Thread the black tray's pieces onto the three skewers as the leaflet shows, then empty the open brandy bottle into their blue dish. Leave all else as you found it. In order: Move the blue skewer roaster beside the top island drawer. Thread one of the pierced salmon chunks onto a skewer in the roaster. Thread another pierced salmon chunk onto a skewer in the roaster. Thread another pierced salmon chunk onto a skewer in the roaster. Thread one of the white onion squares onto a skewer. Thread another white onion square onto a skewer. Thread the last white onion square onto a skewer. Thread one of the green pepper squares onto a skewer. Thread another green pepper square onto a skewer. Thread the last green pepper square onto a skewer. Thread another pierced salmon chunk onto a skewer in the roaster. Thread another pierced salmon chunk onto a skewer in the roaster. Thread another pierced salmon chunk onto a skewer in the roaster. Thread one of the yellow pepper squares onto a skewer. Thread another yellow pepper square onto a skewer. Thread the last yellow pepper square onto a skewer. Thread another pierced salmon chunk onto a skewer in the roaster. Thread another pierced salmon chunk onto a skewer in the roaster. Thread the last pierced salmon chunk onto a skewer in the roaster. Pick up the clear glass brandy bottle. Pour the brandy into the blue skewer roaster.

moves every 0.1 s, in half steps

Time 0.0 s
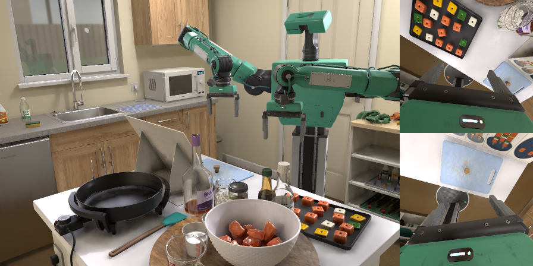C515 R521581608500600500409500541110e487498690 L568586525500600501408499540110e660542528

R504498502 L504498502
B500498500
B498494499
B496488499
B495482499
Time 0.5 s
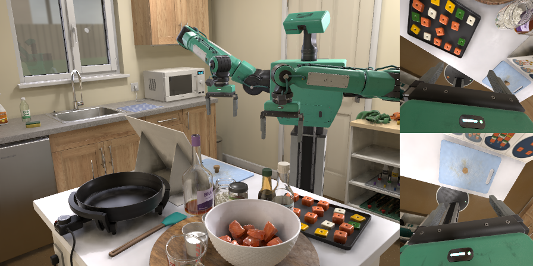C515 R519581610500600500409500542110e485498692 L565586527500600501409499540110e658542529

B494476498
B492471497
B490465496
R500498503 L500498503 B488459496
B487455496
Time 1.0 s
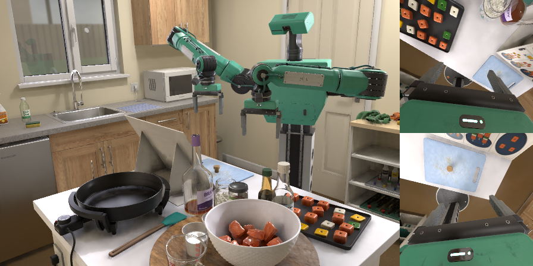C515 R503581624500600500410500543110e472498705 L548586541500600501409499542110e642542540

B486450495
B485446495
B483442494
B482438494
B482436494
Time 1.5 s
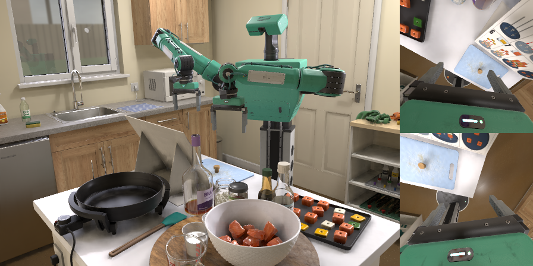C515 R481581645500600500410500544110e449498728 L524586561500600501410499543110e616542560

B481433494
B480432493
B480430493
B480430493
B479428493
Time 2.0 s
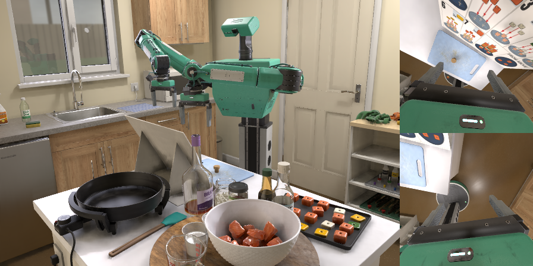C515 R448581677500600500412500547110e422498758 L489586591500600501411500546110e584542585

B479428493
B480429493
B480430493
B481432494
B481434494
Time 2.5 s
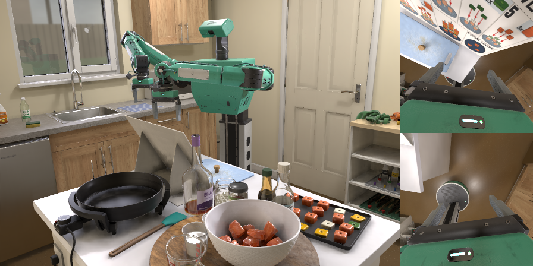C515 R418581707500600500413500549110e394498789 L457586620500600501412500548110e552542612

B482438494
B483440494
B484443495
B485447495
B486452495
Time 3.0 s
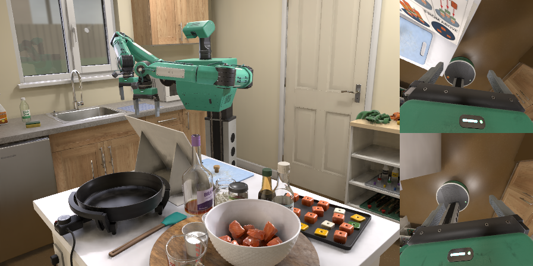C515 R395581732500600500414501551110e371498815 L432586645500600501413500550110e526542635

B488456495
B489461496
B491467497
B492472498
B494479498
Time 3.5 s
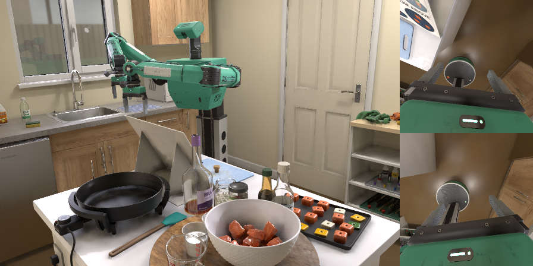C515 R381581747500600500415501552110e358498831 L417586660500600501414500551110e510542650

B495485498
B497490499
hold
B504497501
B510494502
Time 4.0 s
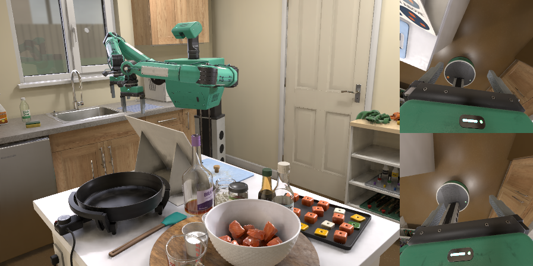C515 R378580749500600500415500552110e354498835 L414586662500600501414499551110e506542653

B517490504
B524486505
B532482506
B538479507
B543476509
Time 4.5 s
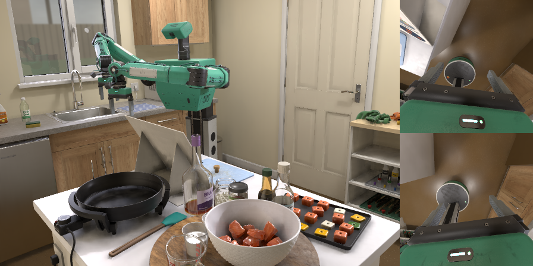C515 R362581737500600500413500550110e339498824 L400586651500600501413500549110e494542645

B548473510
B552471511
B555468511
B557467512
B559466512
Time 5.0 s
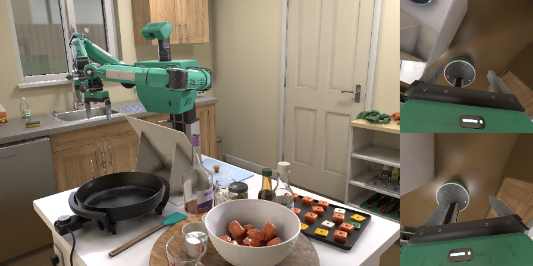C515 R335581715500600500411500546110e309498802 L377586630500600501411500545110e472542629

B559467512
B560467512
B558468512
B556468511
B552470511
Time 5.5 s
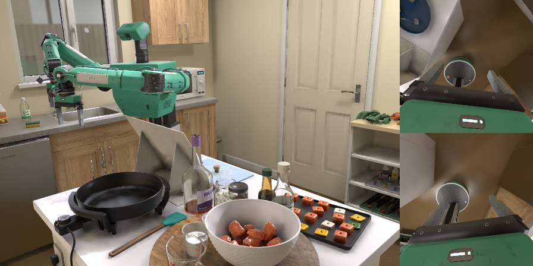C515 R308581690500600500409500543110e278498775 L354586607500600501409500541110e448542610

B548472510
B543475509
B538478508
B532482507
B526485505
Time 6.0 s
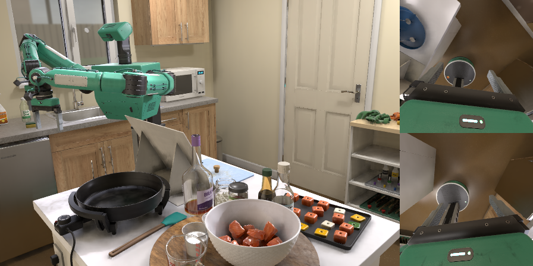C515 R292581674500600500408500540110e257498756 L339586592500600501408500539110e432542596

B519489503
B511494502
hold
hold
hold
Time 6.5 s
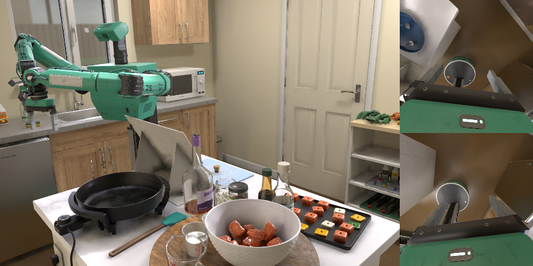C515 R288580670500600500408500539110e251498751 L336586588500600501408499538110e428542592

hold
hold
E503500
E521503
R505496503 L505496503 E551507
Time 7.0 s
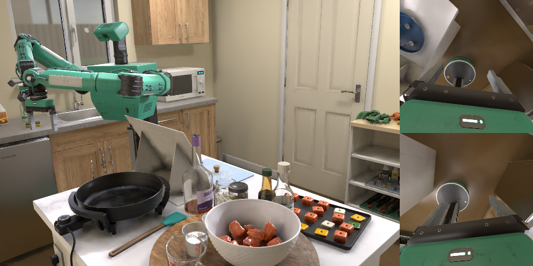C515 R287581669500600500408500539110e251498751 L336586588500600501408500538110e428542592

E585512
E609516
E618517
E608516
E580512
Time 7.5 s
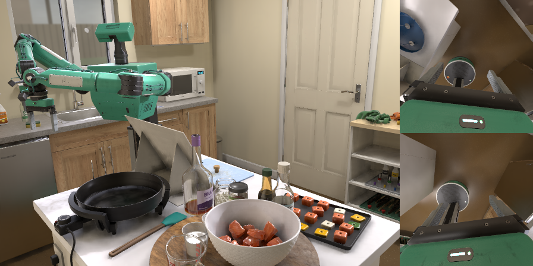C515 R287581669500600500408500539110e251498751 L336586588500600501408500538110e428542592

hold
hold
hold
hold
hold
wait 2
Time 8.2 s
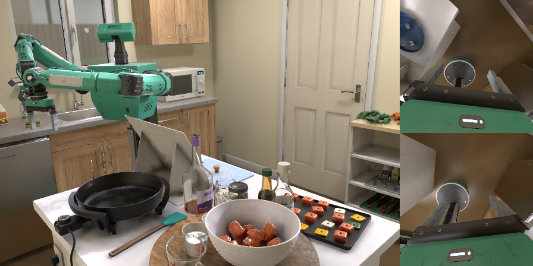C515 R287581669500600500408500539110e251498751 L336586588500600501408500538110e428542592

L522500492500514500488
L544504479500528500500
L566508469500542500500
L577512461500552500500
L583514459500558500500
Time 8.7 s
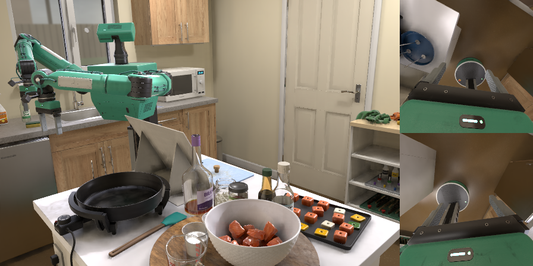C515 R288581669500600500408500539110e251498751 L348588581500600501423500563098e440544590

L583514459500558500500e570510495
L585512457500560500500e574506499
L583510459500560500500
L585512457500560500500
L583512459500558498500
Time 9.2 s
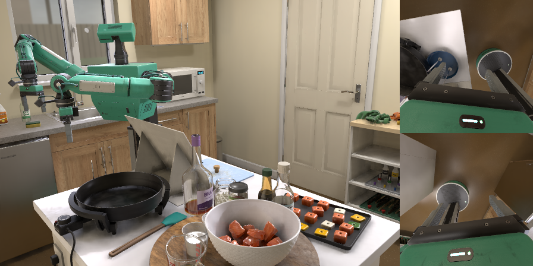C515 R288581669500600500408500539110e251498751 L370591570499600500468499595098e460548590

L585514457500558498500
L583512457500558500500
L581512459500558500500e560508513
L578512463500554500500e552502513
L560508471500542500500
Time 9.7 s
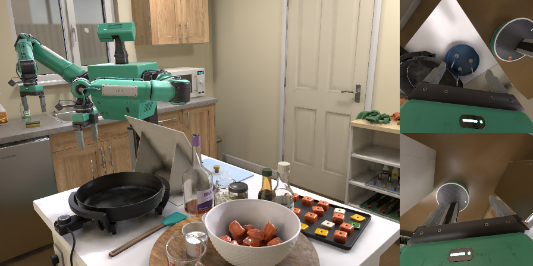C515 R288580669500600500408500539110e251498751 L392595558500600501521500598098e477550594

L542506481498530498500
L522500492498516498500
hold
hold
hold
hold
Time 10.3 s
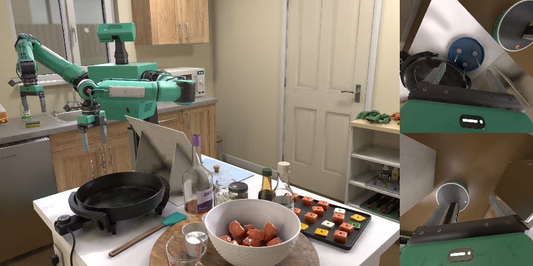C515 R288581669500600500408500539110e251498751 L397596556500600500534500594098e481551595

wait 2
L502498504
hold
L502498502
hold
L502500502
L502518504
L502538504500500502500
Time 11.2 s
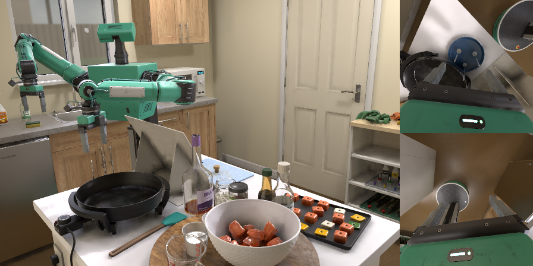C515 R288581669500600500408500539110e251498751 L398598556500600500534500594098e481552595

L504552504
L502556502
L502558502
L500556502
L500548502e498514500
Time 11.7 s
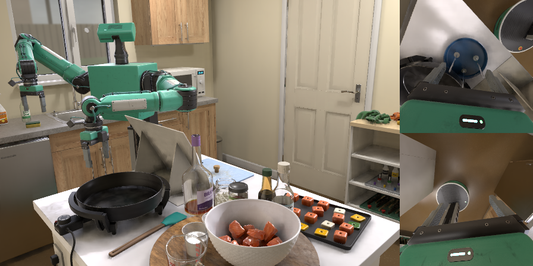C515 R288581669500600500408500539110e251498751 L398613556500600500534500594098e482559595

L500536502
L502520502
L502510504
L502504502
hold
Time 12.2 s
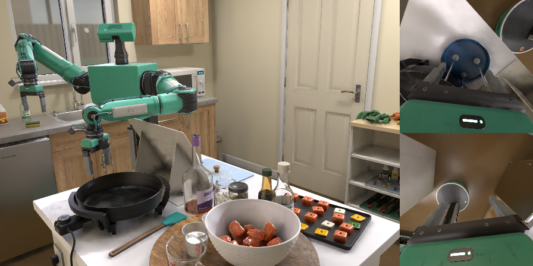C515 R288581669500600500408500539110e251498751 L398619556500600500534500594098e482560595

L500498502
L500498502500498500460
L500498502500498500460
L502498502500500500460
L502498502500500500490
L502498502500500500490
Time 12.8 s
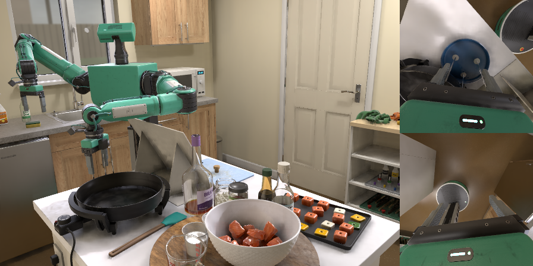C515 R288581669500600500408500539110e251498751 L398619556500600500533500594078e482560595

L502498502500500500490
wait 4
L494494514
L484490528
L475488542
L471482550
L471464550
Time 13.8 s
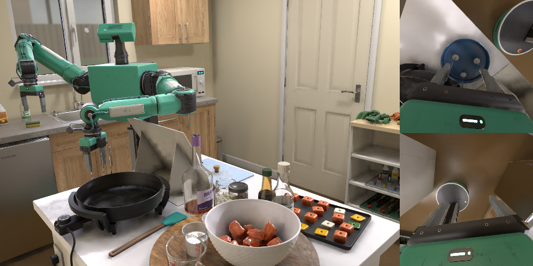C515 R288581669500600500408500539110e251498751 L394619562500600500533500594078e481561595

L473442550
L477418560
L479414576e486466494
L477432594e486470494
L473452606e482480494
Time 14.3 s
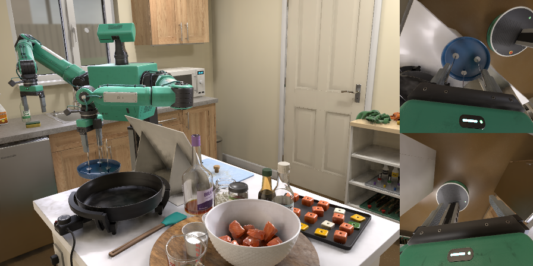C515 R288581669500600500408500539110e251498751 L387605579500600501533499594078e478555594

L473460612e474482492
L475462610e466484490
L474460614e456482489
L473460612498502500500e452478489
L474460614e442472489
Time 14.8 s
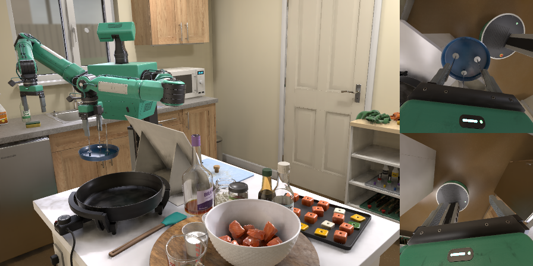C515 R288581669500600500408500539110e251498751 L379595611499600501533500594078e469550592

L475462608e432474491
L479468588e440476493
L487476562e454480497
L494482532e476484498
Le490490500
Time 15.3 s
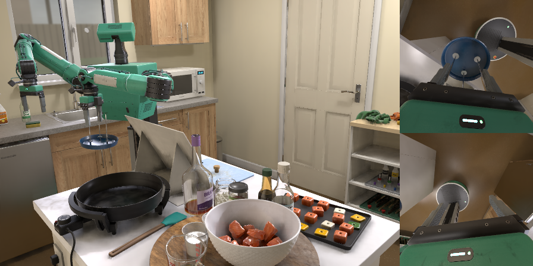C515 R287581669500600500408500539110e251498751 L374590631499600501534500594078e456546590

hold
hold
hold
B496502499
B490507498
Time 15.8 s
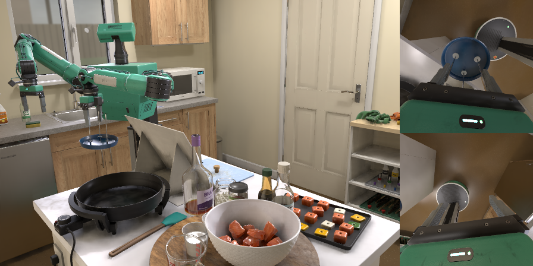C515 R288581669500600500408500539110e252498751 L374590631499600500534500594078e457545590

B482512496
B475516495
B468520494
B462525492
B457529491
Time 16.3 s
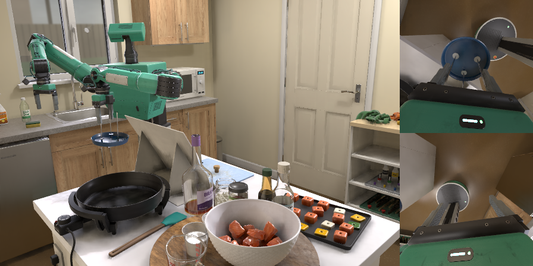C515 R301581682500600500409500541110e267498764 L387590642499600500536500593078e468545599

B452532490
B448534489
B445536489
B442538488
B441539488
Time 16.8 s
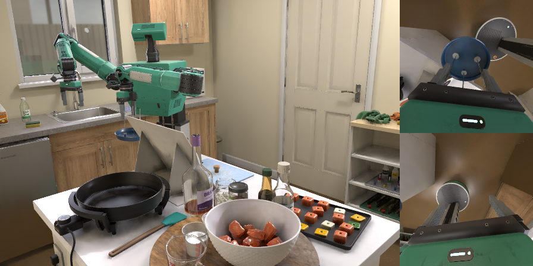C515 R327581704500600500411500545110e297498788 L411590661499600500539500592078e491545615

B441539488
B442538488
B444537488
B446535488
B449533489
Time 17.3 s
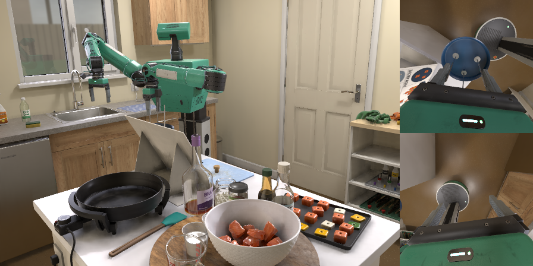C515 R355581726500600500413500549110e330498813 L437590679499600500543500590078e517545631

L502490502498500498500 B455530491
L500490500 B459527492
B465523493
B471519494
B478514495
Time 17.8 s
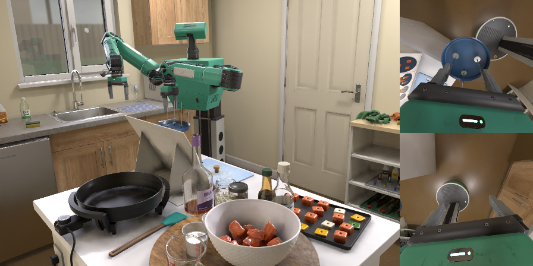C515 R379580743500600500414500551110e353498828 L459590693499600500546500589078e534545641

L500490502 B486509497
B493505499
B498503499
B500506498
B501513497
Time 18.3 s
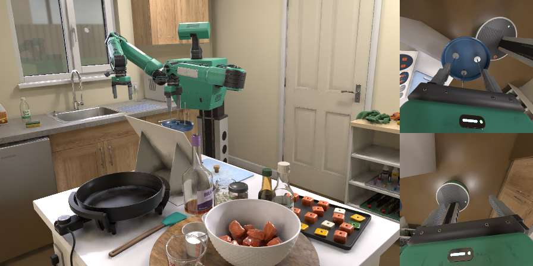C515 R382581745500600500415501552110e359498831 L462590695500600500547500588078e538545643

B500520496
B500525495
B500531494
B500537492
L500490500500500498500 B500543491
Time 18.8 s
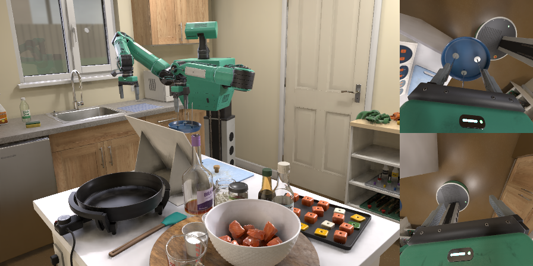C515 R394581740500600500416500554110e372498827 L473590688500600500549500587078e548545634

B501548490
B501552489
B500556489
B500561488
B501563487
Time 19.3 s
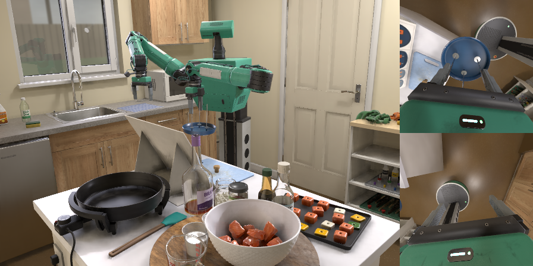C515 R417581729500600500418500557110e398498817 L494590674500600500552500585078e566545617

B501567486
B501569485
B501572485
L504490501 B501573485
B500574485
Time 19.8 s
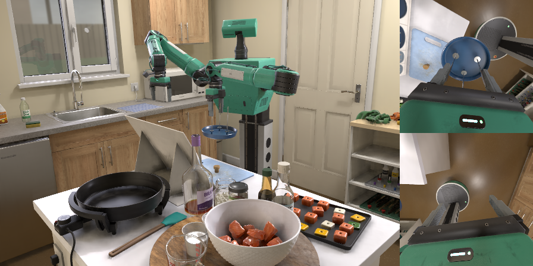C515 R446581714500600500421500562110e432498802 L519590654500600500557500582078e588545593

B500574485
B501574485
B501573484
B501572485
B501571485
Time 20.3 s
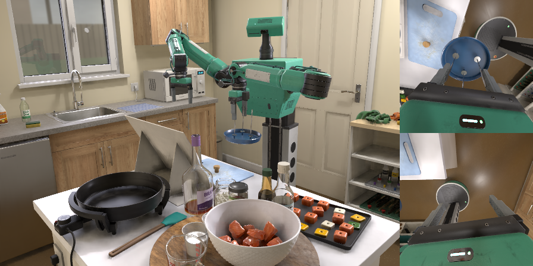C515 R472581698500600500425500566110e466498785 L542590635500600500561500579078e610545568

B501569486
B500566486
B500562487
B501557488
B501554489
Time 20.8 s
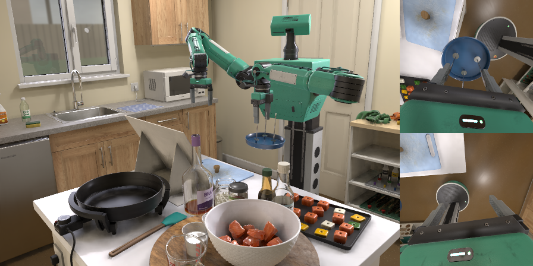C515 R500580679500600500428500570110e495498768 L567590612500600500566500576078e628545544

B500549490
B500544491
B500538492
B500533493
B500527494
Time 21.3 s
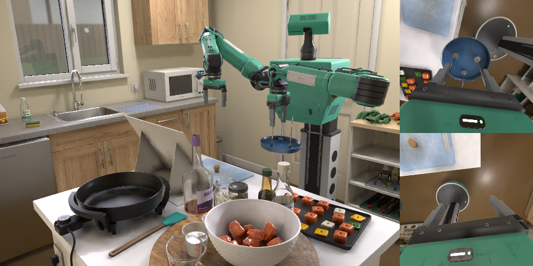C515 R516580667500600500431500572110e514498756 L580590598500600500568500573078e639545528

B500522495
B500516497
B500509499
hold
hold
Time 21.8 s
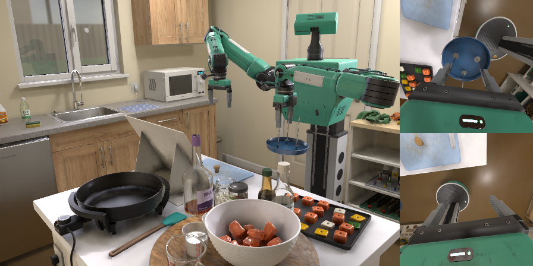C515 R521580662500600500432500573110e520498752 L584590593500600500569500573078e643545523

L479496483
L459504457
L441514432
L430518420
L424518416
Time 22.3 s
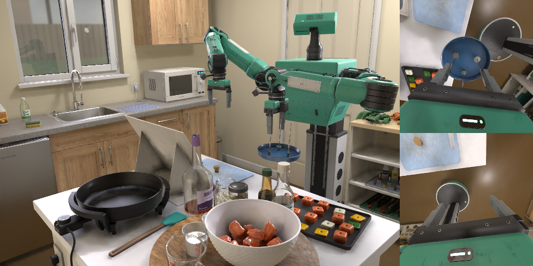C515 R520581663500600500432500573110e520498752 L572595581500600500569500572078e643550523

L421518419e479510507
L423516423e474508510
L422516419e468510512
L428520423e463514515
L435526431e463510515
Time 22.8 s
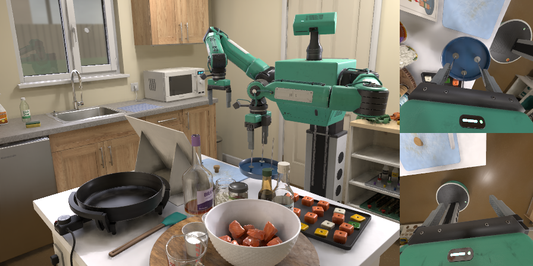C515 R520581663500600500432500573110e520498753 L552602560500600500569500572078e636554525

L460536455e471514513
L481542478e480522509
Re497496493 L498542496e490526507
L503532501e495522504
L503520501e495512504
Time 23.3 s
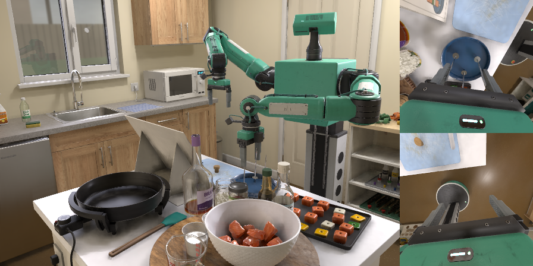C515 R520580663500600500432500573110e520498753 L544616552499600500569500573078e634560526

L503514501e491506504
L503506503e495504502
L503502503501500502500e500504500
L504498500e500502500
Le500502500
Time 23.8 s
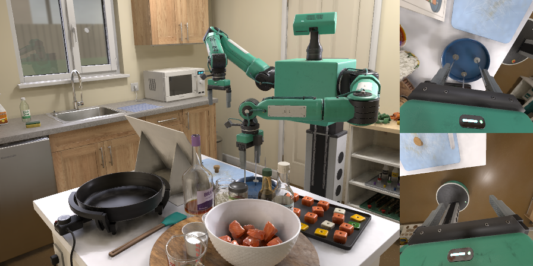C515 R520581663500600500432500573110e520498753 L544619552501600499569500573078e632561527

hold
hold
L504506500501500502518
hold
hold
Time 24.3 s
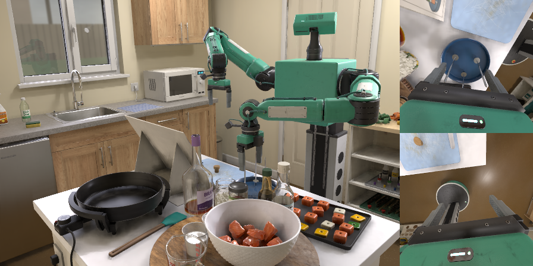C515 R520581663500600500432500573110e520498752 L544619552501600500569500573096e633561527

hold
L503494501
L503470501
L503438501
L503408501e496452500
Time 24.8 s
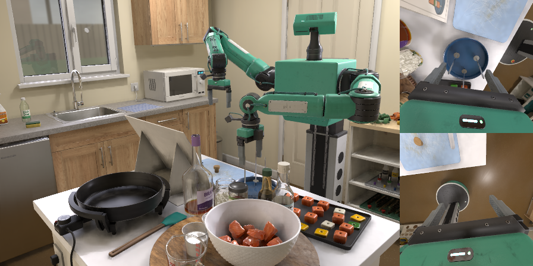C515 R520581663500600500432500573110e520498752 L544613552500600500569500573096e633559527

L510396498
L539414474500498500500
L572450450500496500460
L594490431500496500460
L600526426502496499460e604512468
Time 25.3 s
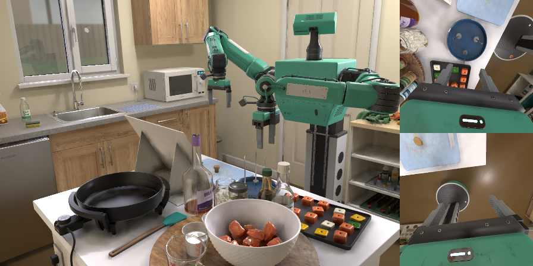C515 R520581663500600500432500573110e520498752 L559597541500600499567501574057e646551521

L586568439502494499474
L567596454500494500500
L553610463500496500500
L548606465500496500500
L537582474500496500500
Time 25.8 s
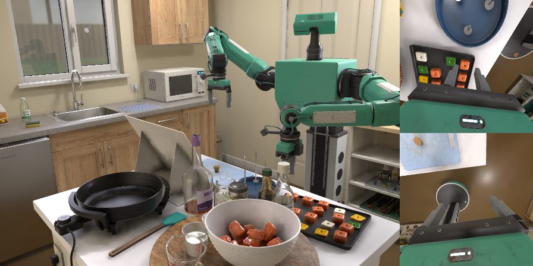C515 R520581663500600500432500573110e520498752 L574621530500600500564500577040e666562518

L527554483
L516526493
hold
hold
hold
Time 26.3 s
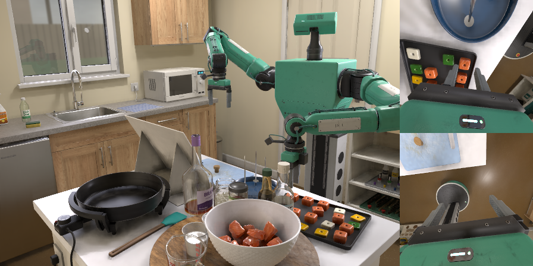C515 R520581663500600500432500573110e520498752 L578629527500600500563500578040e670565518

L500520496500508500500e494502501
L500540491500514500500
L499546494500512500500
L501538497
L502524499
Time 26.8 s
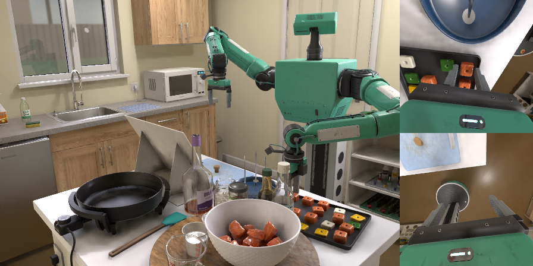C515 R520581663500600500432500573110e520498752 L577637526500600500569500573040e669568518

L503512501500500500484
hold
L503500501
hold
hold
L501500502500500500493
L501500502500500500504
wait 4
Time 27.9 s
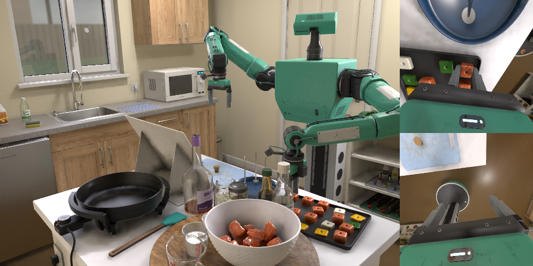C515 R520581663500600500432500573110e520498752 L577639526500600500569500573028e668569518

L503476501
L503446501
L503412501
L499390503e496452495
L490382507e488448497
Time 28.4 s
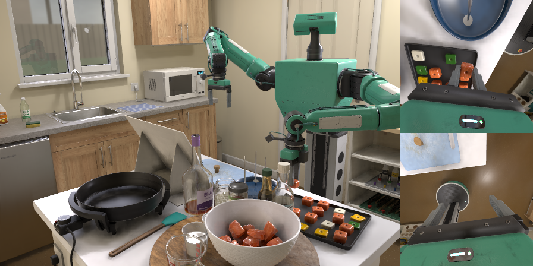C515 R520581663500600500432500573110e520498752 L578626526500600500569500573028e669562517

L475384513e471450500
L447406529
L420428541
L403452548
L396464552498498501500
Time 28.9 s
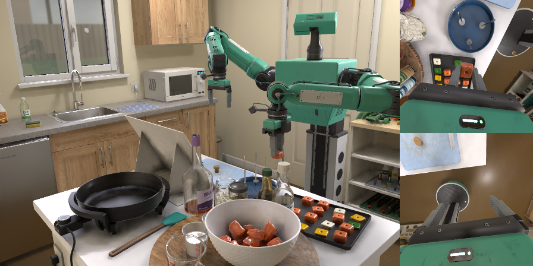C515 R520581663500600500432500573110e520498752 L561600533501600501569499573028e652552520

L398474551e391482536
L407476547e404478539
L429480537
L453488523
L480494509
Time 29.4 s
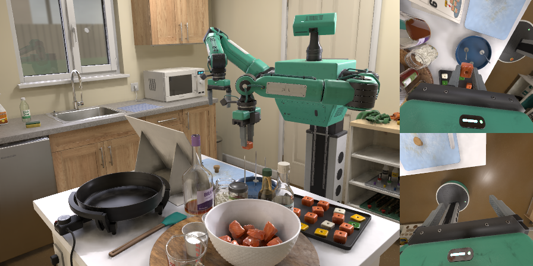C515 R520581663500600500432500573110e520499753 L538595544501600500568500573028e629548529

hold
L504498500
hold
L503502501
L502518504
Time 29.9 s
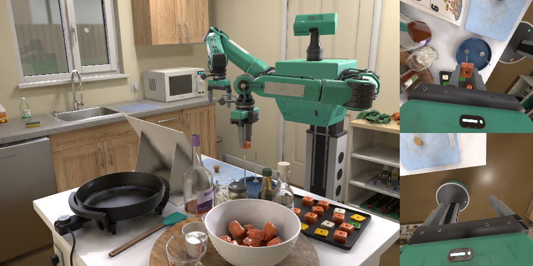C515 R520581663500600500432500573110e520499753 L537595545500600500568500573028e628549529

L501534506501502502500
L500540504
L503540501
L504546500
L503558501
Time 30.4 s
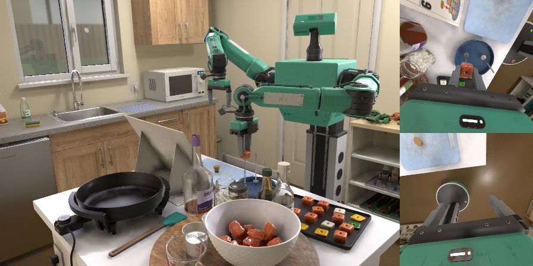C515 R520581663500600500432500573110e520499753 L537606545500600500569500573028e629555529

L503574501e493534503
Re495494494 L503580501
L503570501
L503550501
L503528501
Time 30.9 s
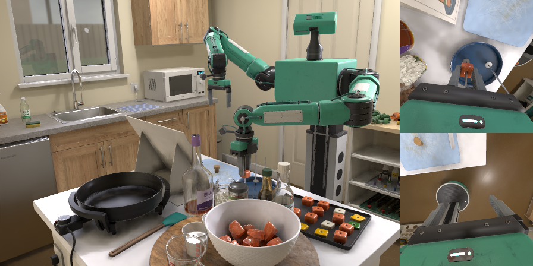C515 R520581663500600500432500573110e520498752 L537625545500600500569500573028e629563529

hold
hold
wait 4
L504496500
hold
hold
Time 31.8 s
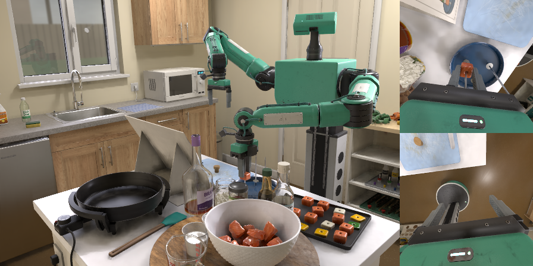C515 R520581663500600500432500573110e520498753 L537626545499600500569500573028e629563529

L502498499
L502498499500500500512
hold
hold
hold
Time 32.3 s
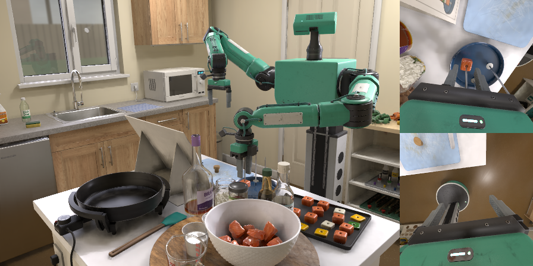C515 R520581663500600500432500573110e520498752 L537626545500600500569500573040e629563529

L503494501
L503470501
L503438501
L504404500
L508384499
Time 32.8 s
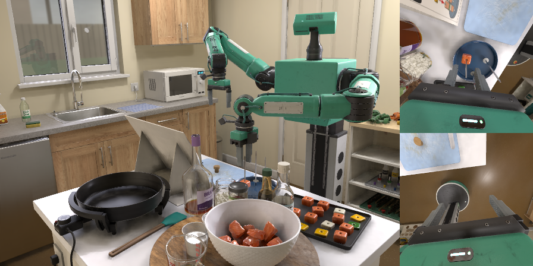C515 R520581663500600500432500573110e520498752 L537610545499600500569500572040e629558529

L522390490
L541418479e533458485
Re498498495 L569480462500498500500
L592536447
L603566442502498499500
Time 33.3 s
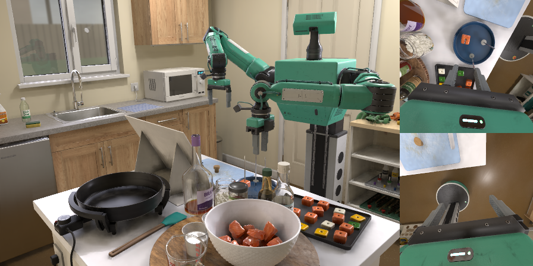C515 R520581663500600500432500573110e520498752 L553603536499600500568501573040e642551523

L604574444
L599570446
L599568446
L597566447499498498500
L592564451
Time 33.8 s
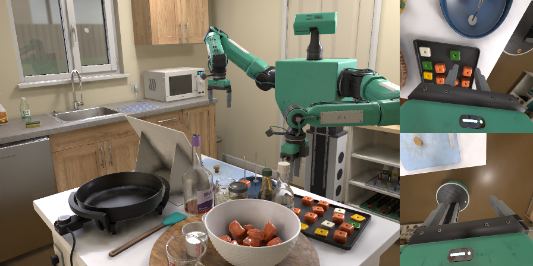C515 R520581663500600500432500573110e520498753 L580622522500600500567500574040e670561517

L573550462
L548532476e542504501
L524514489
hold
L500498500
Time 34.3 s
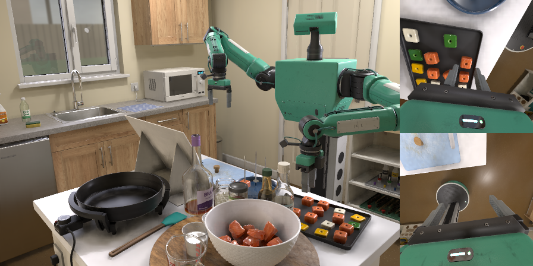C515 R520581663500600500432500573110e520498752 L588628517500600500567500574040e680563517

hold
L503502501
L501520502501498502500
L501540502
L501546502500498500500
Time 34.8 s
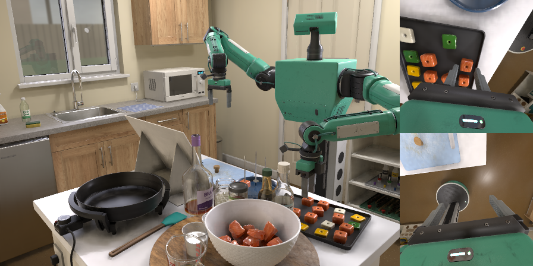C515 R520581663500600500432500573110e520498752 L588633517500600500566500575040e680565518

L501540502
L501526502
L501510502498500501485
L501502502
L502500504500500500500
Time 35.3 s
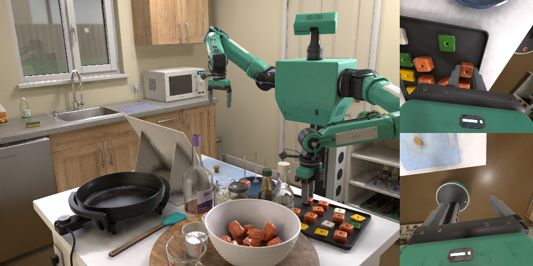C515 R520580663500600500432500573110e520498752 L588639517500600500566501575029e680568518

L503500501500500500493
hold
hold
hold
L501476502
L498448505
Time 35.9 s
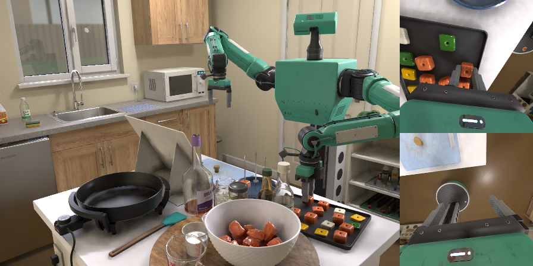C515 R520581663500600500432500573110e520498752 L588636517500600500566501575028e680567518

L478422519e480468496
L457412535
L438410548500502500500
L430416554
L427416557500502500500
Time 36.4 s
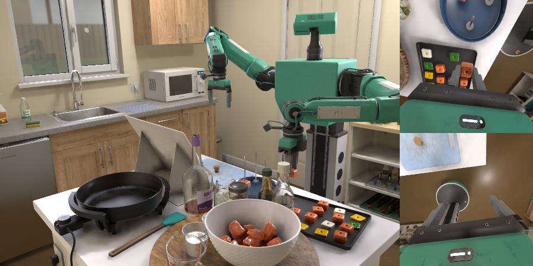C515 R520581663500600500432500573110e520498752 L574614528500600500567501574028e668559517

L428418559e412462509
L431420556500502500500
L437426551
L450442540500502500500
L468462526
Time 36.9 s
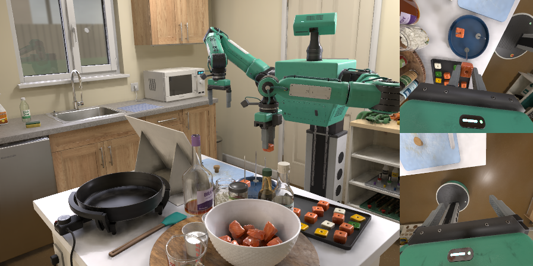C515 R520581663500600500432500573110e520499753 L557596540500600500568500573028e648550521

L486482513
L498492505501500502500
hold
hold
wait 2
L504500498
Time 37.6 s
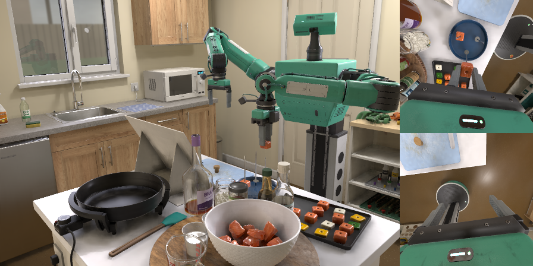C515 R520581663500600500432500573110e520499753 L555594541500600500568500573028e646550522

L504502498
hold
hold
hold
L503516501
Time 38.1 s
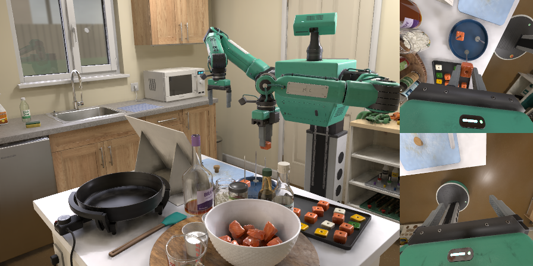C515 R520581663500600500432500573110e520499753 L555595541500600500568500573028e646550522

L503536503499502498500
L503542503
L503540501e497518499
L503546501e500518500
L503558501e498524501
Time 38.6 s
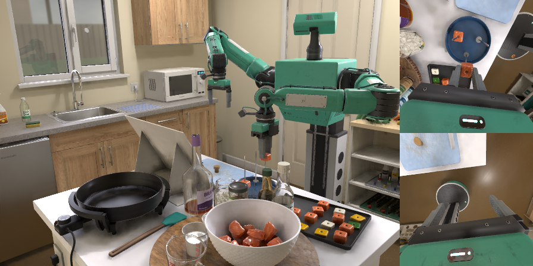C515 R520581663500600500432500573110e520498752 L555608541501600500569500573028e646554522

L502574499
L502582499
L503570501501500502500
L503550501
L503524501
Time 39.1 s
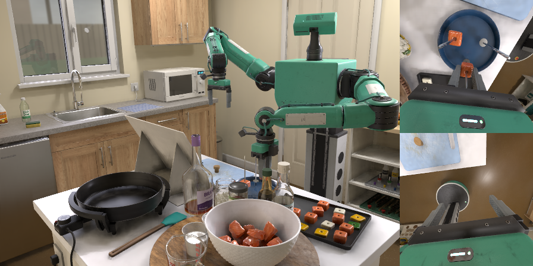C515 R520581663500600500432500573110e520498753 L555625541500600500569500573028e646564522

L503506501
hold
hold
L503498501500500500512
hold
hold
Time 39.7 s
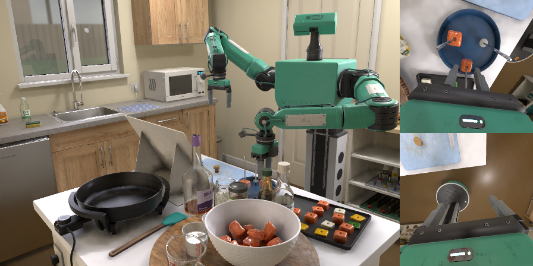C515 R520581663500600500432500573110e520498753 L555626541500600500569500573040e646564522

hold
L502494499
L502470499
L504440500
L504406500e501454497
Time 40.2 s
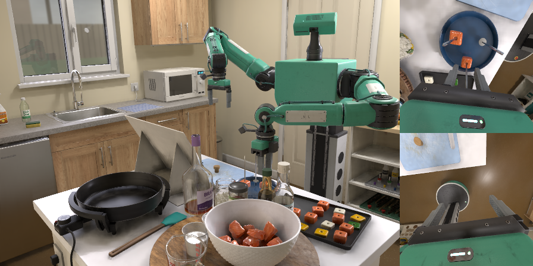C515 R520581663500600500432500573110e520498753 L555620541500600500569500573040e646562522

L509390491e503444497
L531424457e528460489
L556478420
L570514398500502500500
L572534393
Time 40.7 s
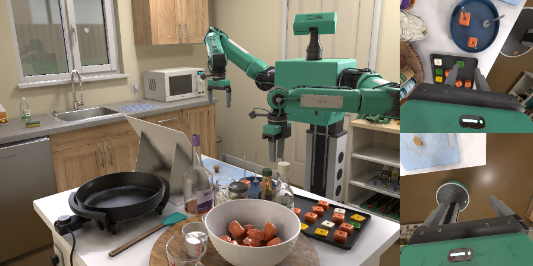C515 R520581663500600500432500573110e520498752 L565606527500600500569500572040e658555519

L571540395500502500500
L571540400e563510493
L571538400499502498500
L572538397499504498500
L569538396
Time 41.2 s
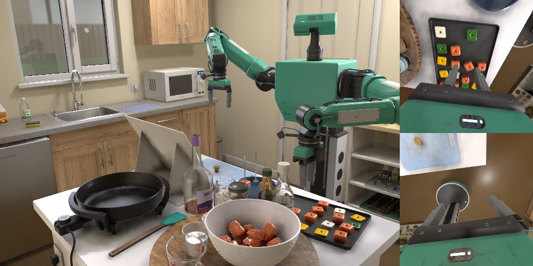C515 R520580663500600500432500573110e520499753 L584617499500600500571500570040e675559517

L571540395500502500500
L568538399e525510502
L563534407498502501500e516508501
L549524429e509504500
L534518454
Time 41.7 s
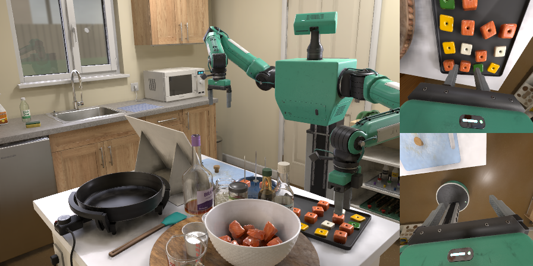C515 R520581663500600500432500573110e520498752 L601627473500600501572499569040e682562517

L516506477
hold
hold
hold
hold
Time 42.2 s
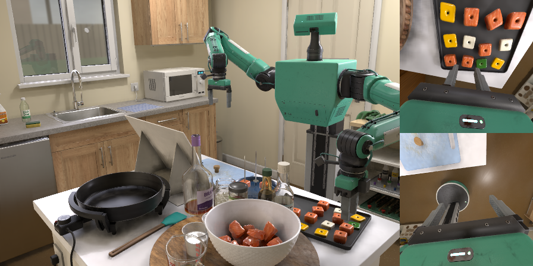C515 R520580663500600500432500573110e520499753 L603628470500600500572500569040e682562517

hold
L499496503
hold
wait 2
L500520509
L500542513
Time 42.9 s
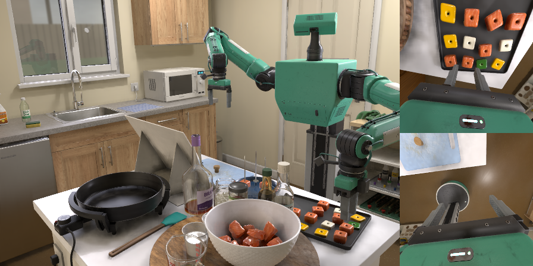C515 R520580663500600500432500573110e520499753 L603628470500600500572500569040e682563517

L501550511500502500500
L500540504
L502526504
L501510502
L501502502
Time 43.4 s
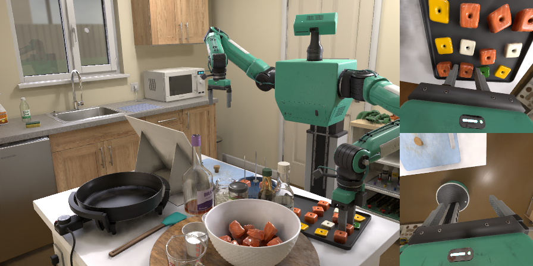C515 R520581663500600500432500573110e520499753 L603639472500600500573500569040e682567518

hold
hold
L503498501500500500485
hold
L502500504
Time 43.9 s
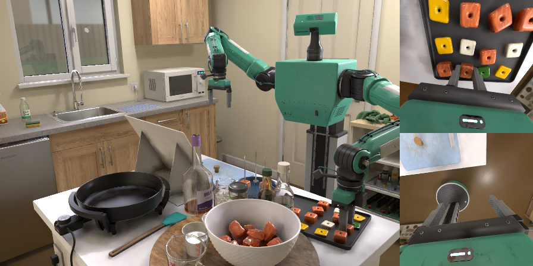C515 R520580663500600500432500573110e520499753 L603639472500600500573500569029e682567518

L502500504500500500493
hold
hold
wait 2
L501472502
L499444507
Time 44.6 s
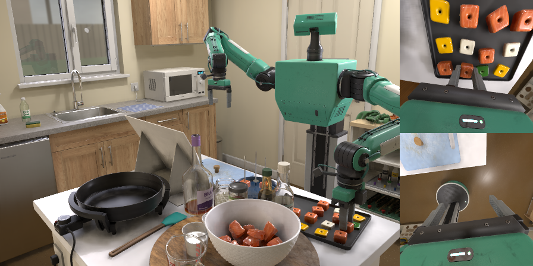C515 R520581663500600500432500573110e520499753 L603636472500600500573500569028e682566518

L481428535
L461430568500498500500e490474498
L447436590e481474498
L442444599500498500500e472480497
L442450603e466488498
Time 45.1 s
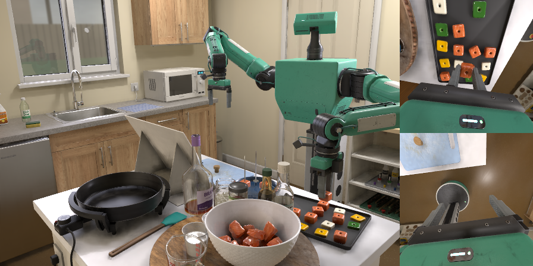C515 R520581663500600500432500573110e520498752 L592621489500600499572500570028e680560517

L440446604e460484499
L442448603503498501500e453482499
L440446604e445480501
L440448604500498500500
L441448602
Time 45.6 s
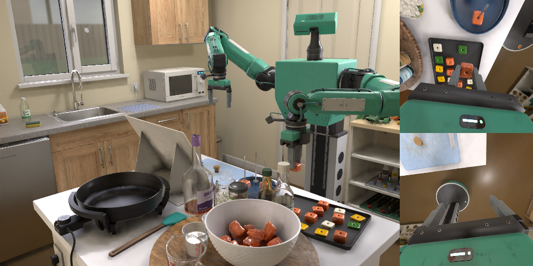C515 R520581663500600500432500573110e520498752 L574606520500600500571500571028e668555517

L441448602500498500500
L442448603e423476513
L442448605e418474518
L443450601501498502500e418474522
L443462601e418478527
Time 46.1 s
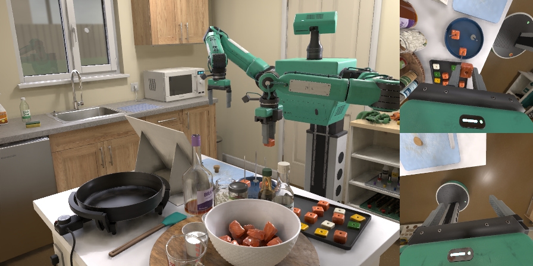C515 R520581663500600500432500573110e519498752 L557593547500600500570500572028e648548521

L446480595502498499500
L463502568
L482522537
L495520513
L503508503
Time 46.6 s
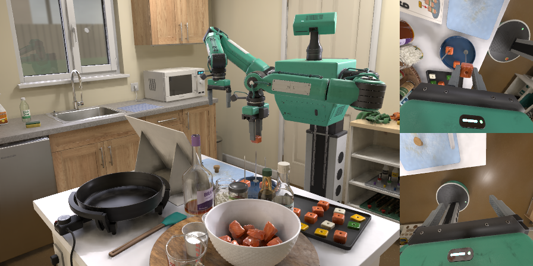C515 R520581663500600500432500573110e520498752 L550594560501600500569499572028e635549526

hold
hold
hold
hold
hold
L505498498
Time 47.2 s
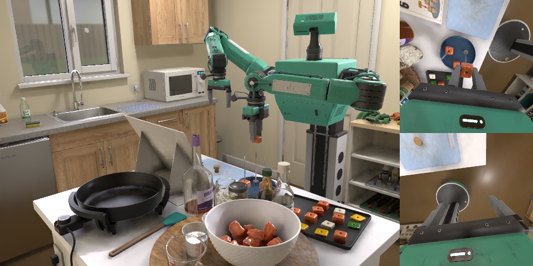C515 R520581663500600500432500573110e520498753 L550595559500600500569499572028e635549526

hold
hold
hold
L500518500498498501500
L498538501
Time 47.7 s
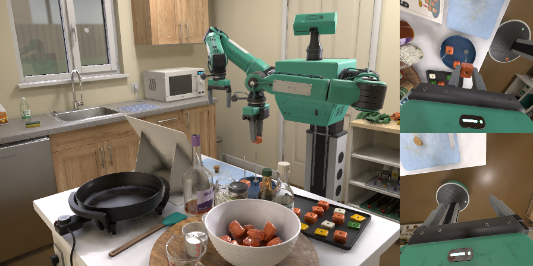C515 R520581663500600500432500573110e520498753 L550596559500600500569500573028e636549525

L498544501
L501540502
L504546500
L504558500e500524500
L502576499499500503500
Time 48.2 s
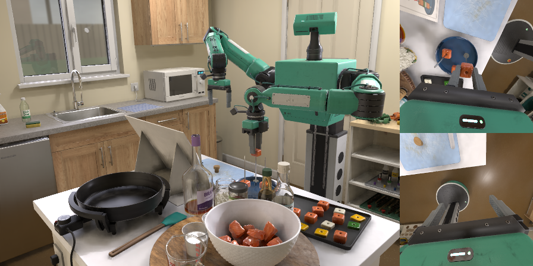C515 R520581663500600500432500573110e520498753 L549609559500600500568500573028e635556525

L502584499
L502572499
L502550499
L503526501
hold
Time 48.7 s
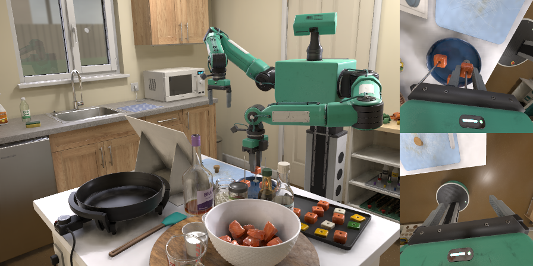C515 R520581663500600500432500573110e520499753 L549626559500600499568501573028e636564526

hold
hold
L502498499500500500511
L502498499
hold
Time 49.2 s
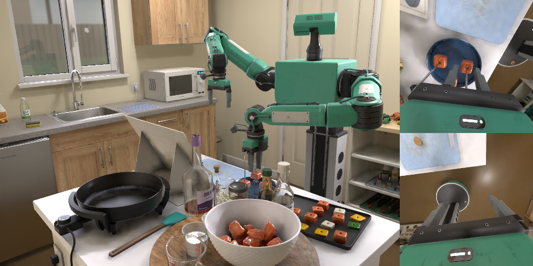C515 R520581663500600500432500573110e520499753 L549626559500600499568501573039e636564526

hold
L503482501
L503452501
L504416498e499458498
Re497494493 L505388496e501442497
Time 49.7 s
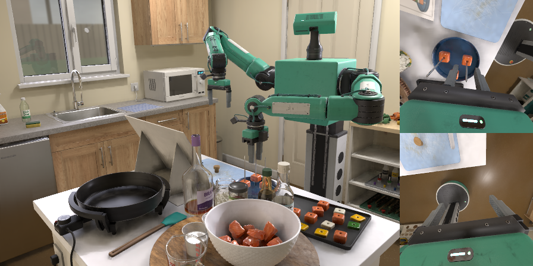C515 R520580663500600500432500573110e520498752 L549613559500600499568501573039e636560525

L506394464e511446495
L508434417502498499500e524472489
Re498498495 L510468377502496499500e534486487
L511494361500494500500e530494489
L511502361500494500500
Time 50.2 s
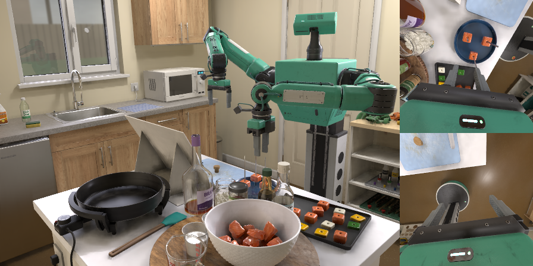C515 R520581663500600500432500573110e520498752 L551601532500600500566500575039e643552523

L509500364
L510518372498496501500
L508542378498494501500
L506572398498494501500
L505602429e485540507
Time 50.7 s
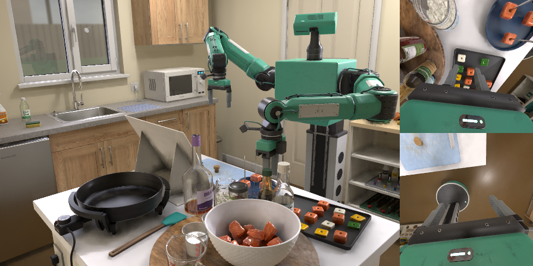C515 R520581663500600500432500573110e520498753 L553613501500600501563500578039e644556522

L503604463498498501500
L502580486498498501500
L502550499
L502520504
hold
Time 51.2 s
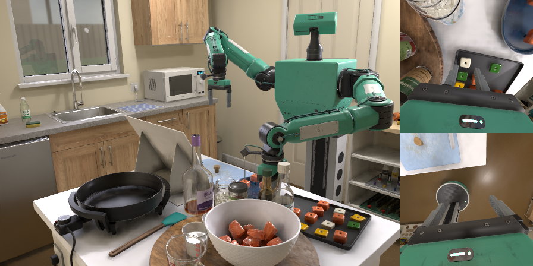C515 R520581663500600500432500573110e520498753 L553628497500600500562500578039e642564523

L503498501
hold
L504514498
L505540496500498500500
L505556496
L501556497
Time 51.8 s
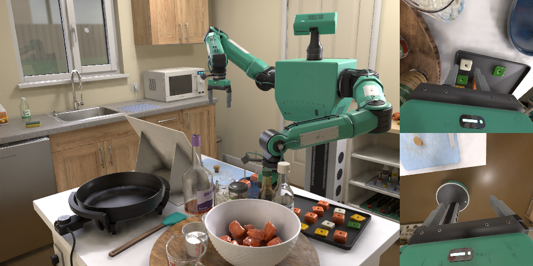C515 R520581663500600500432500573110e520498753 L553636496500600500561500579039e642568524

L500544500
L503522501
L504506500498500501485
L503500501
L503500501
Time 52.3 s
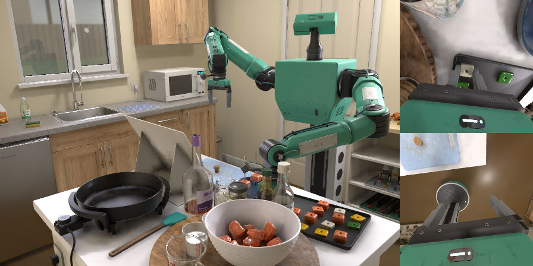C515 R520581663500600500432500573110e520498753 L553642496500600499561501579031e641571525

hold
hold
L503500501500500500490
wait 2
L503470501
L501440508e498470495
L490418540500502500500e496460495
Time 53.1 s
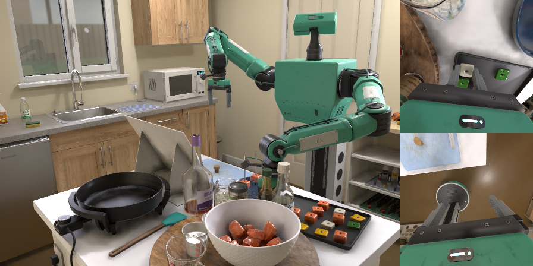C515 R520581663500600500432500573110e520498752 L553638496499600499561501579030e642568524

L478414576500504500500e488460499
L470416599500506500500e481462502
L467418607502506499500
L466422610502506499500
L466422610502506499500
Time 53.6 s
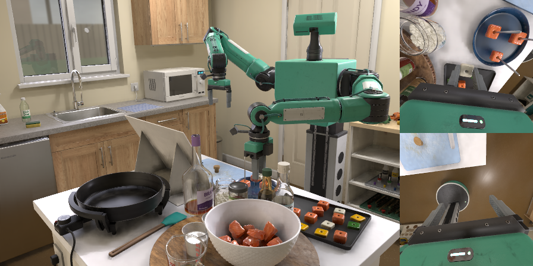C515 R520581663500600500432500573110e520498753 L545614522499600499565501576030e638558524

L469426606500506500500
L470428599500506500500e451466522
L478442578e463470519
L485460555502502499500e468480517
L495482527e483490510
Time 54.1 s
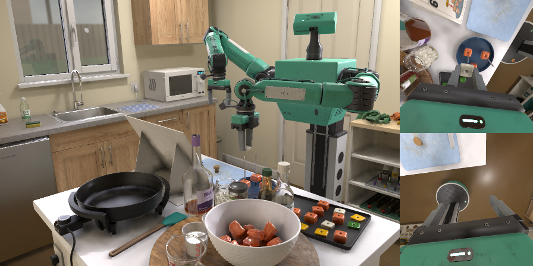C515 R520581663500600500432500573110e520498752 L537598544500600499568500573030e629550529

Le489498505
hold
hold
hold
hold
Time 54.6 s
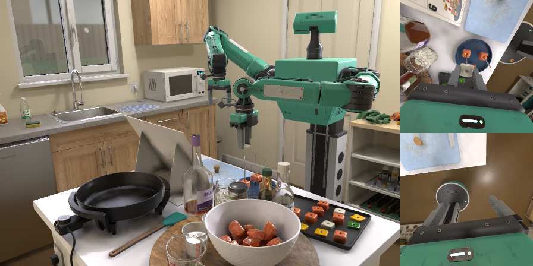C515 R520581663500600500432500573110e519497752 L537598545500600500568500573030e628550529

L503514501498502501500
L504532500
L504540500501502502500
L504538498
L504542500
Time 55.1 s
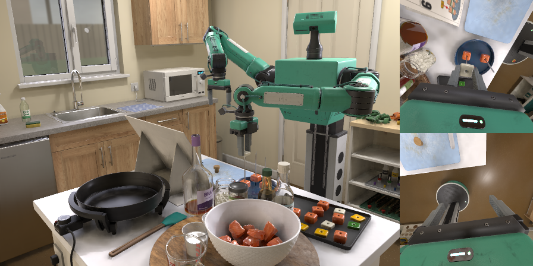C515 R520581663500600500432500573110e519497752 L537604545500600500569501572030e629554529

L504550500
L503566501e493530503
L500574500e495532504
L502564499
L503544501
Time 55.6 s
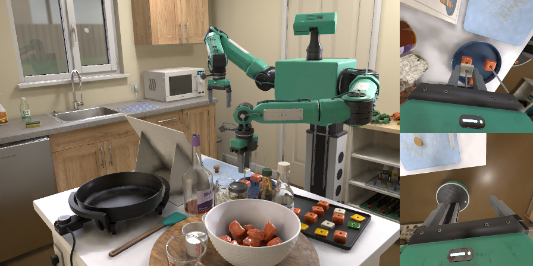C515 R520580663500600500432500573110e520498752 L537622545500600500569500572030e629562529

L503526501
hold
hold
hold
hold
L503498501500500500510
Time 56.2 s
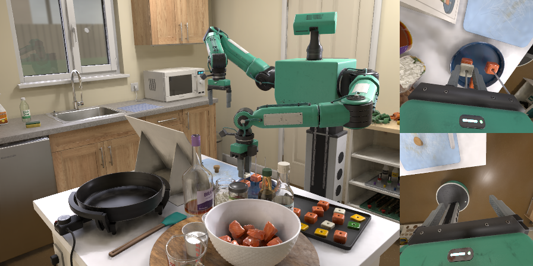C515 R520581663500600500432500573110e520498752 L537626545500600500569501572030e629564529

hold
hold
hold
L504482498
L504456500
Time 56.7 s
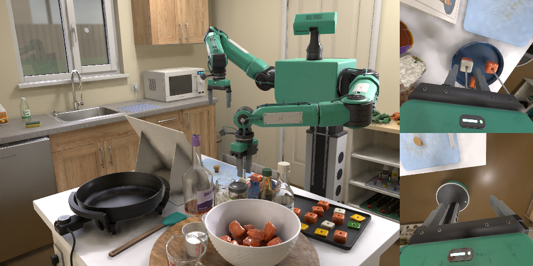C515 R520581663500600500432500573110e520498752 L537623545500600500569501572040e629563529

L503422501
L503392501e497448499
Re498500495 L509380496500508500500e499440498
L518390492500524500500e509446496
L542432476500538500500e535468484
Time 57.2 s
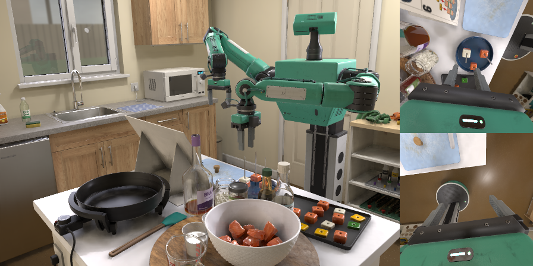C515 R520581663500600500432500573110e520498753 L539597544499600500577501564040e630550528

L574488455499548498500
L596530436499552498500
L603546431502552499500
L604550433502552499500
L604552435499552498500e602522478
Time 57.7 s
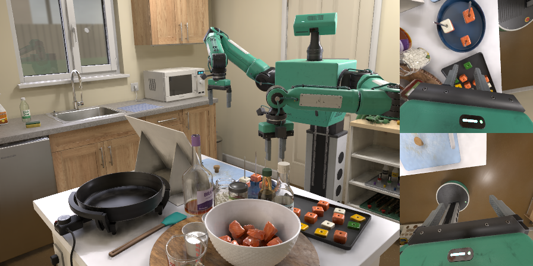C515 R520581663500600500432500573110e520499753 L565606527499600500598501520040e654555519

L603552436499552498500e603514484
L603550436500552500500
L604550433500552500500
L604550433500552500500
L601550437499550498500
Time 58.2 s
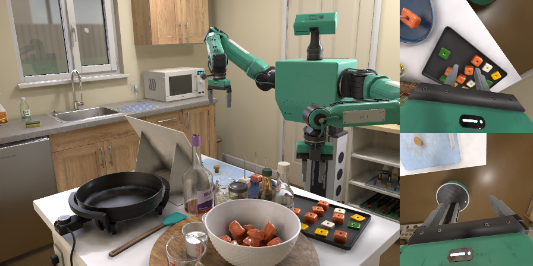C515 R520581663500600500432500573110e520498753 L589618511499600500597501477040e682560517

L597548438499548498500
L583540447500542500500e564506510
L562530463500532500500e541500508
L537516479500520500500
hold
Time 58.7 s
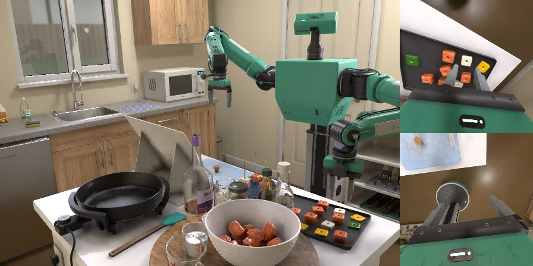C515 R520580663500600500432500573110e519498752 L609628499499600500584501446040e698561520

hold
hold
L501498502
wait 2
L499498503
hold
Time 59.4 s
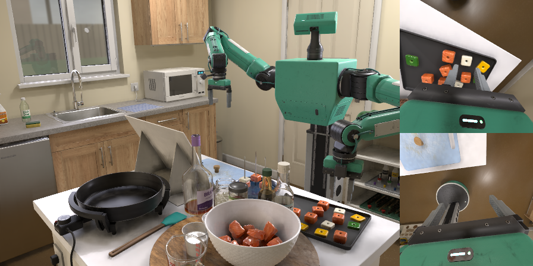C515 R520580663500600500432500573110e519498752 L609628499499600500584500446040e699561520

hold
hold
L505524506
L506550508499498498500
L505560506
L502552504
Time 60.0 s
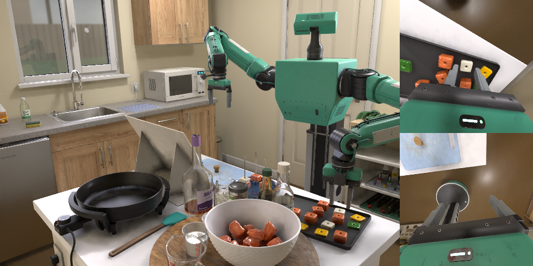C515 R520580663500600500432500573110e520498752 L609637500500600500584499447040e698564520

L501532502
L501512502500500500485
L501502502
hold
hold
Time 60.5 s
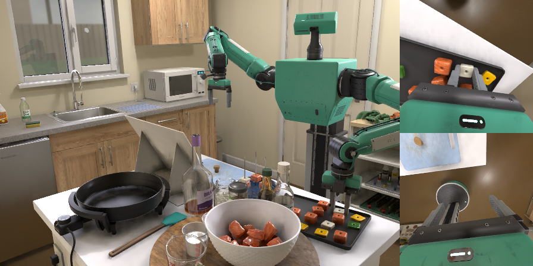C515 R520581663500600500432500573110e520498752 L609642500501600500584499447030e697566520

hold
hold
L501470502498500501490
L496438506498496501500
L471424524500478500500e481474493
L445432547502458499500
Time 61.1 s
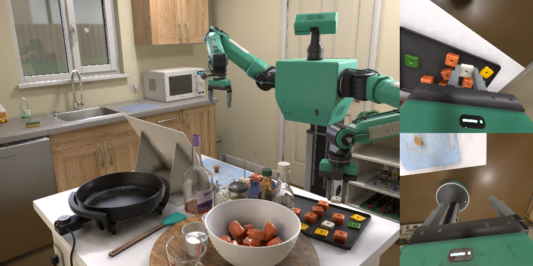C515 R521580663500600500432500573110e520498752 L605630503500600500590500456030e697563519

L426438560500448500500
L421444562500444500500
L422448564500442500500
L423448563500440500500e419486495
L423446563499440503500e418478498
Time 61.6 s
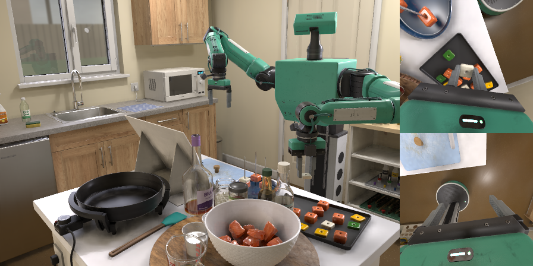C515 R520580663500600500432500573110e520498752 L584615520501600500600499509030e678559517

L423448563499442503500
L423448563500442500500
L421446562500442500500
L423450562501442502500
L430452558501446502500
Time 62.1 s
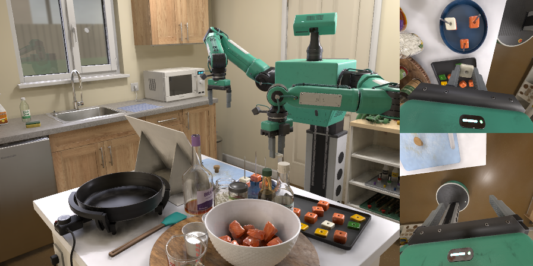C515 R520581663500600500432500573110e520499753 L564604534500600500584500554030e655554519

L446460546500456500500e431476518
L464472532500470500500
L483486516499484503500
hold
hold
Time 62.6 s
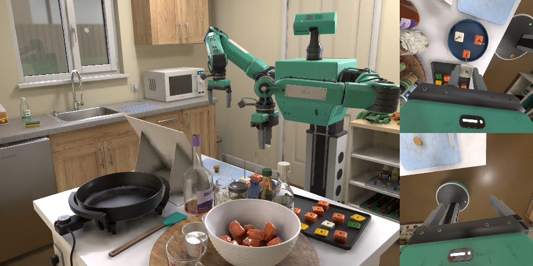C515 R520581663500600500432500573110e520498752 L555597542500600499568500573030e645551522

hold
hold
hold
L504516498502500499500
L505534498
L504542498
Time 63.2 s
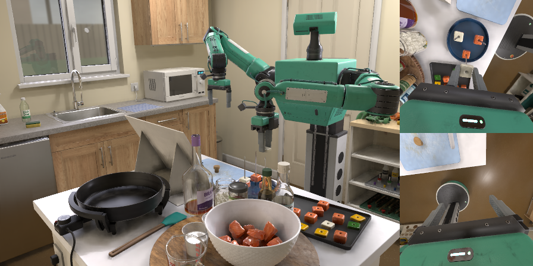C515 R520581663500600500432500573110e520498752 L555601541500600500568499573030e645553522

L504538500
L503542501
L503550501
L503566501
L502574499e499534503
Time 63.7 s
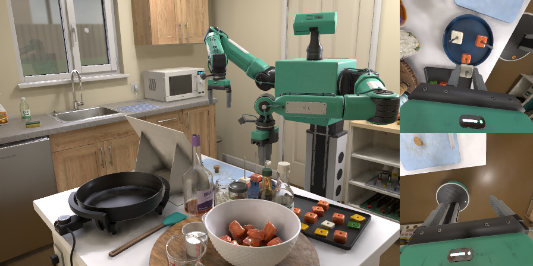C515 R520581663500600500432500573110e520498752 L555615541500600500568499573030e646560522

L504566500e499528503
L503546501e499522503
L503522501e495510502
Le496504502
L503498501
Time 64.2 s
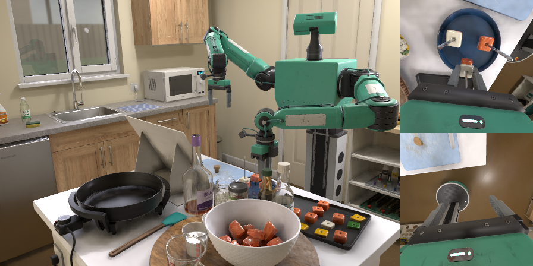C515 R520581663500600500432500573110e520498752 L555626541500600500568500573030e646564522

hold
L503498501500500500510
hold
hold
hold
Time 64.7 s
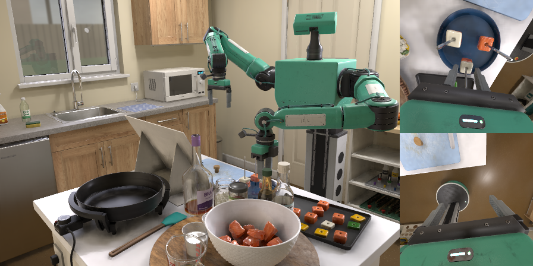C515 R520581663500600500432500573110e520498752 L555626541500600500568499573040e646564522

L503494501
L502470499
L502440499
L504404498
L508388494500494500500e503448497
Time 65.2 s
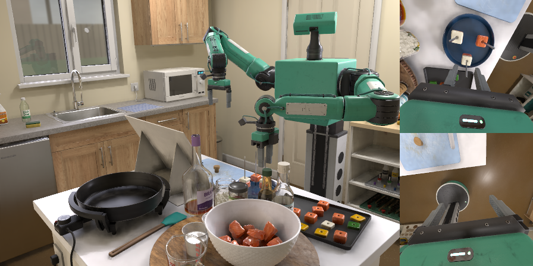C515 R520581663500600500432500573110e520498752 L556611541500600500568500573040e646559522

L523424468500476500500e518460492
L539474441500456500500
L549514425500446500500
L549528420500444500500
L548534423500444500500
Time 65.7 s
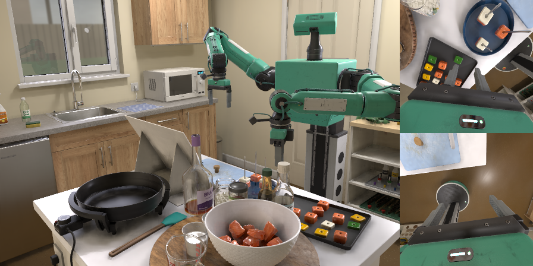C515 R520580663500600500432500573110e520498753 L566608524500600500531500595040e657556519

L549534425500444500500
L549532425500444500500e541510494
L549532425498444501500e538510496
L548534423497444499500e534512498
L548534423500444500500e532512498
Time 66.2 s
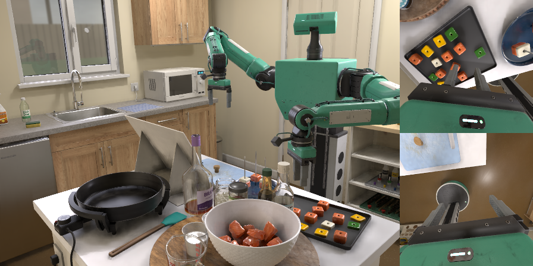C515 R520581663500600500432500573110e520498752 L579618503501600500479500598040e669560517

L548532423500444500500
L547532426498444501500
L546532428498444501500
L545528431500448500500
L535522447500460500500
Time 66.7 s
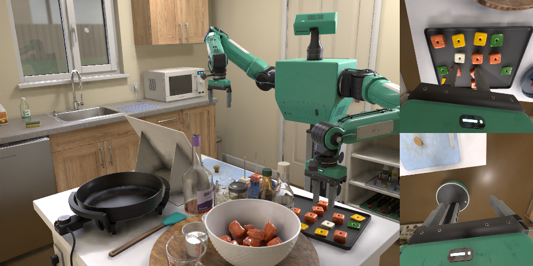C515 R520580663500600500432500573110e520498753 L591627483500600501434500575040e676563517

L524514465498474501500
L512506483497488499500
hold
L501498502500500500500
hold
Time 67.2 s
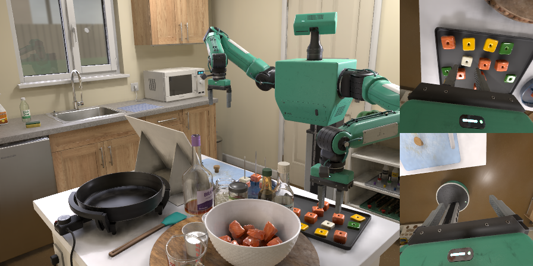C515 R520581663500600500432500573110e520498752 L593628480501600500428500569040e677564517

L501502502
L499524503498504501500
L496550502499508503500e490516502
L498558501
L501550502
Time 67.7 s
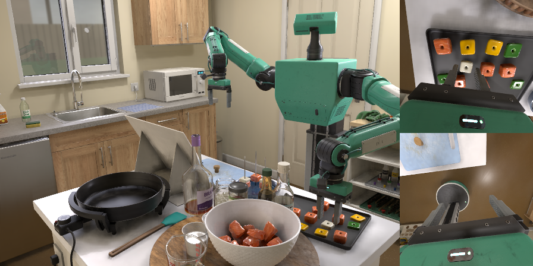C515 R520581663500600500432500573110e520498752 L593639480500600500431500572040e676567518

L501532502
L501512502
L501502502
hold
hold
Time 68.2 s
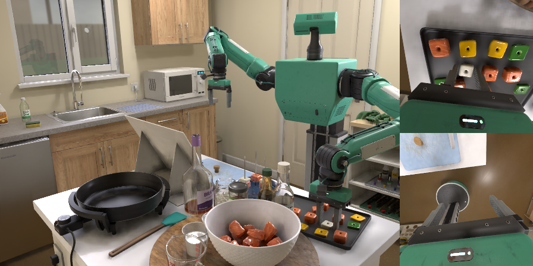C515 R520581663500600500432500573110e520498752 L592642480499600500430500572040e676569518

L501498502500500500485
hold
hold
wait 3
L501498502500500500490
hold
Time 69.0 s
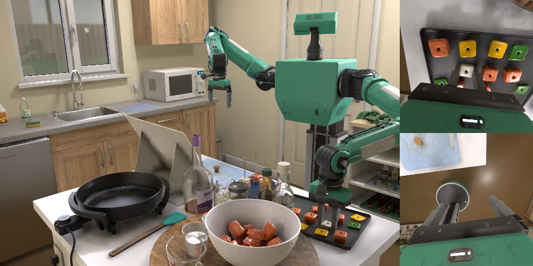C515 R520581663500600500432500573110e520498752 L592642480500600500430500572030e676569518

hold
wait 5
L503468501
L500438509500504500500
L481424541500520500500
L460428577499538498500e483472497
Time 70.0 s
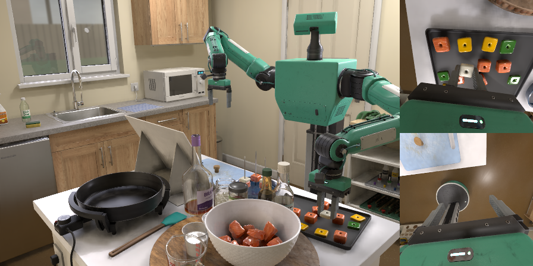C515 R520580663500600500432500573110e520498752 L591632483499600500435499576030e677566518

L448432598499550498500e472472497
L443436607500556500500e469474499
L444440609500556500500e461480500
L446440608502556499500e448480502
L444440609502556499500e443480504
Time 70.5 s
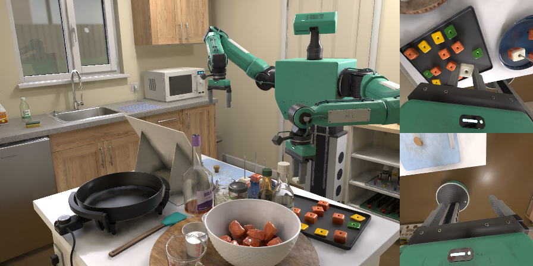C515 R520581663500600500432500573110e520498752 L577617508500600499475501597030e668559517

Re499496494 L444440609500554500500e437478507
L444440609500554500500e432474509
L446440608502556499500
L446440608502556499500
L447446605500554500500
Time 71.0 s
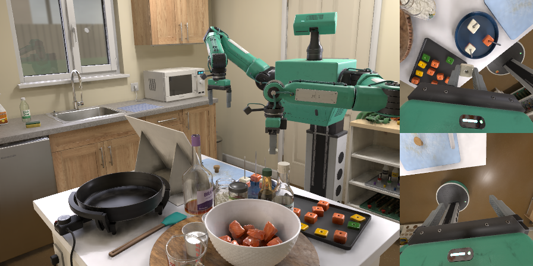C515 R520580663500600500432500573110e520498752 L560599540500600500532500595030e650552520

L451462599500556500500e424478526
L457478588500554500500
L472504559500540500500
L487520530501526502500
L498520510501514502500
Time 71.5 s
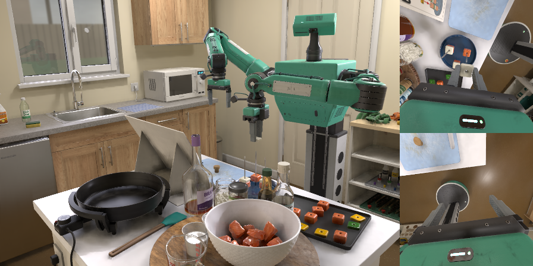C515 R520581663500600500432500573110e520499753 L550595559500600499566500575030e636550525

hold
hold
hold
L503518501
L504536500502500499500
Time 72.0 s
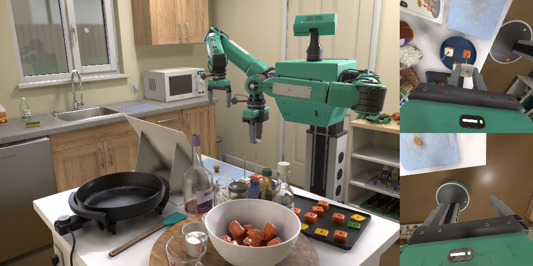C515 R520581663500600500432500573110e520499753 L549598559499600500569501573030e636552525

L504542500
L504538498
L504542500
L503550501
L503566501
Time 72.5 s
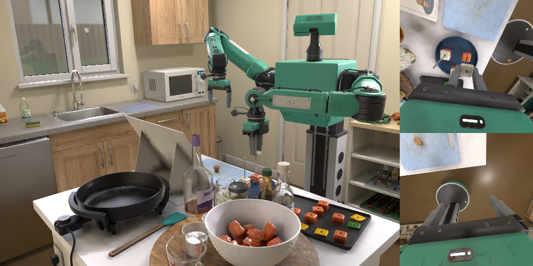C515 R520581663500600500432500573110e520499753 L550611559500600500569500573030e636558525

L503576501e499536503
L503568501e497528503
L503546501
L503524501
hold
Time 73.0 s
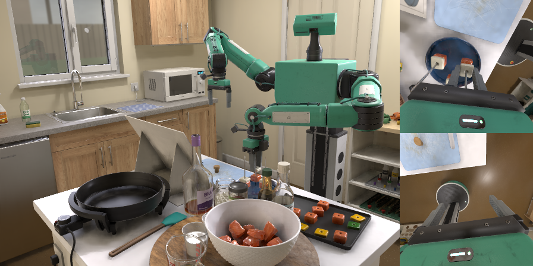C515 R520581663500600500432500573110e520499753 L550626559500600500569500573030e636565526

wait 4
L504496500
hold
hold
hold
L503498501500500500512
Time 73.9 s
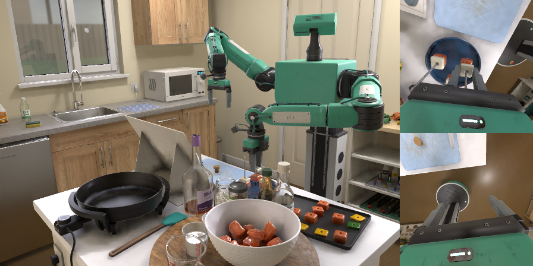C515 R520581663500600500432500573110e520499753 L550626559500600500569500573030e636565526

hold
hold
hold
L502486499
L502460499
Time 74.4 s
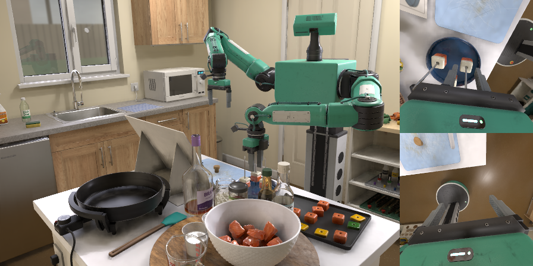C515 R520581663500600500432500573110e520499753 L550625559500600500569500573042e636565526

L503428501
L503398501
L506386495500498500500
L509390487500496500500e502444499
L520428462500496500500e523458492
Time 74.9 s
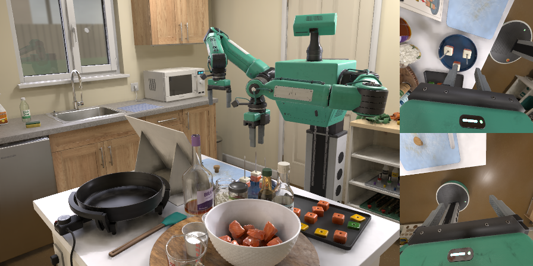C515 R520581663500600500432500573110e520499753 L551598557500600500568500574042e637553525

L535490427500494500500
L547542401499494498500
L549558396500494500500
L547562401500494500500
L546564404500494500500e558530487
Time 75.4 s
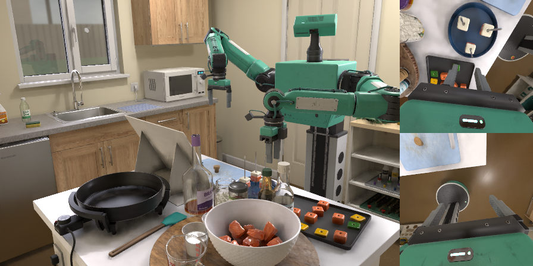C515 R520581663500600500432500573110e520500753 L562609532500600500563500577042e652557520

L543570412500494500500e549528491
L539576421500494500500e537526494
L531572442e525528497
L517556466498496501500e509528500
L508534488
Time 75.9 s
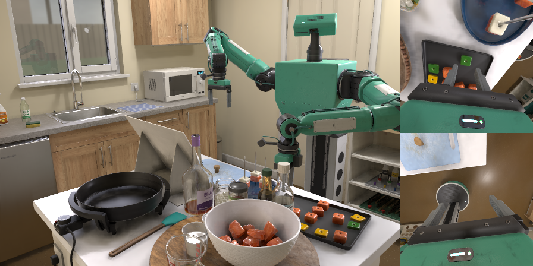C515 R520580663500600500432500573110e520499753 L570627516500600500560500580042e662564518

hold
hold
hold
hold
L501516502500496500500
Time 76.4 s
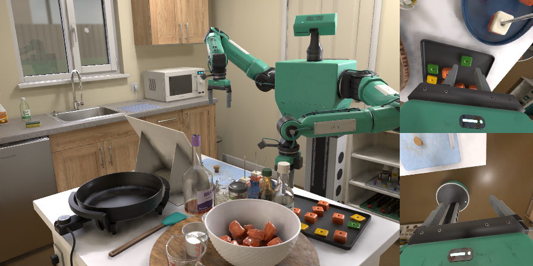C515 R520581663500600500432500573110e520499753 L570628516500600500560500580042e662565518

L499532503500490500500
L499544503500492500500
L500548500500496500500
L503542501
L503530501
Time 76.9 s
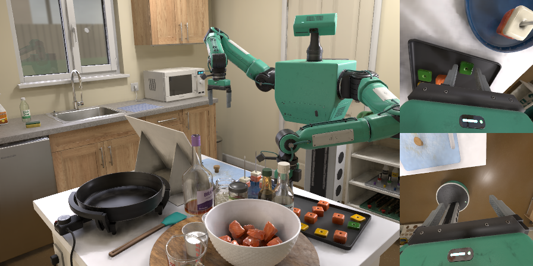C515 R520581663500600500432500573110e520499753 L570640516500600500555499583042e661570519

L503518501
L503508501
L501502502
L501500502500498500500
hold
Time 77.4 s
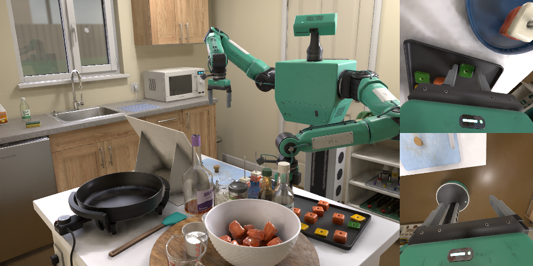C515 R520581663500600500432500573110e520499753 L569642516500600500555500584042e661572519

L503498501500500500484
hold
L503500501
hold
hold
L501498502500500500492
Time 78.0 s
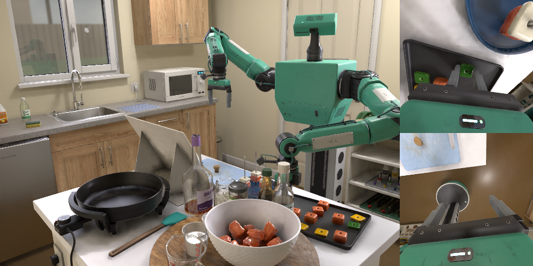C515 R520581663500600500432500573110e520499753 L570642516500600500555500584031e661572519

hold
hold
L502498499498500501504
hold
hold
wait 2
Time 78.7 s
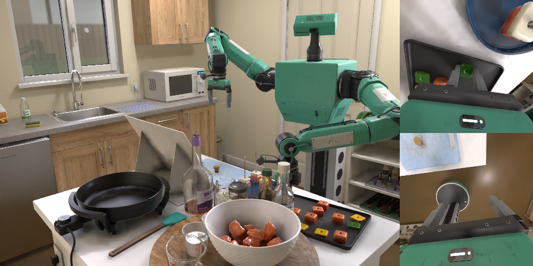C515 R520581663500600500432500573110e520499753 L569642516500600500555500584031e661572519

L503474501e499486498
L503444501e500472496
L503412501500502500500e502462495
L502394504502506499500e500456496
L493382510502508499500e490452498
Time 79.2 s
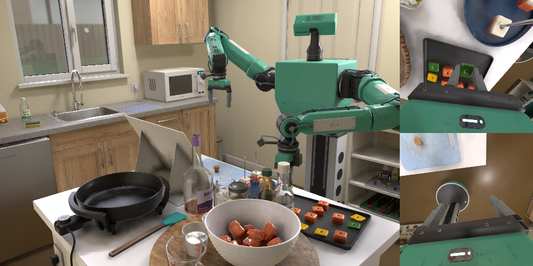C515 R520580663500600500432500573110e520499753 L569622516500600500557500582031e662564518

L480386520500508500500e474450501
L457406541500510500500
L436426562500510500500
L420448576500510500500
L416464580500510500500
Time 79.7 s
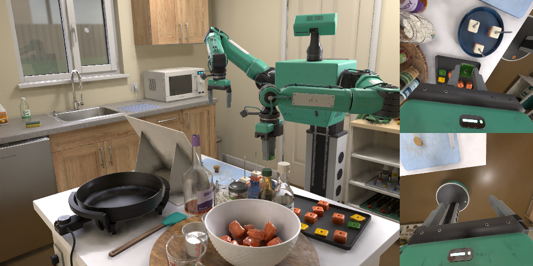C515 R520581663500600500432500573110e520499753 L554602530500600500565500576031e648554521

L417474579500508500500e404482535
L426478573498508501500
L444482556
L463488539501504502500
L483494516
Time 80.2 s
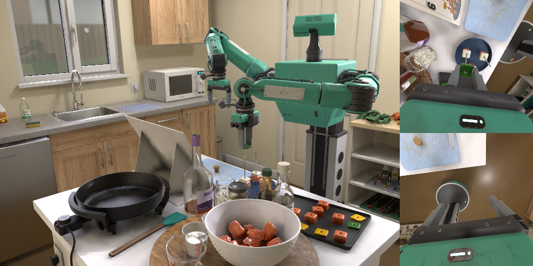C515 R520581663500600500432500573110e520499753 L538598545501600500568500573031e629551529

hold
hold
L504498500
L504500500
L504516500
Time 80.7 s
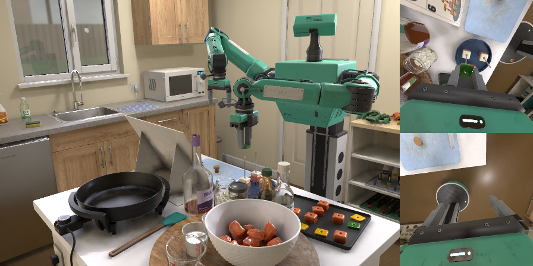C515 R520581663500600500432500573110e520499753 L537598545500600500569500573031e628551529

L504534500
L504540498
L504536498
L504540498
L504550500e498518501
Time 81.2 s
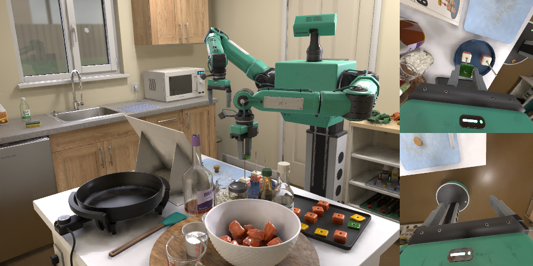C515 R520581663500600500432500573110e520499753 L537610545500600500569500573031e628557529

L504564500e501530502
Re497496493 L503574501e497538503
L502566499
L504546498
L503520501
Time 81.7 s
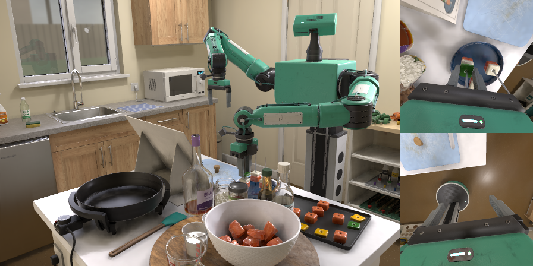C515 R520581663500600500432500573110e520499753 L537625545500600500569500573031e629564529

hold
hold
hold
L503498501498500501512
hold
hold
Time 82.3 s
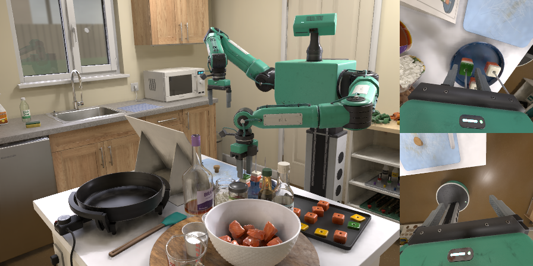C515 R520581663500600500432500573110e520499753 L537626545500600499569500573043e629565529

L504498498
L504484498
L504460498
L503430501
L503400501
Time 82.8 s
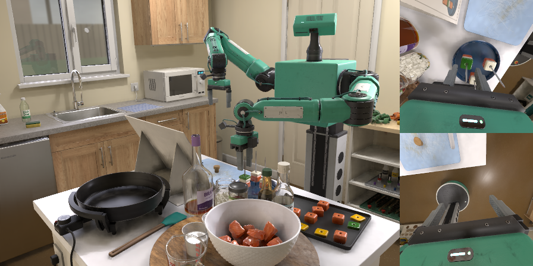C515 R520581663500600500432500573110e520499753 L537618545500600499569501573043e629561529

L513408481500500500496e507452492
L530446445502498499500
L543494415502494499500
L547528400500494500500
L549544396500494500500
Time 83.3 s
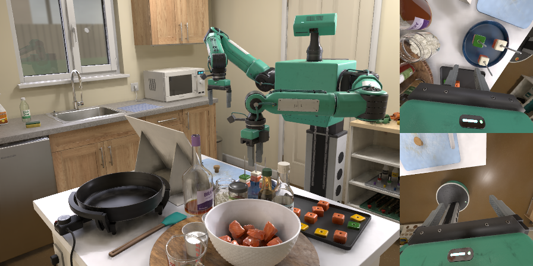C515 R520581663500600500432500573110e520499753 L545608529500600500567500575039e637557525

L550548398500494500500e545522484
L549548401500496500500e538518487
L548546399498496501500e533516490
L547546401498494501500
L546544402500494500500
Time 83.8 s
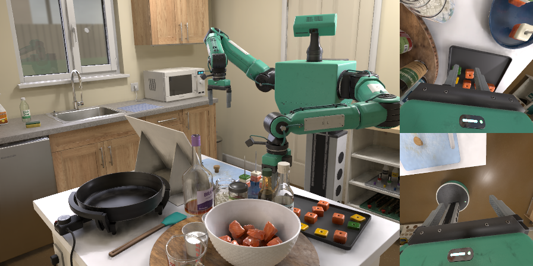C515 R520581663500600500432500573110e520499753 L559623499500600500562500578039e648562521

L538538419500496500500
L530528440498496501500
L518514468
hold
L503498501
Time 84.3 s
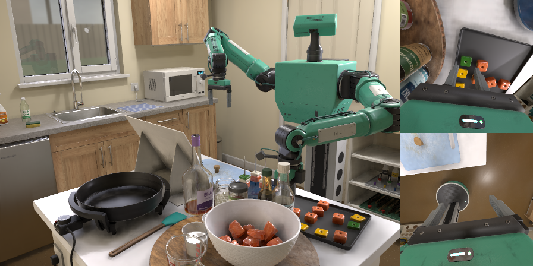C515 R520581663500600500432500573110e520499753 L564628488500600500561500580039e651565520

hold
hold
L501514502
L501532502500498500500
L501546502e483518506
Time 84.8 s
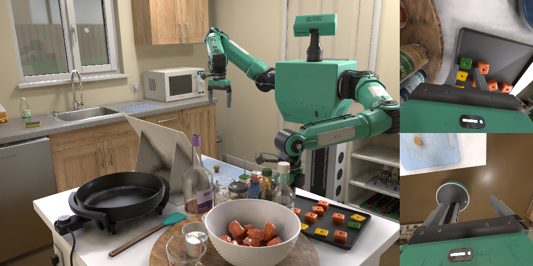C515 R520581663500600500432500573110e520499753 L564632488500600500560500580039e650567521

L500546500
L503540501
L503530501
L503516501500500500500
L503508501
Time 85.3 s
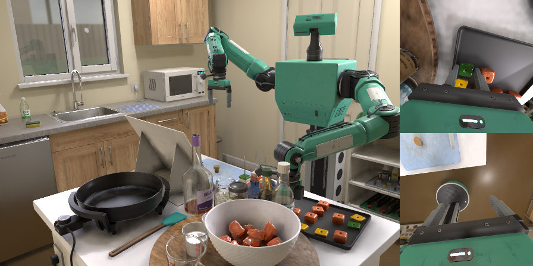C515 R520581663500600500432500573110e520499753 L564642488500600500560500580039e649571522

hold
L501500502
L501498502500500500488
L503498501
L503500501
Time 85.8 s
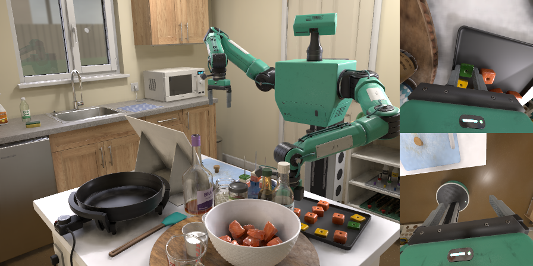C515 R520581663500600500432500573110e520499753 L564642488500600500560500580031e649571522

L503500501500500500493
hold
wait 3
L501476502
L501450506
L499428531500502500500
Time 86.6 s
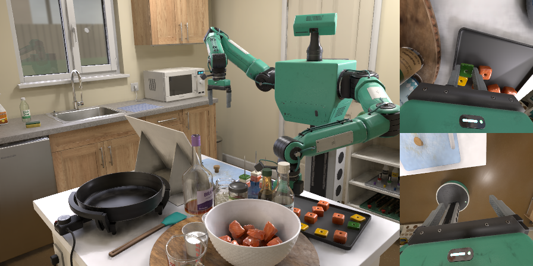C515 R520581663500600500432500573110e520499753 L563636489500600500560500580030e649569521

L496422559500504500500e512466492
L491424581500504500500e508464494
L487430596502506499500e501468497
L486434601502506499500
L487434601502506499500
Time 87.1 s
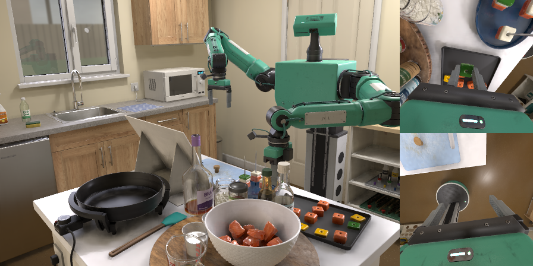C515 R520581663500600500432500573110e520499753 L560616512500600499564500577030e652560520

L487434601502506499500
L486434601500506500500
L487436598500506500500e471472509
L489442591502506499500e471472509
L490454570e477478508
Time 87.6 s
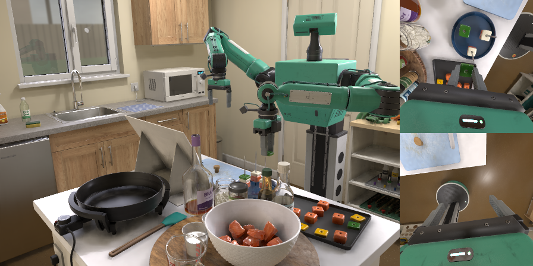C515 R520581663500600500432500573110e520499753 L556600537500600500568500573030e647553521

Re498500495 L495470546
L499484522500502500500
hold
hold
hold
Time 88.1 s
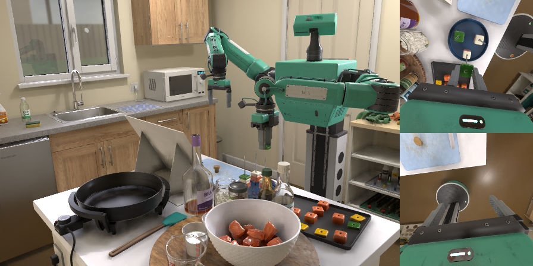C515 R520581663500600500432500573110e520499753 L555598541500600500569500573030e645550522

L503516501501500502500
L505534502
L504542500
L504538498
L503542501
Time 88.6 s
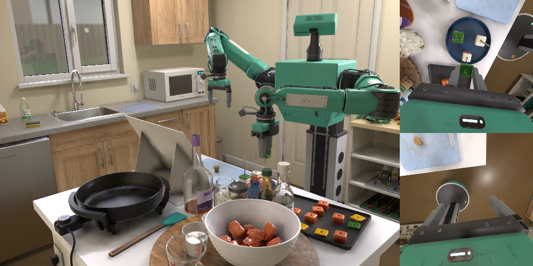C515 R520581663500600500432500573110e520499753 L555607541500600500569500573030e646555521

L503550501
L503564501
L503574501
L502564499
L502546499
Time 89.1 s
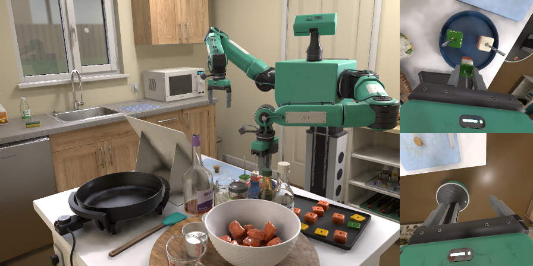C515 R520581663500600500432500573110e520499753 L555623541500600500569500573030e646564522

L503524501
L503506501
hold
L503498501
L503498501500500500511
hold
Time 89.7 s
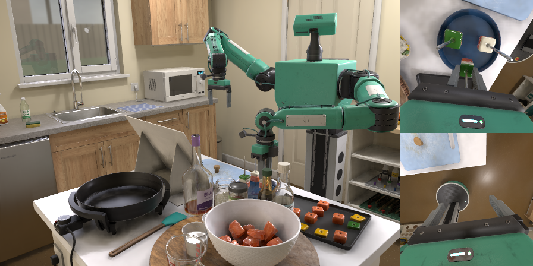C515 R520581663500600500432500573110e520499753 L555626541500600500569500573032e646565522

hold
hold
L503494501
L503470501
L502442499
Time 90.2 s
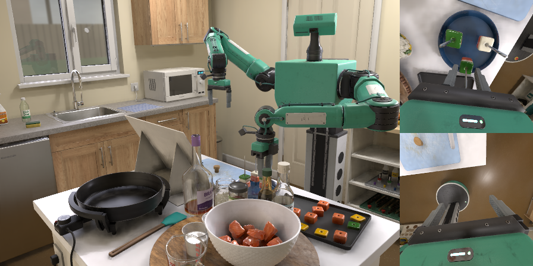C515 R520581663500600500432500573110e520499753 L555622541500600500569500573041e646564522

L502408499e501454497
Re498498495 L510394493500498500500e503446497
L536422464500494500500e532462488
L564474433502492499500e567492483
L578512412502490499500e584506482
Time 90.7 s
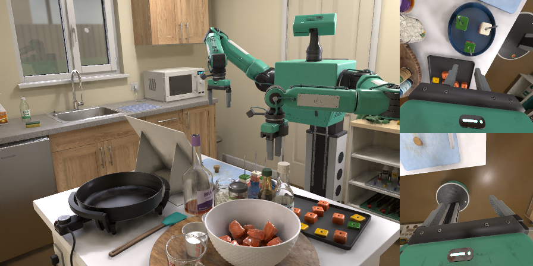C515 R520581663500600500432501573110e520499753 L564605532500600500565500576041e654555519

L585534406500488500500
L582540410500488500500
L582538410500490500500
L582540410500490500500
L580540411500488500500e566508501
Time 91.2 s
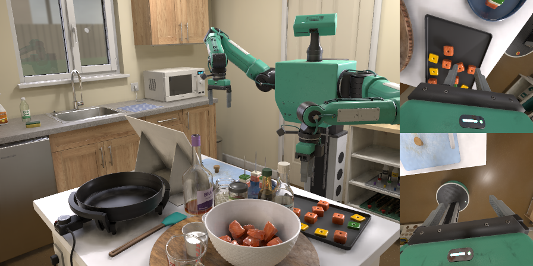C515 R520581663500600500432500573110e520499753 L586616507499600501557500582041e677560517

L580540411500488500500
L582538410499488498500
L579538413497490499500
L575536420498490501500
L558526439500492500500
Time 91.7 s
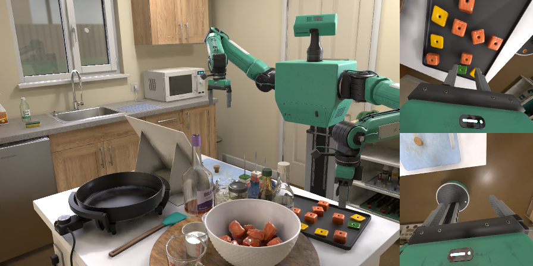C515 R520580663500600500432500573110e520499753 L607627484500600501548500588041e692563518

L538516458500494500500e510502502
L518506481e503498501
L506502495e497496499
Le495498498
hold
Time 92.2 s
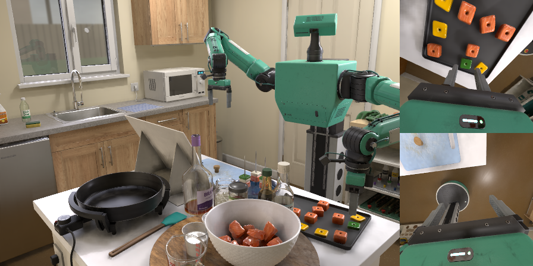C515 R520581663500600500432500573110e520499753 L610629479500600501547500588041e694563519

hold
hold
hold
L500498504
hold
L499498503
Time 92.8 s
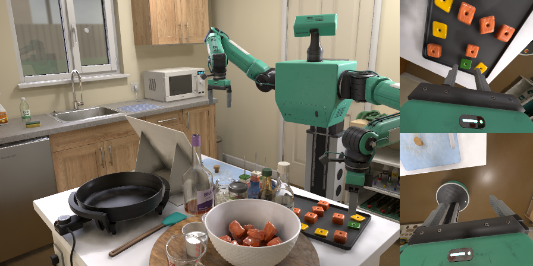C515 R520580663500600500432500573110e520499753 L610629480500600501547500588041e694563519

hold
hold
hold
L504524500499502498500
L508550499
L505560498498502501500
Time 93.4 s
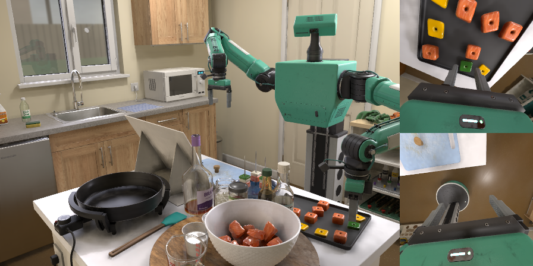C515 R520580663500600500432500573110e520499753 L611636479500600500548500588041e693565519

L502550499
L501530502
L502512504
L501502502
hold
hold
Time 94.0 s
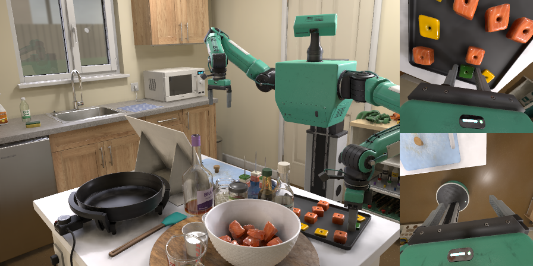C515 R520580663500600500432500573110e520499753 L611642479500600500548500588041e693568519

L501498502500500500485
hold
L502500504
L502500504500500500493
hold
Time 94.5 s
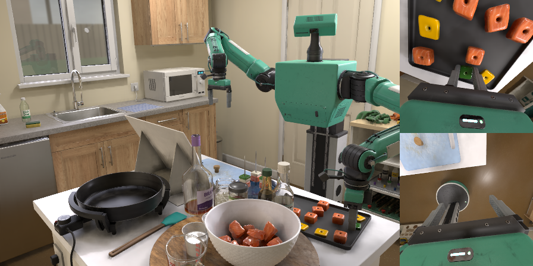C515 R520580663500600500432500573110e520499753 L611642479500600500548500588031e693568519

hold
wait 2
L501472502
L498444505
L477430532500502500500
L454430563500506500500
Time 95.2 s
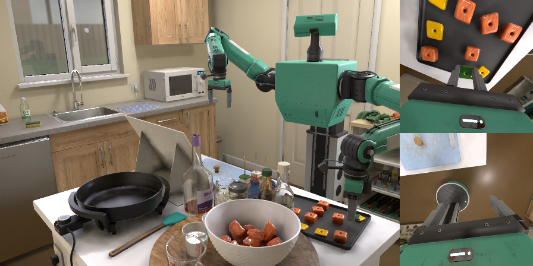C515 R520580663500600500432500573110e520499753 L609633482500600500548500587031e693565519

L439438583499508498500e466476493
L432444592500508500500
L429448596500508500500
L431450595502508499500
L431448595502508499500
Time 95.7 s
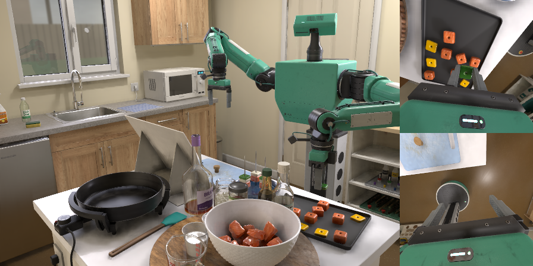C515 R520581663500600500432500573110e520499753 L591618505500600499555500584031e683561517

L432448597500508500500e433478498
L430448598500508500500
L431448595500508500500
L431448595501508502500
L431448595501508502500
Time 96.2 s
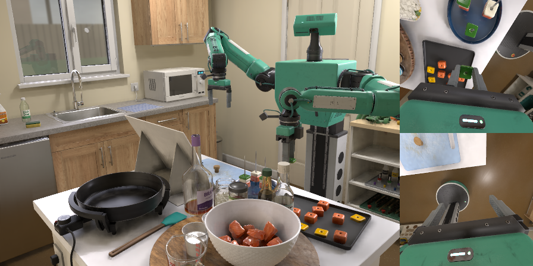C515 R520581663500600500432500573110e520499753 L573606528500600499560500580030e663556518

L432450592500508500500e407476518
Re498498495 L429452596500508500500e403470524
L433464594500508500500e408478529
L438478590500510500500e411492532
Re498498496 L456502562501508502500e440500523
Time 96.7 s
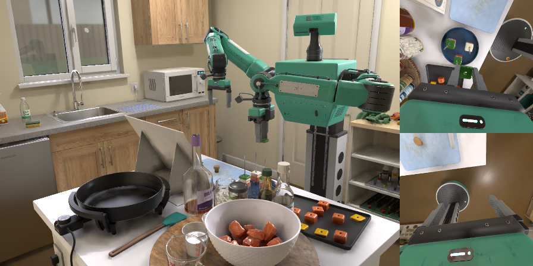C515 R520581663500600500432500573110e520498752 L554595553501600499566500575030e638550524

L477524532501504502500
L496522511
hold
L504500500
hold
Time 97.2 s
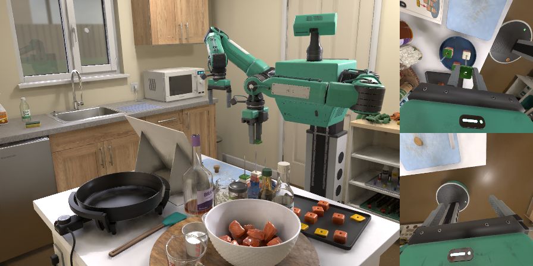C515 R520581663500600500432500573110e520499753 L549598560500600499568500573030e635551526

hold
hold
L504498498
L505498498
hold
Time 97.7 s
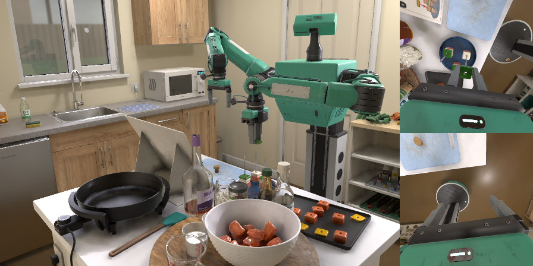C515 R520581663500600500432500573110e520499753 L549598560500600499569500573030e635551526

hold
hold
L501518502
L501536502503502501500
L501540502
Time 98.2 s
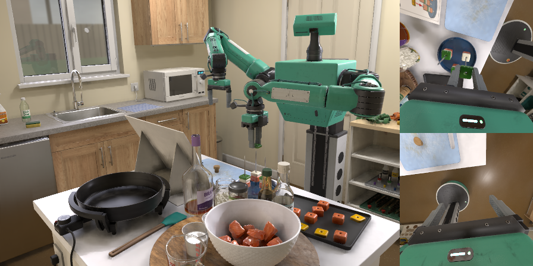C515 R520581663500600500432500573110e520499753 L549603560500600501569500572030e635554526

L502536499
L503542501
L503550501
L504564500
L503574501e499534503
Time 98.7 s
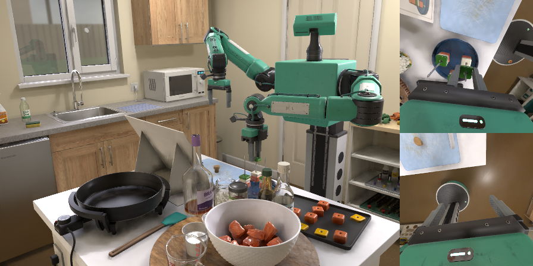C515 R520581663500600500432500573110e520499753 L549615560500600500569500572030e635561526

L502564499e497528503
L502546499e497522503
L504524500
hold
hold
L503498501
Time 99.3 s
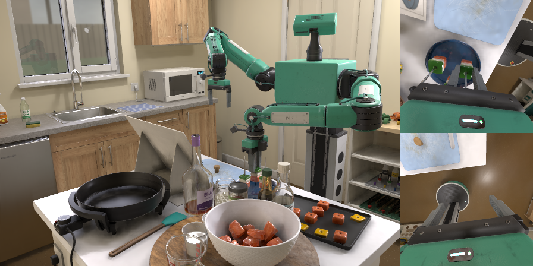C515 R520581663500600500432500573110e520499753 L549626560500600501569500572031e635565526

L503498501500500500510
hold
hold
hold
L502494499
L502470499
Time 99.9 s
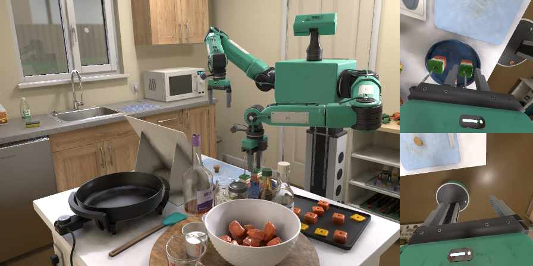C515 R520581663500600500432500573110e520499753 L549626560500600501569500572041e635565526

L503442501
L503408501
L504386500500502500500
Re499498494 L508382494500516500500e500440500
L518404485499530498500e507450497
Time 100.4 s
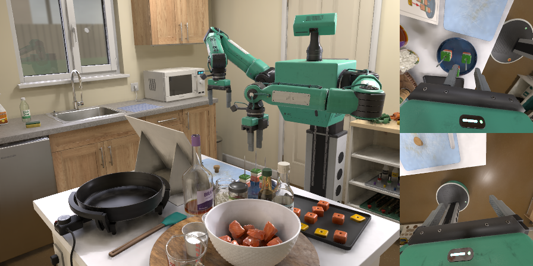C515 R520581663500600500432500573110e520499753 L549605560500600500571500571041e635554525

Re498500495 L538450463500544500500e535478486
L560498440500552500500e564504475
L574530422502554499500e582524472
L579536418502556499500e591524474
L582544419500556500500e591522478
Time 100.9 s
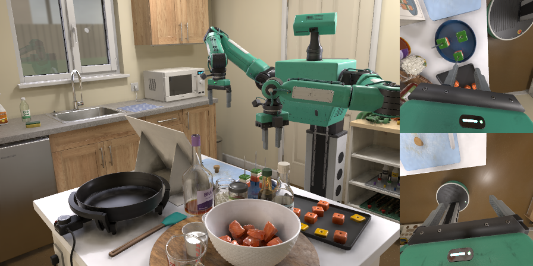C515 R520580663500600500432500573110e520498753 L562599546500600501594500534041e653554519

L580544420500556500500e592524485
L578540421500554500500e585516490
L579542418500554500500
L577544419498556501500
L574548422498556501500
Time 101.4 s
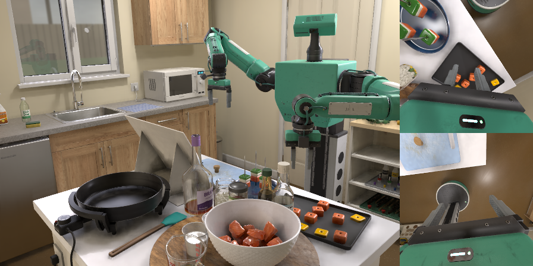C515 R520581663500600500432500573110e520499753 L583611524500600501599500483041e678559517

L570556431500554500500
L559558440500550500500
L540556462499538498500
L520546482499526498500e510510502
L506524495498514501500
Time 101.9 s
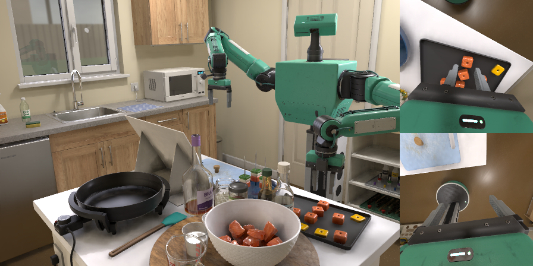C515 R520580663500600500432500573110e520499753 L598628508500600501581500442041e690564518

L502506499
hold
hold
hold
hold
L500498504
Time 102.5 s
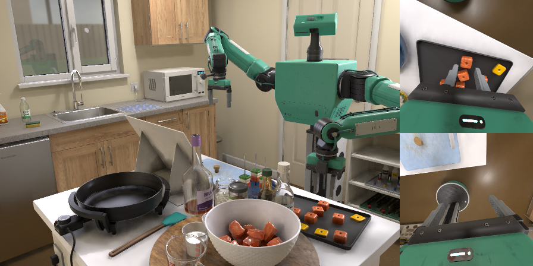C515 R520581663500600500432500573110e520499753 L598629508500600500580500440041e690564518

L498496505
hold
hold
hold
L505520502
L508542503
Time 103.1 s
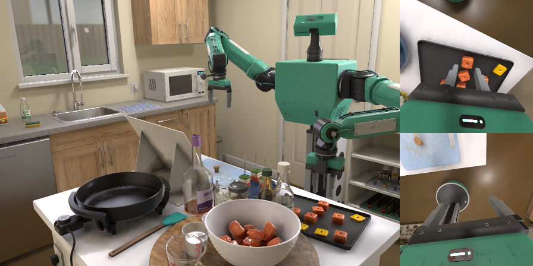C515 R520580663500600500432500573110e520499753 L598630508500600500580500440041e690564518

L508548503
L503538501500498500500
L503524501
L503510501500500500484
L501504502
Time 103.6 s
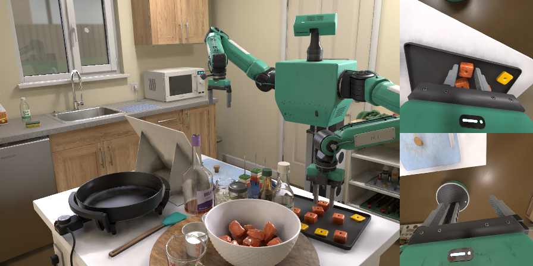C515 R520581663500600500432500573110e520499753 L599639509500600500581500441041e690568519

L501502502
hold
hold
L501502502500500500493
L501502502500500500504
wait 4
L503474501
L503444501500498500500
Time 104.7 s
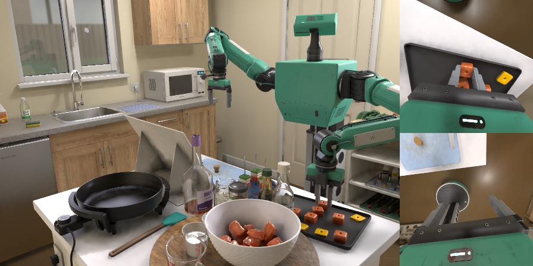C515 R520581663500600500432500573110e520499753 L599639509500600501580500441028e690567519

L501410502500482500500e503462497
L496392506500466500500
L479398516500454500500
L458418528500448500500
L435440541499446498500
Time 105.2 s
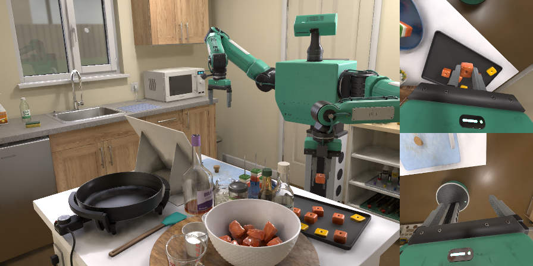C515 R521580663500600500432500573110e520499753 L594613511500600500595500469028e687559518

L417454549499446498500
L408464558500446500500e401484499
L405468561499446503500
L405470561498446501500
L403470562500446500500
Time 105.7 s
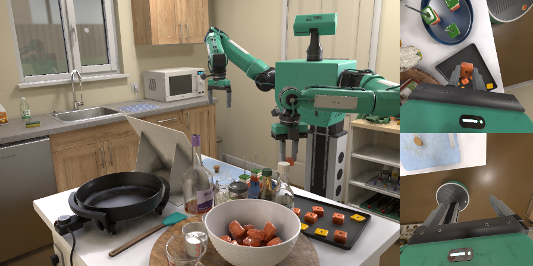C515 R520581663500600500432500573110e520499753 L570604526500600500598499520028e661555518

L403470562501446502500e390484524
L403472562499444503500e397482529
L407472560498446501500e396484536
L414474557500452500500e402488540
L434476543501462502500e425488534
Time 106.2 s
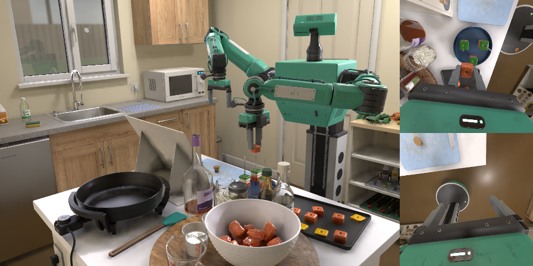C515 R520581663500600500432500573110e520499753 L543596542501600501577499564028e634551526

L458486528499474503500e452494524
L482494513499486503500e477498513
hold
L504498498
L504496498
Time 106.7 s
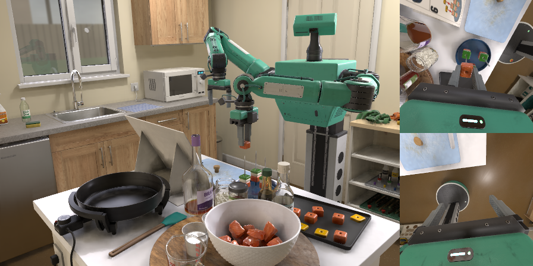C515 R520581663500600500432500573110e520499753 L537595545500600500568500573028e628550529

hold
hold
L506498499
hold
hold
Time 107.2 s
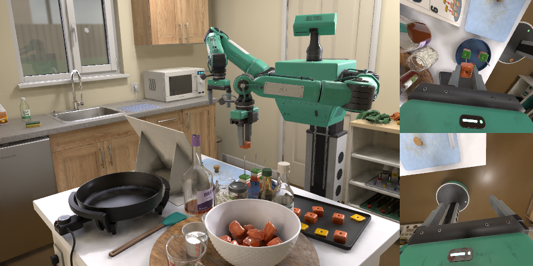C515 R520581663500600500432500573110e520499753 L537595545500600500568500573028e628550529

hold
hold
L503518501
L503536501
L502540499
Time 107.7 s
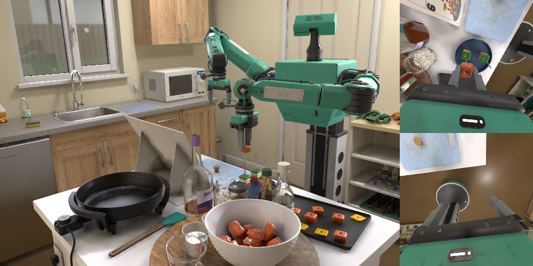C515 R520581663500600500432500573110e520499753 L537600545500600500568500573028e628552529

L502536499500502500500
L503538501
L503548501
L504562498
L504572498e501534502
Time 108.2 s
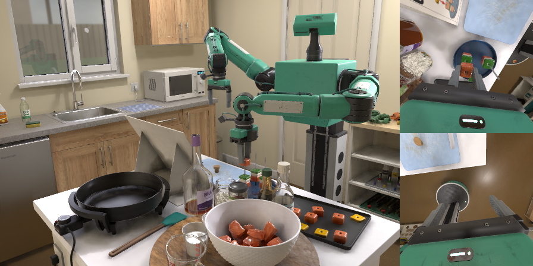C515 R520581663500600500432500573110e520499753 L537614545500600500569500572028e628559529

L504564500e499528503
L503546501e499520503
L503522501
hold
hold
hold
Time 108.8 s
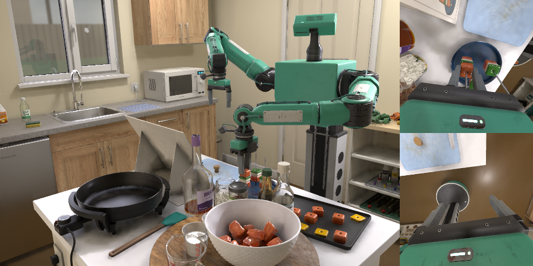C515 R520581663500600500432500573110e520499753 L537622545500600500569500572028e628563529

L504498498500500500512
hold
hold
L503498501
L503494501
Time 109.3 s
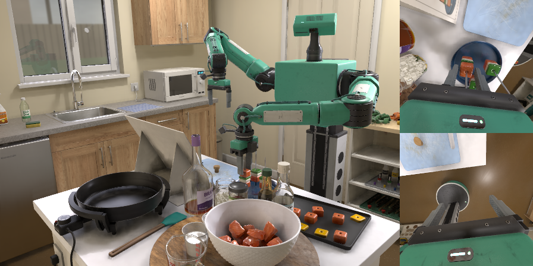C515 R520581663500600500432500573110e520499753 L537622545500600500569500572040e628563529

L503472501
L503444501
L503410501
L505392498500498500500
L523404483500488500500e516448493
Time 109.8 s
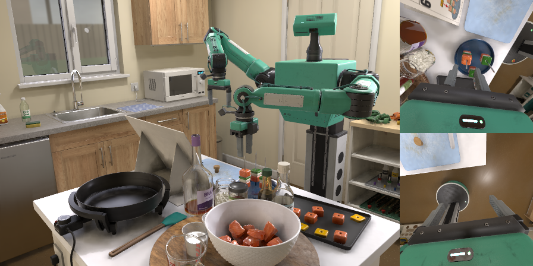C515 R520581663500600500432500573110e520499753 L537605545500600500569500573040e628556529

Re498498495 L543436465500478500500e536464482
L566484446500474500500
L580530430500474500500
L591556424500476500500
L587554425500476500500
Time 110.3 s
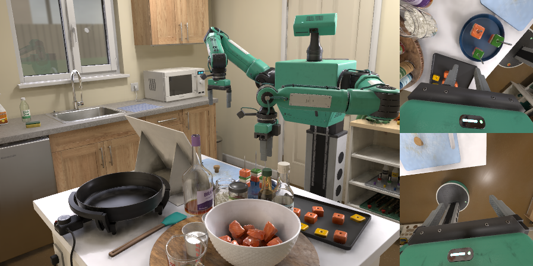C515 R520581663500600500432500573110e520499753 L557605528500600500549500587040e646555521

L588556427500476500500e585526479
L586556428500476500500e583522484
L588556427500476500500e578520489
L588556427500478500500
L584552429500478500500
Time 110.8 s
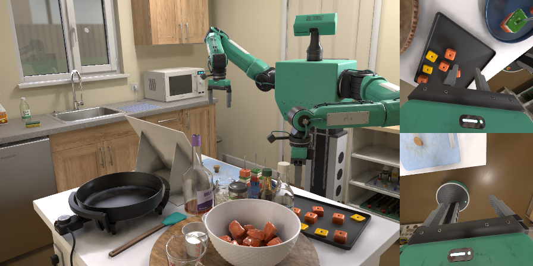C515 R520581663500600500432500573110e520499753 L580621508500600500529500596040e670561517

L579548433500478500500
L561536450500484500500
L542526468500490500500
L519510485500494500500
hold
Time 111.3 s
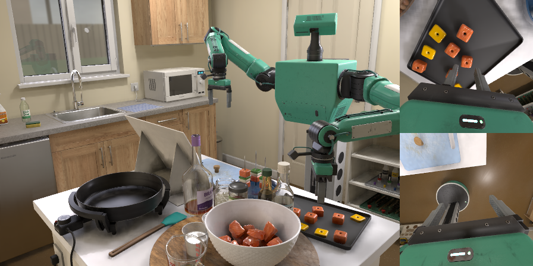C515 R520580663500600500432500573110e520499753 L592628498500600500518500598040e682565518

hold
hold
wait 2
L499500503
hold
L500498504
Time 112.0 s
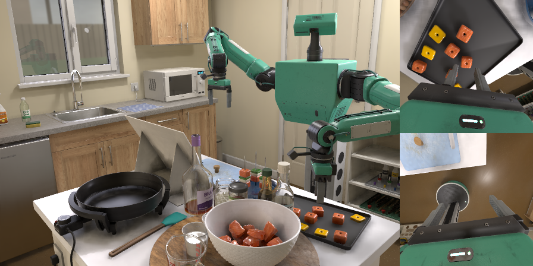C515 R520581663500600500432500573110e520499753 L591628498500600500518500598040e682565518

hold
hold
hold
L500520500e491504500
L500542500498500501500e494510501
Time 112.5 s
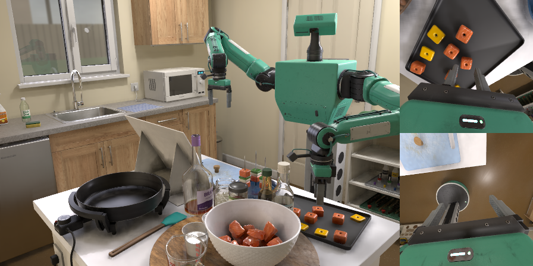C515 R520581663500600500432500573110e520499753 L591631499500600500518500598040e681565518

L500548500
L500540500
L501524502
L503510503500500500484
L503502501
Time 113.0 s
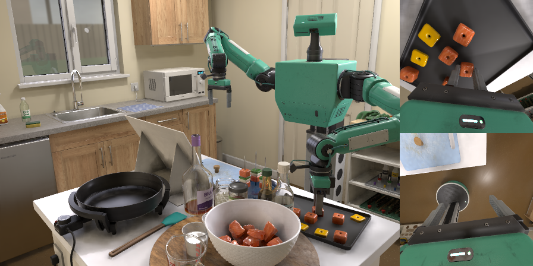C515 R520580663500600500432500573110e520499753 L591639499500600500518500598030e680568518

hold
L501500502
hold
L501500502500500500493
L501500502500500500504
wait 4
L501476502
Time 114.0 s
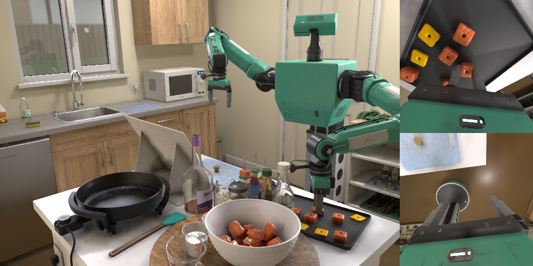C515 R520581663500600500432500573110e520499753 L591639499501600500518500598028e680568518

L498450505
L483428525500510500500
L463422550500520500500
L447424568500526500500e453472497
L437430579500528500500e440470499
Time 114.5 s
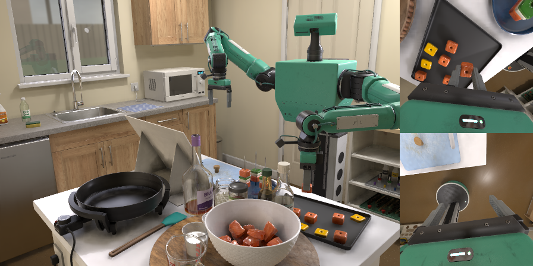C515 R520580663500600500432500573110e520499753 L582620510500600500532500595028e676563517

L436436582500530500500
L438436581500530500500
L438434581500530500500
L439436578500530500500
L439436578500530500500e423468515
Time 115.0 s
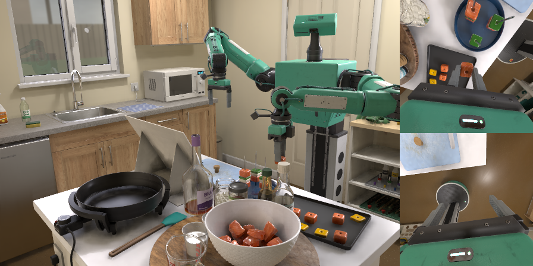C515 R520580663500600500432500573110e520499753 L566605529500600499555501583028e658556518

L445442571500528500500e429466517
L458456557500522500500
L473470537500514500500
L489484518
L500494504
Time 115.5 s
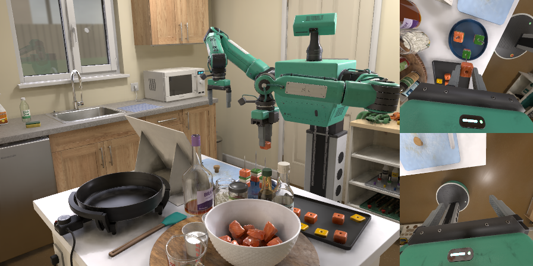C515 R520581663500600500432500573110e520499753 L555595542500600499569500573028e645550522

hold
hold
hold
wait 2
L504500498
hold
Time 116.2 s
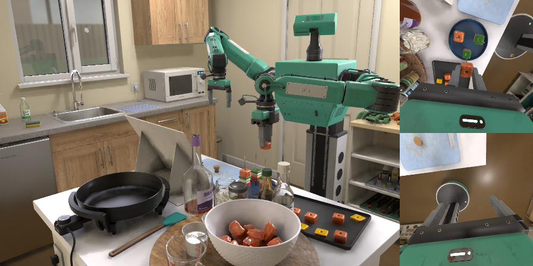C515 R520581663500600500432500573110e520499753 L555595541500600499569500573028e645550522

hold
hold
L503516501503502501500
L503532503
L503540501
L503536501
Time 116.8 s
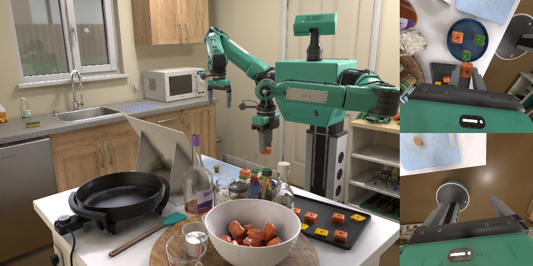C515 R520581663500600500432500573110e520499753 L556600542500600500569500572028e646554522

L503540501
L503546501
L503560501
L503572501e501532502
Re498500495 L503564501e496526502
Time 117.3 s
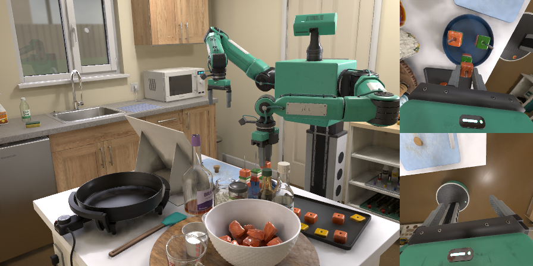C515 R520580663500600500432500573110e520498752 L555616541500600500569500572028e646561522

L503544501
L503522501
L503504501
hold
hold
L503498501500500500512
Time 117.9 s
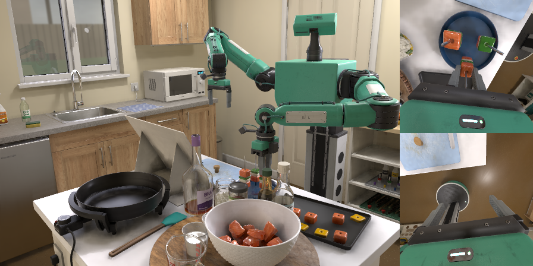C515 R520581663500600500432500573110e520499753 L555622541500600500569500572028e646564522

hold
hold
hold
L503494501
L503468501
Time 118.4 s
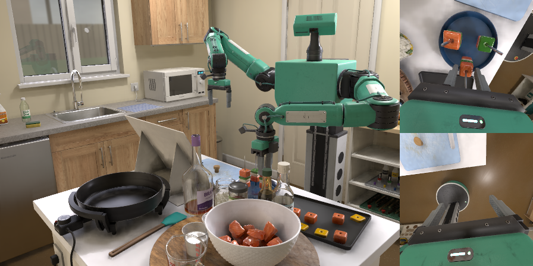C515 R520581663500600500432500573110e520499753 L556621542500600500569500572040e646563522

L504438498
L509414485500498500500
L514412467500494500500
L527468433500490500500e529482491
L536534405500486500500e543512489
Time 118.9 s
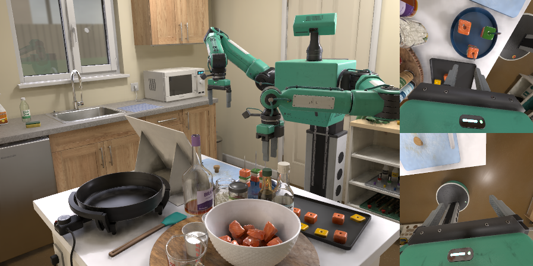C515 R520581663500600500432500573110e520499753 L558606534500600500566500575040e650556520

L542568389502484499500e546526490
L543570388500484500500
L542566391498484501500
L539562401498486501500
L531548422500490500500
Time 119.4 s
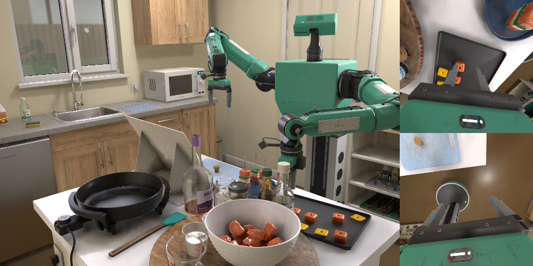C515 R520580663500600500432500573110e520499753 L570625503500600501554499584040e661564518

L521532449500492500500
L512516473
hold
L501496502
hold
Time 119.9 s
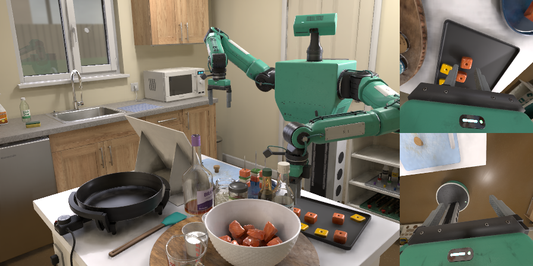C515 R520581663500600500432500573110e520499753 L572629497500600501552499586040e662566518

hold
hold
L501498502
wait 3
L502518504498500501500
L502540504
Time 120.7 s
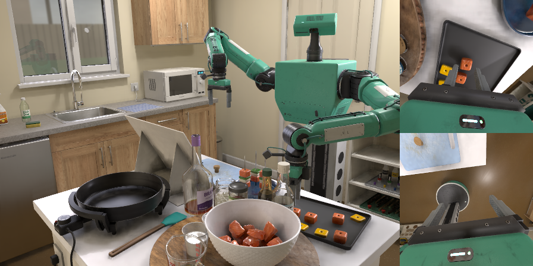C515 R520581663500600500432500573110e520499753 L571631498500600500552500586040e662566519

L503548501e493516503
L502540499
L503522501
L503510503498500501484
L503504501
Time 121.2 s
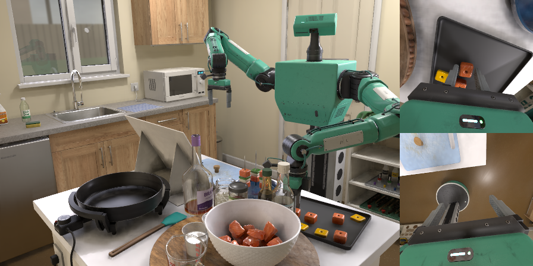C515 R520581663500600500432500573110e520499753 L572639498500600499552501586031e661569519

L503502501500500500500
hold
hold
L501502502500500500493
L501502502500500500504
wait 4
L503474501
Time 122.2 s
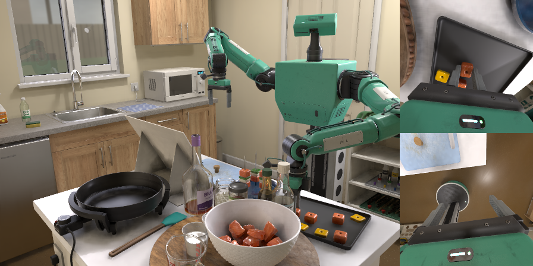C515 R520581663500600500432500573110e520499753 L572639498500600499551501586028e661570519

L502444504
L499410512500502500500
L495396527500506500500
L483404558500508500500e484456499
L471422590502508499500
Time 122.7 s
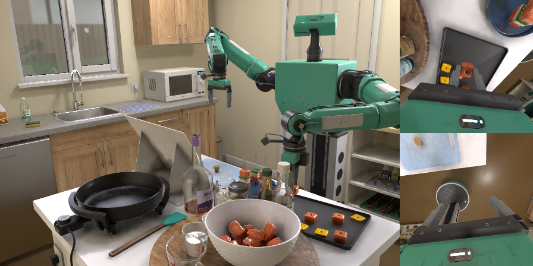C515 R520580663500600500432500573110e520499753 L570620502499600499554501584028e662561518

L466436603501508497500
L463438607500510500500
L465440606500510500500
L466440608502508499500e447470513
L466440608500508500500
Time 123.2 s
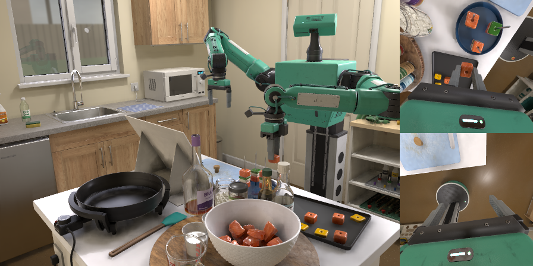C515 R520581663500600500432500573110e520499753 L559601532500600499561500579028e651554520

L465442606500510500500
L465454606500510500500
L467468601502510499500
L478498572503508501500
L489520538501506502500
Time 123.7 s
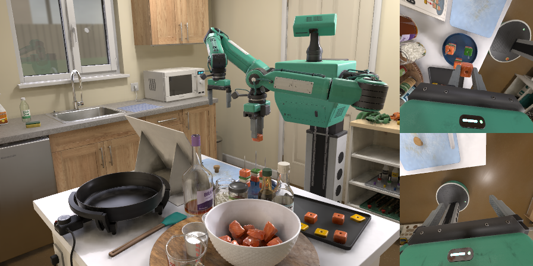C515 R520581663500600500432500573110e520499753 L550592558500600499568500573028e636549525

L500520513
Le498496501
hold
hold
L503500501
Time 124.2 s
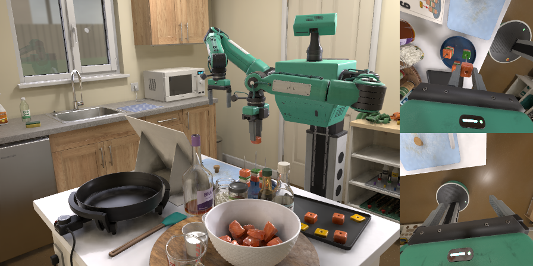C515 R520581663500600500432500573110e520499753 L549595559500600500569501573028e635550526

hold
hold
L504500498
hold
L504498500
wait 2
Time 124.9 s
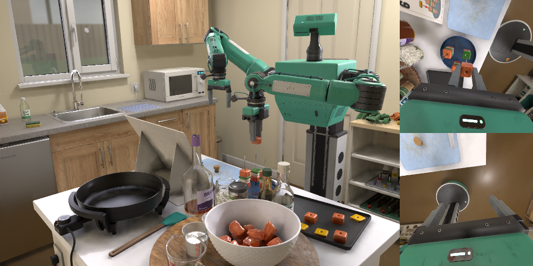C515 R520581663500600500432500573110e520499753 L550595559500600500569501573028e635550526

L503516501
L503534501502500499500
L504540500
L502538499
L502540499
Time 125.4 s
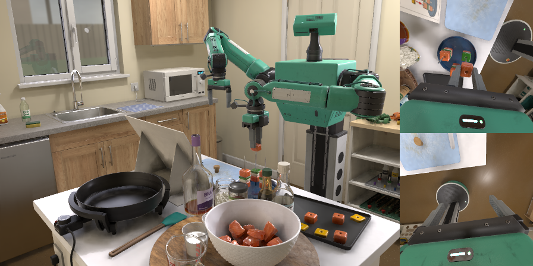C515 R520581663500600500432500573110e520499753 L549603559500600500569500573028e635554525

L503546501
L503560501
L503572501
L503564501e501530502
L503544501e499518503
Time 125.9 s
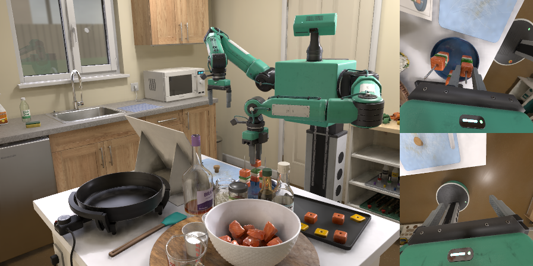C515 R520581663500600500432500573110e520499753 L549619559500600500569500573028e636563526

L504522500
hold
hold
L503500501
L503500501500500500514
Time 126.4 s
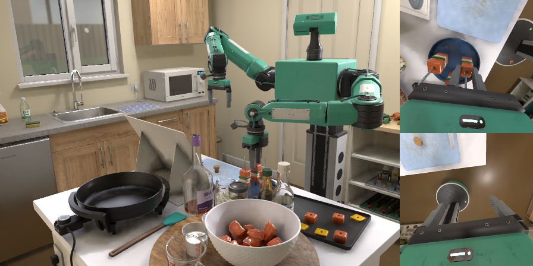C515 R520581663500600500432500573110e520498752 L550622559500600500569500573028e636564526

hold
hold
hold
L503492501
L503468501
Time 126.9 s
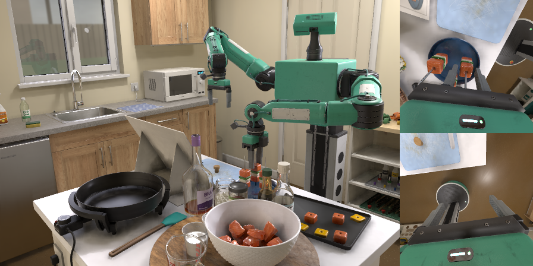C515 R520581663500600500432500573110e520498752 L550622560500600500569500573042e636564526

L502438499
L504406498
Re499498494 L505388498500496500500e496442500
L510398482500476500500
L514428458500456500500
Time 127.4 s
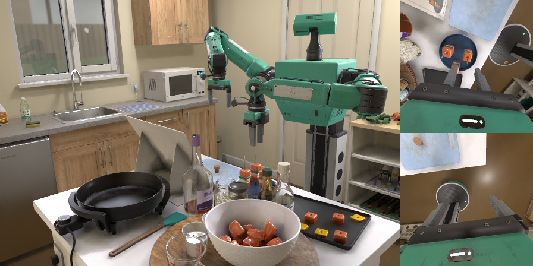C515 R520581663500600500432500573110e520498752 L550599558500600500563500577042e636552525

L522476424500448500500
L531514398500446500500
L537536382500444500500
Re499498494 L538538380500444500500e550516484
Re498506496 L537538382500444500500e544512486
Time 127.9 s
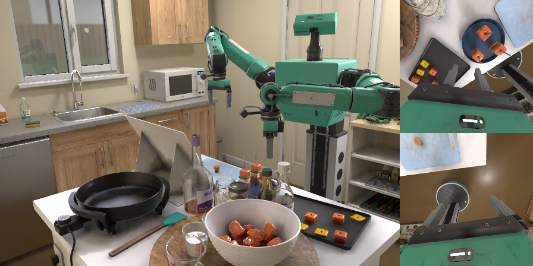C515 R520581663500600500432500573110e520498752 L558603528500600500512499599042e649554520

L536538385500444500500e538516492
L535538383498446501500e530518493
L536540380498444501500e524518496
L536542382498444501500e512516497
L533544388498446501500
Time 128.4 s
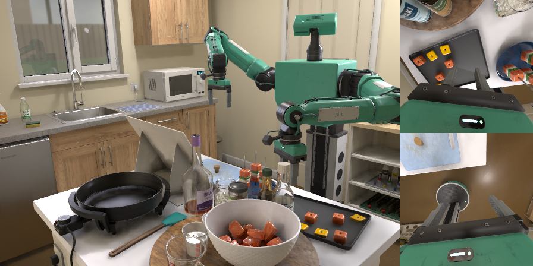C515 R520581663500600500432500573110e520499753 L568614496500600501461500592042e657558519

L530550396498446501500
L526556413498450501500
L518556443498462501500
L507544473498476501500
L503524492498488501500
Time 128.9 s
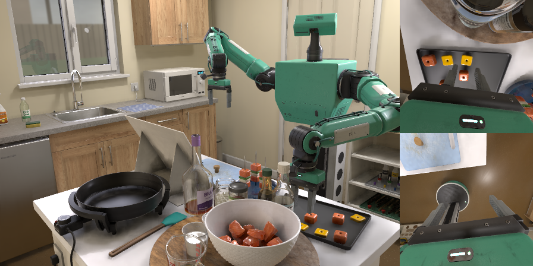C515 R520581663500600500432500573110e520499753 L573628479500600500431500572042e656565519

hold
hold
L501498502
L501502502
L499516503
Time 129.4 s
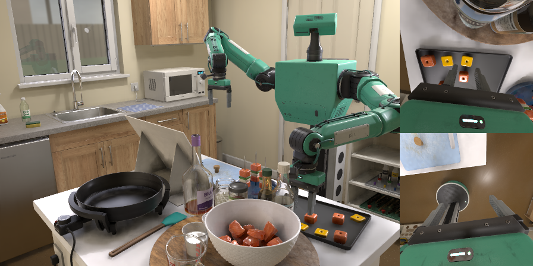C515 R520581663500600500432500573110e520499753 L572629479500600500431500572042e656565519

L496530502
L498542501
L500548500
L501542502e485516505
L501530502
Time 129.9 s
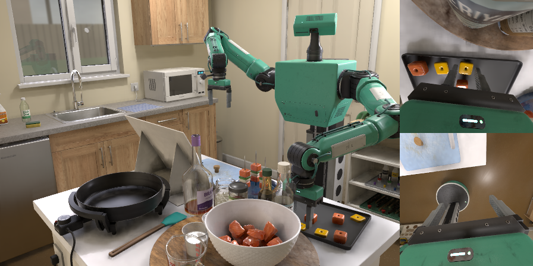C515 R520581663500600500432500573110e520499753 L572639479500600500431500572042e654570520

L501516502
L503508503
L501502502
hold
L501498502
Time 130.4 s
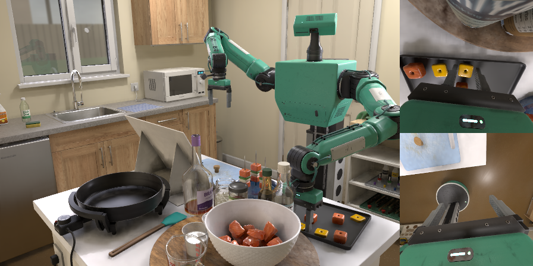C515 R520581663500600500432500573110e520499753 L572642479500600500431500572042e654571521

L503498501500500500485
hold
hold
L501498502500500500492
hold
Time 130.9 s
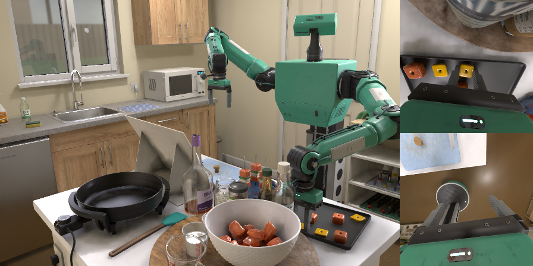C515 R520581663500600500432500573110e520499753 L572642479500600500431500572031e654571521

hold
L503498501500500500504
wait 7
L502498504
hold
hold
hold
L503468501
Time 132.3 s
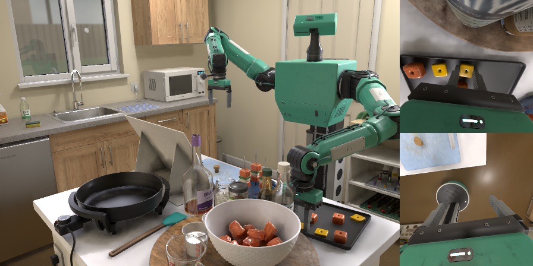C515 R520581663500600500432500573110e520499753 L572642480500600500431500572030e654571521

L501440506500504500500
L486428533500520500500
L471436562500538500500
L463444578500550500500e485476500
L459450584502554499500e475474503
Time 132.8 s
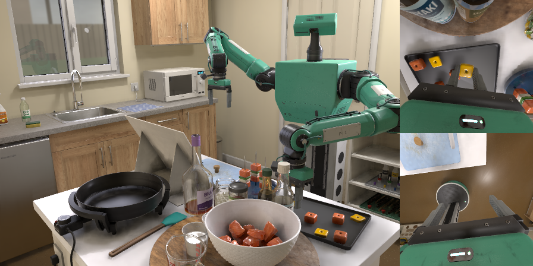C515 R520581663500600500432500573110e520499753 L566627490500600500451500587030e654565520

L457454588502556499500
L458454585500556500500
L458454587500558500500
L458454587502556499500
L458454587502556499500e456480514
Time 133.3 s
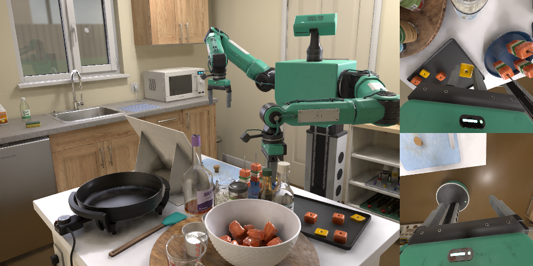C515 R520581663500600500432500573110e520499753 L554614513500600500502500600030e647560521

L458454587500556500500e452474515
L459454584500556500500e450476516
L459456584500554500500e450482521
L460454582500552500500e449478523
L461458579500550500500
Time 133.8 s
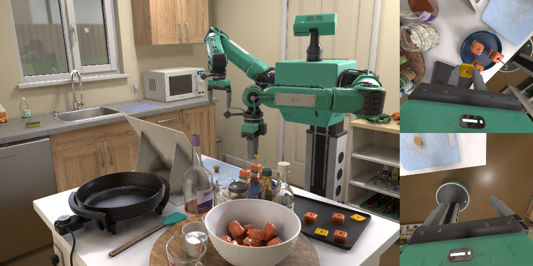C515 R520581663500600500432500573110e520499753 L543604534500600500547500588030e634553526

L472466563502540499500
L481476541502528499500
L493488519501514502500
hold
hold
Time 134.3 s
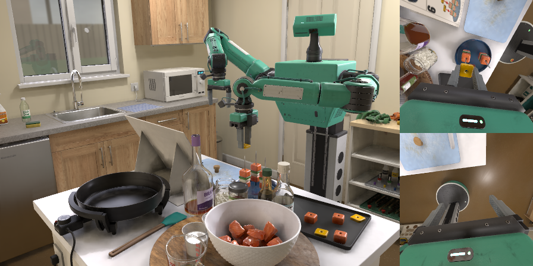C515 R520581663500600500432500573110e520499753 L537598546500600500569500572030e628551529

L504498500500500500500
L503502501
L502518499
L503536497
L505544496
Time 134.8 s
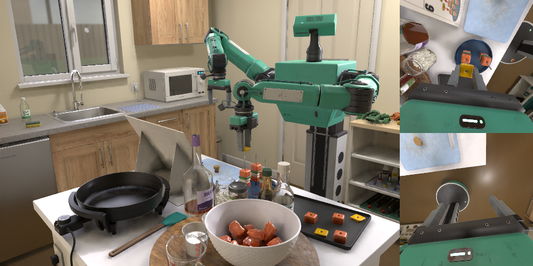C515 R520581663500600500432500573110e520499753 L537602546500600500569500572030e628553529

L505542498
L504548498
L503556501e495524502
L503556501
L503546501
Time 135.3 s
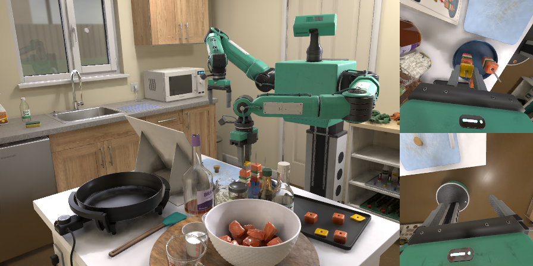C515 R520581663500600500432500573110e520499753 L537616545500600500569500572030e628559529

L504526500
hold
hold
L503498501
L502498499500500500511
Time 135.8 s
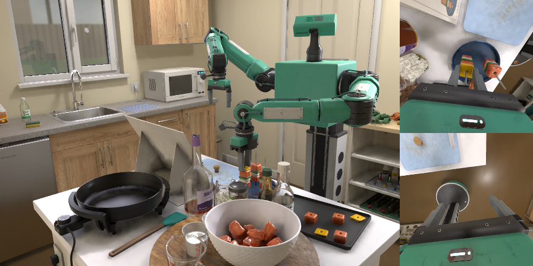C515 R520581663500600500432500573110e520499753 L537619545500600500569500573030e629561529

hold
hold
hold
L503494501
L503468501
L503438501
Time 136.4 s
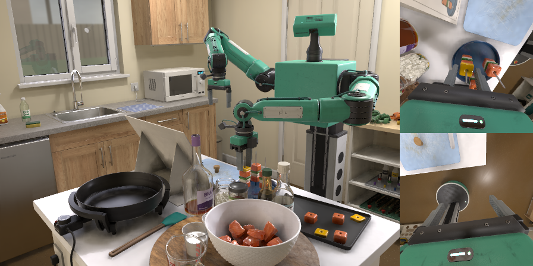C515 R520581663500600500432500573110e520499753 L537617545500600500569500572041e628560529

L503402501
L511386495e500442500
L543418474500504500500e536456483
Re497496493 L579470446500508500500
L600514430500510500500
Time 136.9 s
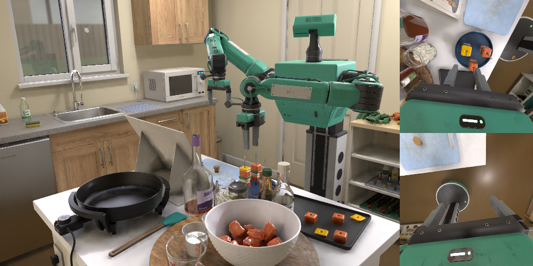C515 R520581664500600500432501573110e520500753 L543597542500600500570500571041e637550525

L607534425500510500500
L607548427502508499500
L605544430502508499500
L605544430499508498500
L606544430499508498500e603514490
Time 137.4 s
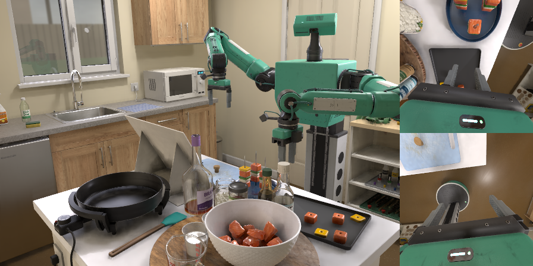C515 R520581663500600500432500573110e520499753 L573608520500600500577500564041e666557517

L606544430500508500500
L606544428500508500500
L604544429500508500500
L604544429500508500500
L601542432500508500500e574506513
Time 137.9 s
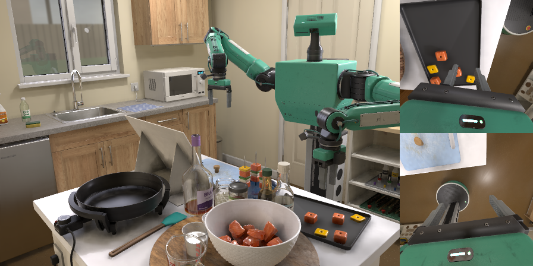C515 R520580663500600500432500573110e520499753 L599619503500600500581500559041e693561518

L596540436499506498500
L576530450499506498500
L553520467
L525508482
hold
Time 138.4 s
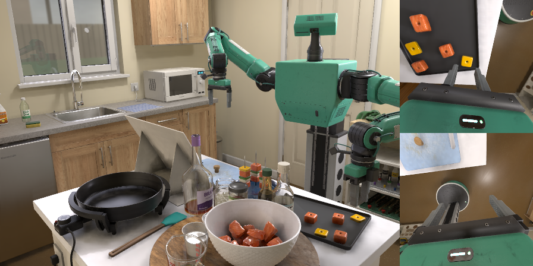C515 R520580663500600500432500573110e520499753 L619628489500600500584500555041e705562521

hold
L502498504
hold
hold
L502514504501502502500
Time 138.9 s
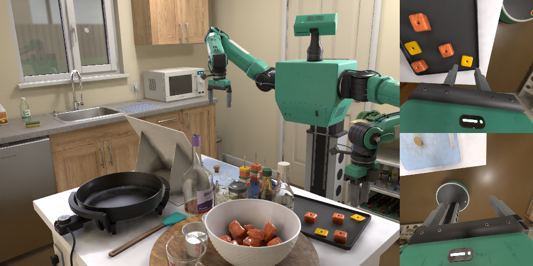C515 R520580663500600500432500573110e520499753 L619628489501600500584500555041e705562521

L501532506501504502500
L502544504
L501546502498502501500
L502542504
L502530504
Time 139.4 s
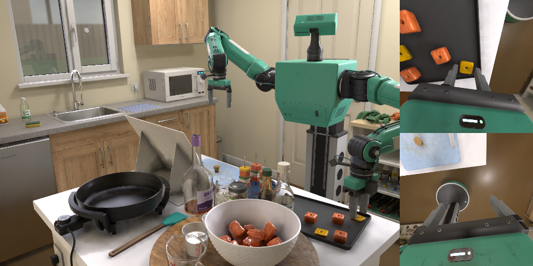C515 R520580663500600500432500573110e520499753 L619639489500600500585500553041e705566522

L501518502500500500500
L499508503
L499502503
hold
L501498502500500500485
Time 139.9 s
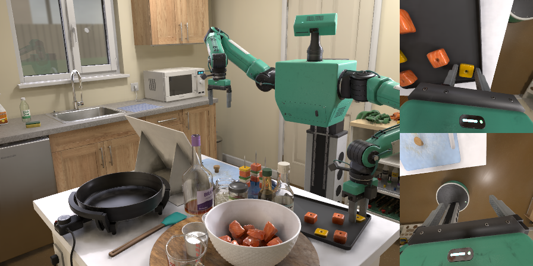C515 R520580663500600500432500573110e520499753 L619642489500600500585500553041e704567522

hold
L501500502
L501500502500500500492
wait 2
L501500502500500500504
hold
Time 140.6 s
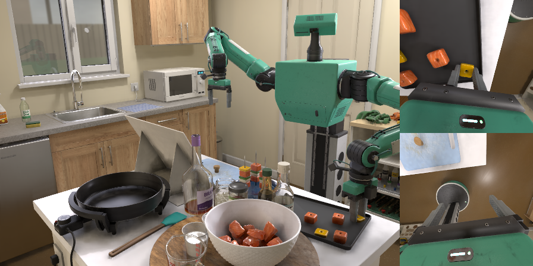C515 R520581663500600500432500573110e520499752 L619642489500600500585500553030e704567521

hold
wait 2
L501470502e502486499
L496442506e504476498
L469426529500496500500
L436430558500492500500
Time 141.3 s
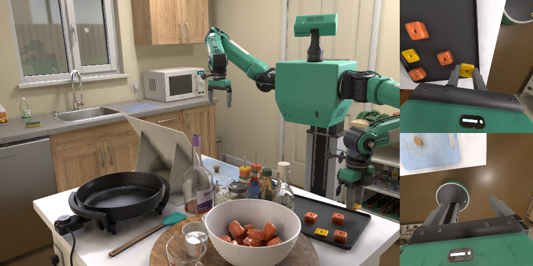C515 R521581663500600500432500573110e520499753 L617633492500600500584500554030e703563521

L414436572500490500500
L408444577500490500500
L405446581500490500500e419488486
L408446582500490500500e409482489
L408444582500488500500e406480492
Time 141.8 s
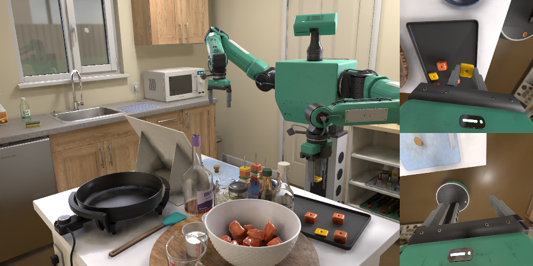C515 R520581663500600500432500573110e520498752 L589616514500600500578500562030e684560517

L409448579500488500500
L407446580501490502500
L409446579501490502500
L410448578500490500500e395476515
L415450574500490500500e397472520
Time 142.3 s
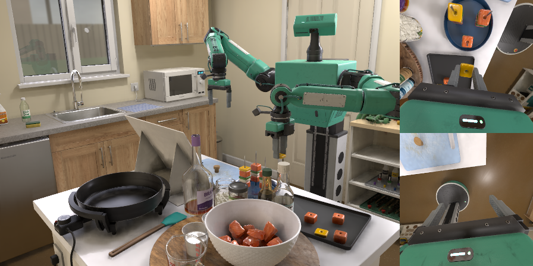C515 R520580663500600500432500573110e520499753 L564602535500600500571500570030e658555519

L434460558501492502500
L456474540499494503500
L480486520
hold
hold
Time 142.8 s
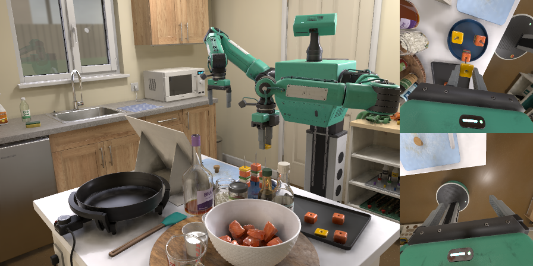C515 R520581663500600500432500573110e520499753 L556597542500600500569501573030e646551522

L504498498
hold
hold
L502520499
L501540497502500499500
L503544497
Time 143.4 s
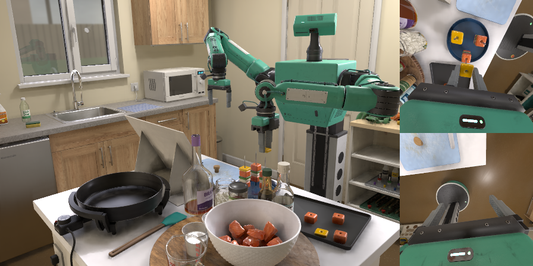C515 R520581663500600500432500573110e520499753 L555602542500600500569500573030e646554522

L502540499
L503548501
L503556501
L503556501e496520502
L502546499e495516502
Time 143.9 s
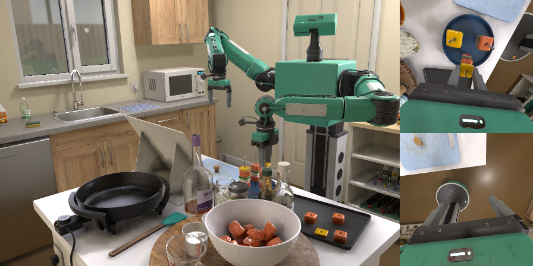C515 R520581663500600500432500573110e520499753 L555616541500600501569499573030e646560522

L503524501
L503508501
hold
hold
L503496501500500500511
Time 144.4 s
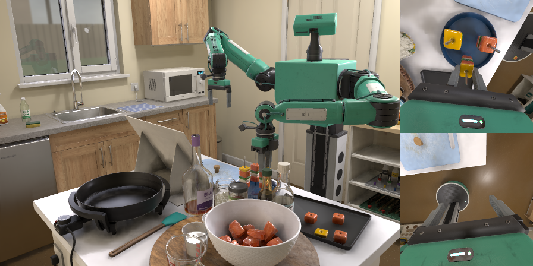C515 R520581663500600500432500573110e520499753 L555619541500600500569500573030e646562522

hold
L503498501
hold
L503494501
L503472501
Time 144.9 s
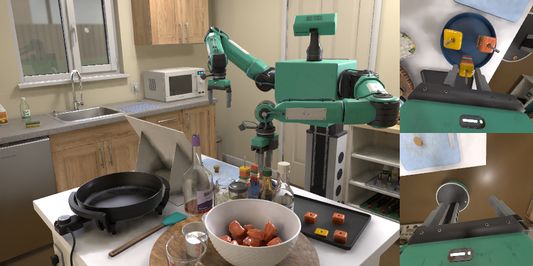C515 R520581663500600500432500573110e520499753 L555618541500600501569500573041e646562522

L504444498
L509422485500508500500
L516420468500518500500
L527462439500534500500
L537510413500548500500e539500489
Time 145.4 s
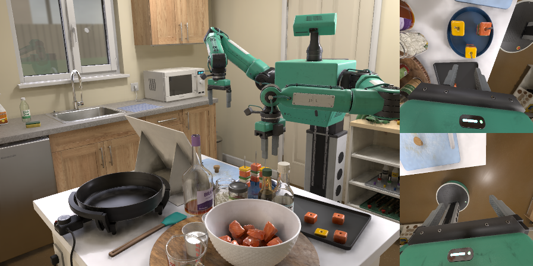C515 R520581663500600500432500573110e520499753 L559604532500600500581500559041e650555520

L543536401500554500500
L542538400500554500500
L542538404500554500500
L540536405500554500500
L540534405498554501500e523510496
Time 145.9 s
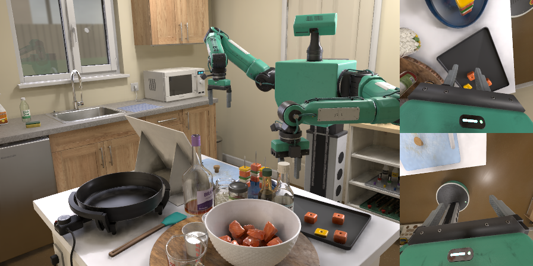C515 R520581663500600500432500573110e520499753 L570615505500600501599500512041e661559518

L541536402498556501500e519510498
L541536402498556501500e513510499
L542538404500554500500
L541534407500554500500
L537530413498550501500
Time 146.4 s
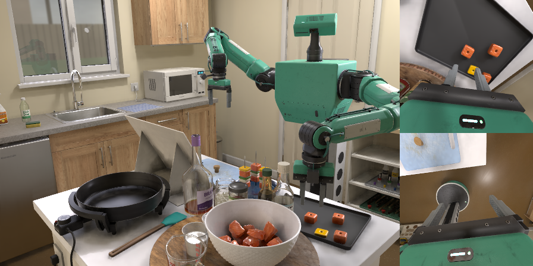C515 R520581663500600500432500573110e520499753 L580624481500600501594500466041e665562518

L529524434498538501500
L520516456498526501500
L510506478498514501500
hold
hold
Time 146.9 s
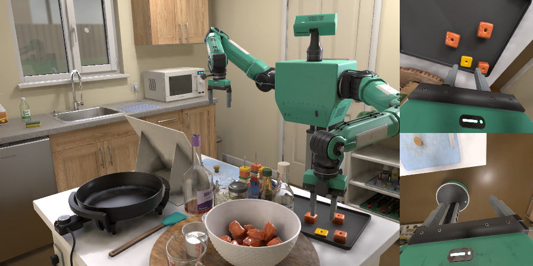C515 R520581663500600500432500573110e520499753 L584628470500600500585500447041e664564518

hold
hold
hold
L501526502
L501552502
L502560504e485526505
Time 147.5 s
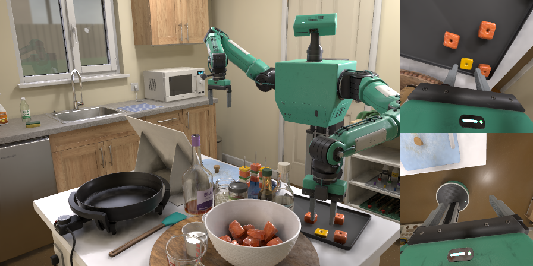C515 R520580663500600500432500573110e520499753 L584632470500600500585500447041e663567518

L501550502e485520505
L501532502e486510502
L502514504e489506501
L503500501e491502500
Le492506501
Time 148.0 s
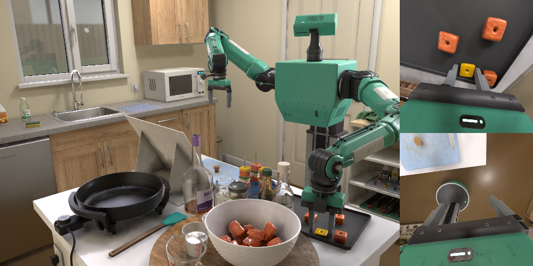C515 R520581663500600500432500573110e520499753 L584642471500600500585500447041e662569519

L503498501
L501498502500502500485
L501498502
L501498502
L501498502500500500493
hold
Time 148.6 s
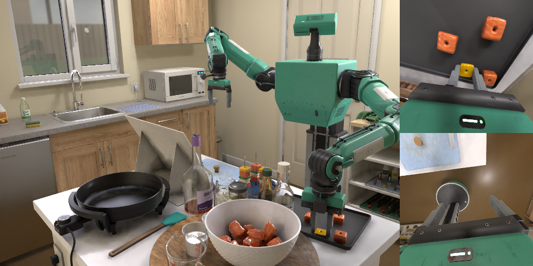C515 R520581663500600500432500573110e520499753 L584642470500600500585500447031e662570519

hold
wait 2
L503468503
L500438509500496500500
L485424544498482501500
L469430587500466500500e509470496
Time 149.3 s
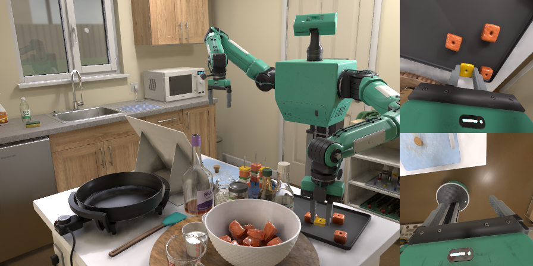C515 R520580663500600500432500573110e520499753 L583632474500600500588500452030e664566518

L462434610500456500500e503470497
L458438616500452500500
L456440621502450499500
L454442622502450499500
L455442619502450499500e460480505
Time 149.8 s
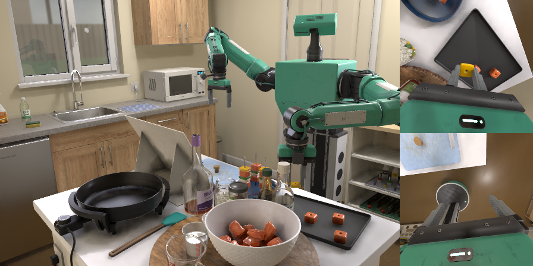C515 R520581663500600500432500573110e520499753 L571616504500600499600500493030e663560518

L455442619502450499500e457472506
L456442621500452500500
L456442621500452500500
L457442618501450502500
L457446618501450502500e430472521
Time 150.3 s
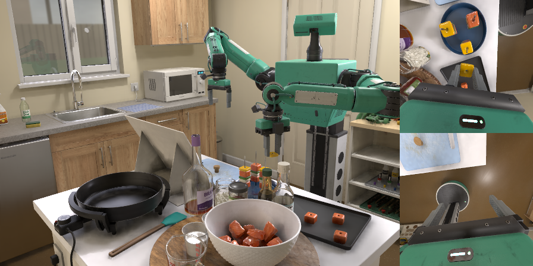C515 R520581663500600500432500573110e520499753 L559600536500600499592500539030e650553520

L458456616500448500500
L461474608502450499500
L473500576503460501500
L487522539501472502500
L499520512500486500500
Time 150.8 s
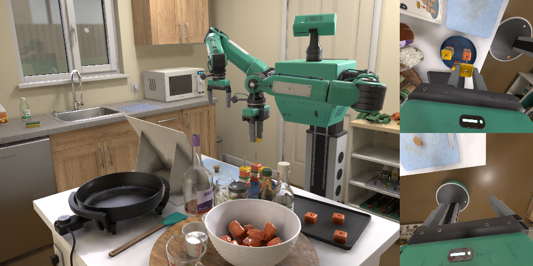C515 R520581663500600500432500573110e520499753 L550597559500600500570500571030e636551525

L503506503500496500500
hold
hold
L502518499501500502500
L504538498
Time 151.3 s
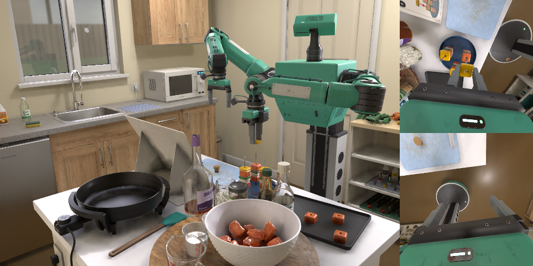C515 R520581663500600500432500573110e520499753 L549598560500600500569500572030e635552526

L504546498
L504542498
L503548501e498518501
L503556501
L503554501
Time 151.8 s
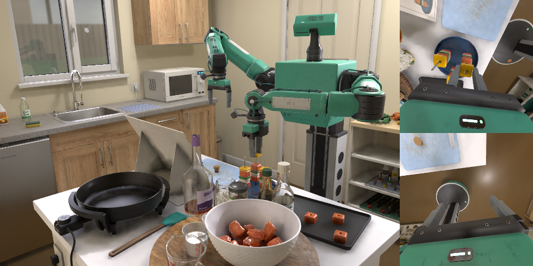C515 R520581663500600500432500573110e520499753 L550613559500600500569500573030e636558525

L503546501
L502526499
L503508501
hold
hold
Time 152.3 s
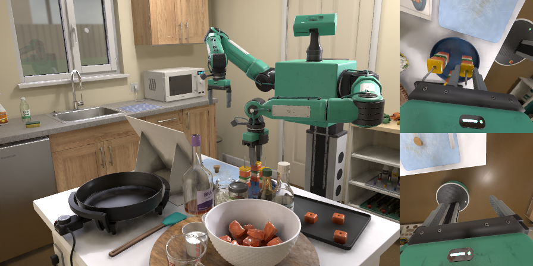C515 R520581663500600500432500573110e520499753 L550619559500600500569500573030e636562525

L503498501500500500510
hold
hold
hold
L504484498
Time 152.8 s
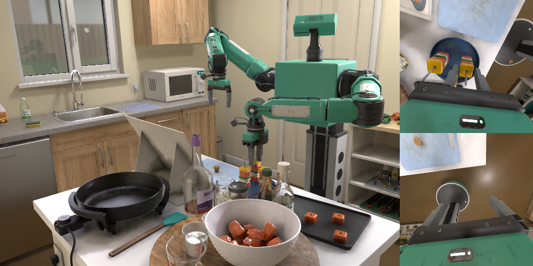C515 R520581663500600500432500573110e520499753 L550619559500600500569500573040e636562525

L504456498
L503424501
L503396501e496448502
L511402482500498500500e507452497
Re497496493 L528442446500496500500e535472486
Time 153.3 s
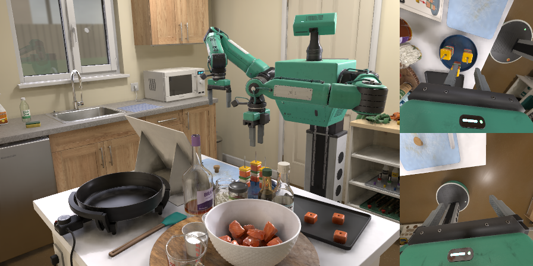C515 R520580663500600500432500573110e520498753 L551598557500600500568500573040e637552525

L543492415500494500500
L550530398
L550546394500496500500
L552554393500496500500
L551554395500496500500e558524487
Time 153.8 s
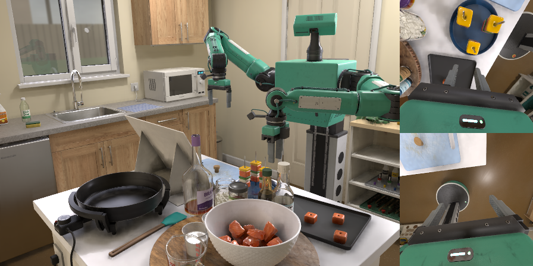C515 R520581663500600500432500573110e520499753 L562606532500600500565500576040e654556519

L549552396e555520490
L551554395500496500500e549518493
L551554395
L549552396498496501500
L549550401498496501500
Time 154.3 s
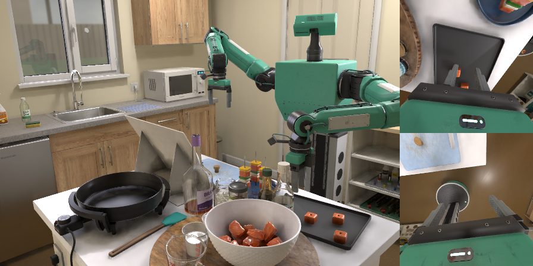C515 R520581663500600500432500573110e520499753 L577622501500600501563500578040e667562517

L541540416
L531530438500498500500
L517516466
L508506488
hold
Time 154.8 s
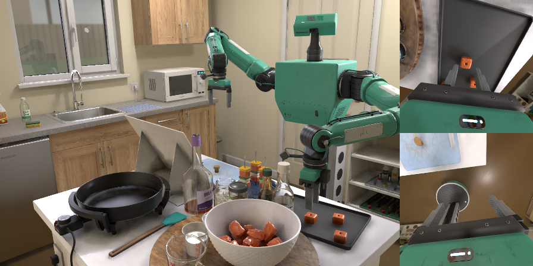C515 R520581663500600500432500573110e520499753 L583629489500600501562499579040e671565517

hold
hold
hold
L500518500497504499500e492502501
L498540501497508499500e486512502
L499546503e488518503
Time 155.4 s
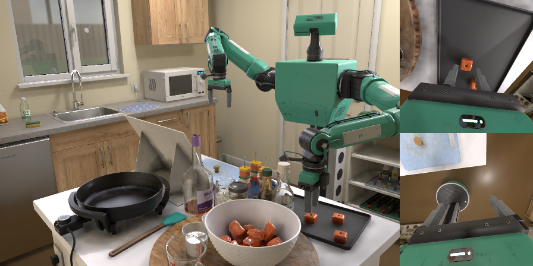C515 R520580663500600500432500573110e520499753 L582633489500600500564500577040e670566518

L501538502
L503524501
L503510501
L501502502
hold
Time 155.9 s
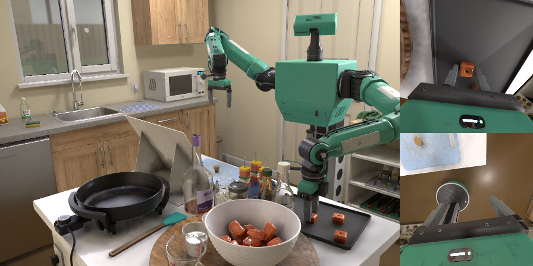C515 R520581663500600500432500573110e520499753 L582639489500600500564500577040e669568518

hold
L503498501500500500484
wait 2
L501500502
hold
L501500502500500500493
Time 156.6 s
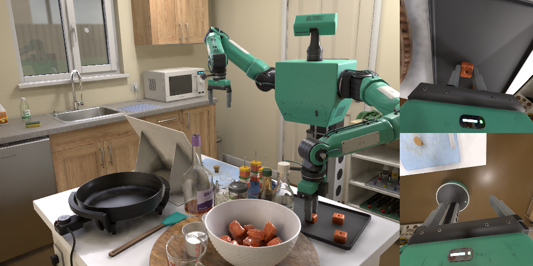C515 R520580663500600500432500573110e520499753 L582639489500600500564500577029e669568518

L501500502500500500504
hold
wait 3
L501474502
L499448507
L480430529
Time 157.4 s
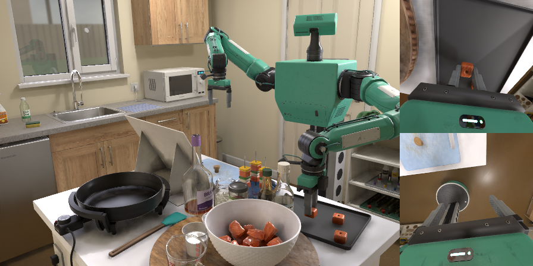C515 R520581663500600500432500573110e520499753 L581633490500600500564500577028e669567518

L459428556500502500500
L443432577e452472502
L435440584500502500500e443472504
L431444591500502500500e438480508
L433446590500502500500e435482512
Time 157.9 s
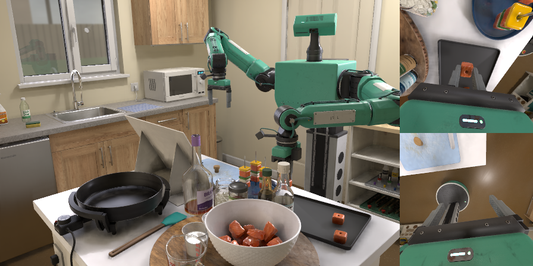C515 R520580663500600500432500573110e520499753 L565616511500600499566500575028e659560518

Re497492493 L433446590500504500500e430478514
L434448587e427476518
L434446587
L434444587501502502500
L436446586
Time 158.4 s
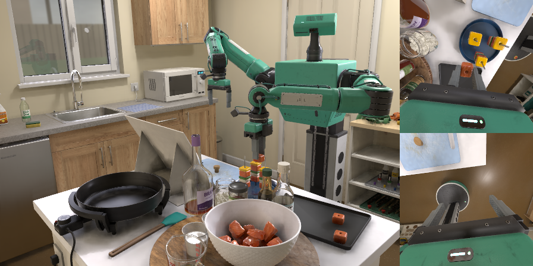C515 R520581663500600500432500573110e520499753 L546602534500600500568500574028e640554523

L442454579500502500500
L455462560500502500500e441480529
L473474541e459482521
Re496504495 L489486520
hold
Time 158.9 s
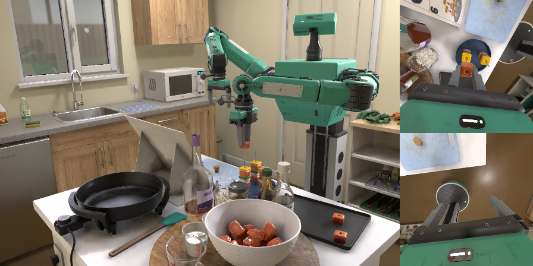C515 R520581663500600500432500573110e520498752 L537595546500600500568500573028e628549529

L504498498
hold
hold
hold
L504516500500502500500
L506534499
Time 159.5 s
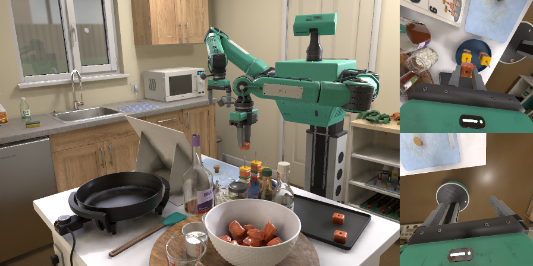C515 R520581663500600500432500573110e520499753 L537596546500600500569500573028e628550529

L505542498
L504538498
L503542501e499520498
L503546501e498518501
L503546501
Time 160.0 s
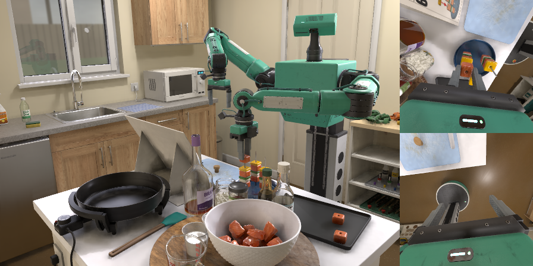C515 R520581663500600500432500573110e520499753 L537610545500600500569500573028e628556529

L503540501
L503524501
hold
hold
L503498501500500500513
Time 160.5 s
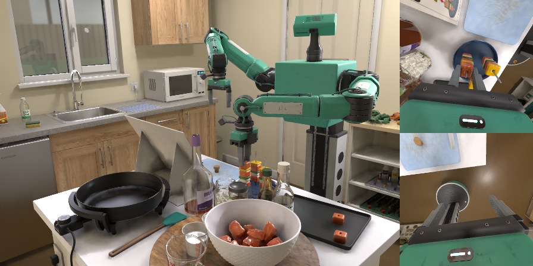C515 R520581663500600500432500573110e520499753 L537614545500600500569500573028e628559529

hold
hold
hold
L504494498
L504468498
L504438498
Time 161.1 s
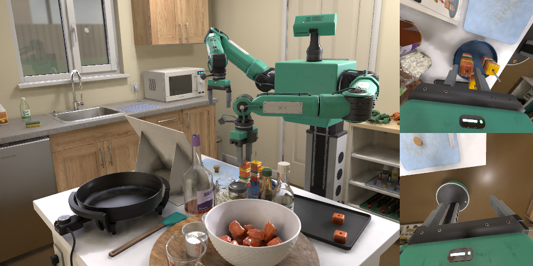C515 R520581663500600500432500573110e520499753 L537612545500600500569500573041e628558529

L513410494501498502500
L525404482501496502500e520452491
L554452454500494500500e549472478
L581510428500492500500
L594544413502490499500
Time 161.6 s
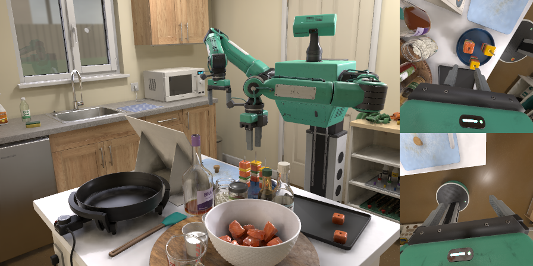C515 R520581664500600500432501573110e520500753 L547598536500600500566501575041e639551524

L596548412500492500500
L594550418500492500500e591522474
L592548418500492500500
L592548418499492498500
L594550418500492500500
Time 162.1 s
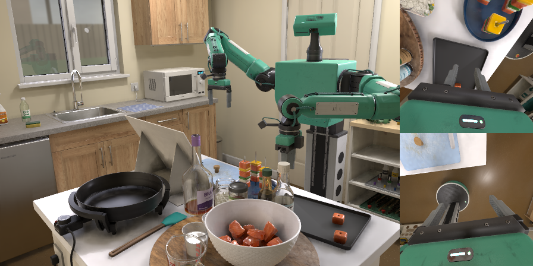C515 R520581663500600500432500573110e520499753 L572611513500600500559500580041e665558517

L592550417500492500500
L593550416500492500500e570514499
L591548419500494500500e567510502
L585544426500494500500e554514504
L567534443499494498500e542510505
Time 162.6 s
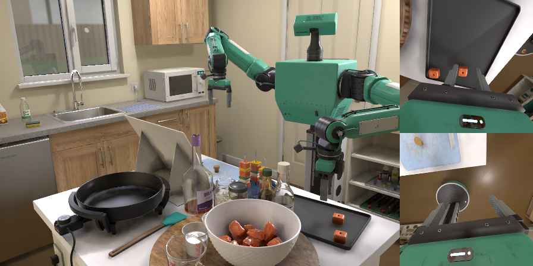C515 R520580663500600500432500573110e520499753 L594624493500600500554500584041e685562518

L544522462
L522510481500498500500
L506500495
hold
hold
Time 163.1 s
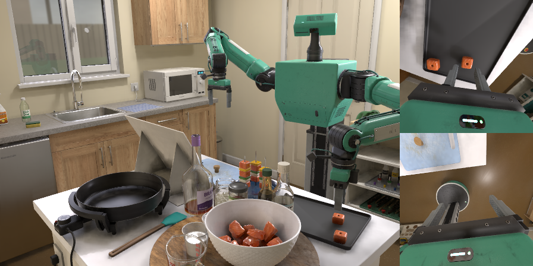C515 R520581663500600500432500573110e520499753 L603628486500600500552500585041e689563518

hold
hold
hold
L499498503
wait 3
L502520504498496501500
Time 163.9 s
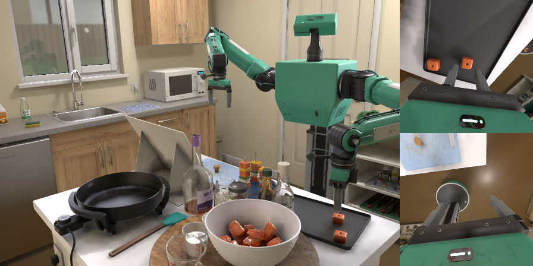C515 R520581663500600500432500573110e520499753 L602628486500600500552500585041e689563518

L502542505498492501500
L504548505
L503540503
L501524502
L501510502
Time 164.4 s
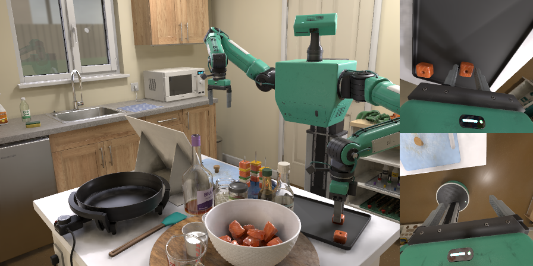C515 R520580663500600500432500573110e520499753 L603639486500600500549500587041e688567518

L501502502
hold
hold
L501496502500500500484
L501498502
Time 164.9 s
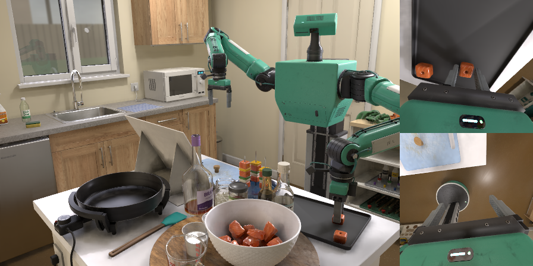C515 R520580663500600500432500573110e520499753 L603639486500600500549500587031e688567518

hold
hold
hold
L501500502500500500493
L501500502500500500504
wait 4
L501474502
L498448505
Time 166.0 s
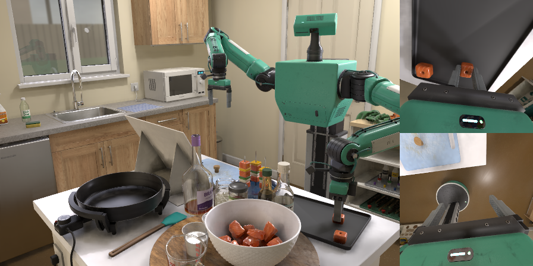C515 R520581663500600500432500573110e520499753 L603638486500600500549500587028e688567518

L480430529498502501500e487472495
L458428557500506500500
L439434574500510500500
L430442582500510500500
L430446587499510498500
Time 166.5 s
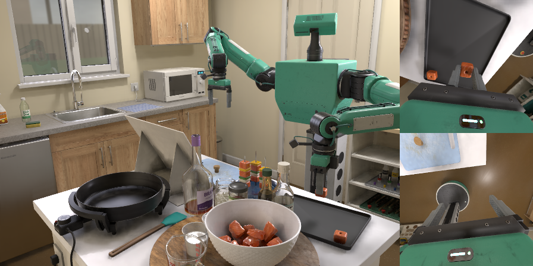C515 R520581663500600500432500573110e520499753 L590620501499600499554501584028e682561517

L430446587500510500500e433476498
L430446587500510500500
L430444587500510500500
L430446587502512499500
L431448584502512499500
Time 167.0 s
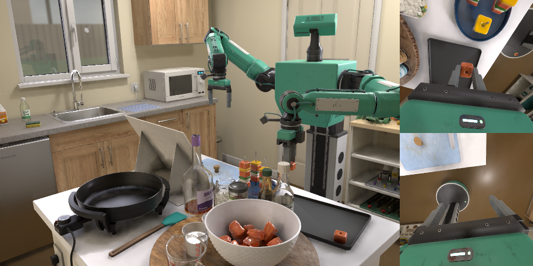C515 R520580663500600500432500573110e520499753 L571606524500600499563500578028e663556518

L433448581500510500500e417476516
L439452578501508502500e427472518
L453462561501508502500e439482517
L470474540e457494513
L487484519e479492507
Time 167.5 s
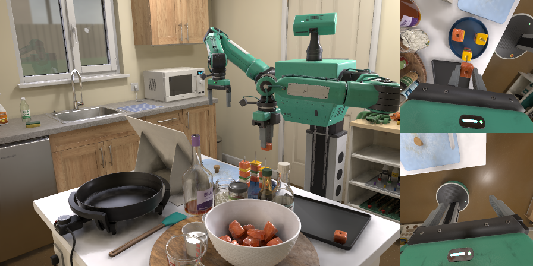C515 R520580663500600499432500573110e520499753 L555595541500600499568500573028e646550522

hold
hold
hold
hold
hold
L504500498
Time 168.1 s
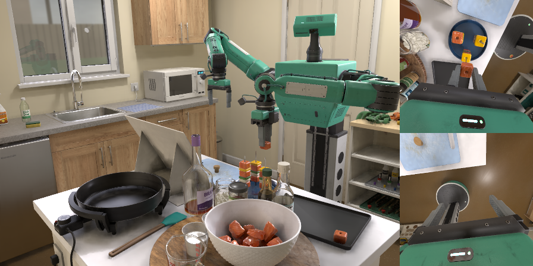C515 R520581663500600500432500573110e520500753 L555595542500600500568500573028e645550522

hold
hold
hold
L504516500500502500500
L504534500
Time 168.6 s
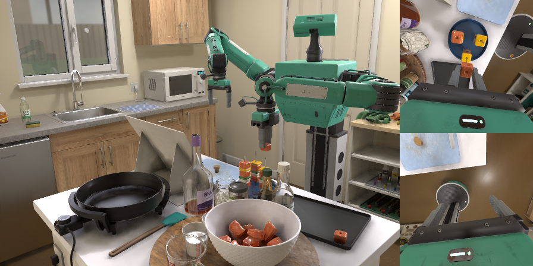C515 R520581663500600500432500573110e520500753 L556598542500600500569500573028e645550522

L502542499
L502538499
L503542501
L503546501
L503548501
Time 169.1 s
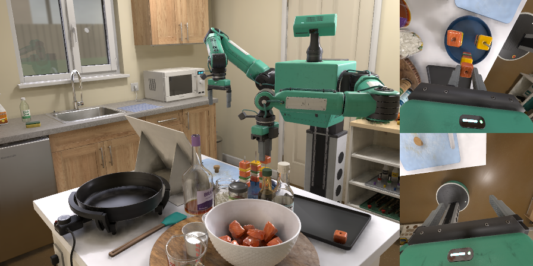C515 R520581663500600500432500573110e520500753 L555610541500600500569500573028e646557522

L502540499
L503522501
hold
hold
hold
hold
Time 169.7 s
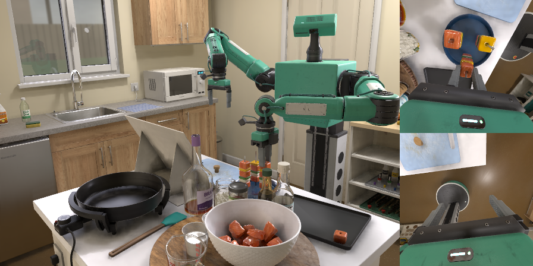C515 R520581663500600500432500573110e520500753 L555614541500600500569500573028e646560522

L502498499500500500512
hold
hold
hold
L504484500
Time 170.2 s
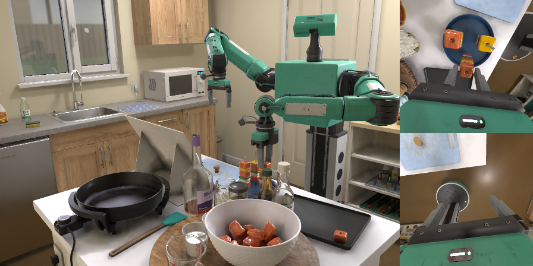C515 R520581663500600500432500573110e520500753 L555614541500600500569500573040e646560522

L504460500e500480500
L509446487e507470497
L522452461500496500500
L538478430500494500500
L547506406501492502500
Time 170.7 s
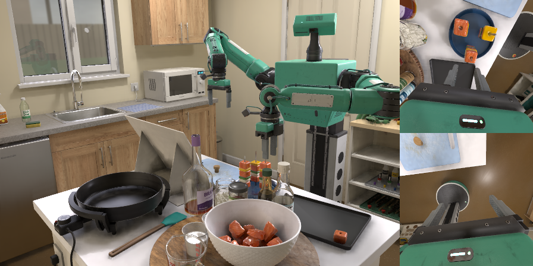C515 R520581663500600500432501573110e520499753 L559604533500600499567500574040e651554520

L553532395500492500500
L552536393500492500500e549514491
L553534395500492500500e545506493
L556534396500492500500
L553534395498492501500
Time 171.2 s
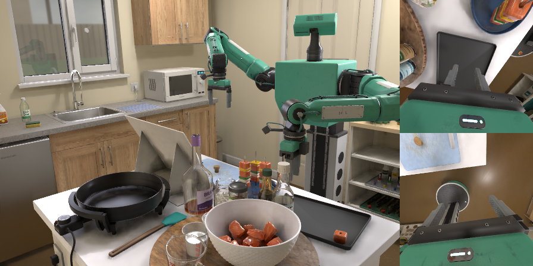C515 R520581663500600500432500573110e520499753 L572613507500600500562500579040e665558517

L552534393498490501500
L553534395500490500500
L553534395500492500500
L551532395498492501500e500506500
L551532400497492499500
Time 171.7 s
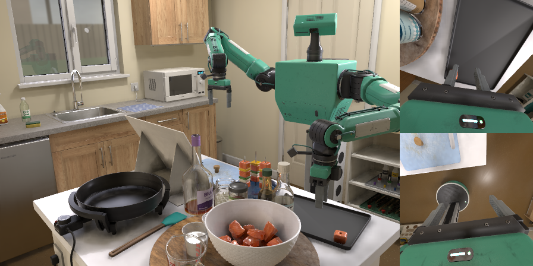C515 R520581663500600500432500573110e520499753 L586622478500600501555499583040e670562517

L543524417497492499500
L531520442498494501500
L517510466
L506502489
hold
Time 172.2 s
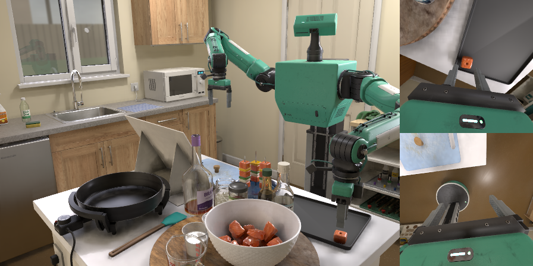C515 R520580663500600500432500573110e520499753 L595628461500600500551500586040e669564518

hold
hold
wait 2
L501496502
L499496503
hold
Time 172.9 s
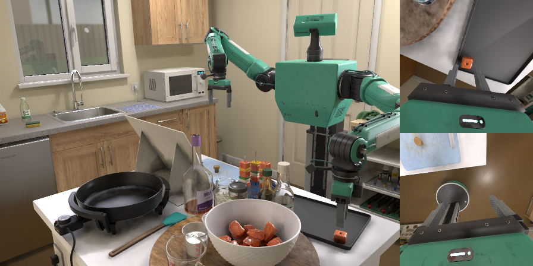C515 R520580663500600500432500573110e520499753 L594628461500600500551500586040e668564518

hold
hold
L503520503
L506542504
L504550505
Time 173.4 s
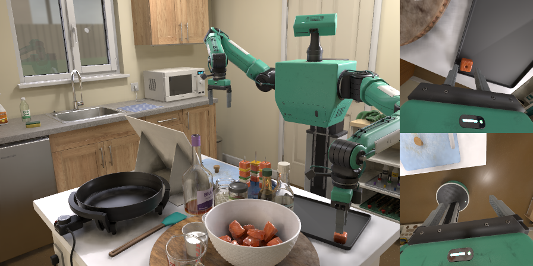C515 R520581663500600500432500573110e520499753 L595633462500600500551500586040e668566518

L502540504
L502526504
L503510501500500500484
hold
L501500502
hold
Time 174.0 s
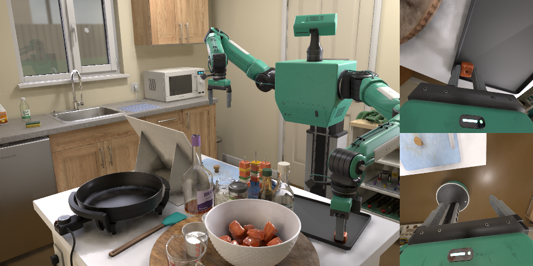C515 R520580663500600500432500573110e520499753 L595639462500600500551500586029e667569518

hold
L501500502500500500493
L501500502500500500504
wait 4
L501472502
L498442510e503472497
L484426542500502500500e511464495
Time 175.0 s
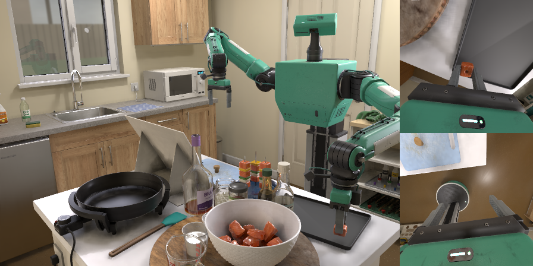C515 R520580663500600500432500573110e520499753 L594632463500600500551500586029e668567518

L468430578500504500500e512472497
L457438603500506500500e505480498
L452444612502508499500e497478499
L448450614502508499500e482482499
L447448616502506499500e474486501
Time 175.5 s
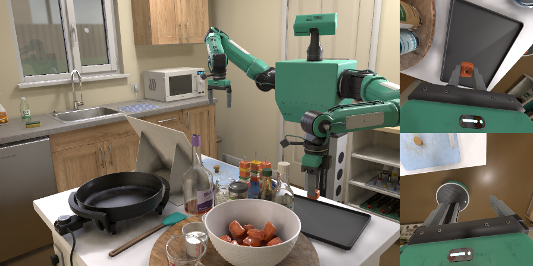C515 R520581663500600500432500573110e520499753 L583618488500600499556500583029e671560517

L449448615500506500500e472482502
L449450615500508500500e460484503
L449448615502508499500e452482505
L449448615503506501500e446482507
L450450613503506501500e441482509
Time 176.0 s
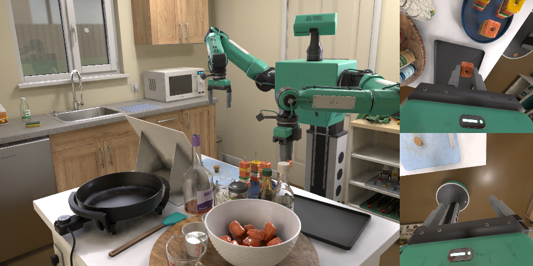C515 R520581663500600500432500573110e520499753 L567603521500600500561500579029e661555518

L450450613500508500500e438478513
L450450613500508500500e427472518
L451450615500506500500
L452460612500508500500
L456478606500508500500
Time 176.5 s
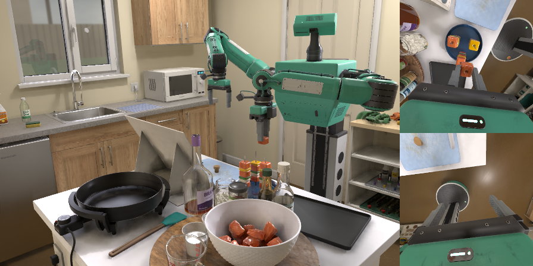C515 R520581663500600500432500573110e520499753 L553592551500600499567500574029e643548523

L467504577503506501500
L484524542503504501500
L498522514
hold
L503498501
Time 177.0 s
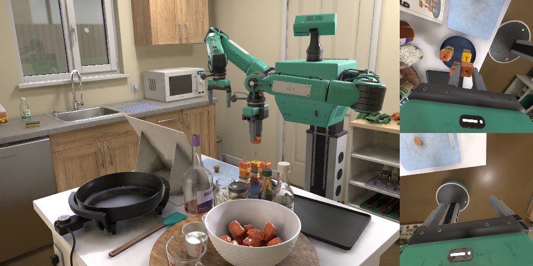C515 R520581663500600500432500573110e520499753 L549595559500600500568500573029e635550526

hold
L503502501
L504518498
L504534498498500501500e502510499
Re498498495 L504538498
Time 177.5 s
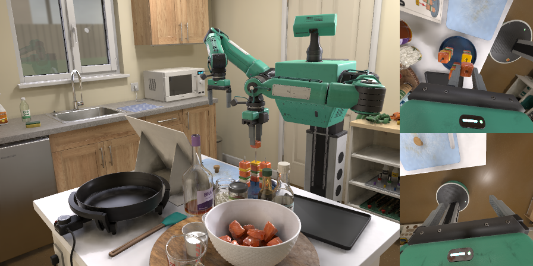C515 R520581663500600500432500573110e520500753 L549600559500600500568500573029e635551526

L504536500
L504542500
L503550501
L501546502
L503540501
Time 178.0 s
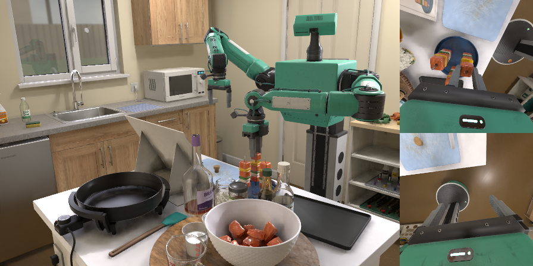C515 R520581663500600500432500573110e520499753 L550612559500600500568500573029e636557525

L503522501
L503506501
hold
hold
L501500502500500500515
hold
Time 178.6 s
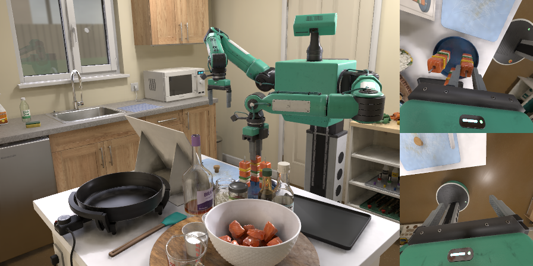C515 R520581663500600500432500573110e520499753 L550614559500600500568500573029e636558525

hold
hold
L504482498
L504456498
L502430499497506503500
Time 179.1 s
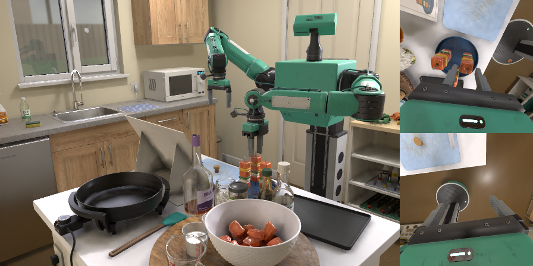C515 R520581663500600500432500573110e520499753 L549608559500600499569501573044e636557525

L501412502493516510500
L496414495489528514526
L490438487482538519500
L478464477479544521500
L469486470476544520500e510486498
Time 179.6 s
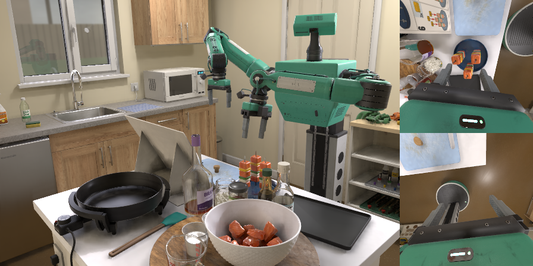C515 R520581663500600500432500573110e520499753 L545592556482598488586521546070e639548524

L462498465474544521500
L459500464472544520500
L462500465471542518500
L462500465468540517500
L461498463465540516500
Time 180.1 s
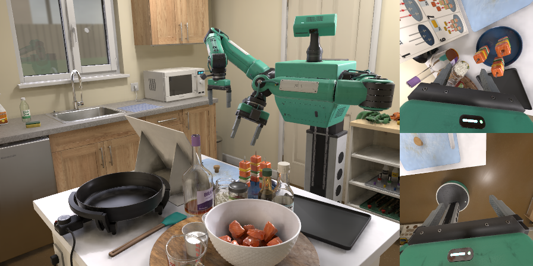C515 R520581663500600500432500573110e520500753 L534593546459587473591542501070e641548523

L459498464465540514500
L460498465463538515500
L462498465460536514500
L462498465459534512500
L465498466458532510500e498496501
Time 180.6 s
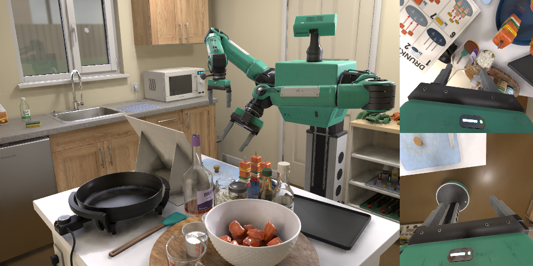C515 R520581663500600500432500573110e520500753 L523593536439570462578543455070e642549523

L465498466456530509500e496496502
L463494466453528508500e490506502
Re497494493 L463496466453526508500e488510503
L463496466453522508500
L467498467452520506500
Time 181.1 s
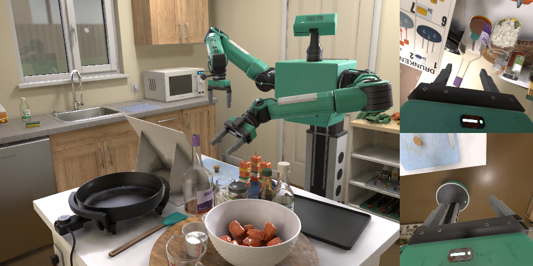C515 R520581663500600500432500573110e520499753 L512592527425547453561521423070e640550524

L468492468452520506500
L473496475460516505500
L481498482473512503500
L490496492484508503500
hold
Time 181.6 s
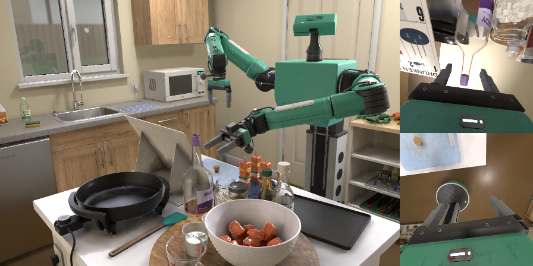C515 R520581663500600500432500573110e520499753 L506592521418531452551500414070e638552524

hold
hold
L504498498
L500500496
L487506486
L472512478
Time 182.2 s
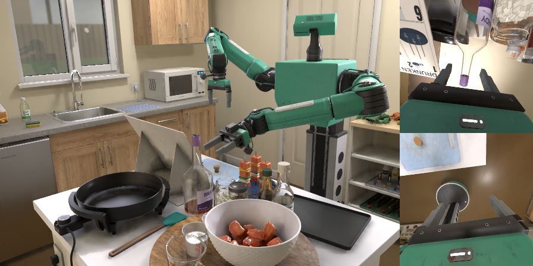C515 R520581663500600500432500573110e520499753 L505592520418531452551500414070e637553525

L465514472
L463514473
L464512475
L463512477
L469510479
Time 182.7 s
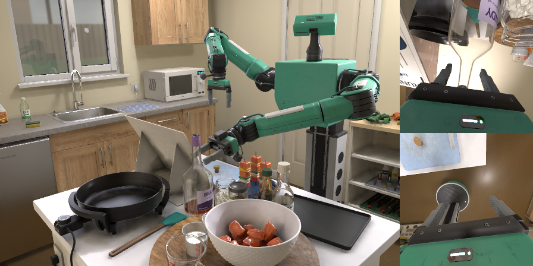C515 R520581663500600500432500573110e520499753 L494597513418531452551500414070e628556529

L475508485
L487502491
hold
hold
L504498500499498503460
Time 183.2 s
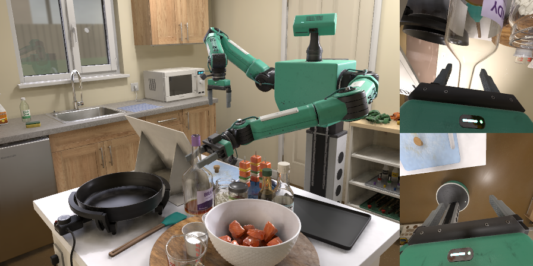C515 R520581663500600500432500573110e520499753 L490598510418531452551500414070e625558531

L502498499499500503460
L500500500500500500460
L502498499500500500460
L504498500500500500490
L504498498500500500490
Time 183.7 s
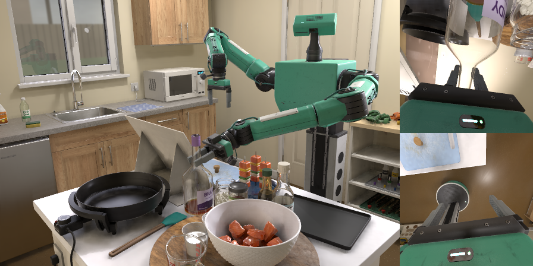C515 R520581663500600500432500573110e520499753 L490598510418530451551500414033e625558531

L504498498500500500490
hold
hold
hold
hold
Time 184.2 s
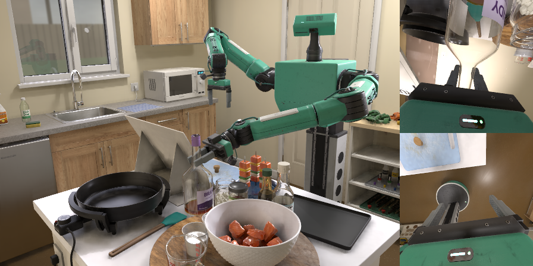C515 R520581663500600500432500573110e520499753 L490598510418530451551500414033e625558531

L504470498
L504438498
L503398501
L507376506
L506364504e503416507
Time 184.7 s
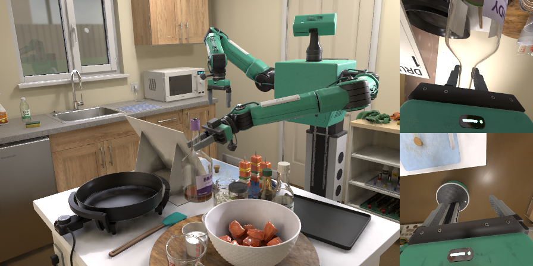C515 R520581663500600500432500573110e520499753 L490585510418531451551500414033e626546530

L505366502e503418512
L503370501e500426515
L504372500e499430518
L504370500e499432522
L507368506501498502500
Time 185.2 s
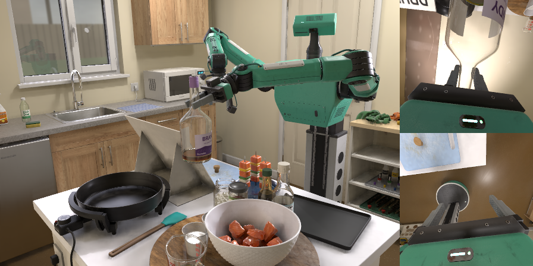C515 R520581663500600500432500573110e520499753 L490547510418531451551500414033e628525534

L512376527505496506500
L519394551514494511500
L527440582523490516500
L533484606530486522500e507488501
L534516614531486525500
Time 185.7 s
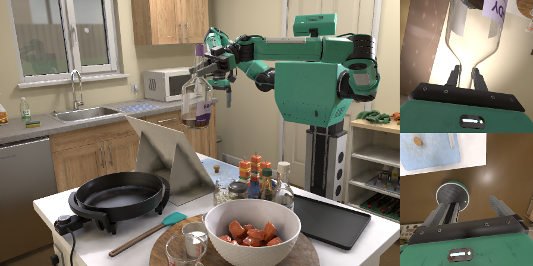C515 R520581663500600500432500573110e520499753 L494527527419530450556519420033e631515537

L534526614531486525500
L535534616532484527500
L535532616532484527500
L535534616530486528500
L535538611530486528500e458528515
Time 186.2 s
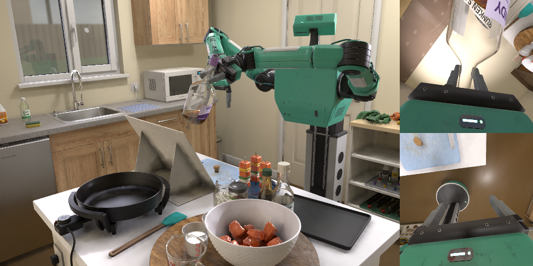C515 R520581663500600500432500573110e520499753 L503536557419525447558553438033e626520538

L531556602528488527500
L526576587522490523500
L519602557516494515500
L511614528509496509500
L507622510e479572497
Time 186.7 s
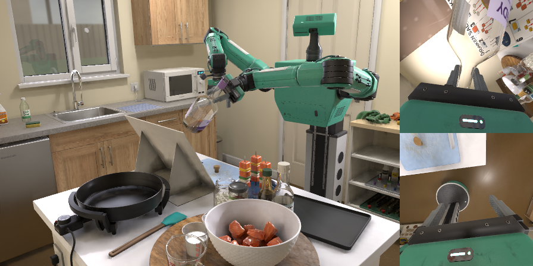C515 R520581663500600500432500573110e520499753 L508559576420521444552571452033e615534541

L506620504e482570499
L505616502e485570500
L505612502e487572501
L504588500503502503500e494558501
L504562500e496538502
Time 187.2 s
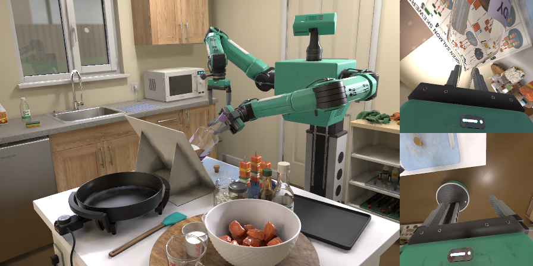C515 R520581663500600500432500573110e520499753 L508590577420521444552571453033e611552541

L504526500e498518501
hold
hold
hold
L504494500503500503500
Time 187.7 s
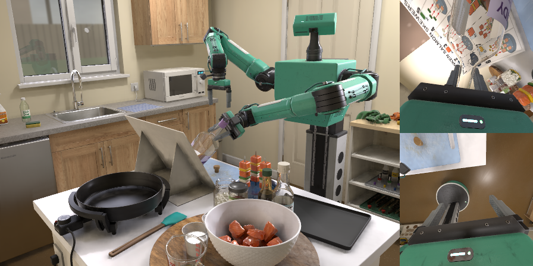C515 R520581663500600500432500573110e520498753 L508594577420521444552571453033e610554541

L503494501504500505500
L506498499509500509500
L511506499516500517500
L516514497523500527500
L518522496530500532500
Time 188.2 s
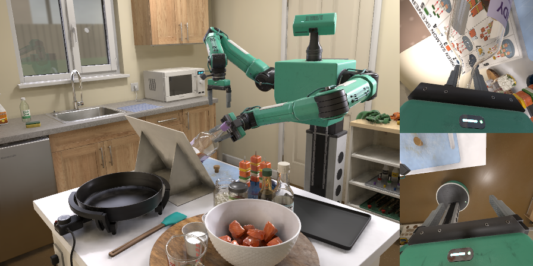C515 R520581663500600500432500573110e520498753 L509596576418518446544581461033e613559539

L520532491531500534500
L519542489532500536500
L518546487532500536500e533570490
L520544486532502536500
L520530486532502536500
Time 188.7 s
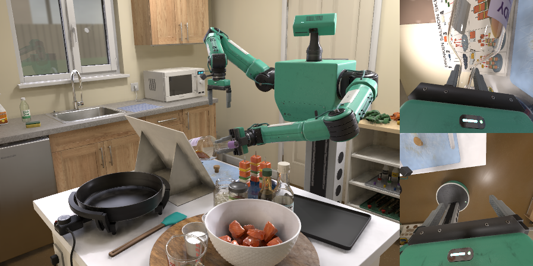C515 R520581663500600500432500573110e520499753 L513606574414507449518597484033e622578536

L518510487534500537500
L517488488534500535500
L516474491530500532500e521524497
L514468492527500530500
L512470492522500525500
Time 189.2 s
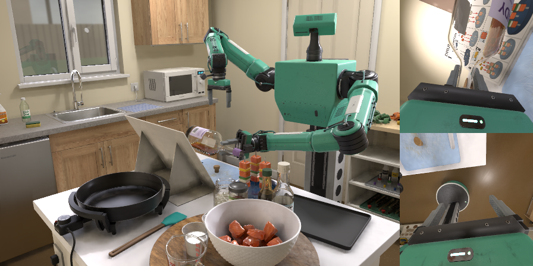C515 R520581663500600500432500573110e520499753 L517606570414494450486598513034e629588535

L510478493517500519500
L507484497513498514500
L506488499509500511500
L504488500508500512500
L505488498508500512500
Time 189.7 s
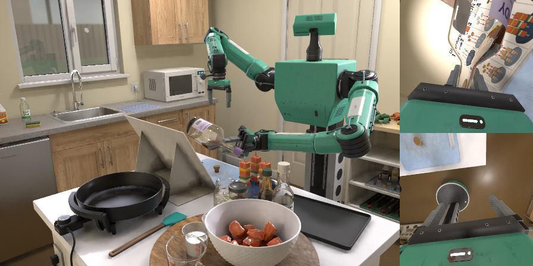C515 R520581663500600500432500573110e520499753 L518603569415490449476594522034e631591535

L504488498509500509500
L506488499509500509500
L506488499509500511500
L505488498509500511500
L504488498509500509500
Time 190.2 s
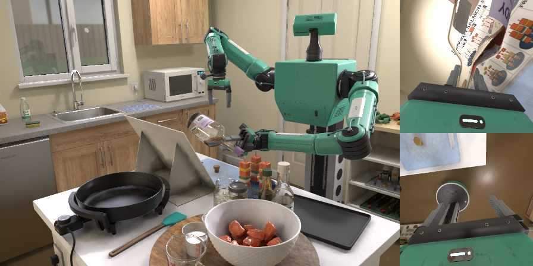C515 R520581663500600500432500573110e520499753 L519601569415488448470591528034e632593535

L506488499509500509500e498500501
L506488499509500511500
L505488498509500511500
L505488498507500510500
L506488499507500510500
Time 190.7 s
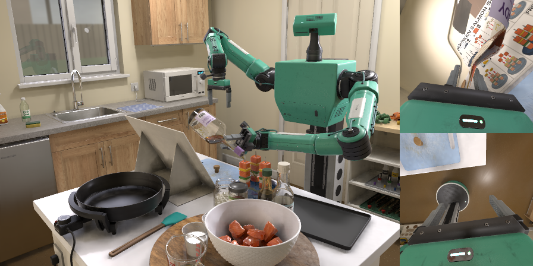C515 R520581663500600500432500573110e520499753 L519600568416486447465588532034e633593535

L506490499509500509500
L505488498509500509500
L505488498509500509500
L505488498509500509500
L505488498508500512500
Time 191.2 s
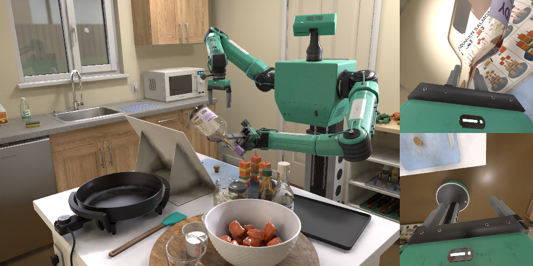C515 R520581663500600500432500573110e520499753 L520598568417484447460584537034e633595535

L507488497508500512500
L507490497509500509500
L507488497509500509500
L507488497509500509500
L507488497509500511500
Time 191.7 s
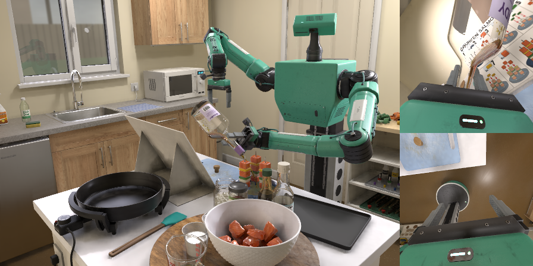C515 R520581663500600500432500573110e520499753 L521596567418481446454578542034e634596536

L509486496511500515500e502502499
L512484492515500518500e505502498
L513480490517500519500e507508501
L515480489518500520500e510514502
L515480489519500522500e509516505
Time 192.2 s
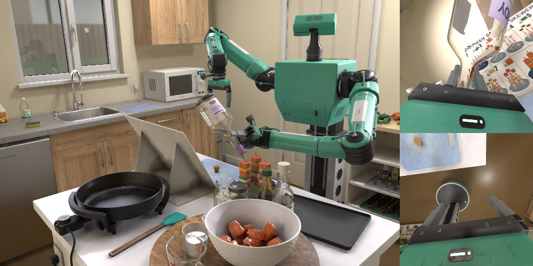C515 R520581663500600500432500573110e520499753 L523593565421478443445567550034e636598536

L516484491519500522500
L517482490518500520500
L517484488517500519500
L515484489515500518500
L510490493510500513500
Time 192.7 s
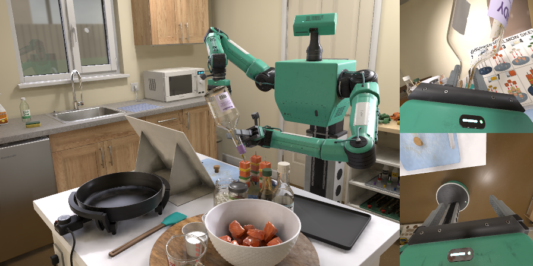C515 R520581663500600500432500573110e520499753 L526589562425473439435547559033e639602537

hold
L504494500
hold
hold
hold
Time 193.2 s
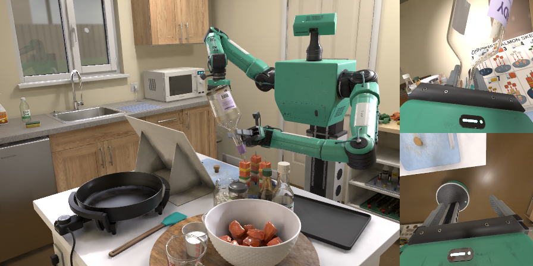C515 R520581663500600500432500573110e520499753 L527589561426472439434545560033e639603537

L504496498
L505496498
hold
hold
hold
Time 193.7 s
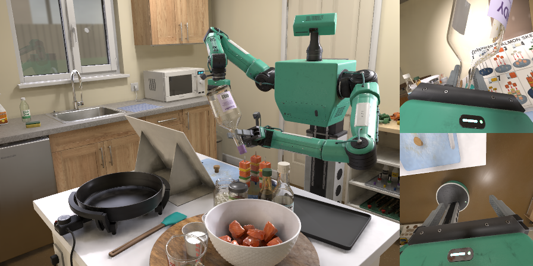C515 R520581663500600500432500573110e520499753 L527589561426472439434545560033e640603537

hold
hold
hold
hold
L504494500
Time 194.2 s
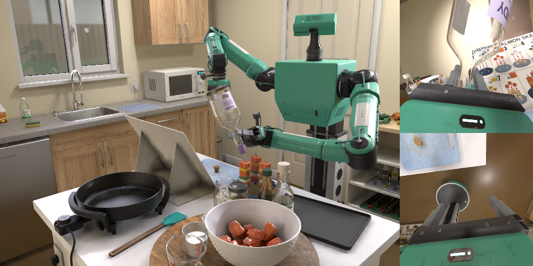C515 R520581663500600500432500573110e520499753 L527589561426472439434545560033e640603537

hold
hold
hold
hold
L498502505493500494500
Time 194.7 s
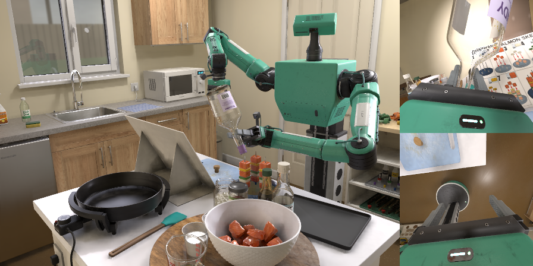C515 R520581663500600500432500573110e520499753 L527589561426472439434545560033e640603537

L490508511484500483500e489482494
L484514518474500472500e481472493
L479520523468500464500e479470492
L479526523465500461500e478472495
L480528520463500462500e479470497
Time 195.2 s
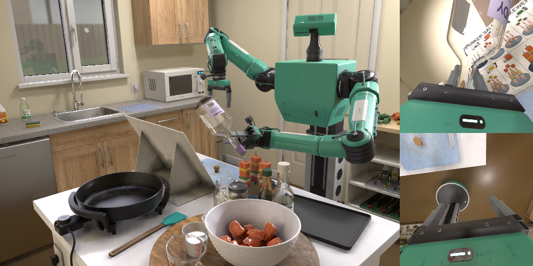C515 R520581663500600500432500573110e520499753 L522595566418481445453577543033e635596535

L485530516464500464500e479470498
L489534514466500463500e479472498
L489538514466500463500e477476502
L487534515466500463500e473474503
L487526515466500463500e468466506
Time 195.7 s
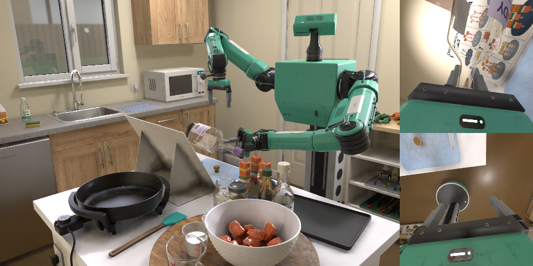C515 R520581663500600500432500573110e520499753 L517606570413496450490599509033e629587534

L488512517466500465500
L484488518466500463500
L484466518466500463500
L484450518466500465500e456422514
L486442517466500465500
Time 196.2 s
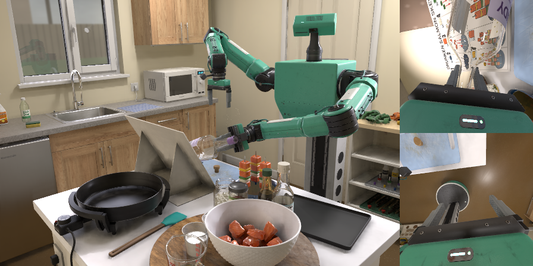C515 R520581663500600500432500573110e520499753 L512603574415513449530592473033e618570536

L488430517466500465500
L489416514470498468500
L493392508483498481500e484414514
L497370503e503418503
L502362499502500505500e514426498
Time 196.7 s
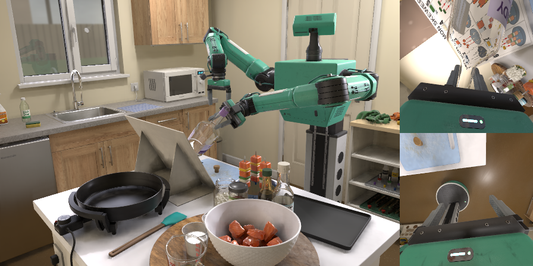C515 R520581663500600500432500573110e520499753 L509582577420522444552572454033e613545540

L503362497
L501360497
L498364495499500503500
L490382467491504495500
L482402431483508488500e542444490
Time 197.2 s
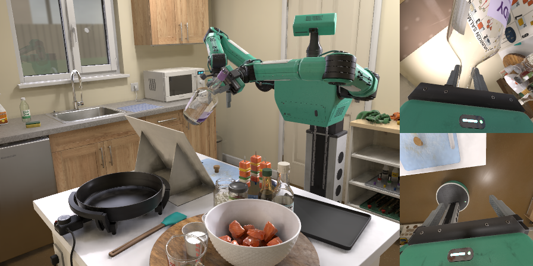C515 R520581663500600500432500573110e520499753 L507544574420523445553569451033e618527540

L474430400476512482500e548456485
L471448383470514478500
L469456378467516476500
L467454379467516476500
L468456381466516478500
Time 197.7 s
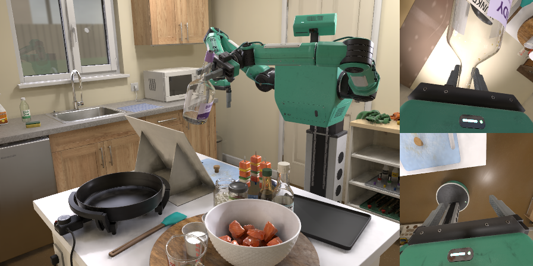C515 R520581663500600500432500573110e520499753 L498530545418528449558539428033e629517537

L469456378464516479500
L469462378463516477500
L471476383464514479500e482492515
L482534418475510487500
L493592459486504493500
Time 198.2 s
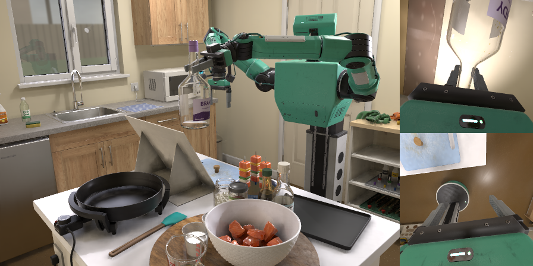C515 R520581663500600500432500573110e520499753 L490526515417528451552504414033e629515539

L500630487
L504632498498500501500
L505632502
L503632503
L505630502
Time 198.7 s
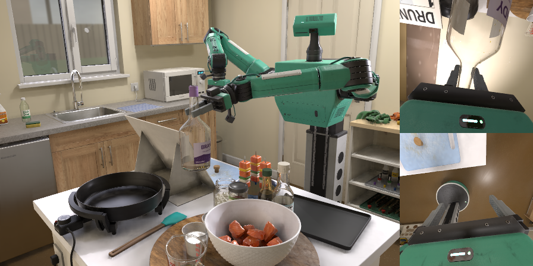C515 R520581663500600500432500573110e520499753 L489562514417527451551501414033e627535532

L505628502
L505618502
L503604503
L503580503
L505554502
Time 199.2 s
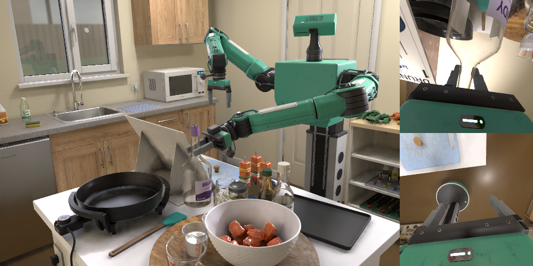C515 R520581663500600500432500573110e520499753 L489591514417527451551501414033e625555531

L505530502
L505520502
hold
L505502502
hold
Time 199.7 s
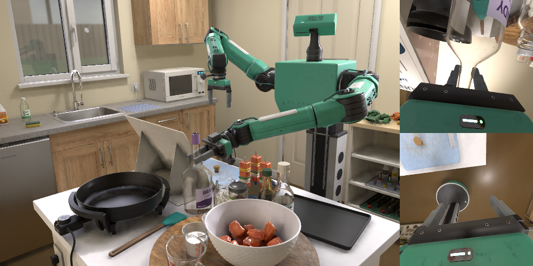C515 R520581663500600500432500573110e520499753 L489597514417527451552501414033e624559531

hold
L503504501499502498537
hold
L503500501499500498500
hold
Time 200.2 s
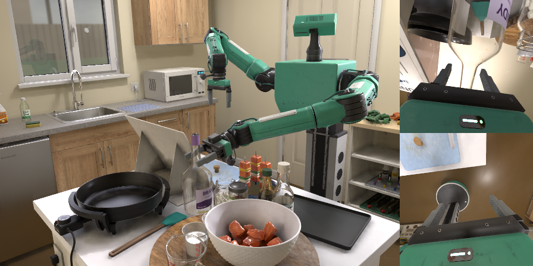C515 R520581663500600500432500573110e520499753 L489598514417527451551501414070e624559531

L508496503
L527490512e516486491
L547482525
L563472533
L570462538
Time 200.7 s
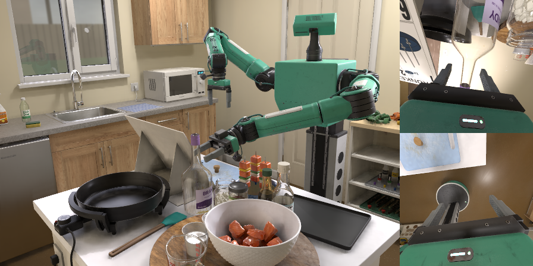C515 R520581663500600500432500573110e520499753 L495596518417527451551500414070e631556528

L575442540
L574430541
L560438534
L541456523
L521476512
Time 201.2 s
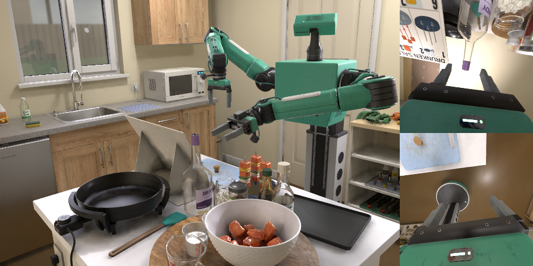C515 R520581663500600500432500573110e520499753 L513582528417527451551500414070e643546523

L508492503
hold
hold
hold
hold
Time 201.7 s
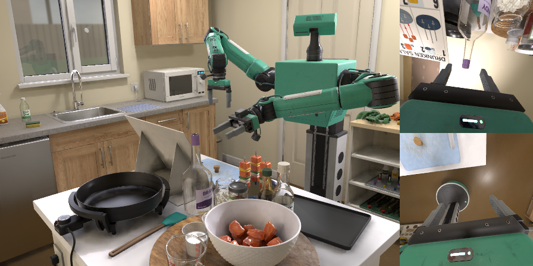C515 R520581663500600500432500573110e520499753 L514580529417527451551500414070e644546522

hold
hold
hold
hold
hold
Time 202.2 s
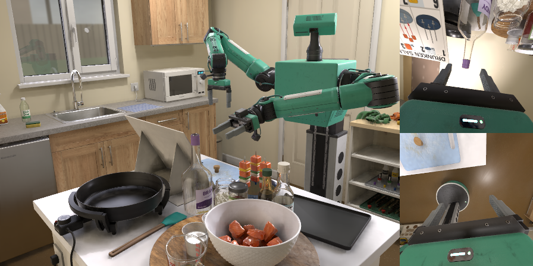C515 R520581663500600500432500573110e520499753 L514580529417527451551500414070e644546522

hold
hold
hold
hold
hold
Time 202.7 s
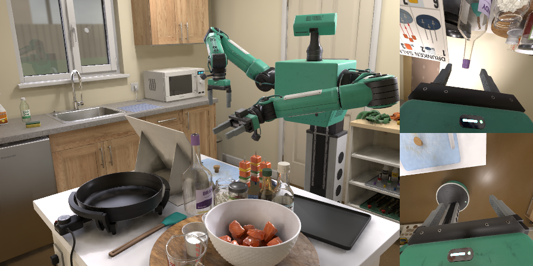C515 R520581663500600500432500573110e520499753 L514580529417527451551500414070e644546522

done
